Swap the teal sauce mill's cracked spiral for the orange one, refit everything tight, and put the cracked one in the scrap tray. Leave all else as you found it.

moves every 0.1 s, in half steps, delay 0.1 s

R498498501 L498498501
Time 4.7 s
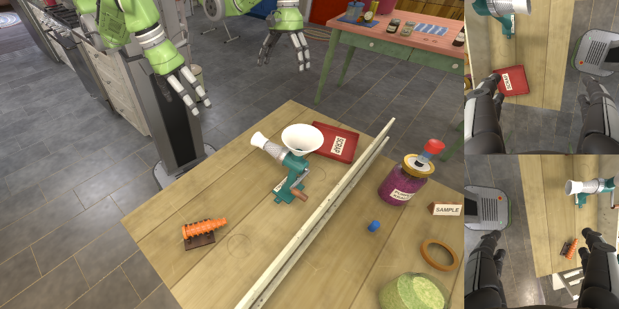C547 R468583375529596498563480425126t518426647i518574647m482574647r482426647e405557428 L538583421500597477428516567126t518574647i518426647m482426647r482574647e488556484

hold
Re500498500 Le505512496
hold
R499500503
hold
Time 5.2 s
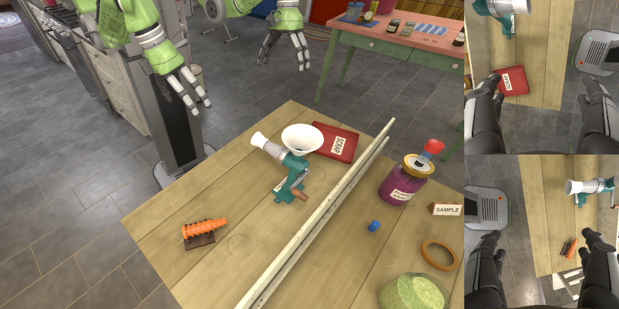C547 R468583374529596498563480425126t518426647i518574647m482574647r482426647e405557428 L537583421500597477428516567126t518574647i518426647m482426647r482574647e489558484

L499500503
hold
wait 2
B506496496
B518489488
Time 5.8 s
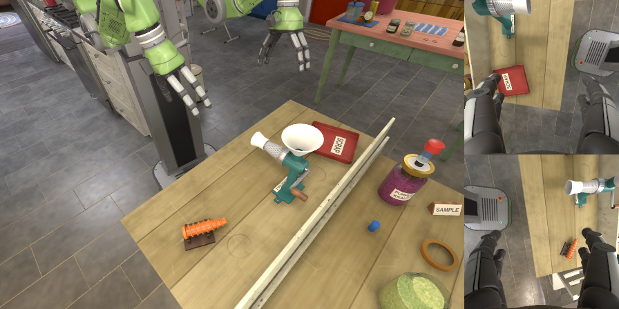C547 R468583375529596498563480425126t518426647i518574647m482574647r482426647e405557428 L538583421500597477428516567126t518574647i518426647m482426647r482574647e489558484

B531480479
B538476475
B537476475
B529481480
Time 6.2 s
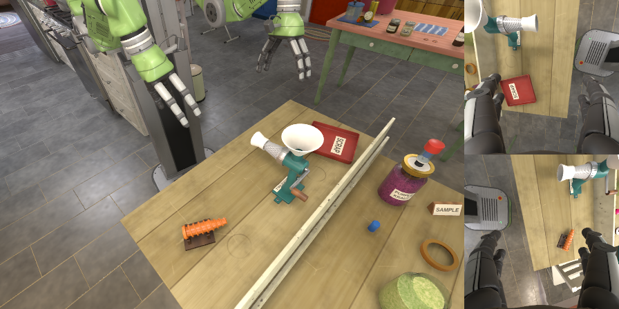C547 R463582361528596496559479422126t518426647i518574647m482574647r482426647e403557416 L535583404499597477431516571126t518574647i518426647m482426647r482574647e489558467

B516490489
hold
hold
hold
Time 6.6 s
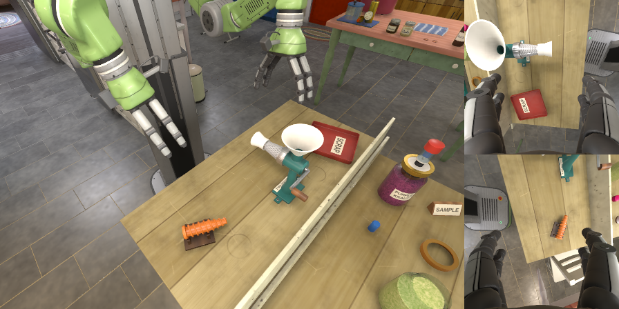C547 R458584346529596497555481419126t518426647i518574647m482574647r482426647e401557408 L531583386498598478434515574126t518574647i518426647m482426647r482574647e489558456

hold
hold
hold
hold
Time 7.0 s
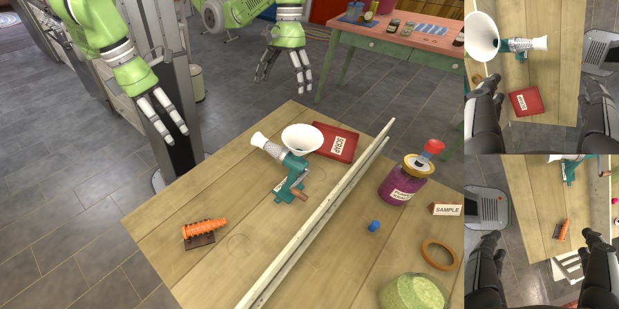C547 R459583350528596495556480419126t518426647i518574647m482574647r482426647e401557408 L532583391498597477434516573126t518574647i518426647m482426647r482574647e489558456

hold
hold
R504500524489488496500t500501500i500499500m500499500r500501500
R510510533476474491500t500507500i500494500m500494500r500506500
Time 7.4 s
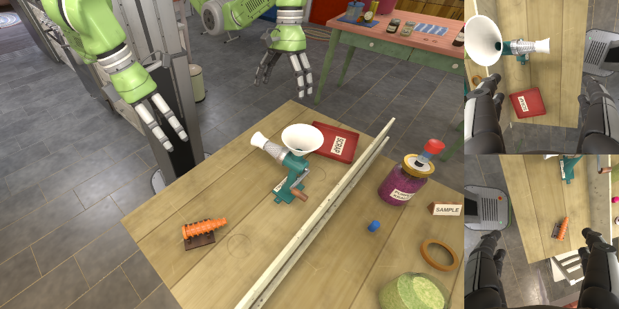C547 R459583348528596496556480419126t518426647i518574647m482574647r482426647e401557408 L532583389498597477434516573126t518574647i518426647m482426647r482574647e489558456

R517522547463460486500t500512500i500488500m500488500r500512500
R523528560451448483500t500511500i500489500m500489500r500511500 L498500496
R531532569439440486500t500509499i500489499m500489499r500511499
R539536572431440488500t500506500i500489500m500489500r500511500
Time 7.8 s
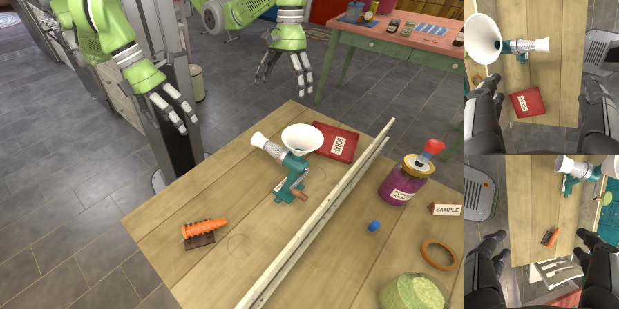C547 R463587358540590481572457446110t518437647i518563647m482563647r482437647e391565421 L532583389498597477434516573126t518574647i518426647m482426647r482574647e489558456

R548538568425442490500t500505500i500489500m500489500r500511500
R553542559421446496500t500505500i500488500m500488500r500512500
R562546549417450500500t500506500i500489500m500489500r500511500
R567548542414454504500t500508500i500489500m500489500r500511500
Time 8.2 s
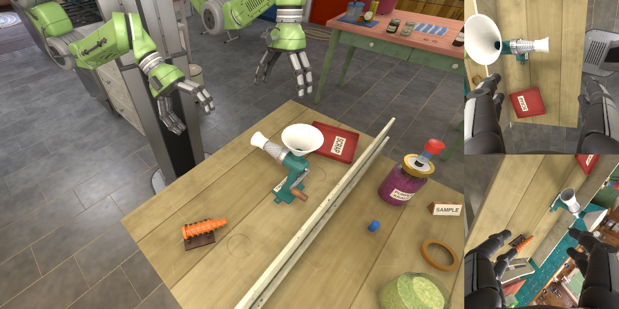C547 R475596372559567455580442517088t518445647i518549647m482549647r482451647e367572426 L532583390498597477434516573126t518574647i518426647m482426647r482574647e489558456

R570550534412460509500t500509500i500490500m500490500r500510500
R574552528409468513500t500509500i500495500m500495500r500505500
R577552524406474516500t500509500i500496500m500496500r500504500
R577548520408482520500t500509500
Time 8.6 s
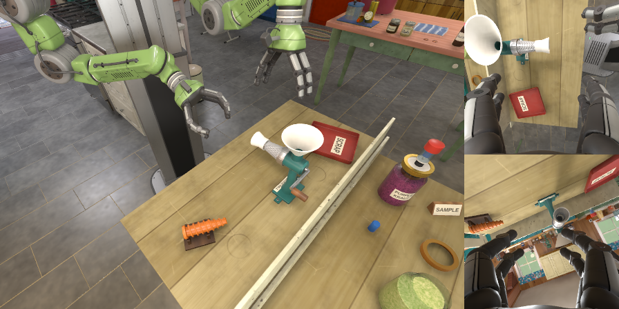C547 R488605378569541440572470562069t518454647i518539647m482539647r482461647e368577417 L532583389498597477434516573126t518574647i518426647m482426647r482574647e489558456

R573544515414490519500t500502500i500491499m500491499r500509499
R564540510424494517500t500512498i500477495m500477495r500523495
R547528507443498515500t500502500i500497500m500497500r500503500
R530516504465500509500i500506501m500506501r500494501
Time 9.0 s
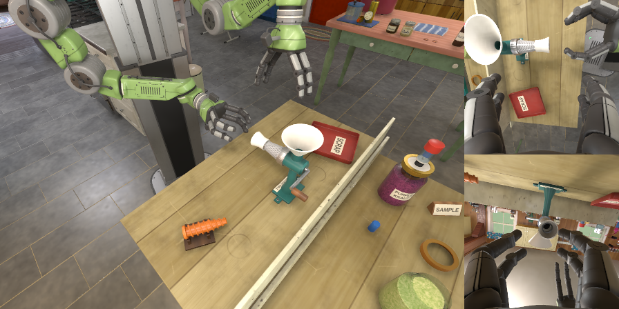C547 R504615381571509430566525571053t518462647i518531646m482531646r482469646e386584416 L532583389498597477434516573126t518574647i518426647m482426647r482574647e489558456

R514508502482500504500i500513502m500513502r500487502
R503502501492500501500
R498500501
hold
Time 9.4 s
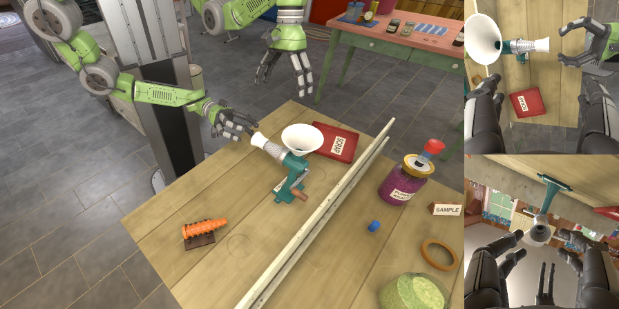C547 R508617381571500430565540565056t518464647i518536646m482536646r482464646e394586417 L532583389498597477434516573126t518574647i518426647m482426647r482574647e489558456

hold
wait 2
R497498499
hold
hold
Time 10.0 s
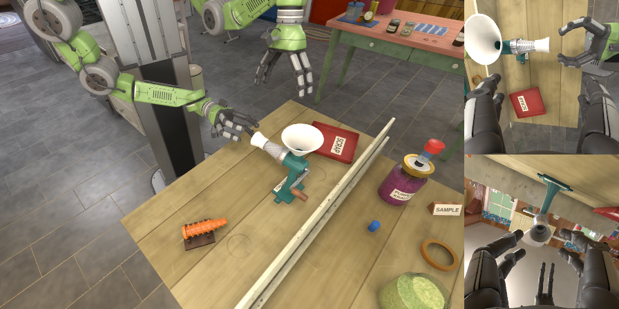C547 R508617381571500430564540565057t518463647i518537646m482537646r482463646e394585417 L532583389498597477434516573126t518574647i518426647m482426647r482574647e489558456

hold
R507500490497500503500t500505500i500495500m500495500r500505500
R516500477495500504500
R525500467495500504500t500505500i500495500m500495500r500505500
R530500464494500505500t500504499i500495499m500495499r500505499
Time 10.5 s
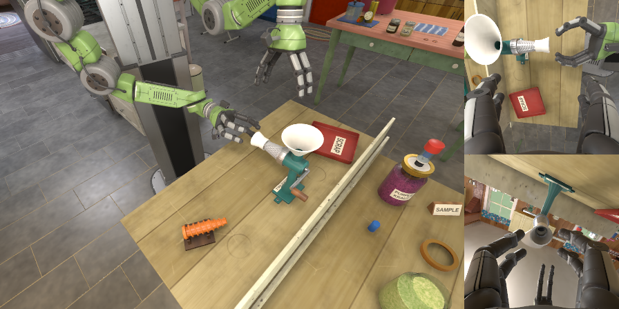C547 R511617378571500430564543564050t518467647i518533646m482533646r482467646e397586417 L532583389498597477434516573126t518574647i518426647m482426647r482574647e489558456

R534498465494500507500t500511498i500485497m500485497r500515497
R534498465494500507500t500503500i500497500m500497500r500503500
R533498465494500507500t500498501i500502501m500502501r500498501
R533500465494500507500
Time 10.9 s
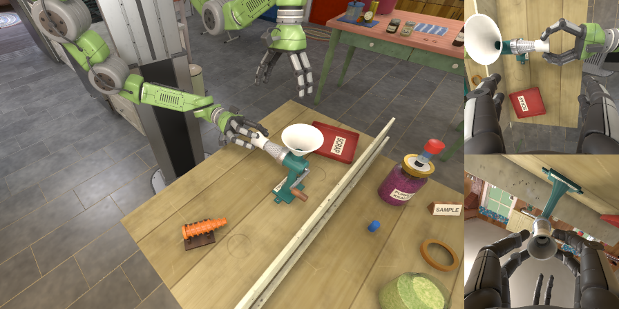C547 R518617370571500430561549562034t518474646i518525645m482525645r482475645e404585416 L532583389498597477434516573126t518574647i518426647m482426647r482574647e489558456

R534498465494500505500
R533498465494500505500t500499500
R525498473495500504500
R518498481497500503500
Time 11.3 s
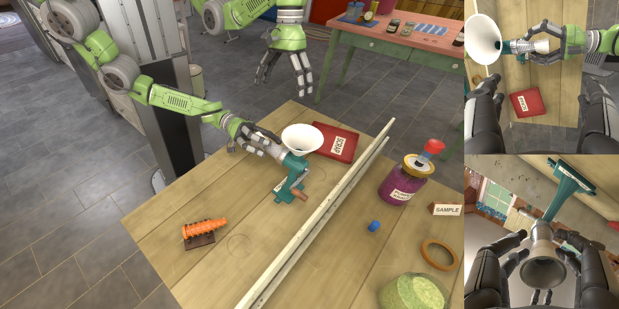C547 R525617363571499430560553560044t518470647i518530647m482530647r482470647e411584415 L532583389498597477434516573126t518574647i518426647m482426647r482574647e489558456

R511498491499500503500
R503498497
hold
hold
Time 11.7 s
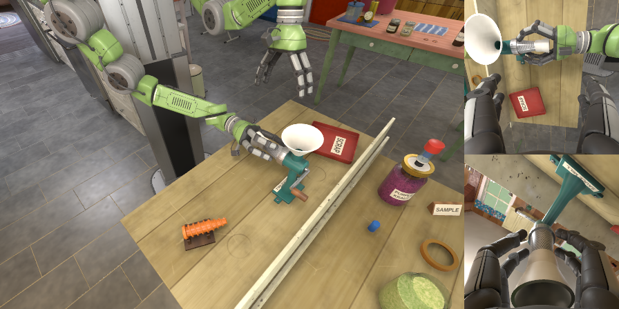C547 R528617360571500430559556559044t518470647i518530647m482530647r482470647e415584414 L532583389498597477434516573126t518574647i518426647m482426647r482574647e489558456

R498498501
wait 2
Rt500506500i500494500m500494500r500506500
Rt500512500i500489500m500489500r500511500
R498500501498502501500t500513500i500488500m500488500r500512500
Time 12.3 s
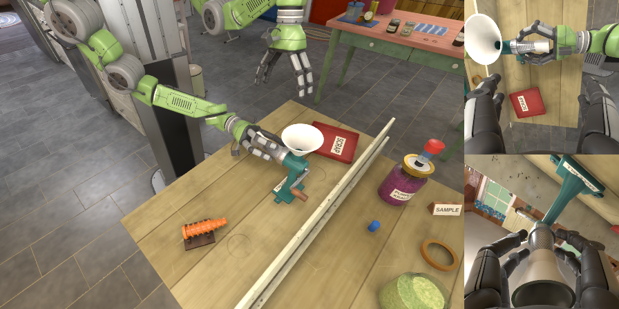C547 R528617360571500430559555559040t518472647i518528647m482528647r482472647e415584414 L532583389498597477434516573126t518574647i518426647m482426647r482574647e489558456

Rt500508500r500508500
Rt500507498i500489497m500489497r500511497
R498498501t500515493i500478491m500478491r500521491
Rt500518491i500475488m500475488r500525488
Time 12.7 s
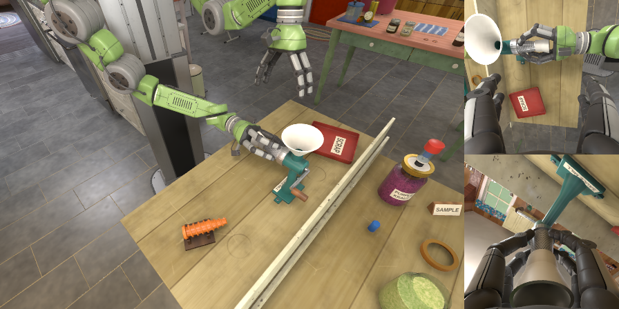C547 R528617360570500429559556558017t519483646i518517646m482517646r482484646e415584414 L532583389498597477434516573126t518574647i518426647m482426647r482574647e489558456

R496498502498500501500t500517492r500523489
R496498502497500503500t500517493i500476489m500476489r500524489
R496498502495500504500t499518492i500473487m500474487r500526487
R496498502488500512500t499520490i500470484m500471484r500530484
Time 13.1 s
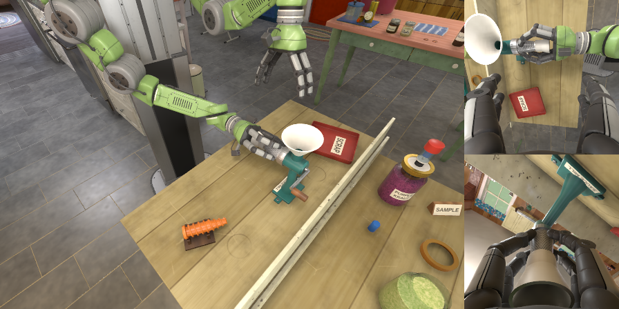C547 R528617360571500429558558558015t519485645i518517646m482516646r482484645e415584414 L532583389498597477434516573126t518574647i518426647m482426647r482574647e489558456

R496498502474500525500t499522489i500467482m500468482r500532482
R496498502453500546500
R496498502435500565500m500469483
R496498502427500572500t498520490r500532483
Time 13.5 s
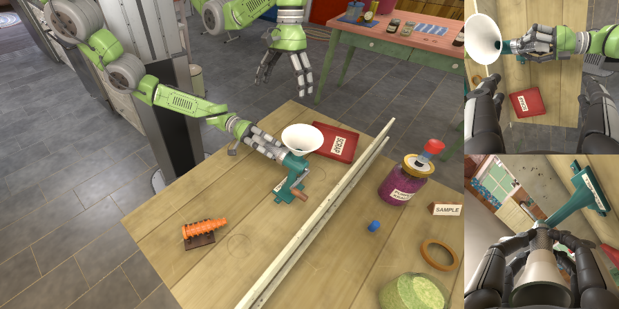C547 R529617360571500429540583540015t520486645i518517646m482515645r482484645e415583414 L532583389498597477434516573126t518574647i518426647m482426647r482574647e489558456

R496498502426500573500i500468483m500470483r500531483
R496498502426500573500
R496498502426500573500m500470484r500530484
R496498502424500574500
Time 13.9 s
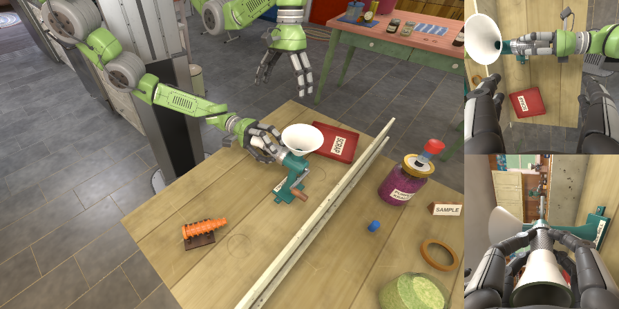C547 R528617360571501429488599488015t520486645i518517646m482515646r482484645e416582414 L532583389498597477434516573126t518574647i518426647m482426647r482574647e489558456

R496498502424500574500
R496498502426500573500e502498499
R496498502426500573500t498519491i501469484m501471484r501530484
R496498502426500573500
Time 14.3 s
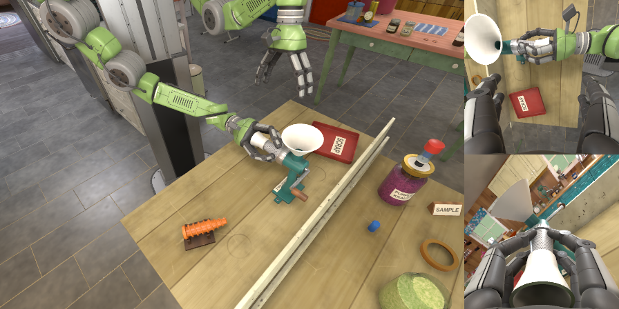C547 R528617360571501429442558443015t520486645i518517646m482515646r482484645e416581414 L532583389498597477434516573126t518574647i518426647m482426647r482574647e489558456

R496496502426498573500
R496496502426498573500
R496496502426500573500
R498496501426500573500i501469484m501471485r501529485
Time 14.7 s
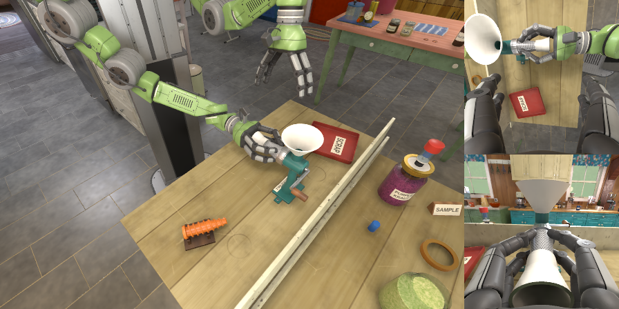C547 R528617360571500429430484430015t520486645i518517646m482515646r482484645e417580414 L532583389498597477434516573126t518574647i518426647m482426647r482574647e489558456

R498496501426498573500
R498496501426498573500i501470484m501471484r501529485
R498498501426500573500i501469484m501471485r501529485
R498498501427500572500t498519491i501470484m501472485r501529485
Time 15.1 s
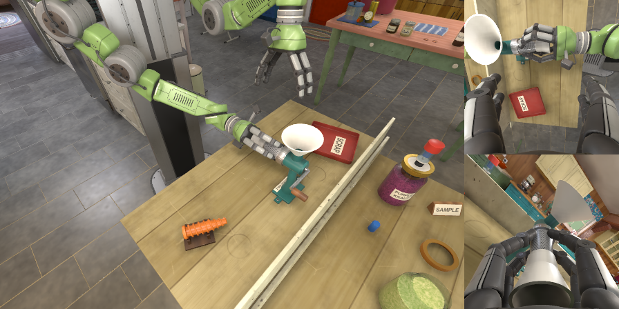C547 R528617360570500429463414464015t520486645i518517646m482515646r482484645e419577414 L532583389498597477434516573126t518574647i518426647m482426647r482574647e489558456

R498498501428500574500i501470484m501472485r501529485
R498498501426500575500i501470484m501472485r501529485
R498498501426498575500i501470484m501472485r501529485
R498498501426498575500i501470484m501472485r501529485
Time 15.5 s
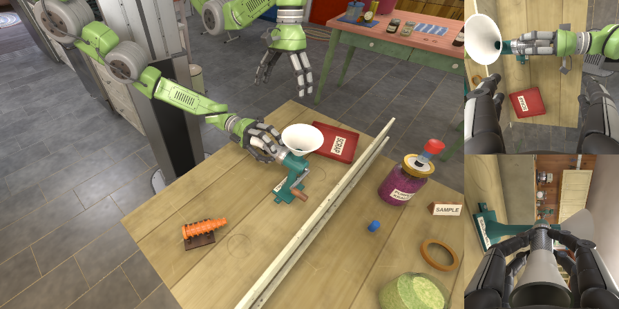C547 R528617360571500429516403516015t519485645i518517646m482515646r482484645e420574413 L532583389498597477434516573126t518574647i518426647m482426647r482574647e489558456

R498498501426500575500i501470484m501472485r501529485
R498498501426500573500i501470484m501472485r501529485
R498498501427500572500i501470484m501472485r501529485
R498498501428500574500t498518491i502470484m502472485r502529485
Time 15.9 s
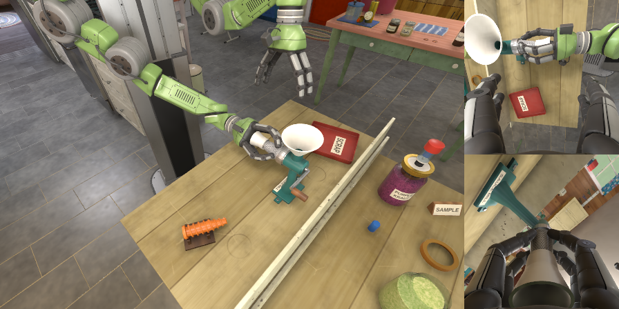C547 R528617360571500429555438556015t519486645i518517646m482515646r482484645e422571413 L532583389498597477434516573126t518574647i518426647m482426647r482574647e489558456

R498498501429500572500i502470484m502472485r502529485e506494499
R498500501444500556500i502470484m502472485r502529485e502502499
R498500501462500537500i502469483m502471484r502529485
R498498501480500520500t498519491i502469483m502471484r502529485
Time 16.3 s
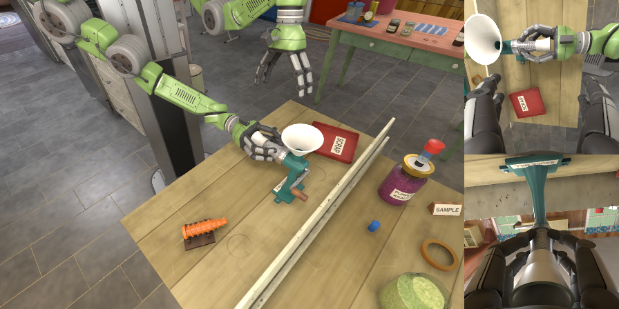C547 R528617360571500429571498571015t519485645i518517646m482515646r482484645e423570413 L532583389498597477434516573126t518574647i518426647m482426647r482574647e489558456

Ri502469483m502471484r502529484
Ri502469484m502471484r502529485
Ri502469483m502471484r502529485
Rt499514494i501476489m502478489r502522490
Rt499505498i501491497m501492497r501508497
R498498501502502499500t500499500i500501500m500501500r500499500
Rt500499500
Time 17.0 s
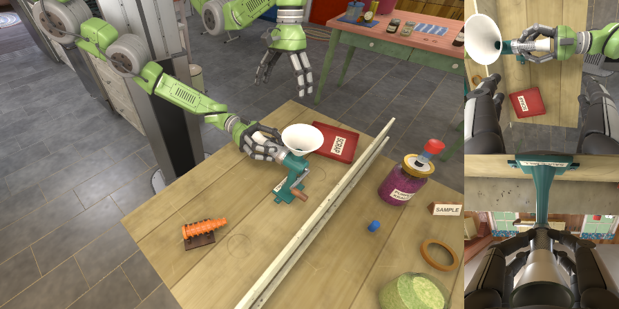C547 R528617361571500430570506571015t520485646i518517646m482516646r482484645e423570413 L532583389498597477434516573126t518574647i518426647m482426647r482574647e489558456

Rt500498500i500502500m500502500r500498500
R500498500501500497500t500498500i500502500m500502500r500498500
R499498498504500494500t500494500i500506500m500506500r500494500
R497498499514500487500t499491500i500509500m500510500r500491500
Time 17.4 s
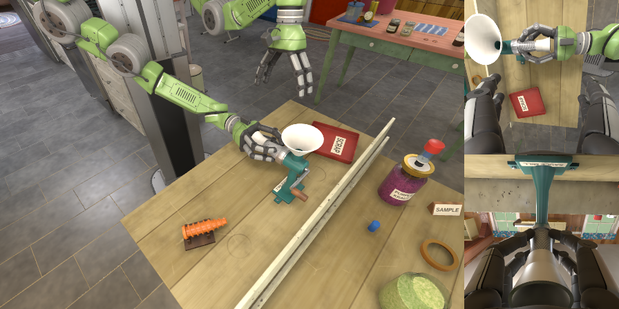C547 R528617361570500429571505570020t520482646i518519646m482518646r482482646e424569413 L532583389498597477434516573126t518574647i518426647m482426647r482574647e489558456

R498500501526500475500t499491501i500509501m500508501r500492501
R496500502546500455500t499495501i500504501m500504501r500496501
R498498501563500436500t500499501
R496500502573500428500i500499500
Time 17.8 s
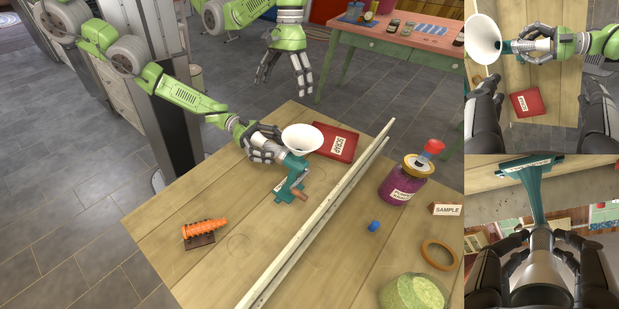C547 R528617360570500429569477568038t519473646i518527647m482527647r482474646e423571413 L532583389498597477434516573126t518574647i518426647m482426647r482574647e489558456

R498498501574500425500
R498498501574500425500
R498498501574500425500
R496500502574500425500
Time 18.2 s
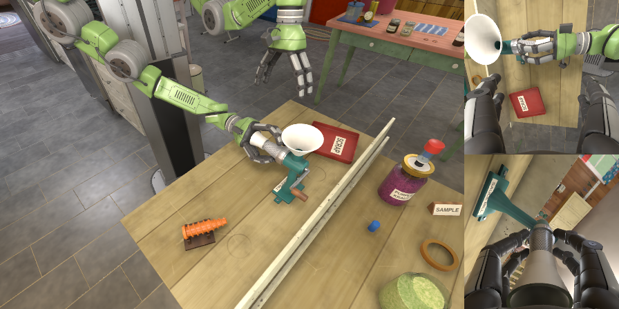C547 R528617360570500429538415537037t519474647i518527647m482526647r482474647e420574413 L532583389498597477434516573126t518574647i518426647m482426647r482574647e489558456

R496500502574500425500
R498498501574500425500
R498498501574500425500
R498498501574500425500
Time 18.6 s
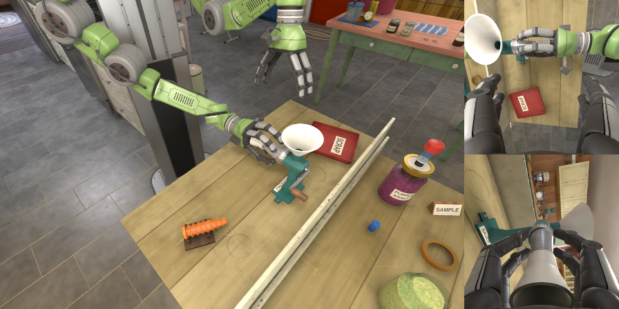C547 R528617360570500429478405478037t519474647i518527647m482526647r482474647e418578414 L532583389498597477434516573126t518574647i518426647m482426647r482574647e489558456

R498498501574498425500
R498498501574498425500
R496498500576500426500
R498498501576500426500
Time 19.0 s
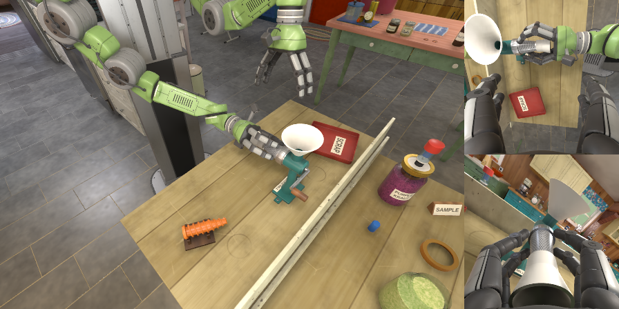C547 R528617360571500430441446440037t519474647i518527647m482526647r482474647e417580414 L532583389498597477434516573126t518574647i518426647m482426647r482574647e489558456

R498500501574500425500
R498498501574502425500
R498498501574500425500
R498500501574500425500
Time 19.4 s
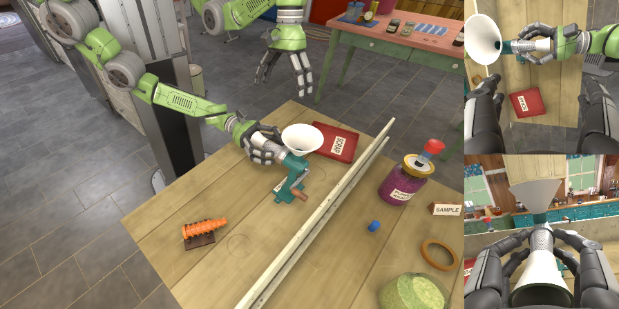C547 R528617360571500429431521431037t519474647i518527647m482526647r482474647e416582414 L532583389498597477434516573126t518574647i518426647m482426647r482574647e489558456

R498498501574500427500
R498496501575500424500
R496500502574500425500
R496500502574500427500
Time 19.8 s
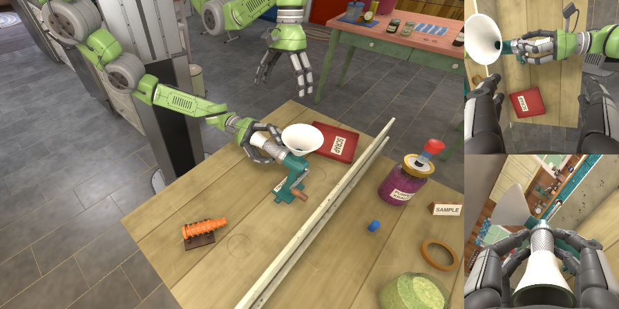C547 R528617360571500429468589467037t519474647i518527647m482526647r482474647e415584414 L532583389498597477434516573126t518574647i518426647m482426647r482574647e489558456

R498498501574500427500
R498498501574500425500
R498498501574500425500
R498498501576500426500
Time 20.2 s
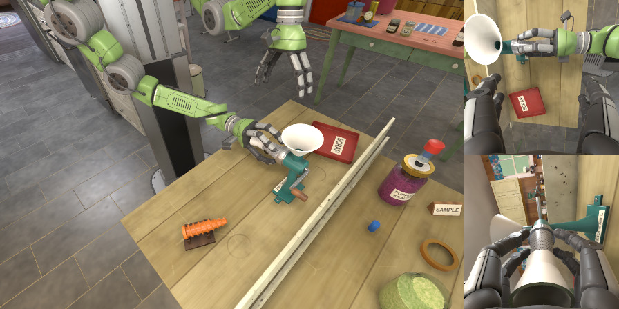C547 R528617360571500429514598514037t519474647i518527647m482526647r482474647e415584414 L532583389498597477434516573126t518574647i518426647m482426647r482574647e489558456

R497498499573500428500
R498498501556500444500
R498500501538500463500
R498500501520500480500
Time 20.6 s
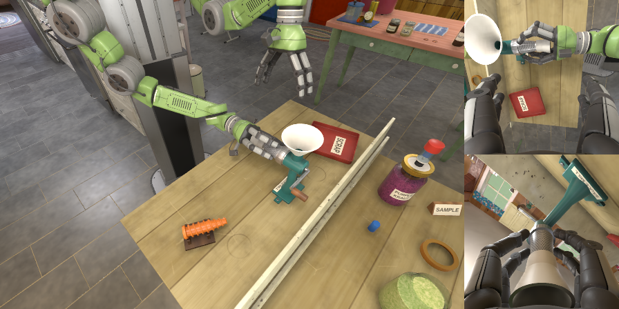C547 R528617360571500429556561556037t519474647i518527647m482526647r482474647e414585414 L532583389498597477434516573126t518574647i518426647m482426647r482574647e489558456

hold
R496498502
hold
Rt499504500i500497500m500496500r500503500
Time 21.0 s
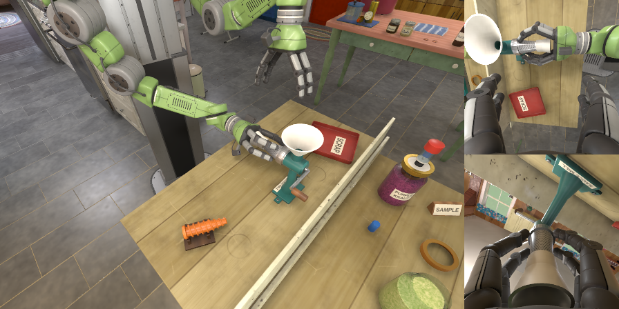C547 R528617360571500429561551561037t519474647i518527647m482526647r482474647e414585414 L532583389498597477434516573126t518574647i518426647m482426647r482574647e489558456

Rt499509500i500491500m500491500r500509500
Rt500507500i500494500m500494500r500506500
R498498501498500501500t500506498i500491498m500491497r500509498
Rt500512495i500483494m500483493r500517494
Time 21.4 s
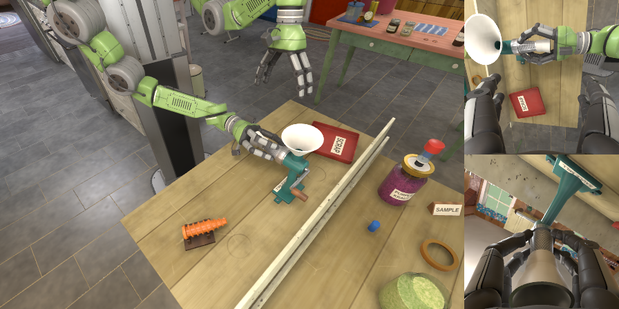C547 R528617360571500429561551561025t518480647i518521647m482520647r482479647e414585414 L532583389498597477434516573126t518574647i518426647m482426647r482574647e489558456

R498498501499500503500t500513495i500481493m500481493r500518493
R498498501495500504500i500483494m500484494
R496498502486500513500
R496498500474500525500
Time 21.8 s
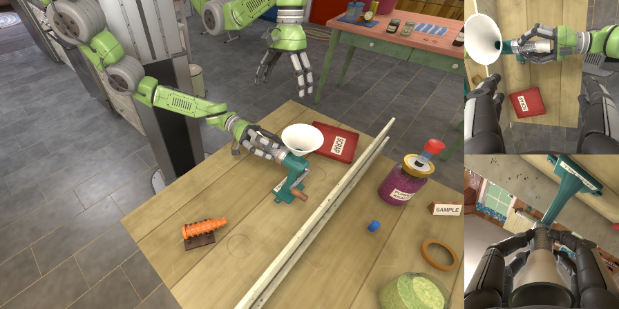C547 R528617360571500429560554560018t519483646i518517646m482516645r482484645e414585414 L532583389498597477434516573126t518574647i518426647m482426647r482574647e489558456

R496498500453500547500
R496498502434500567500
R496498502424500574500t499512495i500481492m500483493r500517493
R495498502423500577500t499514494i500479490m500480491r500520491
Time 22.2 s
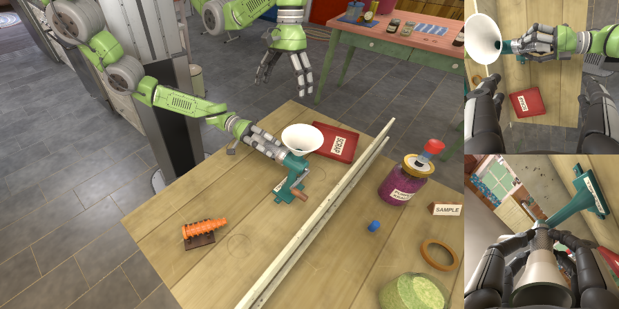C547 R528617360571501429536586537018t519484646i518517646m482516645r482484645e414585414 L532583389498597477434516573126t518574647i518426647m482426647r482574647e489558456

R495498502421500578500t499515493i500476489m500478490r500522490
R495498502421500578500
R495498502421500578500
R495498502421500578500
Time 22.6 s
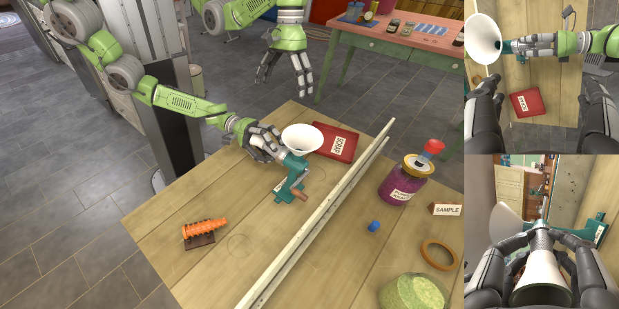C547 R528617361571500429481596481017t519484645i518517646m482516645r482484645e414584414 L532583389498597477434516573126t518574647i518426647m482426647r482574647e489558456

R495498502421500578500
R495496502423500577500
R493496503423500577500
R493496503421500578500
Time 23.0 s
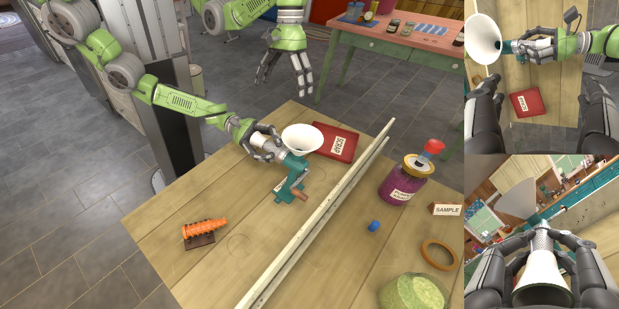C547 R528617361571501429437546437017t519484645i518517646m482516645r482484645e415583414 L532583389498597477434516573126t518574647i518426647m482426647r482574647e489558456

R493496503421500578500
R494496505421500578500
R494496505423498577500
R494496505423498577500
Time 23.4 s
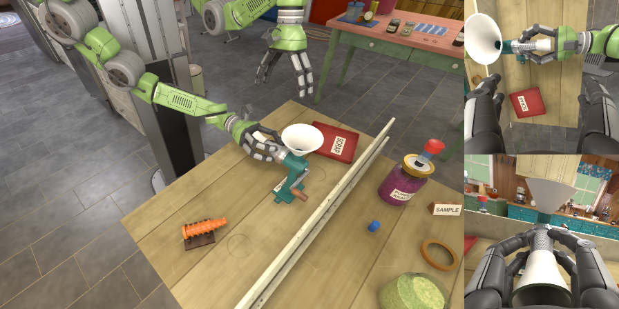C547 R528617361570501429433467434017t519484645i518517646m482516645r482484645e416581414 L532583389498597477434516573126t518574647i518426647m482426647r482574647e489558456

R494496505421500578500
R494498505421500578500
R494498505423500577500
R494498505423498577500
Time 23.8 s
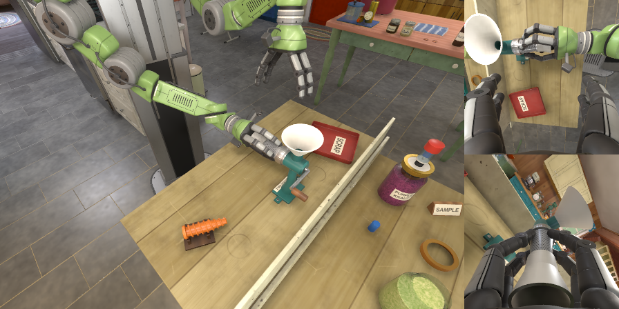C547 R528617361570500429471409471017t519484645i518517646m482516645r482484646e417579414 L532583389498597477434516573126t518574647i518426647m482426647r482574647e489558456

R494498505422498579500
R492498506422500579500
R492498506421500578500t499515494r501523489
R492498506421500578500
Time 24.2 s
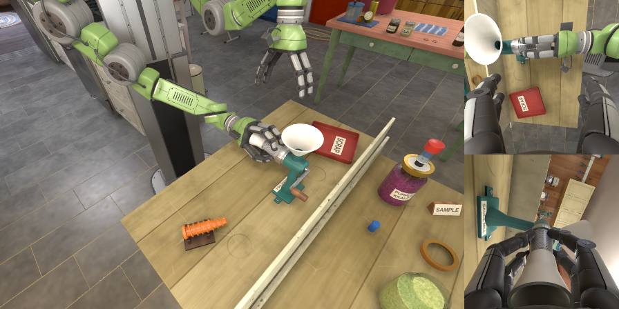C547 R528617361571500429528408527017t519484645i518517646m482516645r482484646e418576414 L532583389498597477434516573126t518574647i518426647m482426647r482574647e489558456

R492498506423500577500
R492498506424500579500
R492498506422500579500
R492500506424500574500
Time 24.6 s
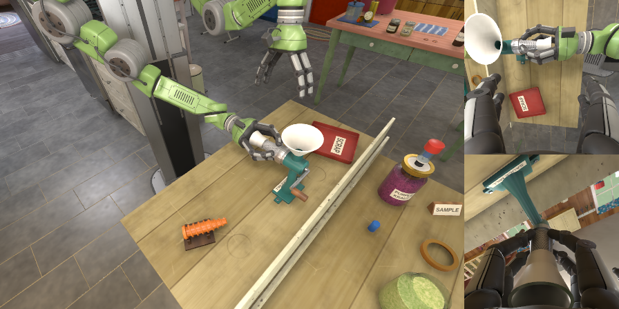C547 R528617361571500429566465566017t519484646i518517646m482516645r482484646e420572414 L532583389498597477434516573126t518574647i518426647m482426647r482574647e489558456

R492500506441500558500
R490498507461500540500
R492498506480500520500
hold
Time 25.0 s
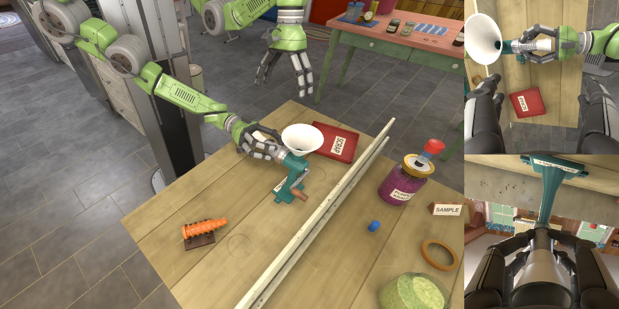C547 R527617361571500429568526568017t519484646i518517646m482516646r482484646e422570413 L532583389498597477434516573126t518574647i518426647m482426647r482574647e489558456

hold
R496498502500500500500
hold
hold
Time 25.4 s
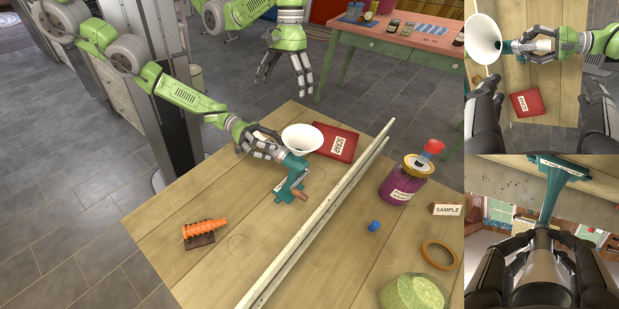C547 R528617361571500429567530568017t519484646i518517646m482516646r482484645e422570413 L532583389498597477434516573126t518574647i518426647m482426647r482574647e489558456

hold
R498498501500500500500
hold
hold
Rt499514494i501476489m501479491r501523489
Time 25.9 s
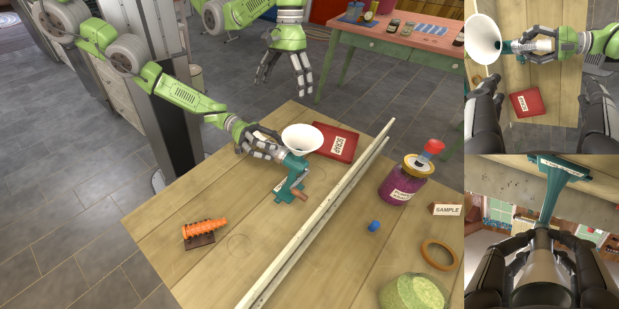C547 R528617361571500430567530568017t519484646i518517646m482516646r482484645e423570413 L532583389498597477434516573126t518574647i518426647m482426647r482574647e489558456

Ri501477489m501480491r501522489
R495498502t500507498i500489496m500490497r500511496
R493498503502500499500t500499500i500500501m500500501r500500501
R491498504i500501500m500501500r500499500
R492498506502502499500t500498500i500501500m500501500r500498500
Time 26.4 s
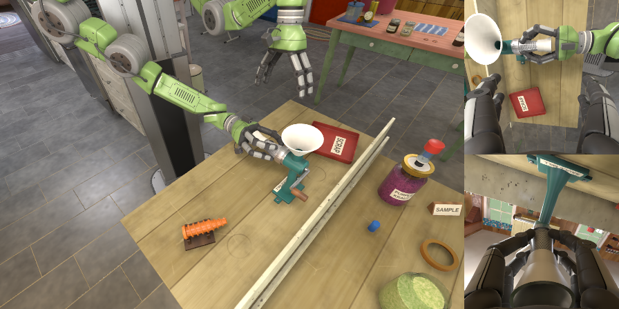C547 R527617361571500430567530568021t519482646i518519647m482518647r482483646e422569413 L532583389498597477434516573126t518574647i518426647m482426647r482574647e489558456

R495500502501502497500t500498500i500501499m500501499r500498499
R496500502503500497500t500497500i500502499m500503499r500497500
R496498502509500491500t500493500i500507499m500508499r500493500
R496498502520500480500t499494500i500507500m500509500r500493501
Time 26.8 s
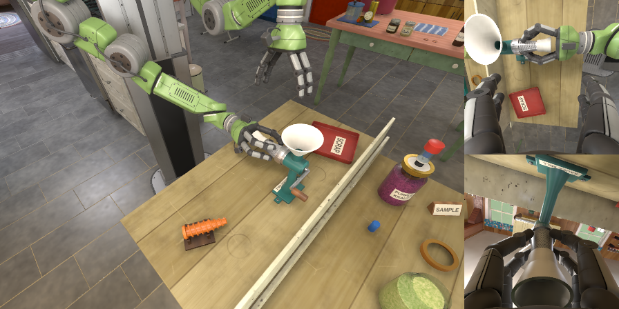C547 R527617362571500429569525568027t519479646i518521646m482521646r482480646e422570413 L532583389498597477434516573126t518574647i518426647m482426647r482574647e489558456

R498498501537500461500i500505501m500506501
R500498500559500440500t499498501
R498498501571500428500t500499500r500498500
R498500501574500425500
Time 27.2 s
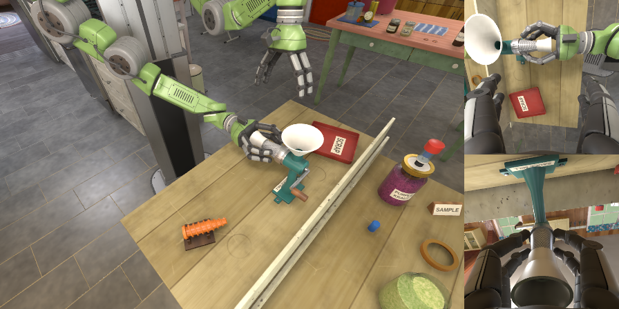C547 R527617361570500429570480569036t518474647i518527647m482527647r482475647e421571414 L532583389498597477434516573126t518574647i518426647m482426647r482574647e489558456

R498500501575500424500
R498498501575500424500
R498498501575500424500
R500498500575498424500
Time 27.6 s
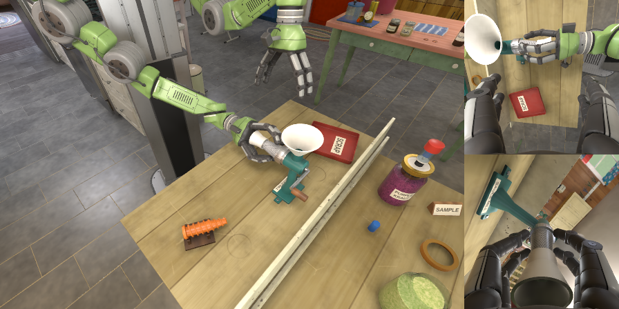C547 R527617361570500429539416538037t518474646i518527647m482527647r482473646e419575414 L532583389498597477434516573126t518574647i518426647m482426647r482574647e489558456

R500498500575498424500
R497498499575500424500
R497498499575500424500
R498498501575500424500
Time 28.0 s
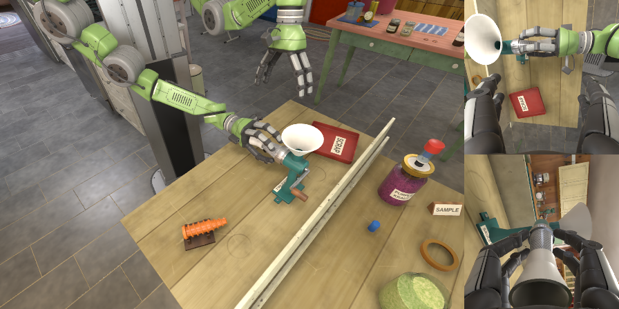C547 R527617361571500429485402484037t518474646i518527647m482527647r482473646e417578414 L532583389498597477434516573126t518574647i518426647m482426647r482574647e489558456

R498498501575500424500
R498498501575500424500
R498500501575500424500
R498500501575500424500
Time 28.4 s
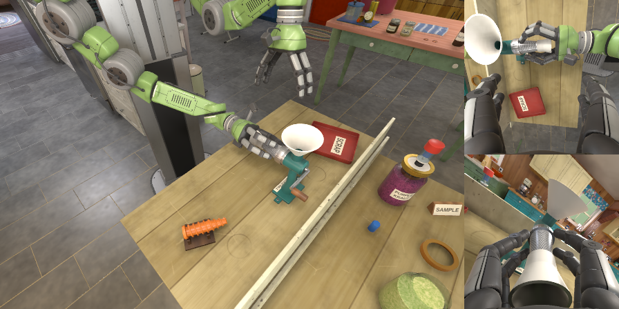C547 R527617361571500429440447440037t518474646i518527647m482527647r482473646e415580414 L532583389498597477434516573126t518574647i518426647m482426647r482574647e489558456

R498498501575500424500
R497498499575500424500
R498498501577500423500
R498498501575500424500
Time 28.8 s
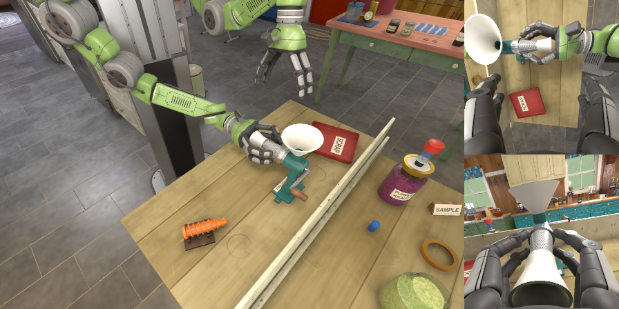C547 R527617361571500429432524431037t518474646i518527647m482527647r482473646e414582414 L532583389498597477434516573126t518574647i518426647m482426647r482574647e489558456

R498498501563500436500
R498500501547500454500
R500498500527500472500
hold
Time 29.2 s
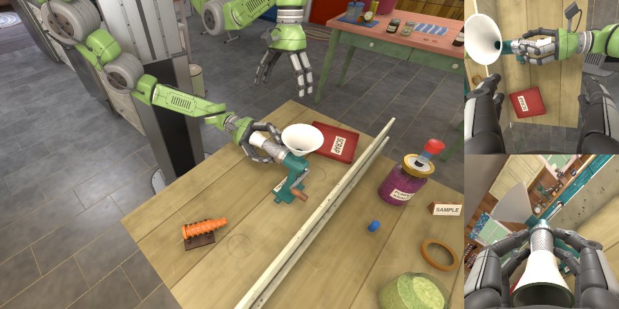C547 R527617361571500430452574452037t518474646i518527647m482527647r482473646e414583414 L532583389498597477434516573126t518574647i518426647m482426647r482574647e489558456

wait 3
R496498502
hold
R496498502
hold
hold
Ri500499500m500499500
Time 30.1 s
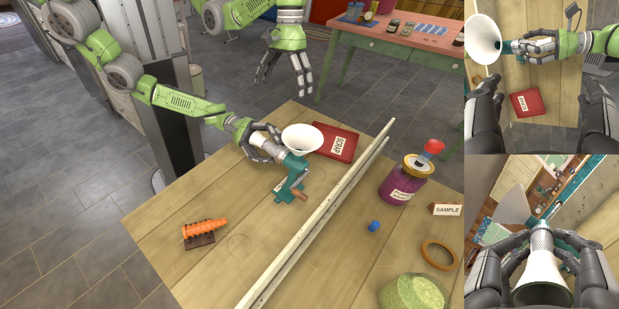C547 R527617361571500430454576453036t518474646i518526647m482526647r482473646e414584414 L532583389498597477434516573126t518574647i518426647m482426647r482574647e489558456

Rt500505500i500494500m500494500r500506500
Rt500511500i500488500m500488500r500511500
Rt500511500r500512500
R498500501499502503500t500504499i500492498m500493498r500507498
Rt500508496i500485493m500485493r500514494
R498498501495500504500t500514493i500477489m500476489r500523489
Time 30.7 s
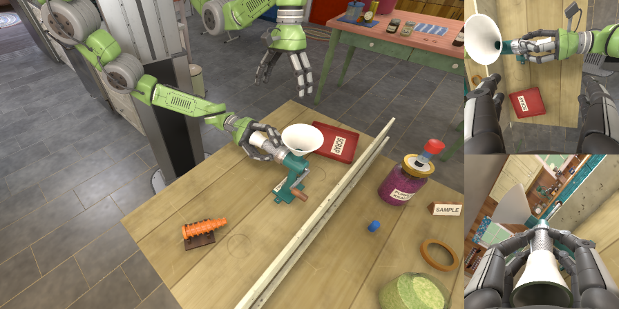C547 R527617361571500429453575453019t518483647i518518647m482519647r482481647e414583414 L532583389498597477434516573126t518574647i518426647m482426647r482574647e489558456

R496498502486498513500t500515493i500477489m500476489r500525489
R497498503474500525500t500511496i500482492m500481492r500520492
R497498503454500545500t499508497i500484494m500484494r500518493
R495498504435500565500t499507497i500485494m500486494r500516493
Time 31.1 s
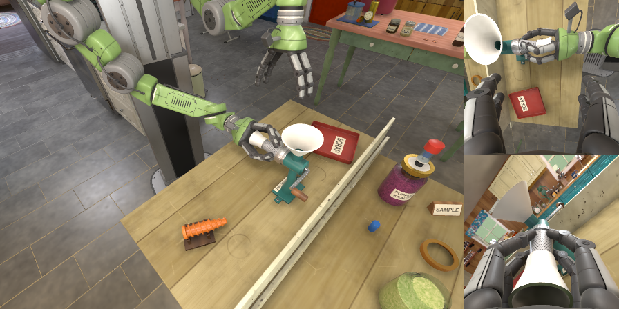C547 R527617361570500429446565446015t519485645i518516646m482516645r482483646e414583414 L532583389498597477434516573126t518574647i518426647m482426647r482574647e489558456

R495498504426500573500t499508497i500484493m500484494r500518493
R495498504425500576500t499510496i500481492m500481492r500520492
R495498504425500576500t500512495i500479490m500479491r500522490
R495498504425500576500t500513495i500478490m500478490r500524490
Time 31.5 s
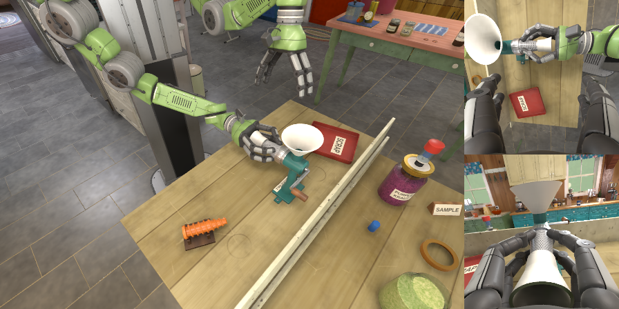C547 R527617361570500429429499430015t519484645i518516646m482516646r482483646e415582414 L532583389498597477434516573126t518574647i518426647m482426647r482574647e489558456

R495500504425500576500r500524489
R494500505425498576500
R494500505425498576500
R494500505425500576500
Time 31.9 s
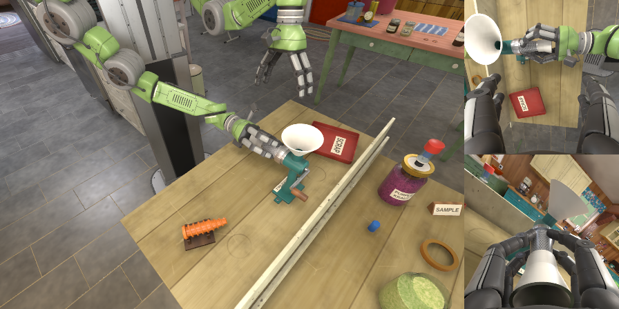C547 R527617361571500429451428451014t519485645i518516646m482516646r482483646e416580414 L532583389498597477434516573126t518574647i518426647m482426647r482574647e489558456

R494500505425500576500
R494500505425500576500
R494500505425500576500
R494500505423500577500
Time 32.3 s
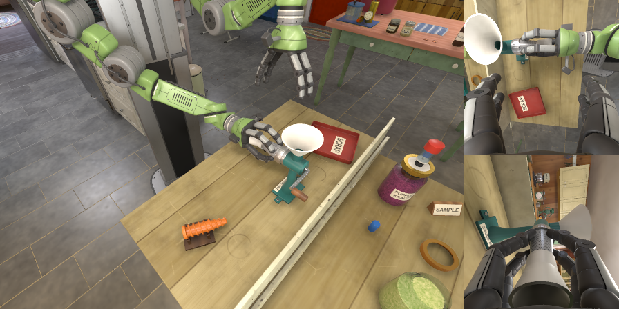C547 R527617361571500429501400502014t519485645i518516646m482516646r482483646e417577414 L532583389498597477434516573126t518574647i518426647m482426647r482574647e489558456

R491500504423500577500
R491498504425500576500
R492498506425500576500
R492498506425500576500
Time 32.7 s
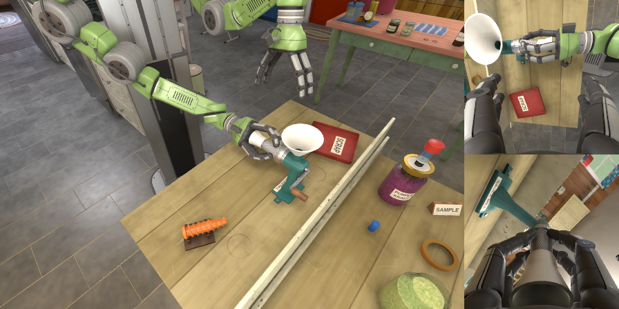C547 R527617362571500430556439556014t520485645i518516646m482516646r482483646e418574414 L533583389498597477434516573126t518574647i518426647m482426647r482574647e489558456

R495498502425500576500
R497498499427500572500
R498500501444500556500t498512494i501477489m501478490r501524489
R498500501462500537500
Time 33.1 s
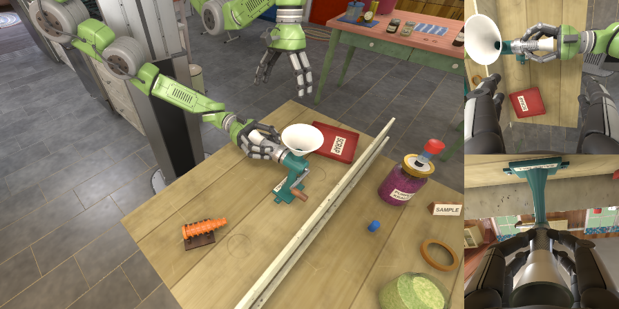C547 R526617362571500430570503571014t520485645i518516646m482516646r482483646e420571414 L532583389498597477434516573126t518574647i518426647m482426647r482574647e489558456

R498498501480500518500
hold
Rt499507497i501485493m501486494r501516493
Ri501485493m501486494r501516493
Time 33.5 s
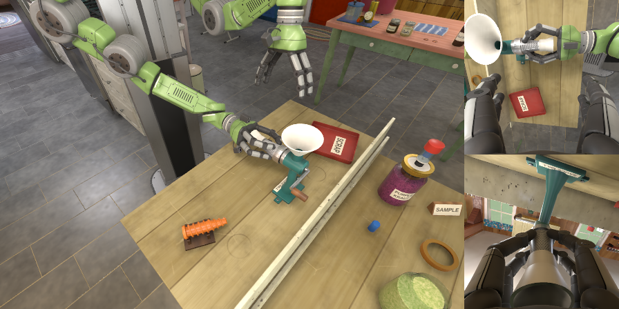C547 R526617362571500430568528568015t519485645i518516646m482516646r482483646e421570414 L532583389498597477434516573126t518574647i518426647m482426647r482574647e489558456

R497498503i501485493m501486494r501516493 Lt500497500i500503500m500503500r500497500
R491498509i501485494m501486494r501516493 Lt500492500i500509500m500509500r500491500
R480498518 Lt500488500i500512500m500512500r500488500
R471498528505500496500i501485494m501486494r501516493 Lt500489500i500511500m500511500r500489500
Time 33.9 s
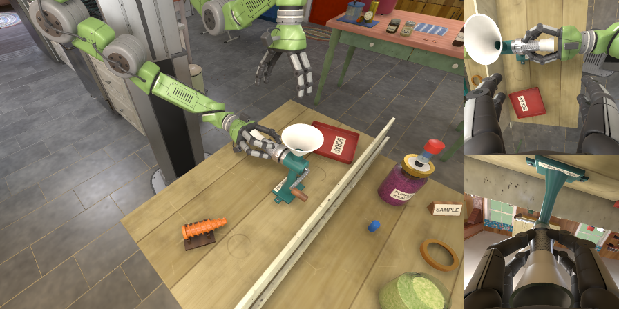C547 R526617363571500430568527568015t519485645i518516646m482516646r482483645e420570414 L532583389498597477434516573125t518571647i518430647m482430647r482570647e489558456

R463498534510500489500i501485494m501486494r501516493 Lt500492500i500511500m500511500r500489500
R454498543517500484500i501485494m501486495r501516494 Lt500494500i500511500m500511500r500489500
R446500545520502480500i501485494m501486495r501516494 Lt500495500i500511500m500511500r500489500
R435498512522508481500t499508497i501484493m501485494r501518493 L497502499499504498500t500495500i500511500m500511500r500489500
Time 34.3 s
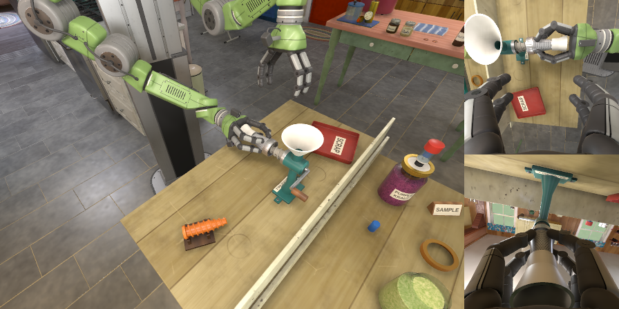C547 R518617370571501430569518570015t519485645i518516646m482516646r482483645e412570416 L532583389498597477434516573099t518558647i518444647m482444647r482556647e489558456

R428496473526514484500t499510496i501481492m501482492r501520491 L496504495497510499500t500493500i500511500m500511500r500489500
R426492444528518485500t499508497i501484493m501484494r501518493 L495508494497514499500t500492500i500511500m500511500r500489500
R426490428528520485500t499507497i501485494m501486494r501516493 L495510494495518498500t500491500i500512500m500512500r500488500
R430484422526522484500i501485494m501486494r501516493 L494512492494522496500t500491500i500512500m500512500r500488500e499514503
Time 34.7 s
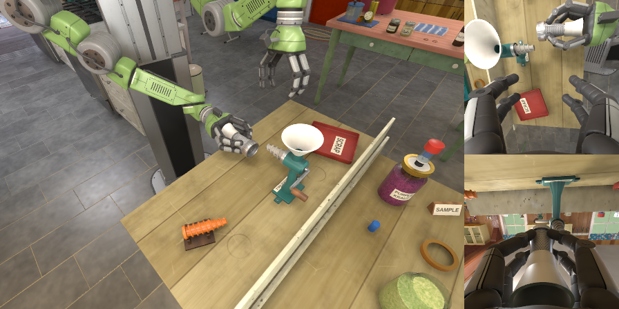C547 R504617366565506424576496565015t519485645i518516646m482516646r482483645e400568416 L532584388497597476439517577078t518551647i518457647m482457647r482543647e489559455

R433480421524524485500t499509496i501483492m501483493r501519492 L492514493493526494500t500491500i500505500m500505500r500495500e497514503
R435480420524524485500t499511496i501480492m501481492r501521491 L490518493491530495500t500492500i500505500m500505500r500495500e496520506
R435480420526524486500t499513494i501478489m501478490r501524489 L488522492489534494500t500490500i500503500m500503500r500497500e496526506
R435478420526526486500t499513495i501478490m501478490r501524489 L487522491488538492500t500497500i500508499m500508499r500492499
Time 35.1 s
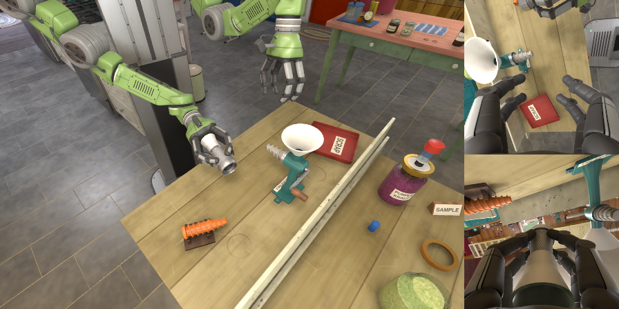C547 R489614349553515417584476549015t519485645i518516645m482516646r482483645e392563417 L530588386495596472455523586058t518540647i518466647m482466647r482534647e489563456

R435478420524526485500i501478490m501478490r501524489e492480510 L485524491490540492500t500486496i500524493m500524493r500476493
R435480420524524485500t499512495i501478490m501478490r501524489e491494513 L485524491490538492500t500496500i500501500m500501500r500499500e499516503
R434478418526526484500i501478490m501478490r501524489 L486524489487538491500i500495501m500495501r500505501
R436476417524530476500i501478490m501478490r501524489 L488524488487538491500
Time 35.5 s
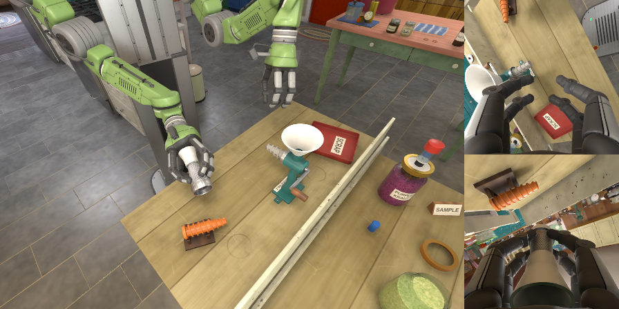C547 R475610331540527413587459527015t519485645i518516646m482516646r482483645e389559420 L528593384492594466482532593031t518528645i518481644m482481644r482519644e488568457

R435480420524534470500i501478490m501478490r501524489 L490524487487538491500
R437480419523538463500i501478490m501478490r501524489 L493524485486538489500
R437480419523542459500i502478490m502478490r501524489 L496522482485538487500
R437480419522544457500i502478490m502478490r502524489 L500520480485538487500
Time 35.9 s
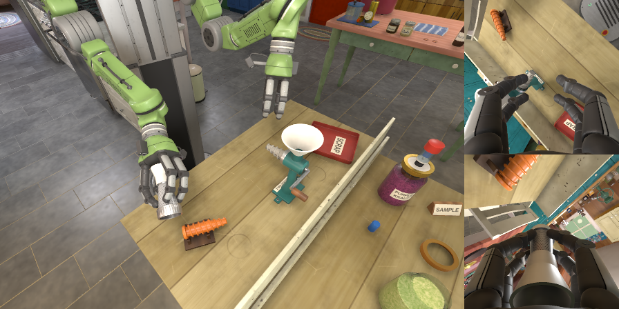C547 R460606313526536410578438498015t519485645i518516646m482516646r482483645e393555419 L526598380488591460512541590045t518531647i518470647m482470647r482530647e487573458

R437480419522544457500i502478490m502478490r502524489 L503518479485536487500
R436478417522544457500i502478490m502478490r502524489 L504518480486534489500
R435478420523542459500i502478490m502478490r502524489 L505514482486530489500
R440478426521540460500i502478490m502478490r502524489 L506510484488526488500
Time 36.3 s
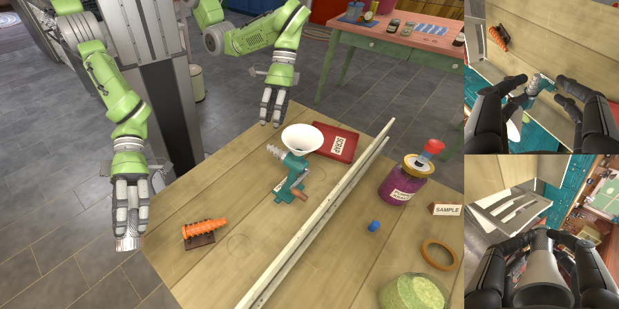C547 R447602294510545411549420465015t519485645i518516646m482516646r482483645e398554412 L526603375485588454539548579045t518531647i518470647m482470647r482530647e488576457

R446482434519536465500i502478490m502478490r502524489 L505508487489524490500
R461486452513526475500i502478490m502478490r502524489 L504508489492520493500
R475488470508518483500i502478490m502478490r502524489 L503506492493514494500
R487494486505510491500i502478490m502478490r502524489 L502502495495510494500
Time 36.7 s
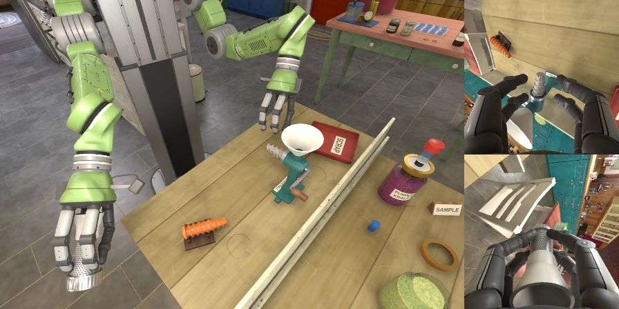C547 R435599280502555417516418446015t519485645i518516646m482516646r482483645e402552402 L527605372482585451556550566045t518531647i518470647m482470647r482530647e489578456

R492496497503504497500i502478490m502478490r502524489 L502500499496508495500
R496498502i502478490m502478490r502524489 L500500500
Ri502478490m502478490r502524489
Ri502478490m502478490r502524489
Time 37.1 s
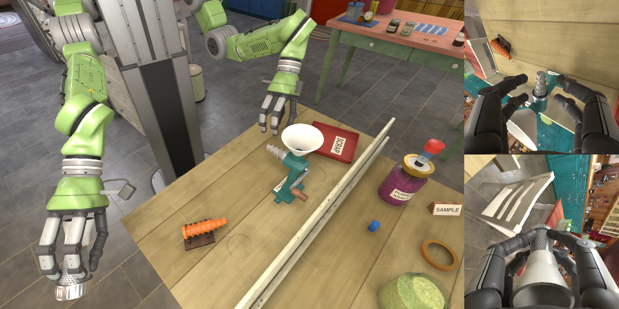C547 R433598278500557418510419443015t519485645i518516646m482516646r482483645e403551399 L528606371482584449561550561045t518531647i518470647m482470647r482530647e490578456

Ri502478490m502478490r502524489
Ri502478490m502478490r502524489
Ri502478490m502478490r502524489
Ri502478490m502478490r502524489
Ri502478490m502478490r502524489
Ri502478490m502478490r502524489
Ri502478490m502478490r502524489
Ri502478490m502478490r502524489 L499498503
R501498502i502478490m502478490r502524489
Ri502478490m502478490r502524489
Ri502478490m502478490r502524489 L499498503
R499498503i502478490m502478490r502524489
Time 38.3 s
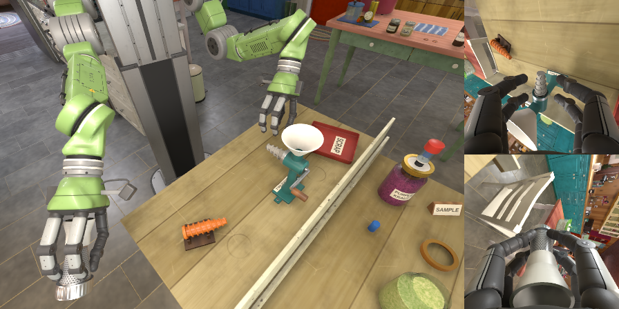C547 R434599278500557418511419443015t519485645i518516646m482516646r482483645e403551399 L528606371482584449561550561045t518531647i518470647m482470647r482530647e490578456

Ri502478490m502478490r502524489
Ri502478490m502478490r502524489e501488497 L498504496e498488501
Ri502478490m502478490r502524489 L499512487e501490497
R499498503i502478490m502478490r502524489 L500522480499502498500
Ri502478490m502478490r502524489 L500532476
Ri502478490m502478490r502524489 L500530476
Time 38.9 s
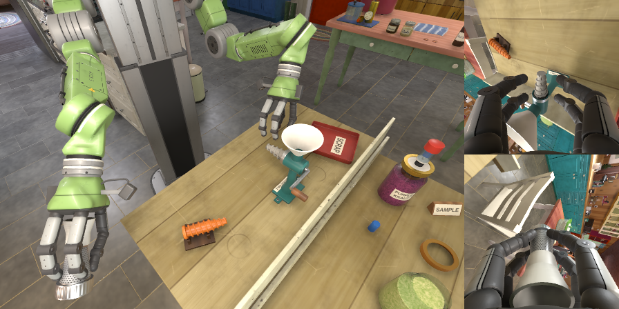C547 R433599278500557418510419443015t519485645i518516646m482516646r482483645e403550399 L528608368482584449561550561045t518531647i518470647m482470647r482530647e490577455

Ri502478490m502478490r502524489 L496528482
Ri502478490m502478490r502524489 L496522486
Ri502478490m502478490r502524489 L495518489
Ri502478490m502478490r502524489 L497512493
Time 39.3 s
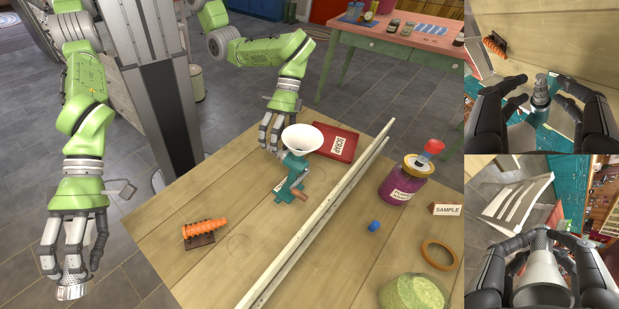C547 R434598278500557418510419443015t519485645i518516646m482516646r482483645e403550399 L528615363482584449562550561045t518531647i518470647m482470647r482530647e491578453

Ri502478490m502478490r502524489 L497506497
Ri502478490m502478490r502524489
Ri502478490m502478490r502524489
Ri502478490m502478490r502524489
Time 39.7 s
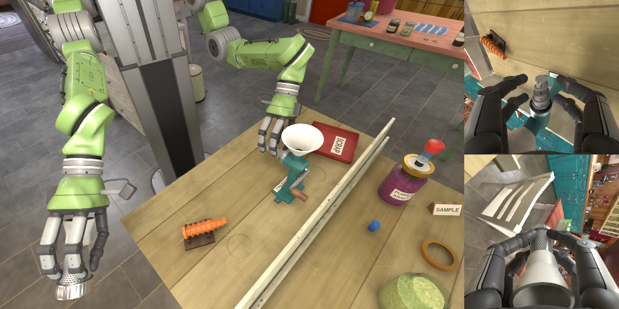C547 R434598278500557418510419443015t519485645i518516646m482516646r482483645e403550399 L527617362482584449562550561045t518531647i518470647m482470647r482530647e491579453

Ri502478490m502478490r502524489 Lt500494500i500505500m500505500r500495500
Ri502478490m502478490r502524489
Ri502478490m502478490r502524489 Lt500494500i500505500m500505500r500495500
Ri502478490m502478490r502524489 Lt500494500i500505500m500505500r500495500
Ri502478490m502478490r502524489 Lt500494500i500505500m500505500r500495500
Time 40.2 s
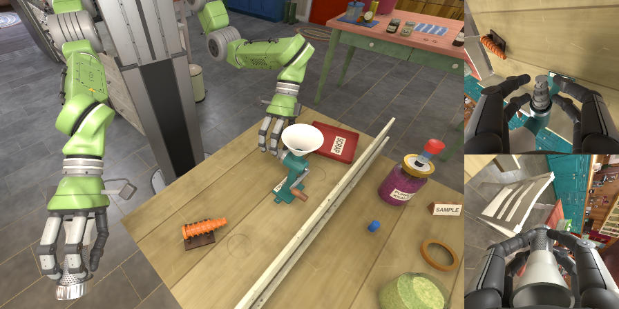C547 R434598278500557418510419443015t519485645i518516646m482516646r482483645e403550399 L527617362482584449562550561034t518525647i518474647m482474647r482526647e491579453

Ri502478490m502478490r502524489 Lt500494500i500505500m500505500r500495500
Ri502478490m502478490r502524489 Lt500494500i500505500m500505500r500495500
Ri502478490m502478490r502524489 Lt500494500i500505500m500500499r500499500
Ri502478490m502478490r502524489 Lt500494500i500505500m500500499r500500499
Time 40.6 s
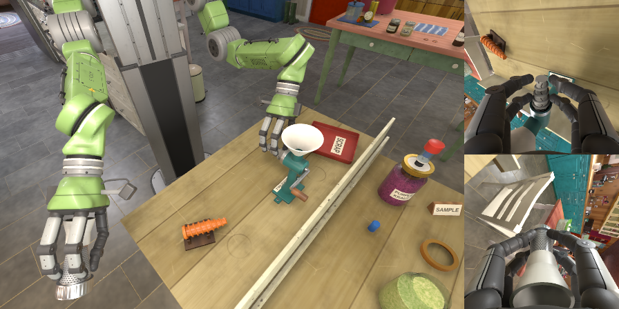C547 R434598278500557418510419443015t519485645i518516646m482516646r482483645e403550399 L527617362482584449562550561021t518517647i518480647m482478647r482522647e491579453

Ri502478490m503478490r502524489 Lt500497500i500505500
Ri503478490m503478490r502524489 Lt500495498i500506498m500507498r500492498
Ri503478490m503478490r502524489 Lt500484493i500521491m500523492r500477492
Ri503478490m503478490r503524489 Lt500475486i500534481m500536483r500464483
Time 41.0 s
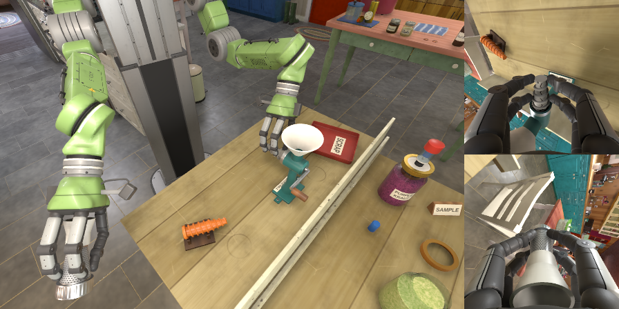C547 R434598278500557418510419443015t519485645i518516646m482516646r482483645e403550399 L527617362482584449562550561016t518514647i518483647m482477646r482521646e491579453

Ri503478490m503478490r503524489 Lt500472484i500538477m500539479r500462479
Ri503478490m503478490r503524489 Lt500474485i500537478
Ri503478490m503478490r503524489 Lr500463480
Ri503478490m503478490r503524489
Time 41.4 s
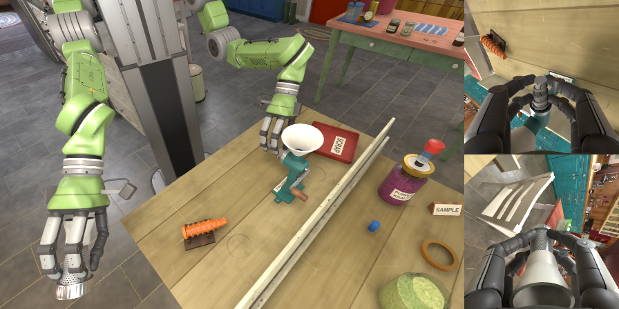C547 R434598278500557418510419443015t519485645i518516646m482516646r482483645e403550399 L527616362482584449562550561012t519512646i518484646m482479646r482519645e491579453

Ri503478490m503478490r503524489
Ri503478490m503478490r503524489
Ri503478490m503478490r503524489 L493498508
Ri503478490m503478490r503524489 L480498520
Ri503478490m503478490r503524489 L468498532
Ri503478490m503478490r503524489 L461500540
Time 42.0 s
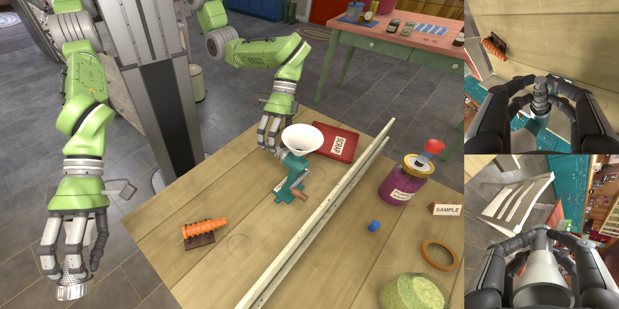C547 R434599278500557418511419443015t519485645i518516646m482516646r482483645e403550399 L525616365482584449561550561012t519512646i518484646m482479646r482519645e489579455

Ri503478490m503478490r503524489 L458500543
Ri503478490m503478490r503524489 L460498542
Ri503478490m503478490r503524489 L470498545502500499500
Ri503478490m503478490r503524489 L490498551505498496500
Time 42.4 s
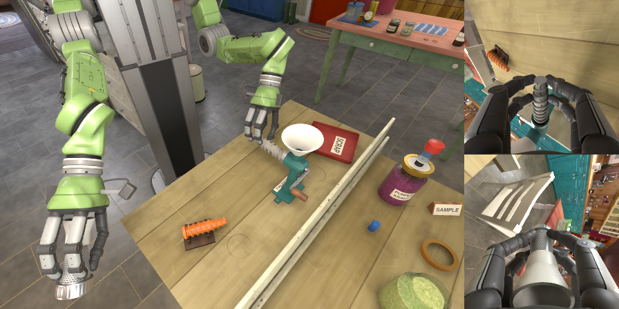C547 R433598278500557418510418443015t519485645i518516646m482516646r482483645e403550399 L516616374482584449562550561012t519512646i518484646m482479646r482519645e482580464

Ri503478490m503478490r503524489 L518498558509496491500
Ri503478490m503478490r503524489 L549498564514496487500
Ri503478490m503478490r503524489 L572502562518494485500
Ri503478490m503478490r503524489 L585510556519492485500
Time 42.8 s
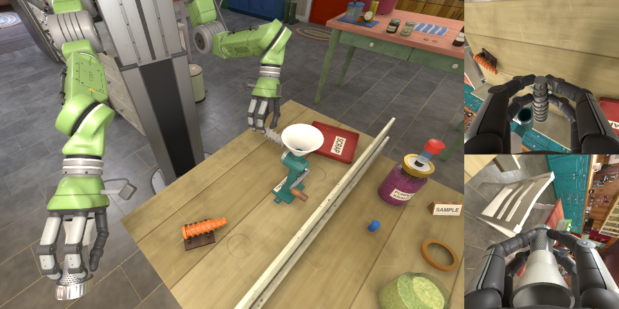C547 R433598278500557418510419443015t519485645i518516646m482516646r482483645e403550399 L523616386490589455563540566011t519512646i518484646m482479646r482519645e478579469

Ri503478490m503478490r503524489 L593514546519492483500
Ri503478490m503478490r503524489 L598518532519494483500
Rt498512495i503478490m503478490r503524489 L600522527519494485500
Ri503478490m503478490r503524489 L599522525519492485500
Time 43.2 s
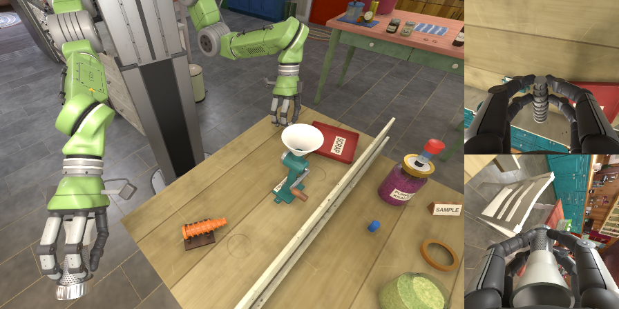C547 R434598278500557418510419443015t519485645i518516646m482516646r482483645e403550399 L543620395502595468563524574011t519512646i518484645m482479646r482519645e482579464

Ri503478490m503478490r503524489 L599522525520492482500
Ri503478490m503478490r503524489 L599520525520492482500
Ri503478490m503478490r503524489 L595520525519494483500
Ri503478490m503478490r503524489 L587518522517494484500
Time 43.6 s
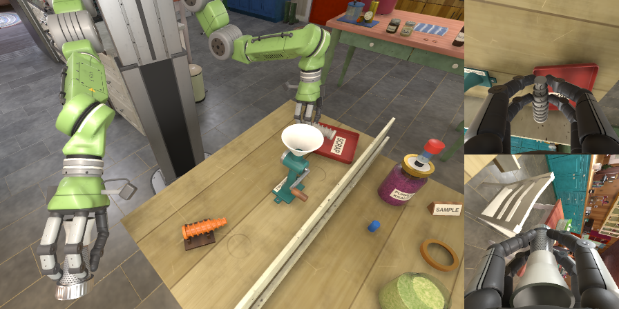C547 R434598278500557418511419443015t518485645i518516646m482516646r482483645e403550399 L564626401514597482561506579011t519512646i518484645m482479646r482519645e493579457

Ri503478490m503478490r503524489 L570514519514494487500
Ri503478490m503478490r503524489 L550508513508496490500
Ri503478490m503478490r503524489 L527504507506498493500
Ri503478490m503478490r503524489 L512500503
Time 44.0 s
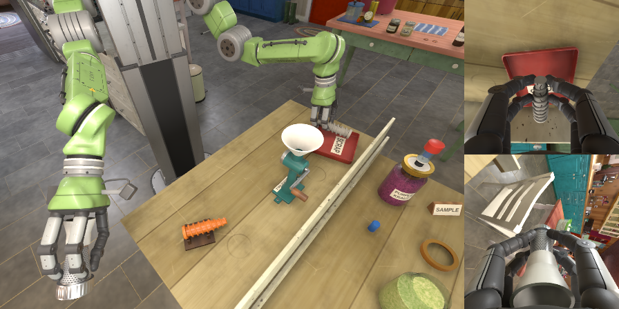C547 R434598278500557418511419443015t518485645i518516646m482516646r482483645e403550399 L578629404521597491558495581011t519512646i518484645m482479646r482519645e500578453

Ri503478490m503478490r503524489 L503500503
Ri503478490m503478490r503524489
Ri503478490m503478490r503524489
Ri503478490m503478490r503524489 Lt500476487m500539479r500463479
Ri503478490m503478490r503524489
Ri503478490m503478490r503524489
Ri503478490m503478490r503524489
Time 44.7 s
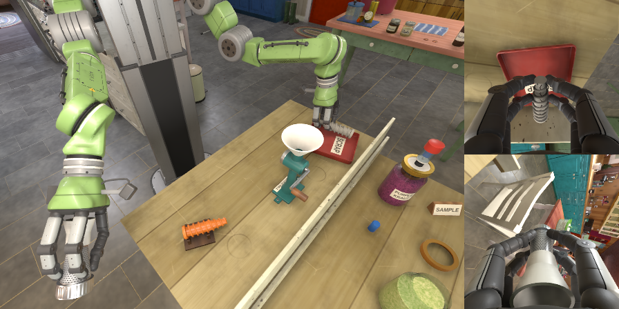C547 R434598278500557418511419443015t518485645i518516646m482516646r482483645e403550399 L579629404522597492558493581011t519512646i518484645m482479646r482519645e501578452

Ri503478490m503478490r503524489 L498504501
Ri503478490m503478490r503524489 L498516501
Ri503478490m503478490r503524489 L499530503499500498500
Ri503478490m503478490r503524489 L501540502
Ri503478490m503478490r503524489 L499542503499498498500
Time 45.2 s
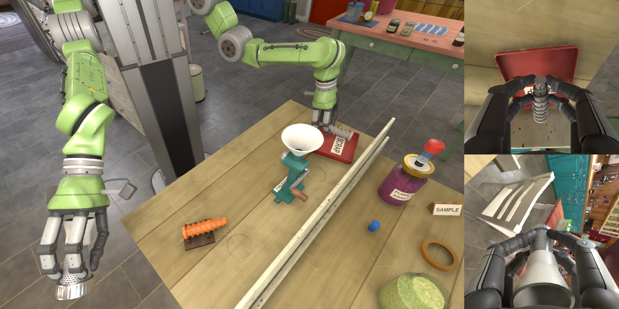C547 R434598278500557418511419443015t518485645i518516646m482516646r482483645e403550399 L579633404523597492558493581011t519512646i518484645m482479646r482519645e501579452

Ri503478490m503478490r503524489 L499536503
Ri503478490m503478490r503524489 L498528501
Ri503478490m503478490r503524489 L498518501
Ri503478490m503478490r503524489 L498510501
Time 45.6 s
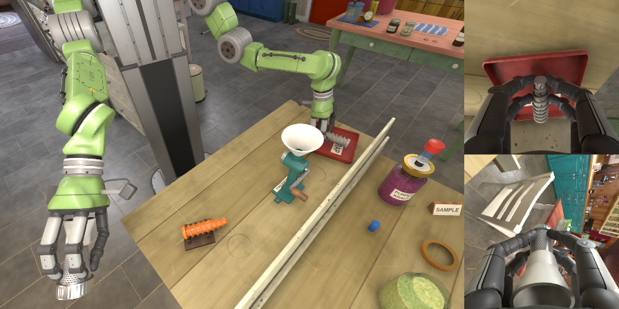C547 R434598278500557418511419443015t518485645i518516646m482516646r482483645e403550399 L579641405523597492557493582011t519512646i518484645m482479646r482519645e500580452

Ri503478490m503478490r503524489
Ri503478490m503478490r503524489
Ri503478490m503478490r503524489
Ri503478490m503478490r503524489
Ri503478490m503478490r503524489 Lt500487495i500520492m500521492r500480492
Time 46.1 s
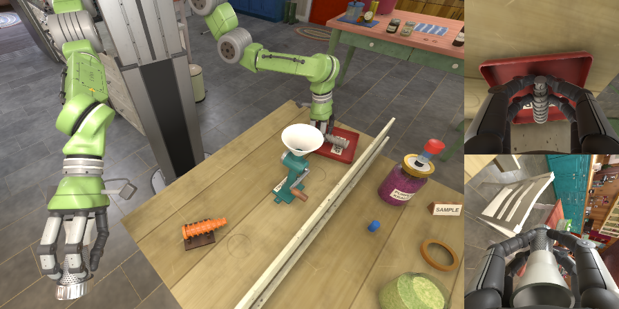C547 R434598278500557418510419443015t518485645i518516646m482516646r482483645e403550399 L579643404523597492557493582012t519512646i518484645m482479646r482519645e500580453

Ri503478490m503478490r503524489 L498496501t500499500i500501500m500501500r500499500
Ri503478490m503478490r503524489 Lt500501500i500499500m500499500r500501500
Ri503478490m503478490r503524489 Lt500501499i500499500m500499500r500501500
Ri503478490m503478490r503524489 Lt500501499i500499499m500499499r500501499
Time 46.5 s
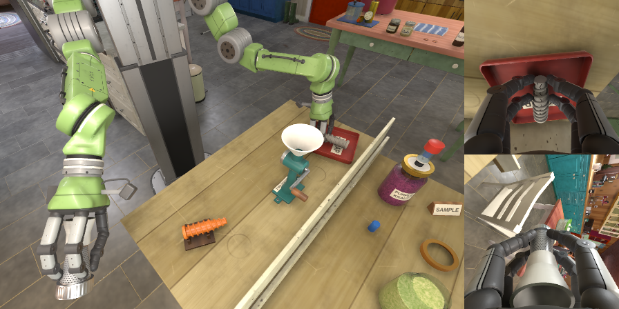C547 R434598278500557418511419443015t518485645i518516646m482516646r482483645e403550399 L579643404523597492557493582016t519514647i518482646m482477646r482521646e500580453

Ri503478490m503478490r503524489 Lt500502500i500498500m500498500r500502500
Ri503478490m503478490r503524489 Lt500509500i500494500m500494500r500506500
Ri503478490m503478490r503524489 Lt500510500i500494500r500507501
Ri503478490m503478490r503524489 Lt500507500i500496500m500497500r500504501
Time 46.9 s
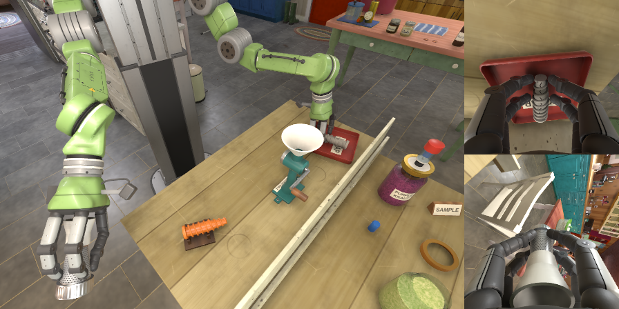C547 R434598278500557418511419443015t518485645i518516646m482516646r482483645e403550399 L579643404523597492557493582028t519522646i518477646m482472646r482525646e500580453

Ri503478490m503478490r503524489 Lm500501500r500500501
Ri503478490m503478490r503524489 L499488503t500506500i500494500m500496500r500504500
Ri503478490m503478490r503524489 L499470503t500507500i500493500r500504500
Ri503478490m503478490r503524489 L496446502m500497500
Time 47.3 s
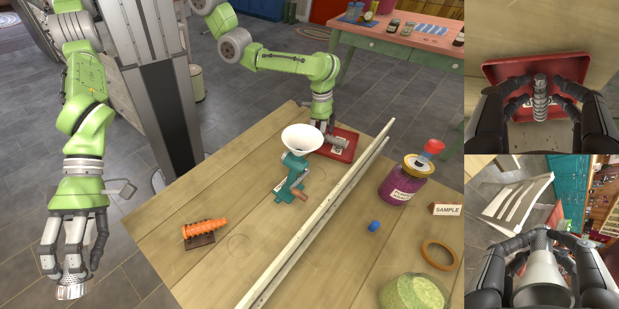C547 R434598278500557418511419443015t518485645i518516646m482516646r482483645e403550399 L579641405523597492557493582037t519527646i518474646m482471646r482528647e500580453

Ri503478490m503478490r503524489 L493426499500502500500
Ri503478490m503478490r503524489 L473424493502514499500
Ri503478490m503478490r503524489 L439442482503530497500
Ri503478490m503478490r503524489 L408466472504544494500
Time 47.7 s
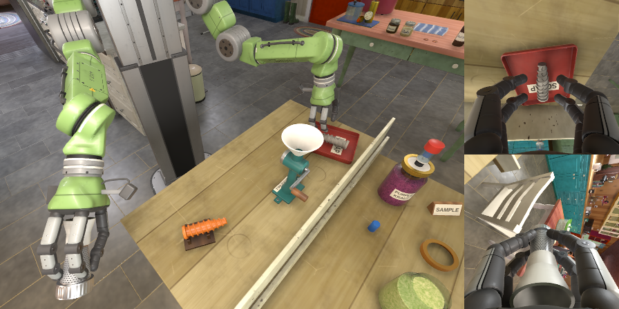C547 R434598278500557418511419443015t518485645i518516646m482516646r482483645e403550399 L575627403524597491563492578046t519531646i518469646m482468646r482531647e499578453

Ri503478490m503478490r503524489 L390486466503554492500
Ri503478490m503478490r503524489 L381498462503560492500
Ri503478490m503478490r503524489 L379502461503562492500
Ri503478490m503478490r503524489 L379504461503562492500
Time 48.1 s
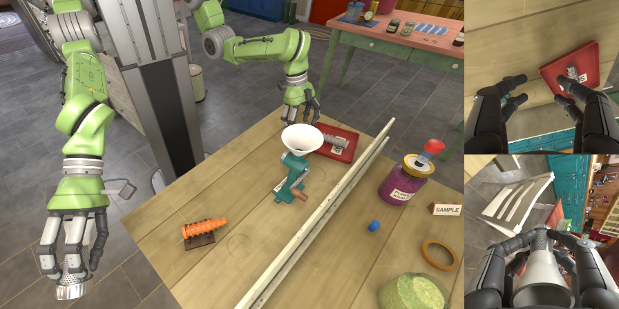C547 R433598278500557418510418443015t518485645i518516646m482516646r482483645e403550399 L552624395525595484587485547046t519531646i518469646m482468646r482531647e487580460

Ri503478490m503478490r503524489 L380504462503562492500
Ri503478490m503478490r503524489 L380504462503562492500
Ri503478490m503478490r503524489 L379502461503562492500
Ri503478490m503478490r503524489 L383502454501562493500
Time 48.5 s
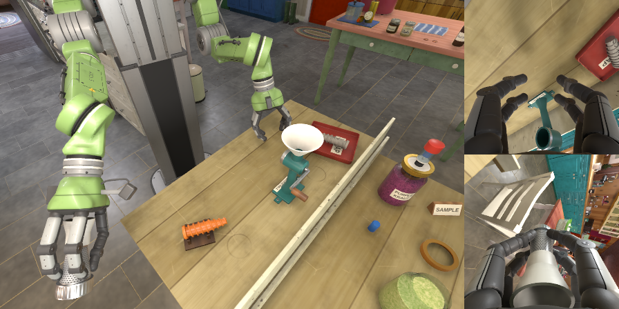C547 R434598278500557418510419443015t518485645i518516646m482516646r482483645e403550399 L527624387523594476597478504046t519531646i518469646m482468646r482531647e479580469

Ri503478490m503478490r503524489 L392504441499566492500
Ri503478490m503478490r503524489 L410506422497566493500
Ri503478490m503478490r503524489 L431508402497564493500
Ri503478490m503478490r503524489 L447506388495564494500
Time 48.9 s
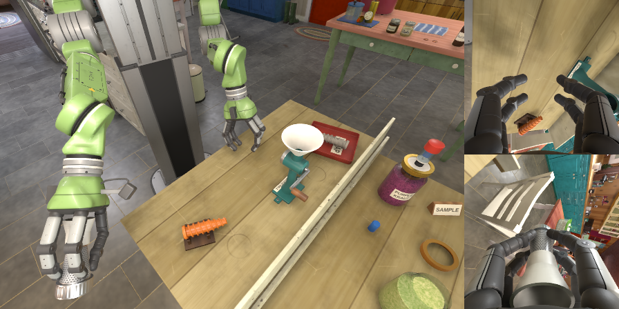C547 R433598278500557418510419443015t518485645i518516646m482516646r482483645e403550399 L506625372515593466587471461046t519531646i518469646m482468646r482531647e480581469

Ri503478490m503478490r503524489 L456506384493564494500
Ri503478490m503478490r503524489 L458506383491562495500
Ri503478490m503478490r503524489 L460506384491562495500
Ri503478490m503478490r503524489 L460504388491558495500
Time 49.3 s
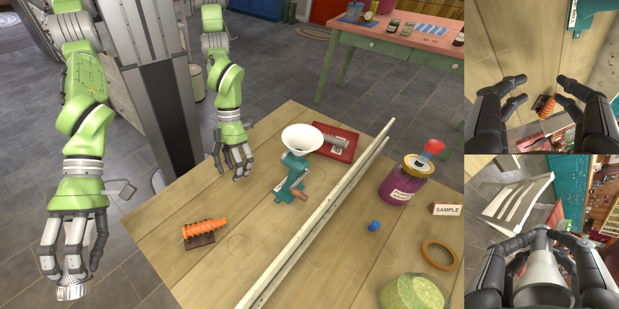C547 R434598278500557418510419443015t518485645i518516646m482516646r482483645e403550399 L495627344500591458555465424046t519531646i518469646m482468646r482531647e484580446

Ri503478490m503478490r503524489 L465502399491552495500
Ri503478490m503478490r503524489 L473502422492542497500
Ri503478490m503478490r503524489 L482502447495528498500
Ri503478490m503478490r503524489 L489500470497516497500
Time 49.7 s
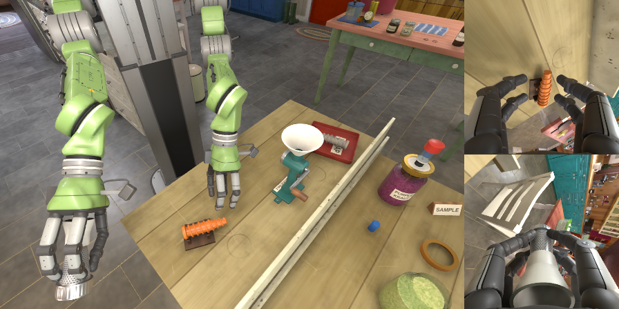C547 R433599278500557418510419443015t518485645i518516646m482516646r482483645e403550399 L489627327490589456531461413046t519531646i518469646m482468646r482531647e485577433

Ri503478490m503478490r503524489 L494498487497510499500
Ri503478490m503478490r503524489
Ri503478490m503478490r503524489
Ri503478490m503478490r503524489
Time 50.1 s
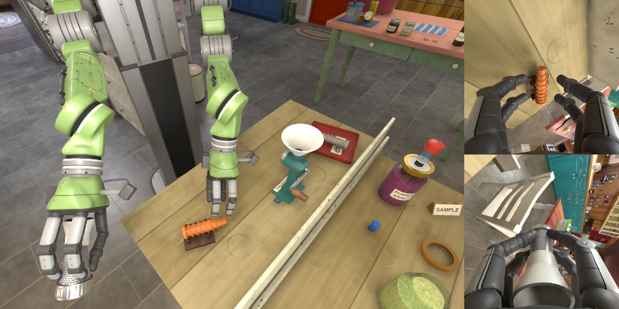C547 R433598278500557418510418443015t518485645i518516646m482516646r482483645e403550399 L488627324488589455525459412046t519531646i518469646m482468646r482531647e486575429

Ri503478490m503478490r503524489
Ri503478490m503478490r503524489
Ri503478490m503478490r503524489
Ri503478490m503478490r503524489
Ri503478490m503478490r503524489 L499506498
Ri503478490m503478490r503524489 L497516493
Ri503478490m503478490r503524489 L497528488
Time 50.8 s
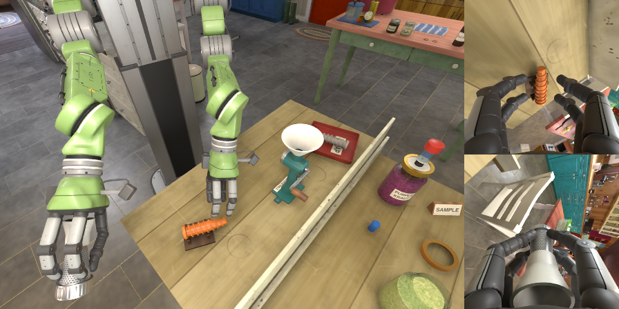C547 R433598278500557418510419443015t518485645i518516646m482516646r482483645e403550399 L488628324488589455525459412046t519531646i518469646m482468646r482531647e486575428

Ri503478490m503478490r503524489 L496536486
Ri503478490m503478490r503524489 L497534484499500498500
Ri503478490m503478490r503524489 L496528486
Ri503478490m503478490r503524489 L496524491
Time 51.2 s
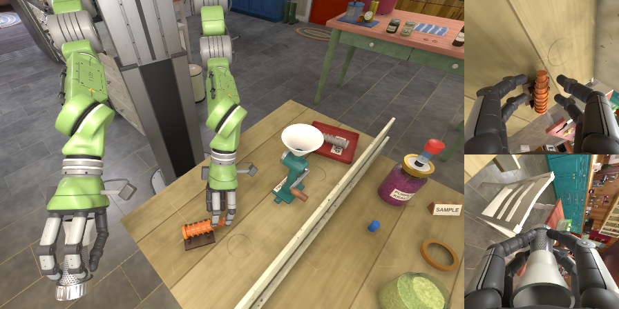C547 R433599278500557418510419443015t518485645i518516646m482516646r482483645e403550399 L488635320488589456525459412046t519531646i518469646m482468646r482531647e486574425

Ri503478490m503478490r503524489 L497520493
Ri503478490m503478490r503524489 L498514495
Ri503478490m503478490r503524489
Ri503478490m503478490r503524489
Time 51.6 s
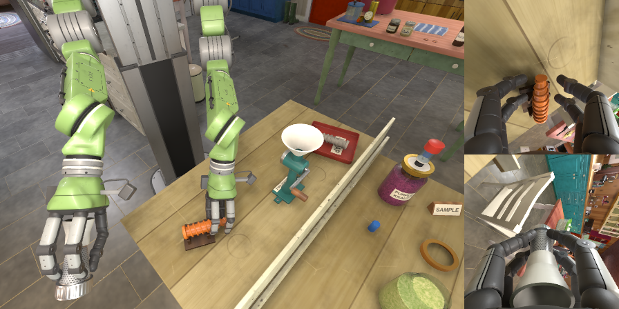C547 R433598278500557418510419443015t518485645i518516646m482516646r482483645e403550399 L487640318489589455525459412046t519531646i518469646m482468646r482531647e486573422

Ri503478490m503478490r503524489 L501498502
Ri503478490m503478490r503524489
Ri503478490m503478490r503524489 Lt500496500i500504500m500505500r500495500
Ri503478490m503478490r503524489
Ri503478490m503478490r503524489 Lt500496500r500495500
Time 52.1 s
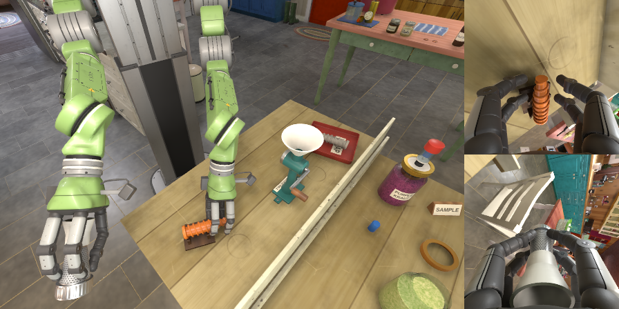C547 R433598278500557418510419443015t518485645i518516646m482516646r482483645e403550399 L487640318489589455525459412043t519529646i518470646m482470646r482529647e486573422

Ri503478490m503478490r503524489 Lt500496500i500504500m500504500r500495500
Ri503478490m503478490r503524489 Lt500496500i500504500m500504500r500495500
Ri503478490m503478490r503524489 Lt500496500i500504500m500504500r500495500
Ri503478490m503478490r503524489 Lt500496500i500504500m500504500r500495500
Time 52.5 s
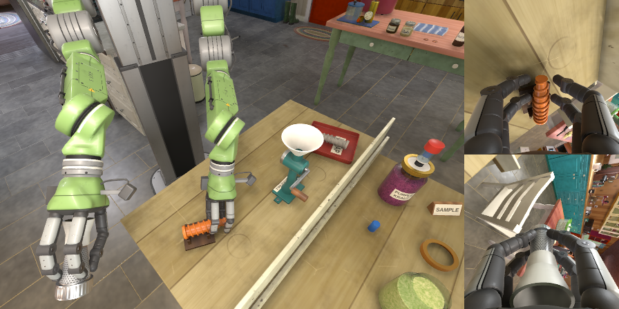C547 R433599278500557418510419443015t518485645i518516646m482516646r482483645e403550399 L487640318489589455525459412033t519524646i518475646m482475646r482523647e486573422

Ri503478490m503478490r503524489 Lt500496500i500504500m500504500r500495500
Ri503478490m503478490r503524489 Lt500496501i500504501m500499501r500501500
Ri503478490m503478490r503524489 Lt500496500i500504500m500499500r500501499
Ri503478490m503478490r503524489 Lt500496500i500504500r500501499
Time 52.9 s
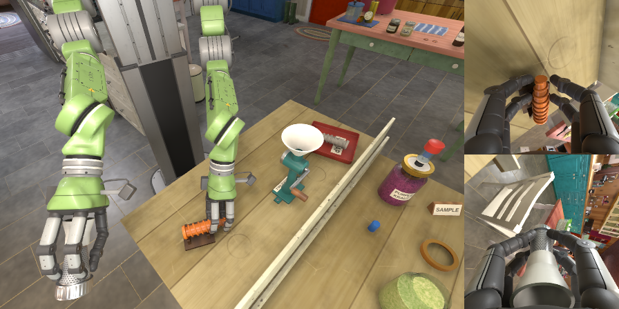C547 R433598278500557418510419443015t518485645i518516646m482516646r482483645e403550399 L487640318489589455525459412024t519520647i518479647m482476647r482522647e486573422

Ri503478490m503478490r503524489 Lt500495500i500505500
Ri503478490m503478490r503524489 Lt500495500
Ri503478490m503478490r503524489 Lt500495500i500505500
Ri503478490m503478490r503524489 Lt500496498i500506497m500507498r500494498
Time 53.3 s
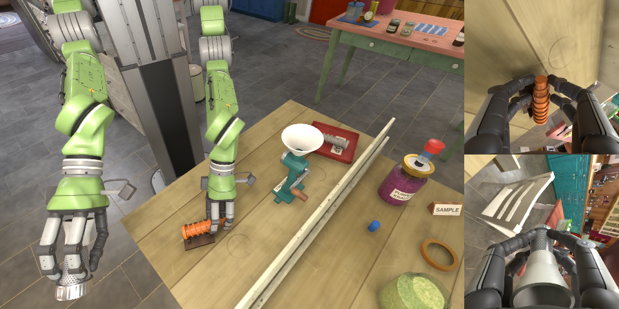C547 R433599278500557418510419443015t518485645i518516646m482516646r482483645e403550399 L487640318489589455525459412016t519515647i518483647m482475647r482523646e486573422

Ri503478490m503478490r503524489 Lt500489495i500518492m500518494r500483494
Ri503478490m503478490r503524489 Lt500482491i500527486m500528489r500473489
Ri503478490m503478490r503524489 Lt500481490i500529485m500529488r500472488
Ri503478490m503478490r503524489 Lr500472488
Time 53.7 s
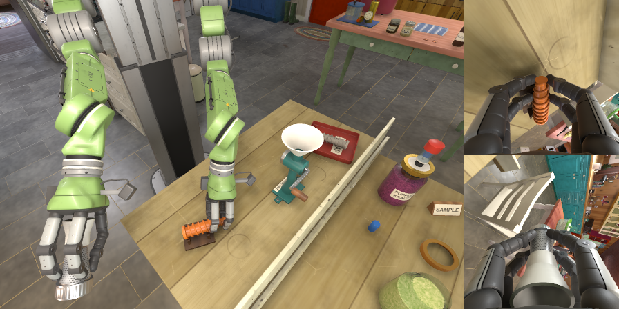C547 R433599278500557418510419443015t518485645i518516646m482516646r482483645e403550399 L487640318489589455525459412011t519513646i518486645m482478646r482520645e486573422

Ri503478490m503478490r503524489 Li500527486
Ri503478490m503478490r503524489
Ri503478490m503478490r503524489
Ri503478490m503478490r503524489
Ri503478490m503478490r503524489 L501488502
Ri503478490m503478490r503524489 L501472502
Ri503478490m503478490r503524489 L499452503
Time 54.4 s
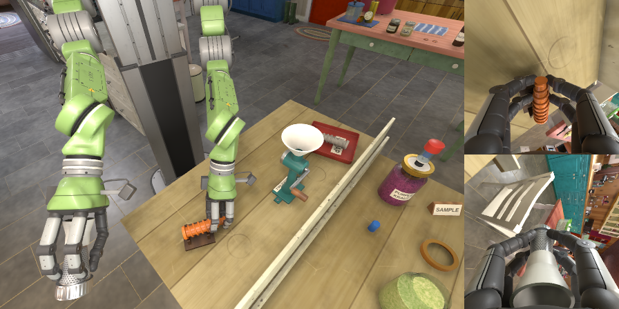C547 R433599278500557418510419443015t518485645i518516646m482516646r482483645e403550399 L487639318489589455525459412010t519512645i518486645m482478646r482520645e486573422

Ri503478490m503478490r503524489 L500438504501498502500
Ri503478490m503478490r503524489 L503434512501488506500t500482491i500528485m500530486r500471486
Ri503478490m503478490r503524489 L509444524504474514500t500479489i500532482m500534483r500467483
Ri503478490m503478490r503524489 L513460538506460524500t499477488i500535480m500537481r500464481
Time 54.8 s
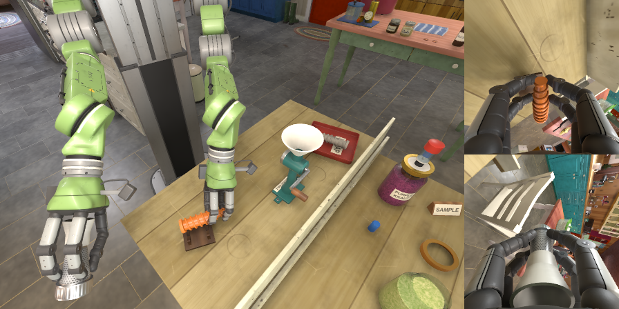C547 R433599278500557418510419443015t518485645i518516646m482516646r482483645e403550399 L487628318489589455529460413010t519512645i518486645m482478646r482520645e486573424

Ri503478490m503478490r503524489 L517476547508448532500
Ri503478490m503478490r503524489 L518488553509442535500i500534480
Ri503478490m503478490r503524489 L519490555509442535500t500477487
Ri503478490m503478490r503524489 L519490555509442533500
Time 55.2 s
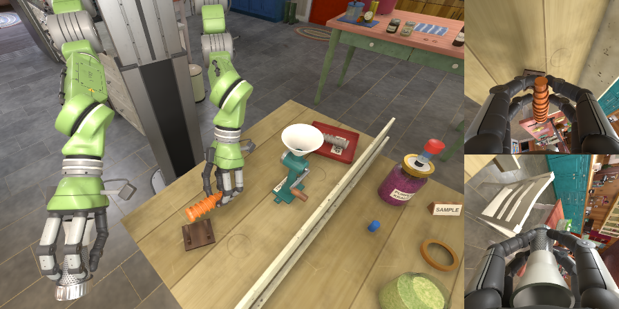C547 R433599278500557418510419443015t518485645i518516646m482516646r482483645e403550399 L490622328486589456565474428009t518511645i518487645m482479646r482520645e486575432

Ri503478490m503478490r503524489 L518492553509440533500
Ri503478490m503478490r503524489 L520492553509440535500
Ri503478490m503478490r503524489 L518490553509442535500
Ri503478490m503478490r503524489 L518490553509442533500
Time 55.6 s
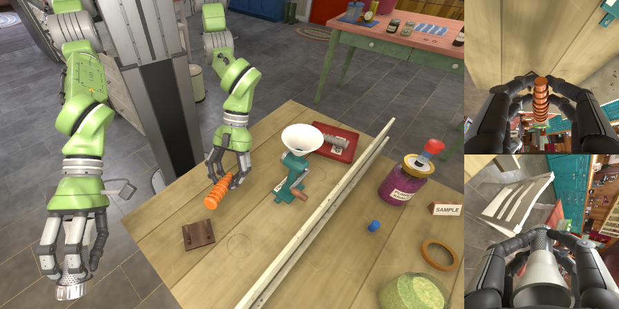C547 R433598278500557418510419443015t518485645i518516646m482516646r482483645e403550399 L494620339484588455593498463009t519511645i518487645m482479646r482520645e487577442

Ri503478490m503478490r503524489 L518492553509442533500
Ri503478490m503478490r503524489 L518492553509442533500
Ri503478490m503478490r503524489 L518490553509440533500
Ri503478490m503478490r503524489 L518490553509440533500
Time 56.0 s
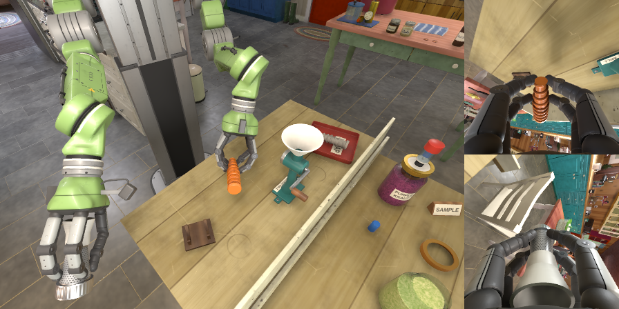C547 R434598278500557418510419443015t518485645i518516646m482516646r482483645e403550399 L498619350482586453597523506009t519511645i518487645m482479646r482520645e485578452

Ri503478490m503478490r503524489 L518492553509442535500
Ri503478490m503478490r503524489 L520492554509446533500
Ri503478490m503478490r503524489 L527492556507450530500
Ri503478490m503478490r503524489 L537492553505462522500
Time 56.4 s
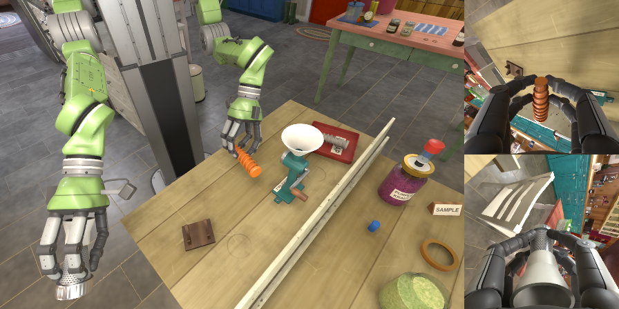C547 R434598278500557418510419443015t518485645i518516646m482516646r482483645e403550399 L503616363481585450573546551009t519511645i518487645m482479646r482520645e482577464

Ri503478490m503478490r503524489 L548496548503480512500
Ri503478490m503478490r503524489 L549498539502492504500
Ri503478490m503478490r503524489 L537500529
Ri503478490m503478490r503524489 L524500518t500478488m500537480r500464480
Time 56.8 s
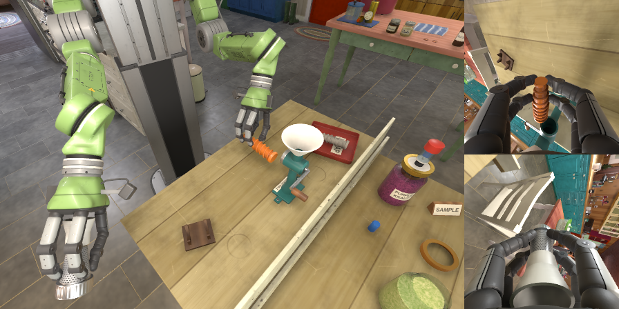C547 R434598278500557418510419443015t518485645i518516646m482516646r482483645e403550399 L512616371481584449561550561009t519511645i518487645m482479646r482520645e480576466

Ri503478490m503478490r503524489 L511498510
Ri503478490m503478490r503524489
Ri503478490m503478490r503524489 L499498503
Ri503478490m503478490r503524489
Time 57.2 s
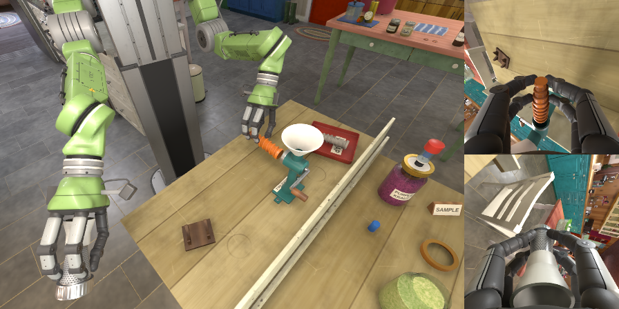C547 R434598278500557418510419443015t518485645i518516646m482516646r482483645e403550399 L515616374482584449561550561009t519511645i518487645m482479646r482520645e480576466

Ri503478490m503478490r503524489
Ri503478490m503478490r503524489
Ri503478490m503478490r503524489
Ri503478490m503478490r503524489
Ri503478490m503478490r503524489 L500500500497498497500
Ri503478490m503478490r503524489 L502504499493496494500
Ri503478490m503478490r503524489 L502506499492496493500
Ri503478490m503478490r503524489 L505504498495498494500
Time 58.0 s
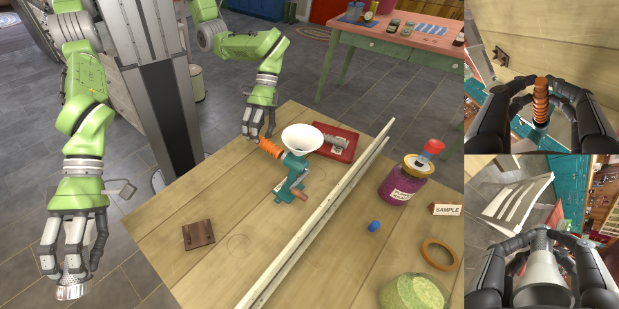C547 R434598278500557418510419443015t518485645i518516646m482516646r482483645e403550399 L515616373484584447561550561009t519511645i518487645m482479646r482520645e480576467

Ri503478490m503478490r503524489 L506500495
Ri503478490m503478490r503524489 L506498495
Ri503478490m503478490r503524489 L506498495
Ri503478490m503478490r503524489 L508498494
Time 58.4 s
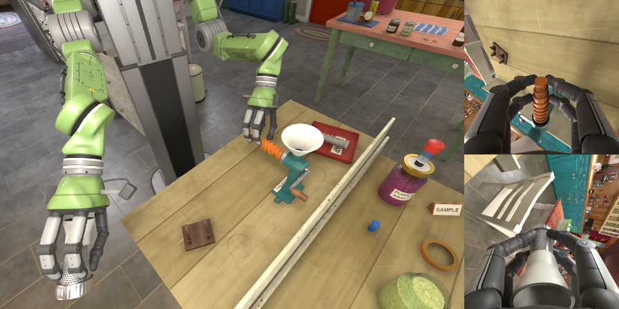C547 R434598278500557418510419443015t518485645i518516646m482516646r482483645e403550399 L517617372487583446562550561009t519511645i518487645m482479646r482520645e480577467

Ri503478490m503478490r503524489 L508498494
Ri503478490m503478490r503524489 L506498495
Ri503478490m503478490r503524489 L506498495
Ri503478490m503478490r503524489 L506498495
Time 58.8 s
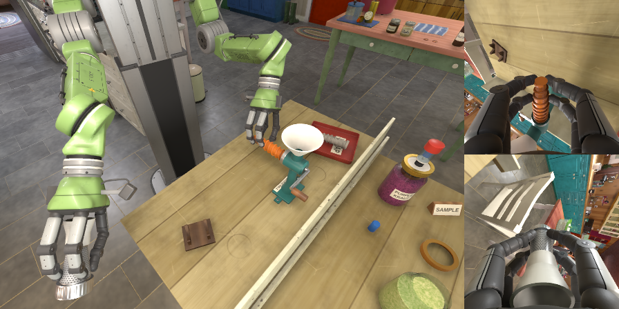C547 R434598278500557418510419443015t518485645i518516646m482516646r482483645e403550399 L518617370487583446562550561009t519511645i518487645m482479646r482520645e481577465

Ri503478490m503478490r503524489 L506498493
Ri503478490m503478490r503524489 L506498493
Ri503478490m503478490r503524489 L506498495
Ri503478490m503478490r503524489 L506498495
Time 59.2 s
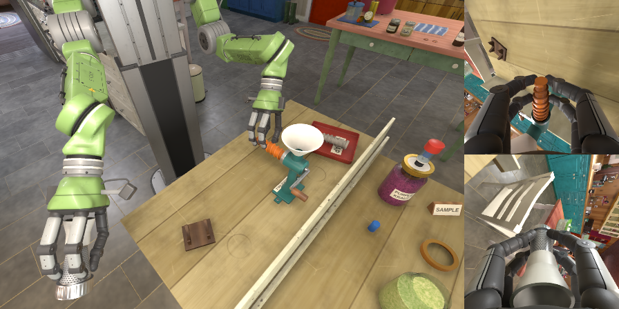C547 R434598278500557418510419443015t518485645i518516646m482516646r482483645e403550399 L520617368487583446562550561009t519511645i518487645m482479646r482520645e483577463

Ri503478490m503478490r503524489 L506498495
Ri503478490m503478490r503524489 L506498495
Ri503478490m503478490r503524489 L506500495
Ri503478490m503478490r503524489 L507498492
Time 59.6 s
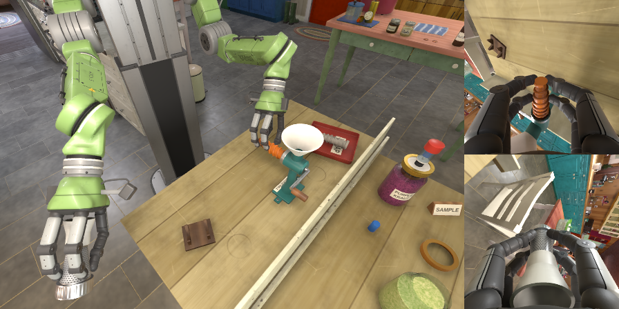C547 R434598278500557418510419443015t518485645i518516646m482516646r482483645e403550399 L522617367487583446562550561009t519511645i518487645m482479646r482520645e484577462

Ri503478490m503478490r503524489 L507498492
Ri503478490m503478490r503524489 L506498495
Ri503478490m503478490r503524489 L506498495
Ri503478490m503478490r503524489 L506498495t500479489i500533481r500463480
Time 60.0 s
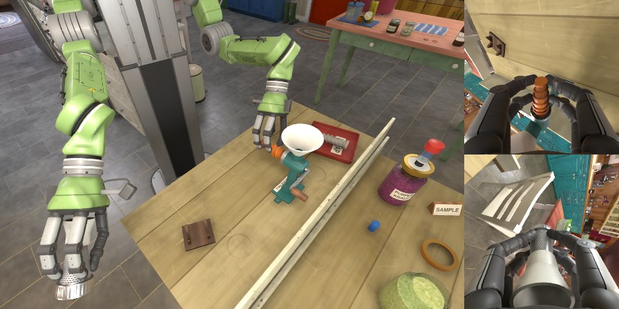C547 R434598278500557418510419443015t518485645i518516646m482516646r482483645e403550399 L523617365487583446562550561009t519511645i518487645m482479646r482520645e485577460

Ri503478490m503478490r503524489 L506498495
Ri503478490m503478490r503524489 L506498495
Ri503478490m503478490r503524489 L506498493
Ri503478490m503478490r503524489 L507498492
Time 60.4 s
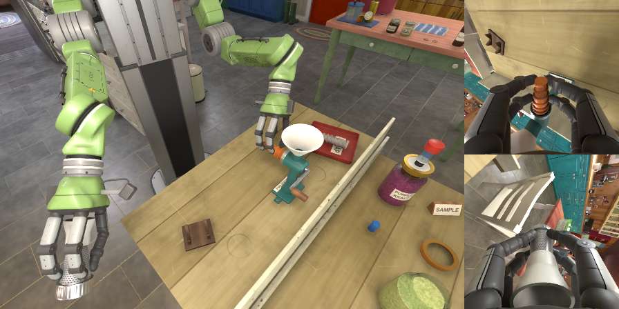C547 R434598278500557418510419443015t518485645i518516646m482516646r482483645e403550399 L525617364487583446562550561009t519511645i518487645m482479646r482520645e486577458

Ri503478490m503478490r503524489 L508498494
Ri503478490m503478490r503524489 L506498495
Ri503478490m503478490r503524489 L506498495
Ri503478490m503478490r503524489 L506498495
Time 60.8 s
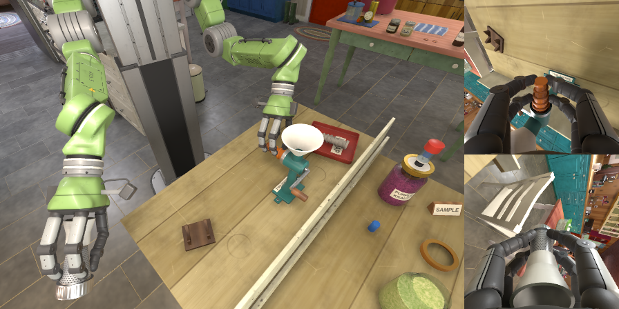C547 R434598278500557418510419443015t518485645i518516646m482516646r482483645e403550399 L527617362487583446562550561009t519511645i518487645m482479646r482520645e488577456

Ri503478490m503478490r503524489 L506498495
Ri503478490m503478490r503524489
Ri503478490m503478490r503524489 L501500502500500500500
Ri503478490m503478490r503524489 L500498500
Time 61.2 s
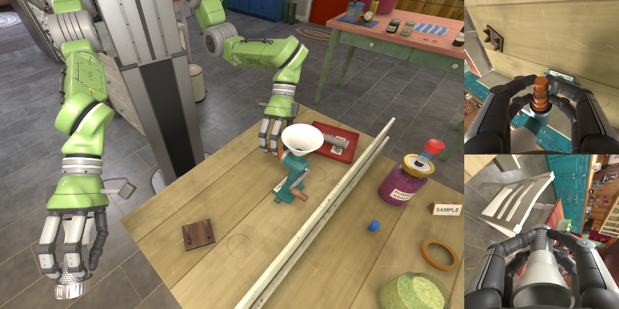C547 R433598278500557418510418443015t518485645i518516646m482516646r482483645e403550399 L527617361487583446562550561009t519511645i518487645m482479645r482520645e489576455

Ri503478490m503478490r503524489
Ri503478490m503478490r503524489
Ri503478490m503478490r503524489
Ri503478490m503478490r503524489
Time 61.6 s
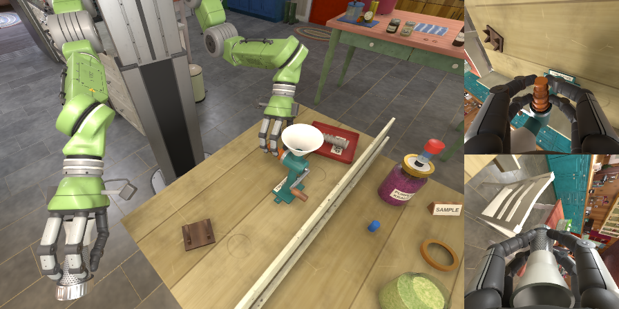C547 R434598278500557418510419443015t518485645i518516646m482516646r482483645e403550399 L527617361487583446562550561009t519511645i518487645m482479645r482520645e488576456

Ri503478490m503478490r503524489 Lt499480490i500532483m500536481r500464481
Ri503478490m503478490r503524489 Lt500490496i500516493m500519493r500481493
Ri503478490m503478490r503524489 L499496503t501500500i500501500m500501500r500499500
Ri503478490m503478490r503524489 Lt500501500i500499500m500499500r500501500
Ri503478490m503478490r503524489 Lt500501500i500499500m500498500r500501500
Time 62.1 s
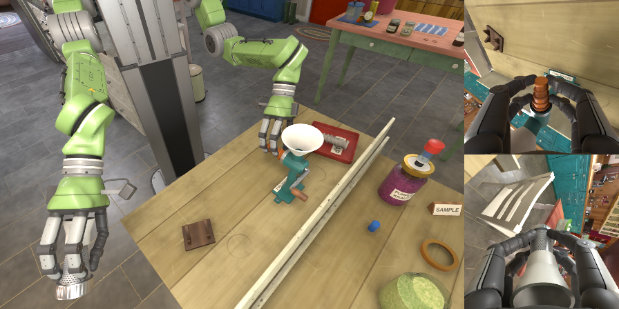C547 R434598278500557418510419443015t518485645i518516646m482516646r482483645e403550399 L527617362487583446562550561012t519513646i518485646m482478646r482521646e488576456

Ri503478490m503478490r503524489 Lt500501499i500499499r500501499
Ri503478490m503478490r503524489 Lt500502500i500498500m500497500r500502500
Ri503478490m503478490r503524489 Lt500509500i500492500m500495500r500505500
Ri503478490m503478490r503524489 Lt499510501i500492501r500506501
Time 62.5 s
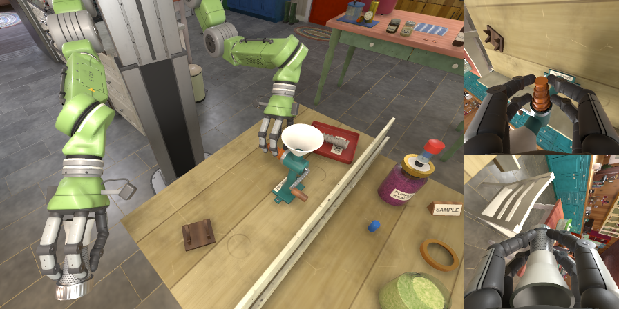C547 R434598278500557418510419443015t518485645i518516646m482516646r482483645e403550399 L527617362487583446562550561017t519516646i518483645m482475646r482523645e488576456

Ri503478490m503478490r503524489 Lt499509501m500498501r500504501
Ri503478490m503478490r503524489 Lt499503501m500501501r500501501
Ri503478490m503478490r503524489 Lt500503500i500497500m500501500
R506500513498496505500i503478490m503478490r503524489 L500492509t500507500i500492500m500495500r500505500
R517504527494488511500i503478490m503478490r503524489e495518522 L499480518t500508500i500491500
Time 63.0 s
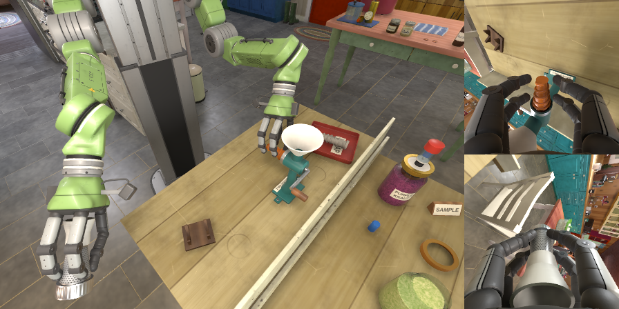C547 R434598278500557418510419443015t518485645i518516646m482516646r482483645e403550399 L527617362487583446562550561034t518525647i518476646m482473647r482528647e488576456

R532508547488478521500i503478490m503478490r503524489 L502468528i500493500
R545512565482468532500i503478490m503478490r503524489 L506464537501498497500
R557514577479462540500i503478490m503478490r503524489 L516466545505496491500
R563518586478458543500i503478490m503478490r503524489 L528476557510492484500
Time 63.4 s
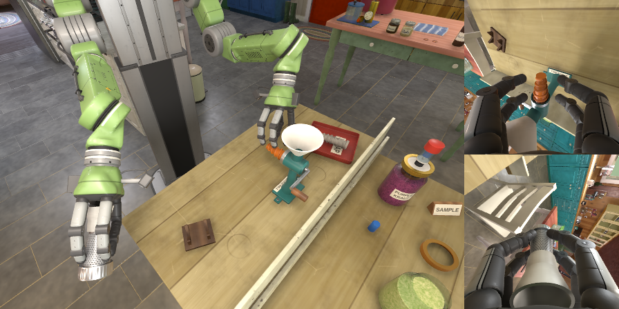C547 R440600287504551414531418453015t518485645i518516646m482516646r482483645e400553407 L528611367488583446562549561049t518533647i518467646m482468647r482533646e487576458

R566518587478456543500i503478490m503478490r503524489 L539480566515490480500
R563520586478456543500i503478490m503478490r503524489 L546482572518486476500
R562520584476456544500i503478490m503478490r503524489 L548482573519486474500
R563518586476456544500i503478490m503478490r503524489 L547484575521486473500
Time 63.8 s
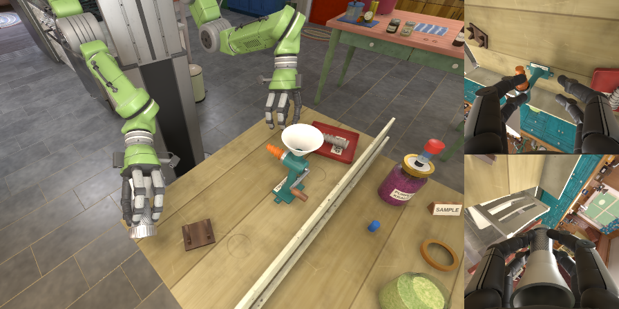C547 R455604305518540410568429481015t518485645i518516646m482516646r482483645e395556417 L536607380503589454563534570050t518533647i518467646m482467647r482533646e484575463

R563518586476458539500i503478490m503478490r503524489 L545484570519488474500
R563518586475464533500i503478490m503478490r503524489 L540484563516488477500
R563520586476470524500i503478490m503478490r503524489 L532488551514490483500
R565520585475474518500i503478490m503478490r503524489 L523492536509494487500
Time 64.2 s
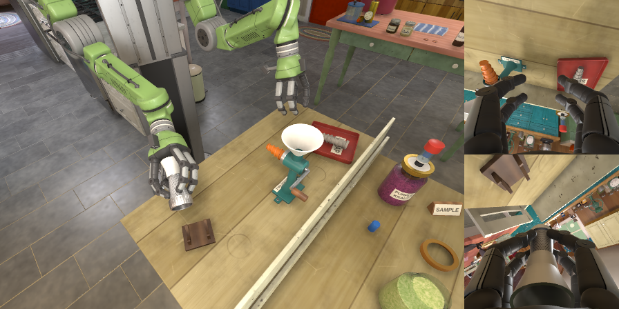C547 R469608323534531411586452516015t518485645i518516646m482516646r482483645e390559421 L546604395523591467560513579050t518533647i518467646m482467647r482533646e480575466

R565518585474474516500i503478490m503478490r503524489 L514496520506496493500
R565518585474474514500i503478490m503478490r503524489 L504498509503498497500
R565520585474476514500t499510496i503480491m503481492r503522490
R565520585474476514500t499512495i503478490m503478490r503524489 L498500501
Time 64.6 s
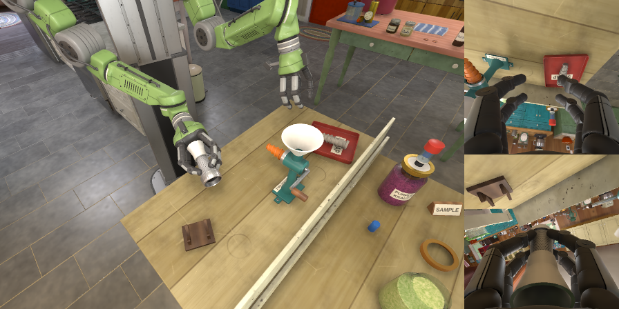C547 R485612344549518415586471543015t518485645i518516646m482516646r482483645e390566418 L550602401530591472558506581050t518533647i518467646m482467647r482533646e479575467

R565518585474476516500i503478490m503478490r503525488
R564518583474476516500i503478490m503478490r503525488
R568514581474476514500i503478490m503478490r503524489
R572510577473476512500i503478490m503478490r503524489
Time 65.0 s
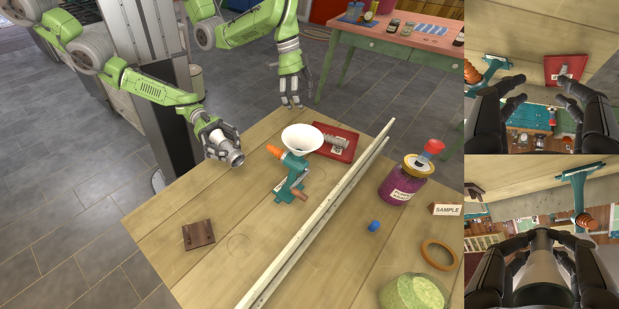C547 R498616360560509420580488559015t519485645i518516646m482516646r482483645e395569417 L550603401530591472558506581050t518533647i518467646m482467647r482533646e479575467

R570506558475480513500i503478490m503478490r503524489
R562502531477484513500i503478490m503478490r503525488
R554500502482490513500i503478490m503478490r503525488
R544500476488496512500i503478490m503478490r503524489
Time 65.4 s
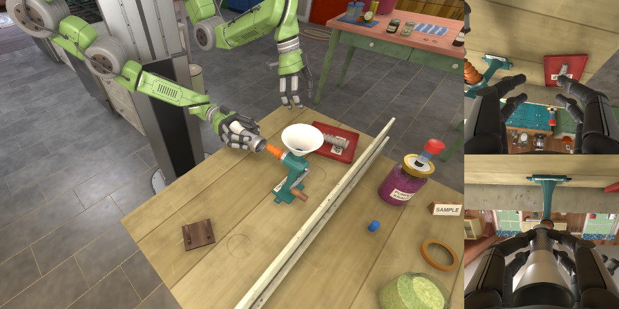C547 R515617373571500429570510570015t519485645i518516646m482516646r482483645e409572417 L550603401530591472558506581050t518533647i518467646m482467647r482533646e479575467

R536498464492498510500i503478490m503478490r503524489
R531498466494498507500i503478490m503478490r503524489
R525498473497500503500i503478490m503478490r503525488
R519498478i503478490m503478490r503525488
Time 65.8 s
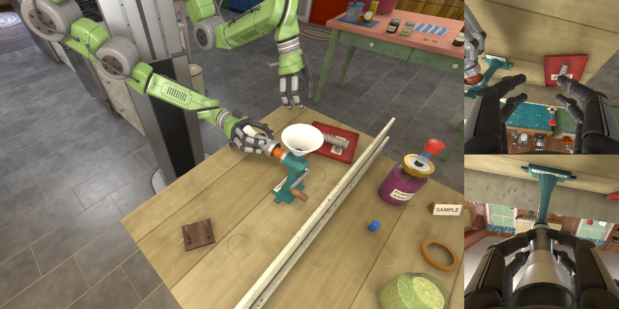C547 R522617367572500430568519570015t519485645i518516646m482516646r482483645e415572415 L550603401530591472558506581050t518533647i518467646m482467647r482533646e479575467

R511498486i503478490m503478490r503524489
R504498494i503478490m503478490r503524489
Ri503478490m503478490r503524489
Ri503478490m503478490r503525488
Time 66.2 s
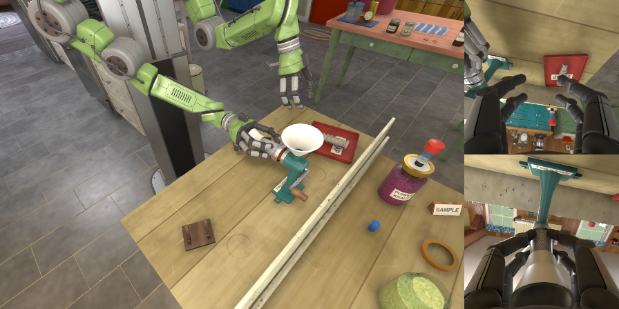C547 R526617363571501430569519570015t519485645i518516646m482516646r482483645e418572414 L550603401530591472558506581050t518533647i518467646m482467647r482533646e479575467

Ri503478490m504478490r503525488
Ri503478490m504478490r503524489
Ri504478490m504478490r503524489
R501498497i504478490m504478490r503524489
R505498496i504478490m504478490r503525488
R506498493i504478490m504478490r503525488
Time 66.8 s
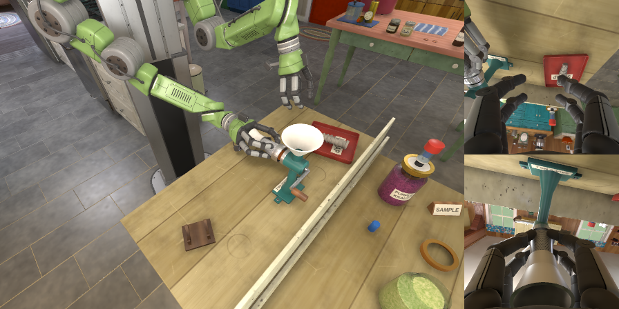C547 R526617363571501430569519570015t519485645i518516646m482516646r482483645e418572414 L550603401530591472558506581050t518533647i518467646m482467647r482533646e479575467

R504498494i504478490m504478490r503524489
R504498494i504478490m504478490r503524489
R506498495i504478490m504478490r503524489
R506498495i504478490m504478490r503524488
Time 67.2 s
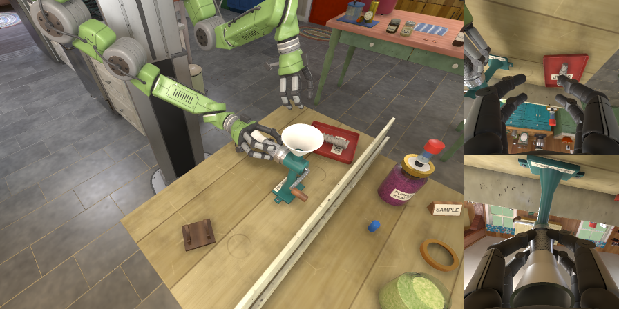C547 R527617361571501430569519570015t519485645i518516646m482516646r482483645e420572413 L550603401530591472558506581050t518533647i518467646m482467647r482533646e479575467

R507498492i504478490m504479490r504524488
Ri504478490m504478491r504524489
Ri504478490m504478490r504524489
Ri504478490m504479491r504524489
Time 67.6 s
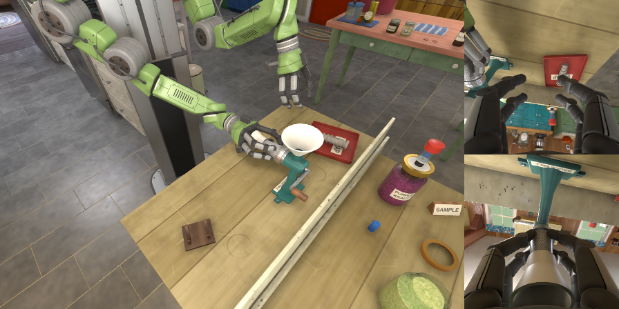C547 R527617361571501430569519570015t519485645i518516645m482516645r482483645e421572413 L550602401530591472558506581050t518533647i518467646m482467647r482533646e479575467

Ri504478490m504479491r504524489
R507498492504500498500t498512495i504478490m504479491r504524489
R507498492512500488500i504478490m504478490r504524489
R507498492528500474500i504478490m504478490r504524489
R508498494550500451500i504478490m504478490r504524489
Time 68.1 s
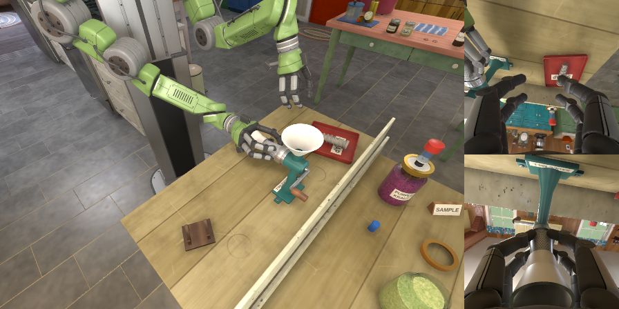C547 R527617361572501430569514571015t518485645i518516645m482516645r482483645e421572413 L550602401530591472558506581050t518533647i518467646m482467647r482533646e479575467

R508498494570500431500i504478490m504478490r504524489
R508498494577500423500i504478490m504478491r504524489
R508498494579500422500i504478490m504478491r504524489
R508498494580500420500i504478490m504478490r504524489
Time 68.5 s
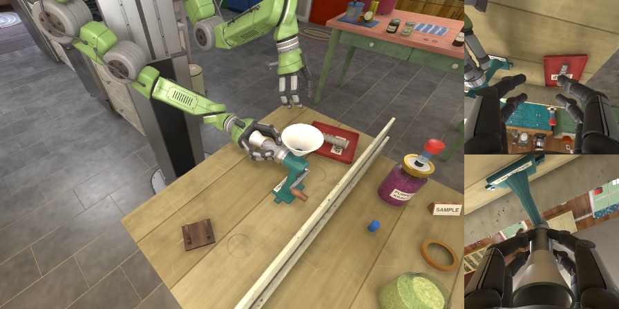C547 R527617361572500430558445560015t518485645i518516645m482516645r482483645e419576414 L550602401530591472558506581050t518533647i518467646m482467647r482533646e479575467

R508498494580500420500i504478490m504478490r504524489
R506498495581500422500i504478490m504478490r504524489
R506496495581500422500i504478490m504478490r504524489
R506498495578500421500i504478490m504478490r504524489
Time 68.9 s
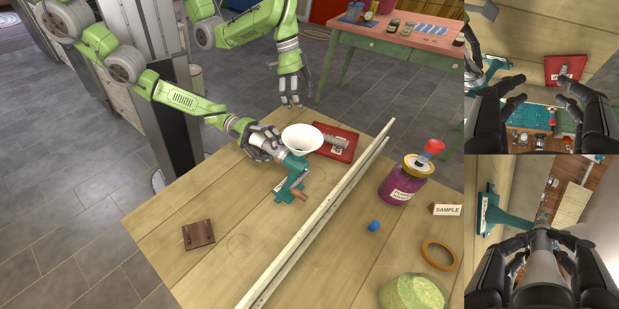C547 R527617361571499430518403519015t518485645i518516645m482516645r482483645e418578414 L550602401530591472558506581050t518533647i518467646m482467647r482533646e479575467

R507498497578500421500i504478490m504478490r504524489
R507496497580498420500i504478490m504478490r504524489
R505496496580498420500i504478490m504478490r504524489
R505496496580500420500i504478490m504478490r504524489
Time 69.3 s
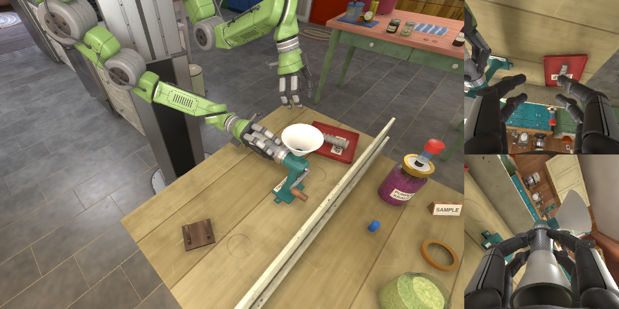C547 R527617361570499429456421458015t518485645i518516646m482516646r482483645e416581414 L550602401530591472558506581050t518533647i518467646m482467647r482533646e479575467

R505496498578500421500i504478490m504478490r504524489
R505496498578500421500i504478490m504478490r504524489
R505496496580500420500i504478490m504478490r504524489
R503496497580500420500i504478490m504478490r504524489
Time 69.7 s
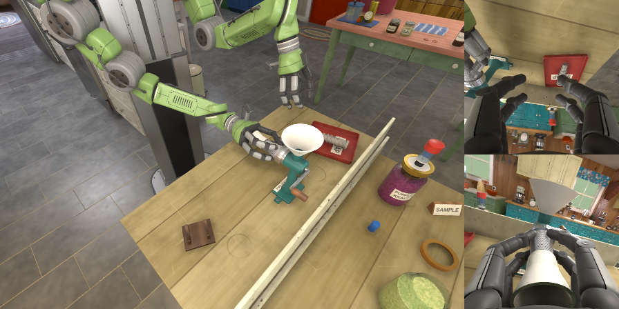C547 R527617361570500428430480432015t518485645i518516646m482516646r482483645e416582414 L550602401530591472558506581050t518533647i518467646m482467647r482533646e479575467

R503496497578500421500i504478490m504478490r504524489
R504498498577500419500i504478490m504478490r504524489
R504498498579500418500i504478490m504478490r504524489
R504498498580500420500i504478490m504478490r504524489
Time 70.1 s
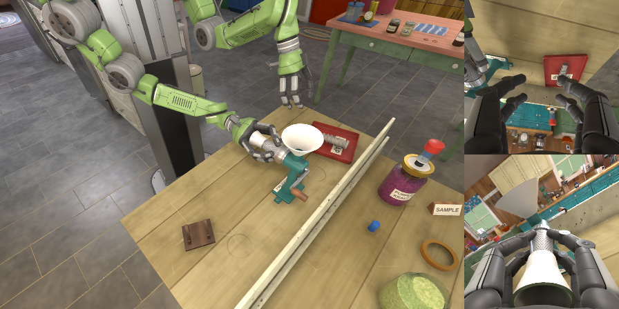C547 R527617361570501428441558443015t518485645i518516646m482516646r482483645e415584414 L550602401530591472558506581050t518533647i518467646m482467647r482533646e479575467

R502498499578500421500i504478490m504478490r504524489
R502498499578500421500i504478490m504478490r504524489
R502498499578500421500i504478490m504478490r504524489
R502498499580500420500i504478490m504478490r504524489
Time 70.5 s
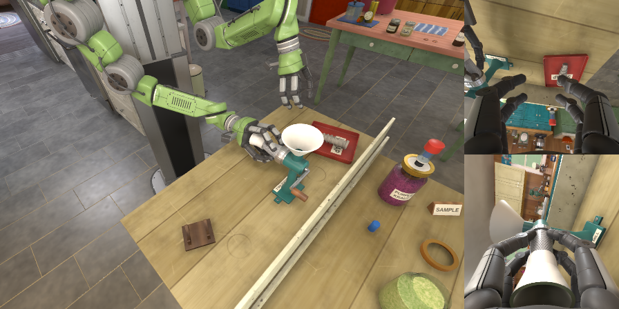C547 R528617361570501429490599492015t518485645i518516646m482516646r482483645e414585414 L550602401530591472558506581050t518533647i518467646m482467647r482533646e479575467

R502498499580500420500i504478490m504478490r504524489
R502498499578500421500i504478490m504478490r504524489
R500498500574502427500i504478490m504478490r504524489
R500498500559500442500i504478490m504478490r504524489
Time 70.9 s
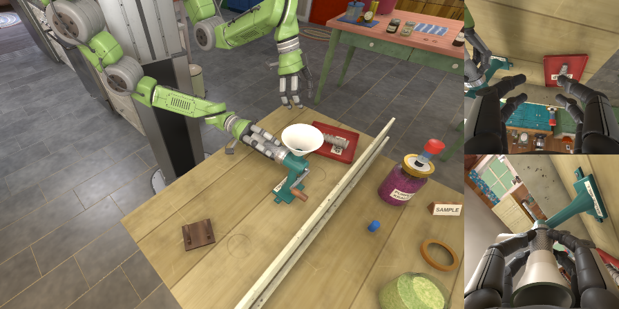C547 R528617361571501430544577546015t518485645i518516646m482516646r482483645e413586414 L550602401530591472558506581050t518533647i518467646m482467647r482533646e479575467

R500498500539500460500i504478490m504478490r504524489
R500498500520500480500i504478490m504478490r504524489
Ri504478490m504478490r504524489
Ri504478490m504478490r504524489
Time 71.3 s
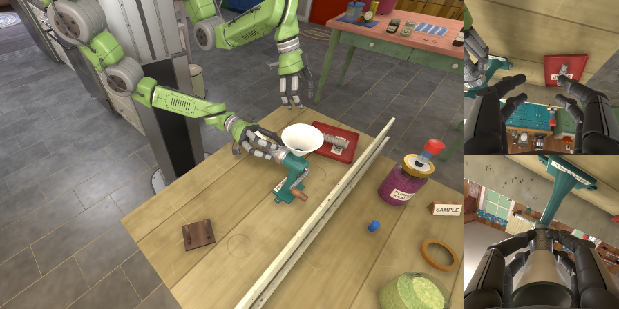C547 R528617361571501430563542565015t518485645i518516646m482516646r482483645e413586414 L550603401530591472558506581050t518533647i518467646m482467647r482533646e479575467

Ri504478490m504478490r504524489
Rt499509497i503484494m503484494r503517493
Rt500502499i501495498m501495498r501505498
Rt500499500i500501500m500501500r500499500
R500498500498500501500t500499500i500502500m500502500
Rt500498500i500502500m500502500r500498500
R500498500496500502500t500498500i500502500m500502500r500498500
R501498502494500505500t499493500i500508500m500507500r500494500
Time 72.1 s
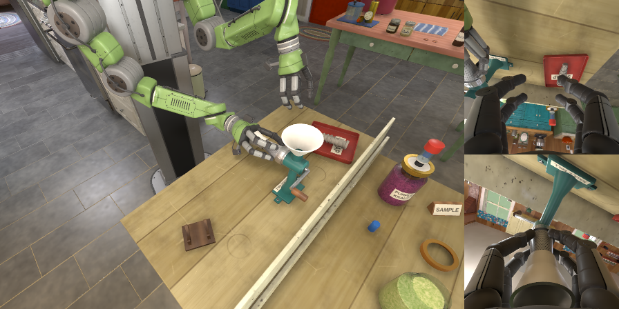C547 R528617361571501430563543565019t519483645i518518646m482519646r482480645e413586414 L550603401530591472558506581050t518533647i518467646m482467647r482533646e479575467

R501498502484502514500t499490501i500510500m500508500r500492501
R498496501473502528500t499489502i500508501m500506501r500491501
R496498502450500549500t500494502i500503501r500497501
R496498502432500568500t500499501
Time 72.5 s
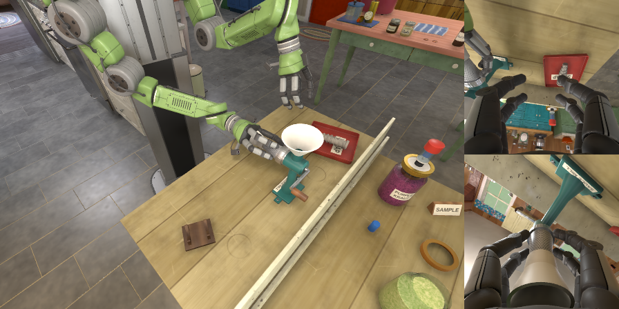C547 R528617361571501429555562556038t518473646i518527646m482526646r482472646e414586414 L550603401530591472558506581050t518533647i518467646m482467647r482533646e479575467

R496500502423500577500
R498498501421500578500
R498498501421500578500
R498498501421500578500
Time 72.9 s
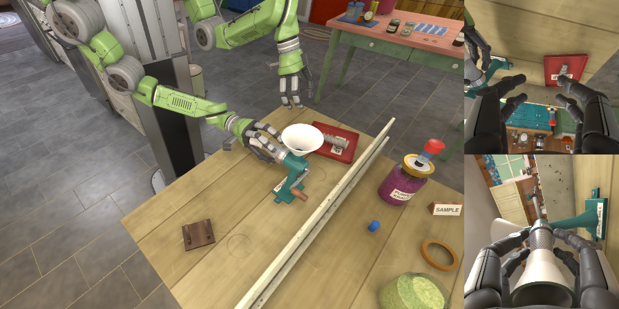C547 R528617361571500429507599508037t518473647i518526647m482526647r482473646e414585414 L550603401530591472558506581050t518533647i518467646m482467647r482533646e479575467

R496500502422500579500
R496500502422500579500
R496498502421500578500
R496498502421500578500
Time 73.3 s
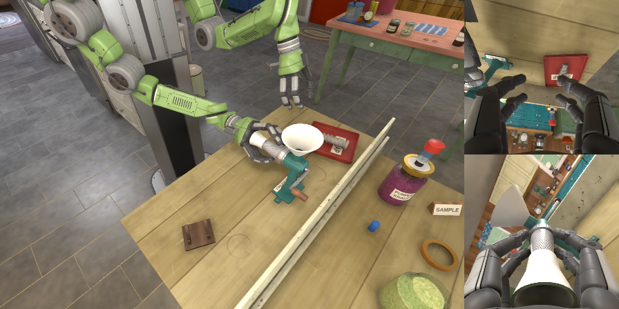C547 R528617361570500429448568448037t518473647i518526647m482526647r482473646e415584414 L550603401530591472558506581050t518533647i518467646m482467647r482533646e479575467

R498498501422500579500
R498498501422498579500
R498498501422498579500
R496498502421500578500
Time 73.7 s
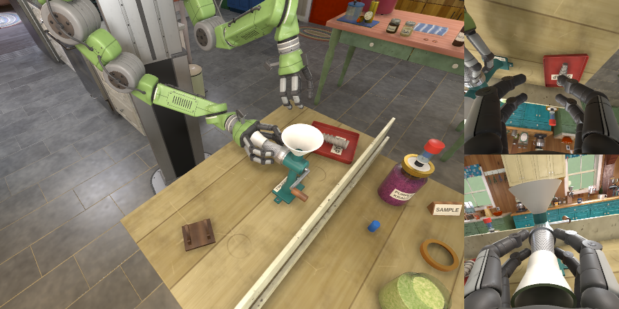C547 R528617361571501429429502429037t518473647i518526647m482526647r482473646e415583414 L550603401530591472558506581050t518533647i518467646m482467647r482533646e479575467

R498498501421500578500
R496500502421500578500
R496498502421500578500
R498498501422500579500
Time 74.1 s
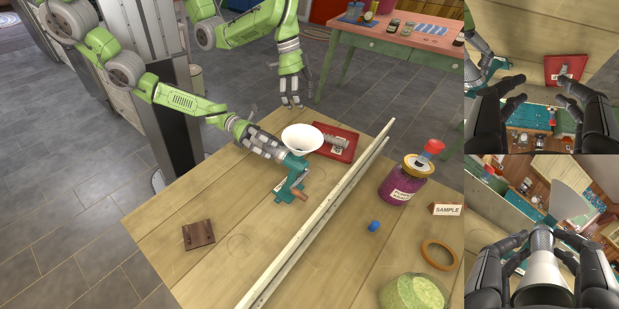C547 R528617361571500429451428451037t518473647i518526647m482526647r482473646e416581414 L550603401530591472558506581050t518533647i518467646m482467647r482533646e479575467

R498496501422500579500
R496498502421500578500
R498498501421500578500
R498498501422500579500
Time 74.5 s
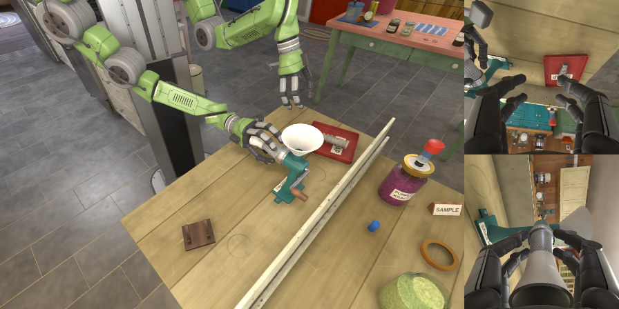C547 R528617361571500429504400504037t518473647i518526647m482526647r482473646e417579414 L550603401530591472558506581050t518533647i518467646m482467647r482533646e479575467

R498498501422500579500
R496500502422500579500e502494499 Le500498500
R498498501421500578500
R498498501421500578500
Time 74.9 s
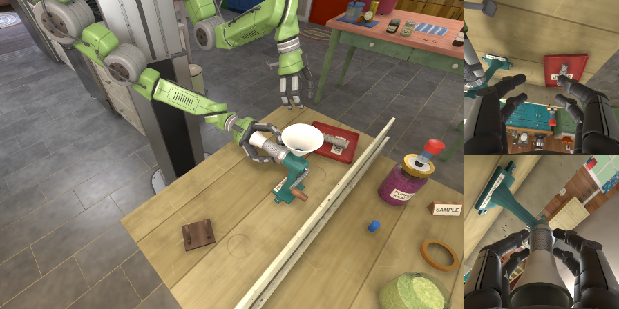C547 R528617361571500429555436554037t518473647i518526647m482526647r482473646e418577414 L550603401530591472558506581050t518533647i518467646m482467647r482533646e479574467

R498498501421500578500
R496498502426500575500
R496498502443500559500
R496498502462500537500
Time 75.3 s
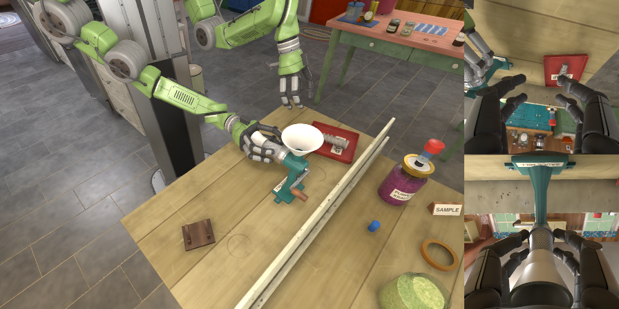C547 R528617361571500429570509571037t518473647i518526647m482526647r482473646e420574413 L550603401530591472558506581050t518533647i518467646m482467647r482533646e479574467

R498498501481500517500
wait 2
Rt500501500i500499500m500499500
Rt500507500i500493500m500493500r500506500
Rt500512500i500488500m500488500r500511500
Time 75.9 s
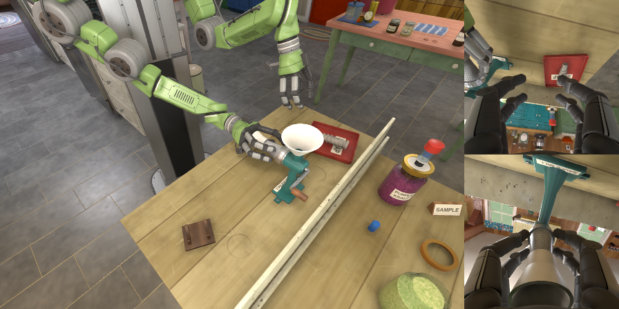C547 R528617361571500429568526568037t518473647i518526647m482526647r482473646e421573413 L550603401530591472558506581050t518533647i518467646m482467647r482533646e479574467

Rt500511500r500512500
R496498502501500497500t500505498i500493498m500493498r500507498
R498498501503500497500t500509495i500487494m500488494r500512495
R498498501505500496500t500511494i500483492m500484492r500514493
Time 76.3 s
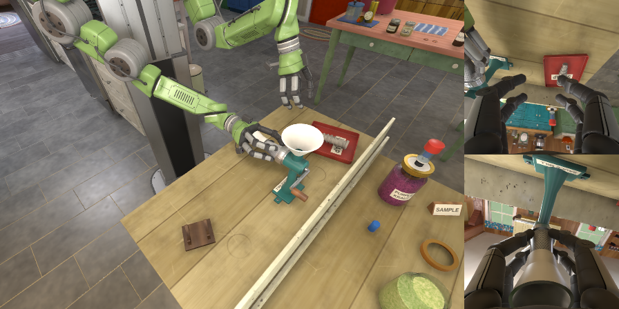C547 R528617361571500429568525569020t518481647i518518647m482518647r482482647e421573413 L550603401530591472558506581050t518533647i518467646m482467647r482533646e479574467

R496498502512500488500t500513494i500481491m500482492r500516493
R496498502525500473500t500511496i500485494m500486495r500513495
R496498502547500453500t500512495i500482492m500484493r500516493
R496498502566500433500t500510497i500485494m500486495r500513495
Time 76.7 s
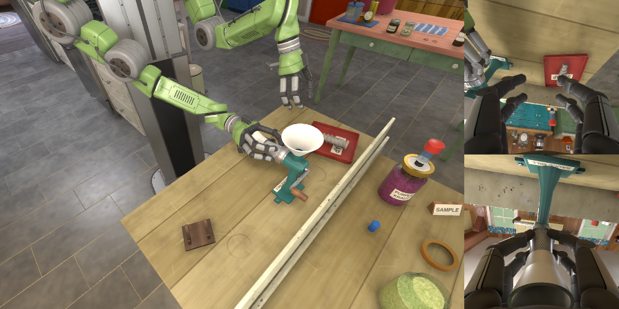C547 R528617361571500429570511570017t519483645i518516646m482516645r482483645e420573413 L550603401530591472558506581050t518533647i518467646m482467647r482533646e479574467

R496498502577500423500t500511496i500484493m500485494r500514494
R496498502579500422500t500513495i500481492m500483493r500517493
R496498502579500422500t500515493i500479490m500481491r500520491
R496500502578500421500t499516493i500477489m500479490
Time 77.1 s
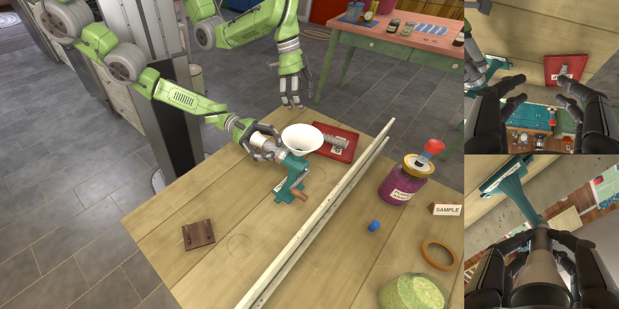C547 R528617361571500429557441557017t519483646i518516646m482515645r482483645e419576414 L550603401530591472558506581050t518533647i518467646m482467647r482533646e479574467

R497500503576500421500r500521490
R497500503577500423500t499515494r500521491
R497498503579500422500
R497498503579500422500
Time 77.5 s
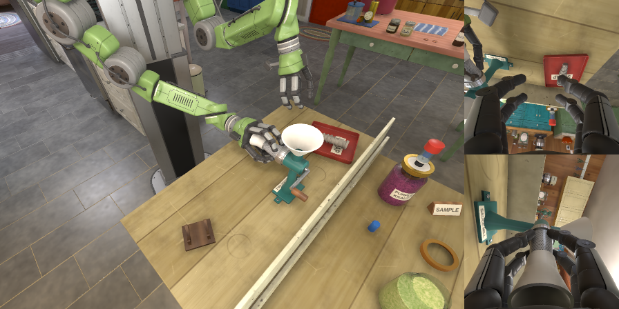C547 R528617360571500429509401508017t519483645i518516646m482515645r482483645e417579414 L550603401530591472558506581050t518533647i518467646m482467647r482533646e479574467

R497498503576500421500
R497498503576500421500
R497498503578500421500
R497498503578500421500
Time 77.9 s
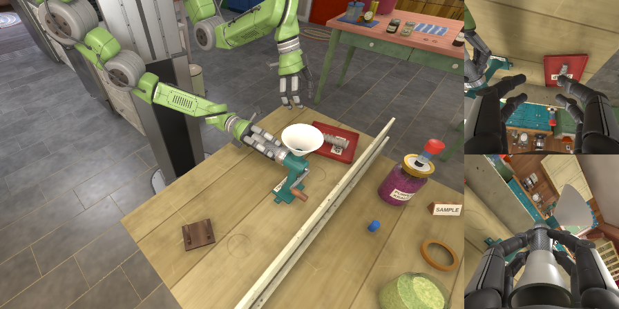C547 R528617360571500429455423455017t519483646i518516646m482515645r482483645e416581414 L550603401530591472558506581050t518533647i518467646m482467647r482533646e479574467

R497498503578500421500
R497498503576500421500
R497496503576500421500
R497496503578500421500
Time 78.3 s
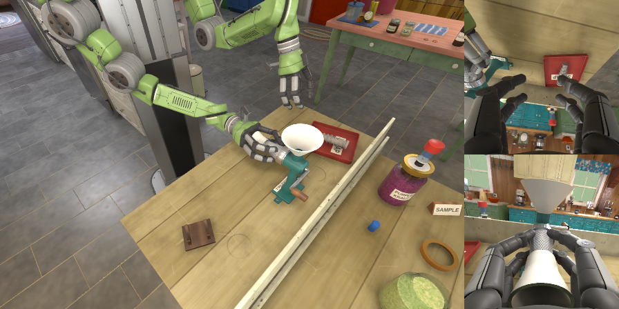C547 R528617360570500429429494430017t519483646i518516646m482515645r482483645e415583414 L550603401530591472558506581050t518533647i518467646m482467647r482533646e479574467

R497496503578500421500
R497496503576500421500
R497496503576500421500
R496496502578500421500
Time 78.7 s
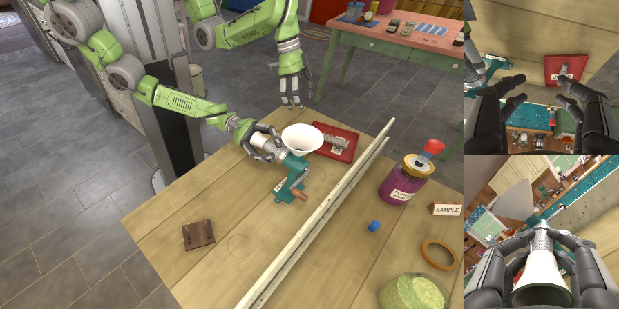C547 R528617360571500429449569449017t519483646i518516646m482515645r482484645e415584414 L550603401530591472558506581050t518533647i518467646m482467647r482533646e479574467

R496496502578500421500
R496496502576500421500
R496496502576500421500
R496496502578500421500
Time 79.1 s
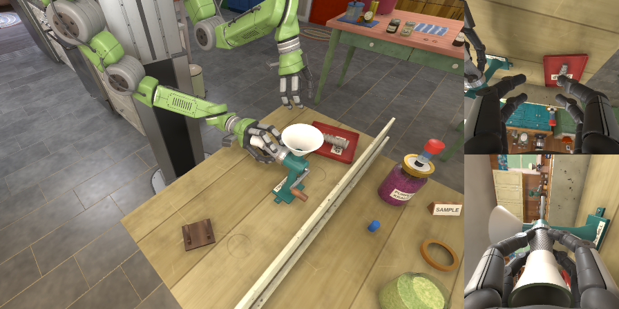C547 R528617360571500429501600501017t519483646i518516646m482515645r482484645e414585414 L550603401530591472558506581050t518533647i518467646m482467647r482533646e479574467

R496496502578500421500
R496496502575500424500
R496498502559500440500
R496498502539500460500
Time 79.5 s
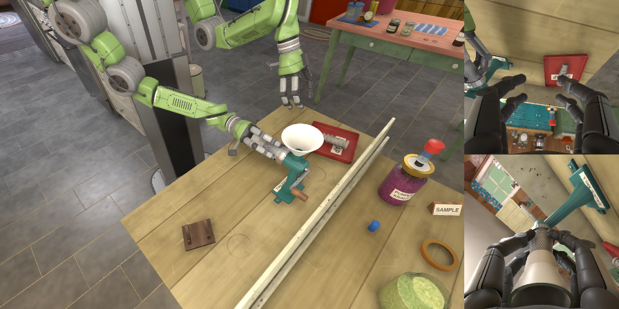C547 R528617360571500429551568552017t519483646i518516646m482515645r482484645e414586414 L550603401530591472558506581050t518533647i518467646m482467647r482533646e479574467

R496498502520500480500
hold
hold
Rt500511495i501482492m501484493r501516493
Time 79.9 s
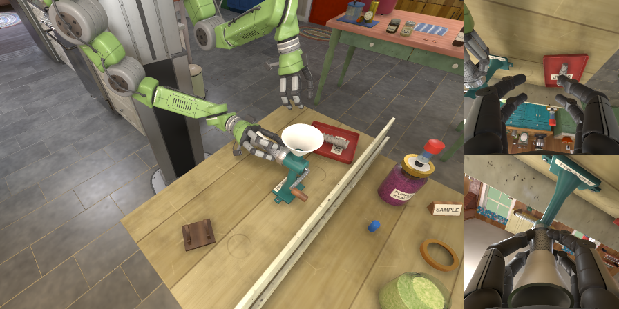C547 R528617360571500429562548562017t519483646i518516646m482515645r482483645e414586414 L550603401530591472558506581050t518533647i518467646m482467647r482533646e479574467

Rt500504499i500494498m500494498r500506498
Rt500499500i500501500m500501500r500499500
R495498502498500501500t500499500
R496498502497500503500t500498500i500502500m500502500r500498500
R496498502495500504500t500498500i500502500m500502500r500498500
R496498502488500512500t500494500i500506500m500507500r500494500
R498498501476500524500t499493500i500508500m500509500r500493500
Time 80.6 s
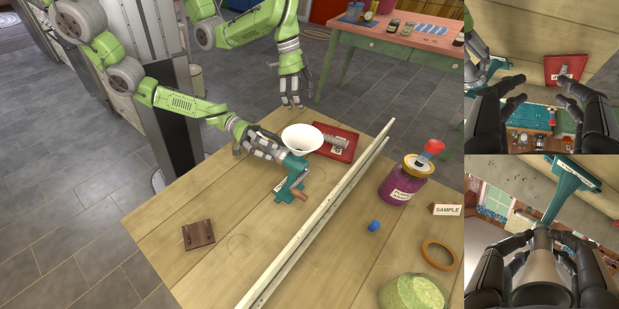C547 R528617360571500429561550561023t519481646i518519646m482518646r482481646e414586414 L550603401530591472558506581050t518533647i518467646m482467647r482533646e479574467

R498498501454500545500i500506500
R497498499438500561500m500504501r500496501
R498498501430500569500
R496500502429500572500t500500501
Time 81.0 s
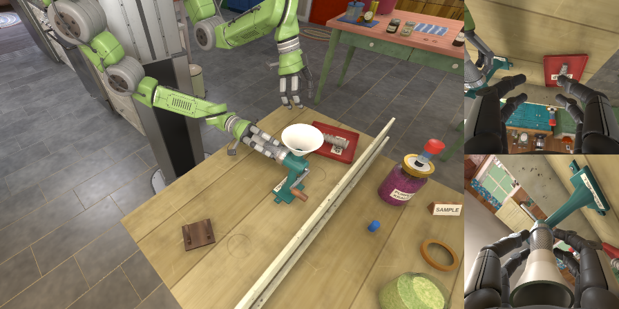C547 R528617360571500429541582541036t518474646i518526646m482526646r482475646e414586414 L550603401530591472558506581050t518533647i518467646m482467647r482533646e479574467

R496498502427500572500
R498498501427500571500
R498498501428500570500
R498500501429500572500
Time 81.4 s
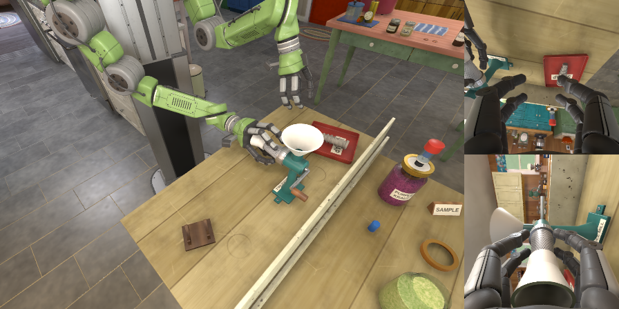C547 R528617360571500429490599490036t518474647i518526646m482527647r482473647e414585414 L550603401530591472558506581050t518533647i518467646m482467647r482533646e479574467

R498498501427500572500
R498498501427500571500
R496498502428500570500
R496498502429500572500
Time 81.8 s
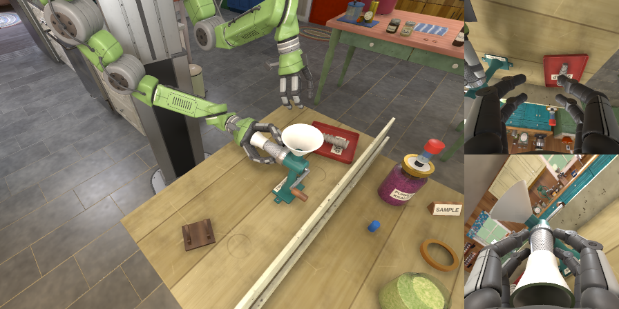C547 R528617360571500429441555441036t518474647i518526646m482527647r482473647e415584414 L550603401530591472558506581050t518533647i518467646m482467647r482533646e479574467

R496498502429500572500
R498498501427500572500
R498500501427500572500
R498498501428500570500
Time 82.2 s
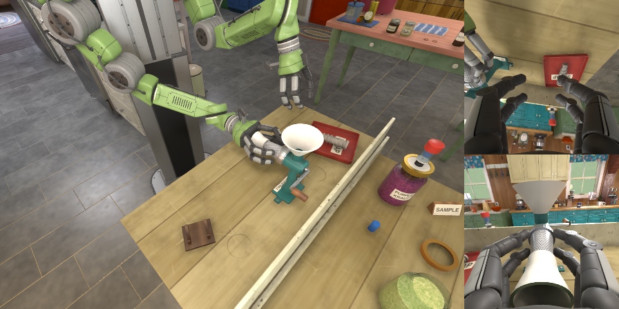C547 R528617360571500429430492429036t518474647i518526646m482527647r482473647e415583414 L550603401530591472558506581050t518533647i518467646m482467647r482533646e479574467

R498496501428500570500
R496498502429500572500
R496500502429500572500
R498498501432500568500
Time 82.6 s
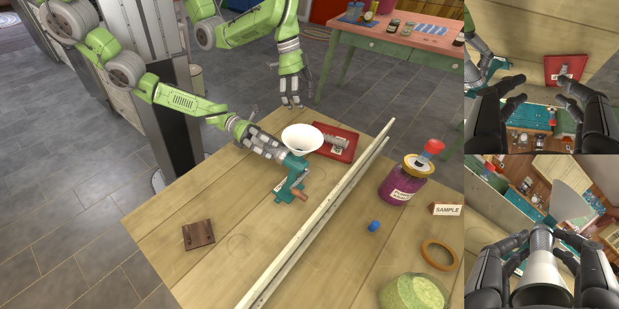C547 R528617360571500429452426452036t518474647i518526646m482527647r482473647e416581414 L550603401530591472558506581050t518533647i518467646m482467647r482533646e479574467

R498498501445500553500
R498498501464500536500
R496498502482500519500
hold
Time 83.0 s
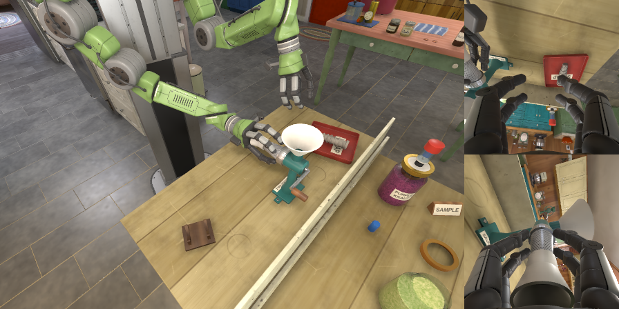C547 R528617360571500429488401488036t518474647i518526646m482527647r482473647e417580414 L550603401530591472558506581050t518533647i518467646m482467647r482533646e479574467

hold
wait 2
Rt500504500i500498501m500497500r500503500
Rt500509500i500492501m500491500r500508500
Rt500511500i500489500m500488500r500512500
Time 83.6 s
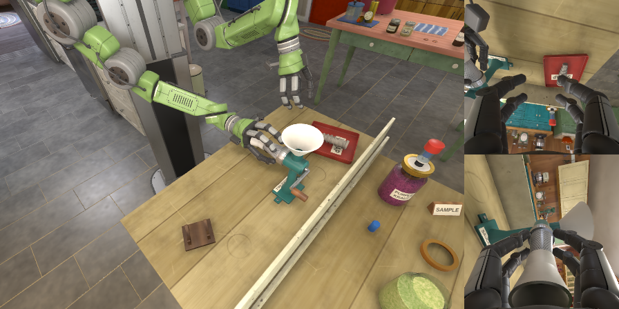C547 R528617360571500429490401490031t518477647i518525647m482524647r482476647e417579414 L550603401530591472558506581050t518533647i518467646m482467647r482533646e479574467

R498498501501500497500t500505498i500494498m500493498r500506498
Rt500511495i500484494m500484494r500516494
R497498499503500497500t500517492i500477489m500476488r500523489
R496498502512500488500r500523490
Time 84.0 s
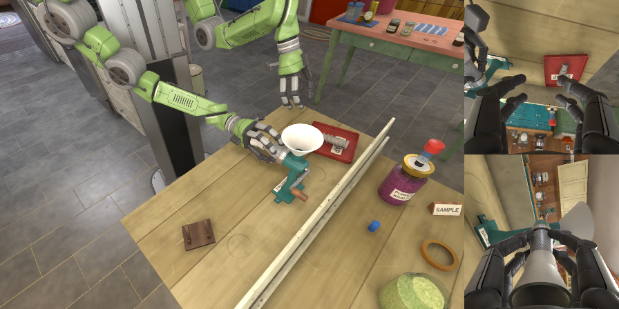C547 R528617360571500429489401489018t518483646i518516645m482517646r482482645e417579414 L550603401530591472558506581050t518533647i518467646m482467647r482533646e479574467

R496498502524500476500i500481491
R496498502542500457500t500517492i500477489m500475488r500526488
R496498502557500441500t500516493i500479490m500477489r500524489
R496498502563500436500
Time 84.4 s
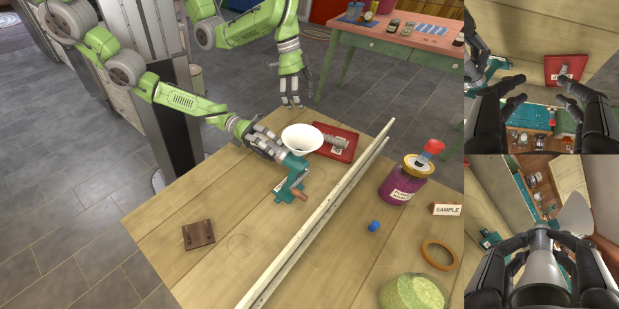C547 R528617360571500429467412467015t519484645i518516645m482516645r482483645e417580414 L550603401530591472558506581050t518533647i518467646m482467647r482533646e479574467

R498498501565500435500t499518492i500475488m500473487r500527487
R498498501565500435500t499520490i500472485m500470484r500530484
R498498501564500433500t499521490i500470484m500468483r500532483
R498498501564500433500m500468482
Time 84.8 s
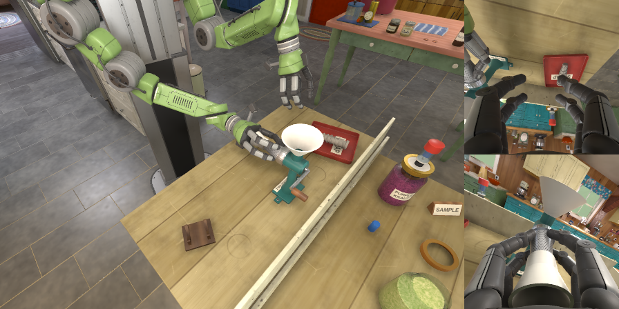C547 R528617360570500429435460435015t519485645i518516645m482516645r482483645e416582414 L550603401530591472558506581050t518533647i518467646m482467647r482533646e479574467

R498498501564500433500
R498498501564500433500
R498498501563500436500
R498498501553500447500
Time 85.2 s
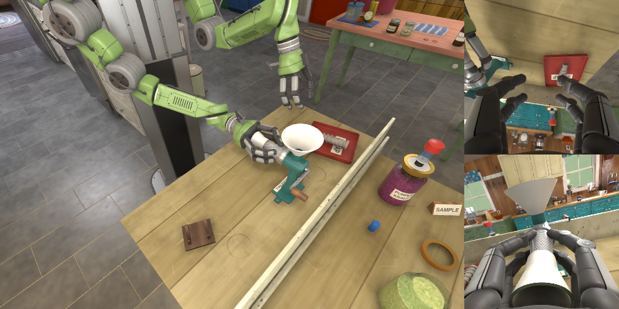C547 R528617360570500429433535434015t519485645i518516645m482516645r482483645e415583414 L550603401530591472558506581050t518533647i518467646m482467647r482533646e479574467

R498498501540500458500
R498498501528500470500t499518491i500473486m500471484r500529485
R498498501518500481500t499513494i501480491m501478489r501522490
R498498501513500485500
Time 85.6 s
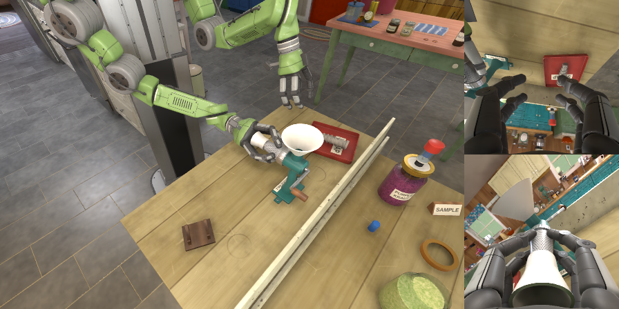C547 R528617360570500429444562445015t519485645i518516645m482516645r482483645e415584414 L550603401530591472558506581050t518533647i518467646m482467647r482533646e479574467

R498498501511500486500
R498498501512500488500i501480491r501522490
R498498501514500487500
R498498501513500485500
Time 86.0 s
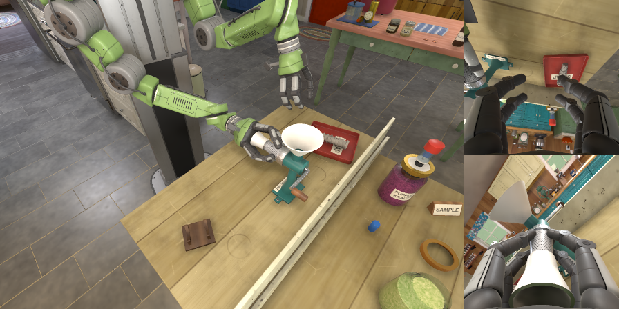C547 R528617360570501429450572451015t519485645i518516645m482517645r482483645e415584414 L550603401530591472558506581050t518533647i518467646m482467647r482533646e479574467

R498498501511500486500
R498498501511500486500
R498498501513500485500
R498498501514500487500
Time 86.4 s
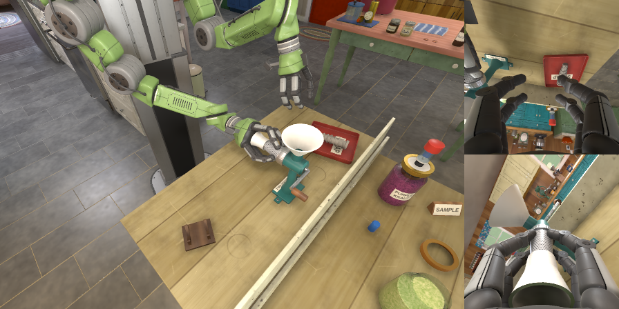C547 R528617360571500429458581459015t519485645i518516645m482517645r482483645e415584414 L550603401530591472558506581050t518533647i518467646m482467647r482533646e479574467

R498498501514500487500
R498498501513500485500
R498498501513500485500t499514494i501478490m501476488r501524489
R498498501511500486500t499517492i501475487m501472485r501527486
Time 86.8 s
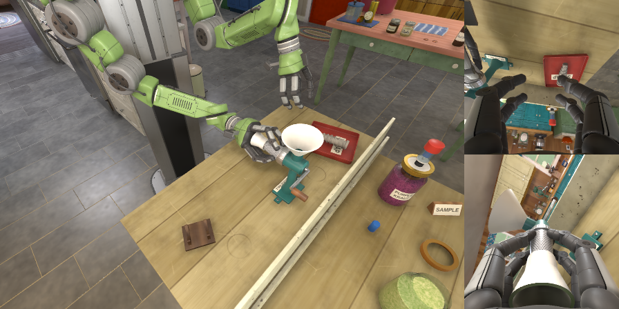C547 R528617360571500429468589469015t519485645i518516645m482517645r482483645e415584414 L550603401530591472558506581050t518533647i518467646m482467647r482533646e479574467

R498498501512500488500t499519491i501472485m501469483r501530484
R498498501510500489500t499520490i501470484m501468482r501532483
R498498501508500490500i501470484m501468482r501532483
R498498501507500492500i501470484m501468482r501532482
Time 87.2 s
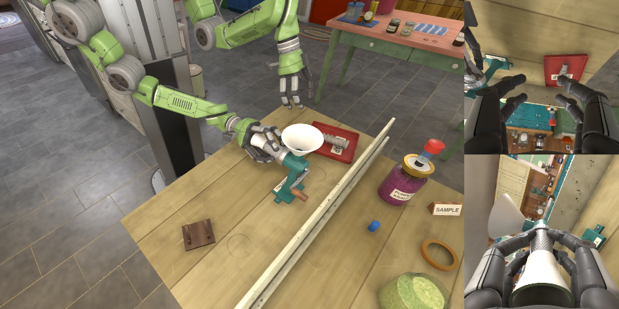C547 R528617360571500429474593475015t519485645i518516645m482516645r482483645e415585414 L550603401530591472558506581050t518533647i518467646m482467647r482533646e479574467

R498496501506500493500
R498498501506500493500
R498498501507500492500
R498498501507500490500
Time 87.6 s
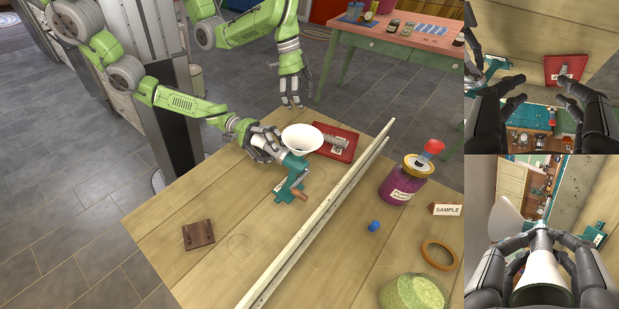C547 R528617360571501429479596480015t519485645i518516645m482516645r482483645e415585414 L550603401530591472558506581050t518533647i518467646m482467647r482533646e479574467

R498498501507500490500
R498496501507500492500
R498496501507500492500i501470484m501468481r501532482
R498498501507500490500i501470484m501468481r501532482
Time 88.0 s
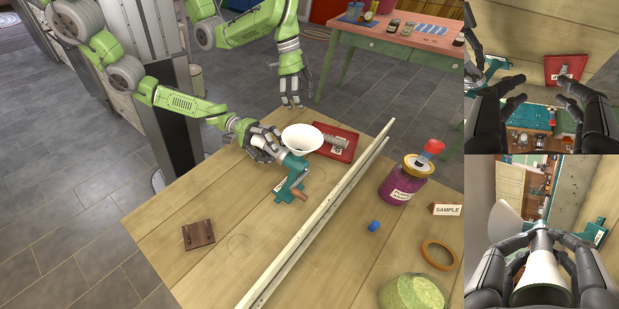C547 R528617360571501429483597484015t519485645i518516645m482517645r482483645e415585414 L550603401530591472558506581050t518533647i518467646m482467647r482533646e479574467

R498498501507500490500i501470484m501467481r501532482
Ri501470484m501468481r501532482
Ri501470484m501468481r501532482
Ri501470484m501468481r501532482
Ri501470484m501468481r501532482
Ri501470484m501468481r501532482
Ri501470484m501468481r501532482
R498496501i501470484m501468481r501532482
R497496499i501470484m501467481r501532482
Ri502470484m501467481r501532482
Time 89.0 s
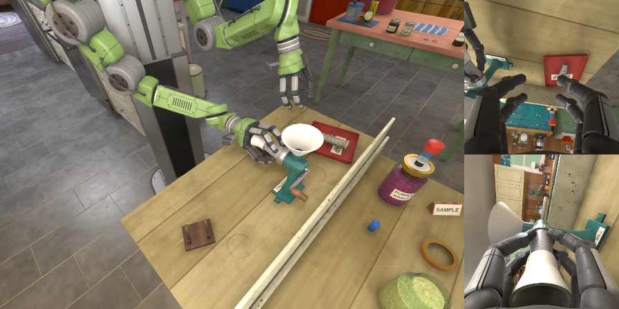C547 R529617360571500429487598487015t519485645i518516645m482516645r482483645e415585414 L550603401530591472558506581050t518533647i518467646m482467647r482533646e479574467

Ri502470484m502467481r502532482
Ri502470484m502467481r502532482
Ri502470484m502467481r502532482
R497496499503500497500i502470484m502467481r502532482
R497496499506500493500t499519491i502470484m502467481r502532482
R497496499507502490500i502470484m502467481r502532482
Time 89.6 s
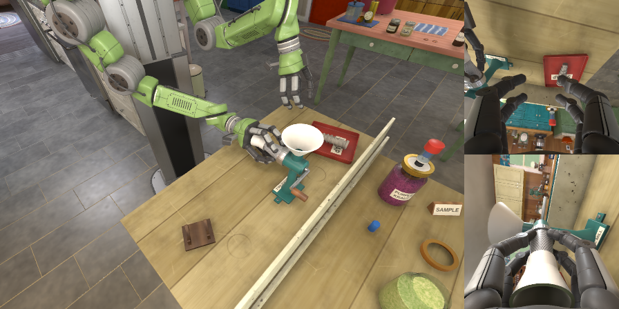C547 R529617360571501430487599488015t519485645i518516645m482517645r482483645e414585414 L550603401530591472558506581050t518533647i518467646m482467647r482533646e479574467

R497496499507502490500i502470484m502467481r502532482
R497496499507500490500i502470484m502467481r502532482
R497496499507500492500i502470484m502467481r502532482
R497496499507500492500i502470484m502467481r502532482
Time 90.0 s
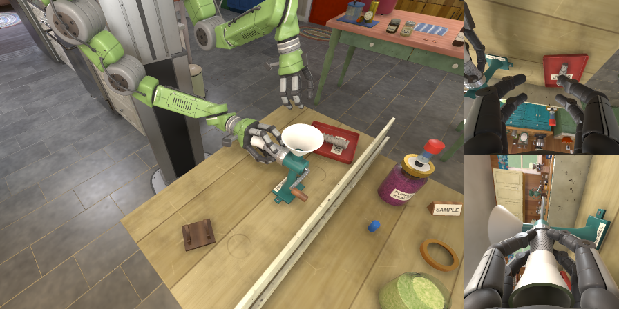C547 R529617360571501429493600494015t519485645i518516645m482517645r482483645e414585414 L550603401530591472558506581050t518533647i518467646m482467647r482533646e479574467

R497496499507500490500i502470484m502467481r502532482
R497496499508502490500i502470484m502467481r502532482
R497496499508502490500t500521489i500470483m500468482r500531483
R497496499508500490500
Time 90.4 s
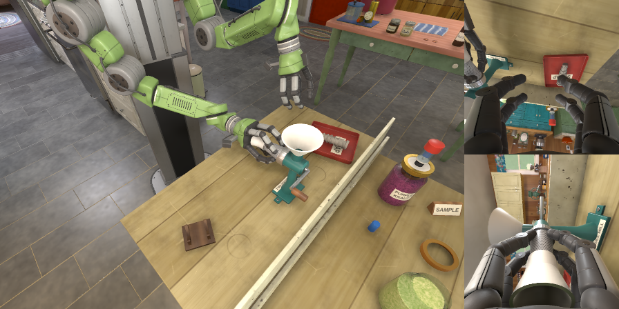C547 R529617360571501429497600498015t518485645i518516645m482517645r482483645e415585414 L550603401530591472558506581050t518533647i518467646m482467647r482533646e479574467

R496498502500500500500
hold
hold
hold
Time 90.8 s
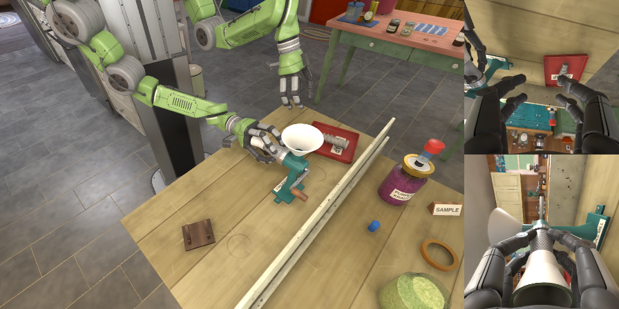C547 R529617360571501429496600498014t519486645i518516645m482516645r482483645e414585414 L550603401530591472558506581050t518533647i518467646m482467647r482533646e479574467

hold
R496498500504500494500
R496498500507500492500
hold
hold
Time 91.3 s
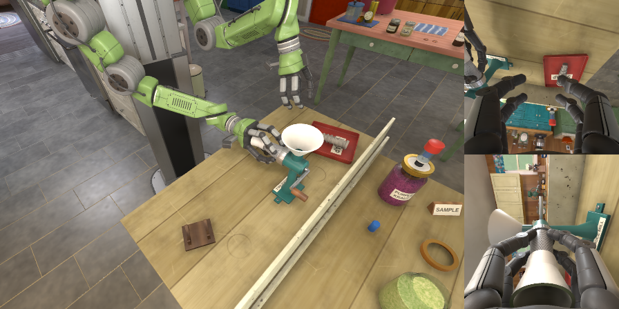C547 R529617360571501430498600499014t519486645i518516645m482516645r482483645e414585414 L550603401530591472558506581050t518533647i518467646m482467647r482533646e479574467

Rt499520490i500470484m500469483
Rt499510495i500481491m500480490r500520491
Rt499491500i500504499m500503499r500497499
Rt499477502i500521501m500521501r500480501
Rt500475502i500525502m500524502r500476502
R496498502i500524502m500523502r500476502
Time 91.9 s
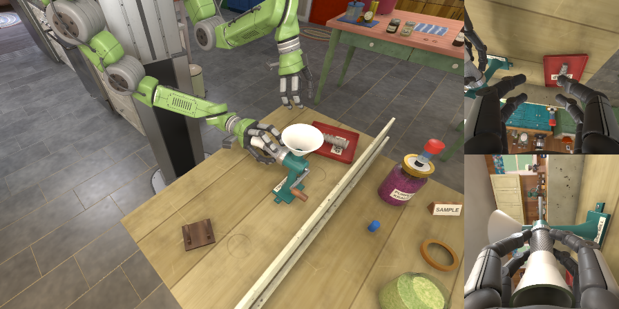C547 R528617360571501429499600500037t518472646i518525645m482525646r482475645e414585414 L550603401530591472558506581050t518533647i518467646m482467647r482533646e479574467

R499498503501500497500t500493500i500510500m500510500r500489500
Rt500499500i500502500m500502500r500498500
Rt500501500
Rm500499500
hold
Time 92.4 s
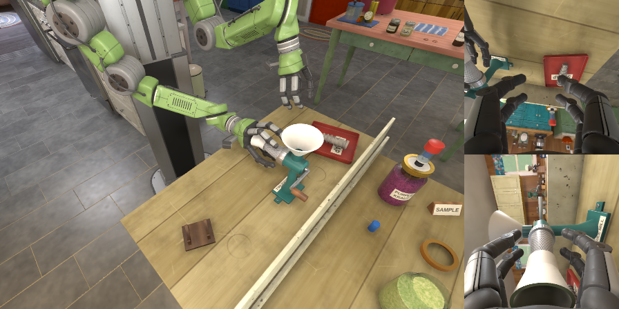C547 R529617360571501429500600501063t519460647i518540647m482539647r482460647e415585414 L550603401530591472558506581050t518533647i518467646m482467647r482533646e479574467

R496498502
R495498502
R486498513
R475498522
R468500530
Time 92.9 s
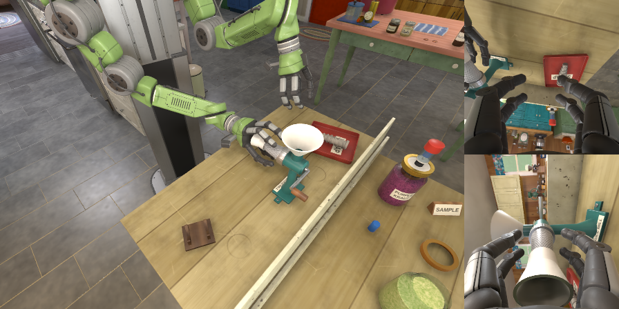C547 R527617362571501429500600501063t519461647i518539647m482539647r482461647e413585414 L550603401530591472558506581050t518533647i518467646m482467647r482533646e479574467

R467498533
R465498534
R465498534
R460498538
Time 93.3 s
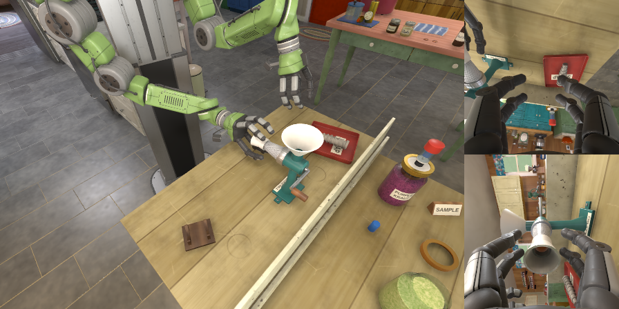C547 R520617368571501429500600501063t519461647i518539647m482539647r482461647e406586416 L550603401530591472558506581050t518533647i518467646m482467647r482533646e479574467

R454498545
R450498549
R450498549
R457500541
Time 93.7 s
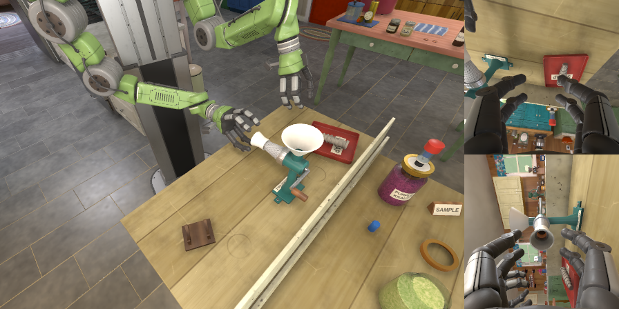C547 R509617379571501429500600501063t519461647i518539647m482539647r482461647e394587417 L550603401530591472558506581050t518533647i518467646m482467647r482533646e479574467

R468500530
R483498516
hold
hold
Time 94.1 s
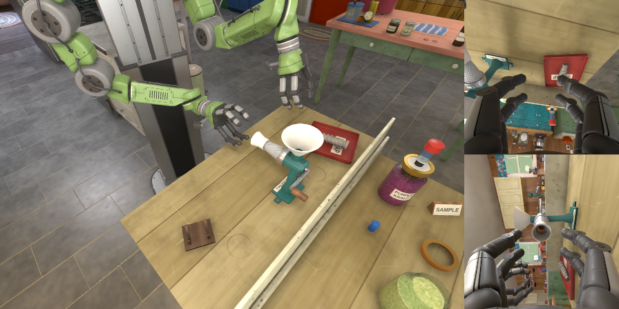C547 R505617383571501429500600501063t519461647i518539647m482539647r482461647e390586416 L550602401530591472558506581050t518533647i518467646m482467647r482533646e479574467

hold
hold
hold
hold
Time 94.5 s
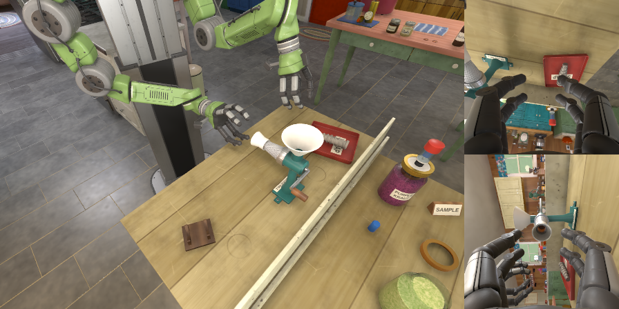C547 R505617383571501429500600501063t519461647i518539647m482539647r482461647e391586416 L550603401530591472558506581050t518533647i518467646m482467647r482533646e479574467

hold
hold
hold
hold
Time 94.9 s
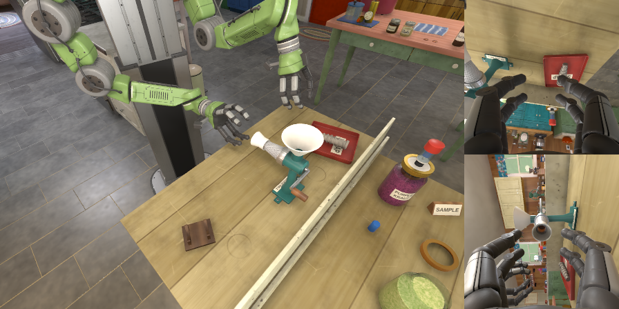C547 R505617383571501429500600501063t519461647i518539647m482539647r482461647e391586416 L550603401530591472558506581050t518533647i518467646m482467647r482533646e479574467

done
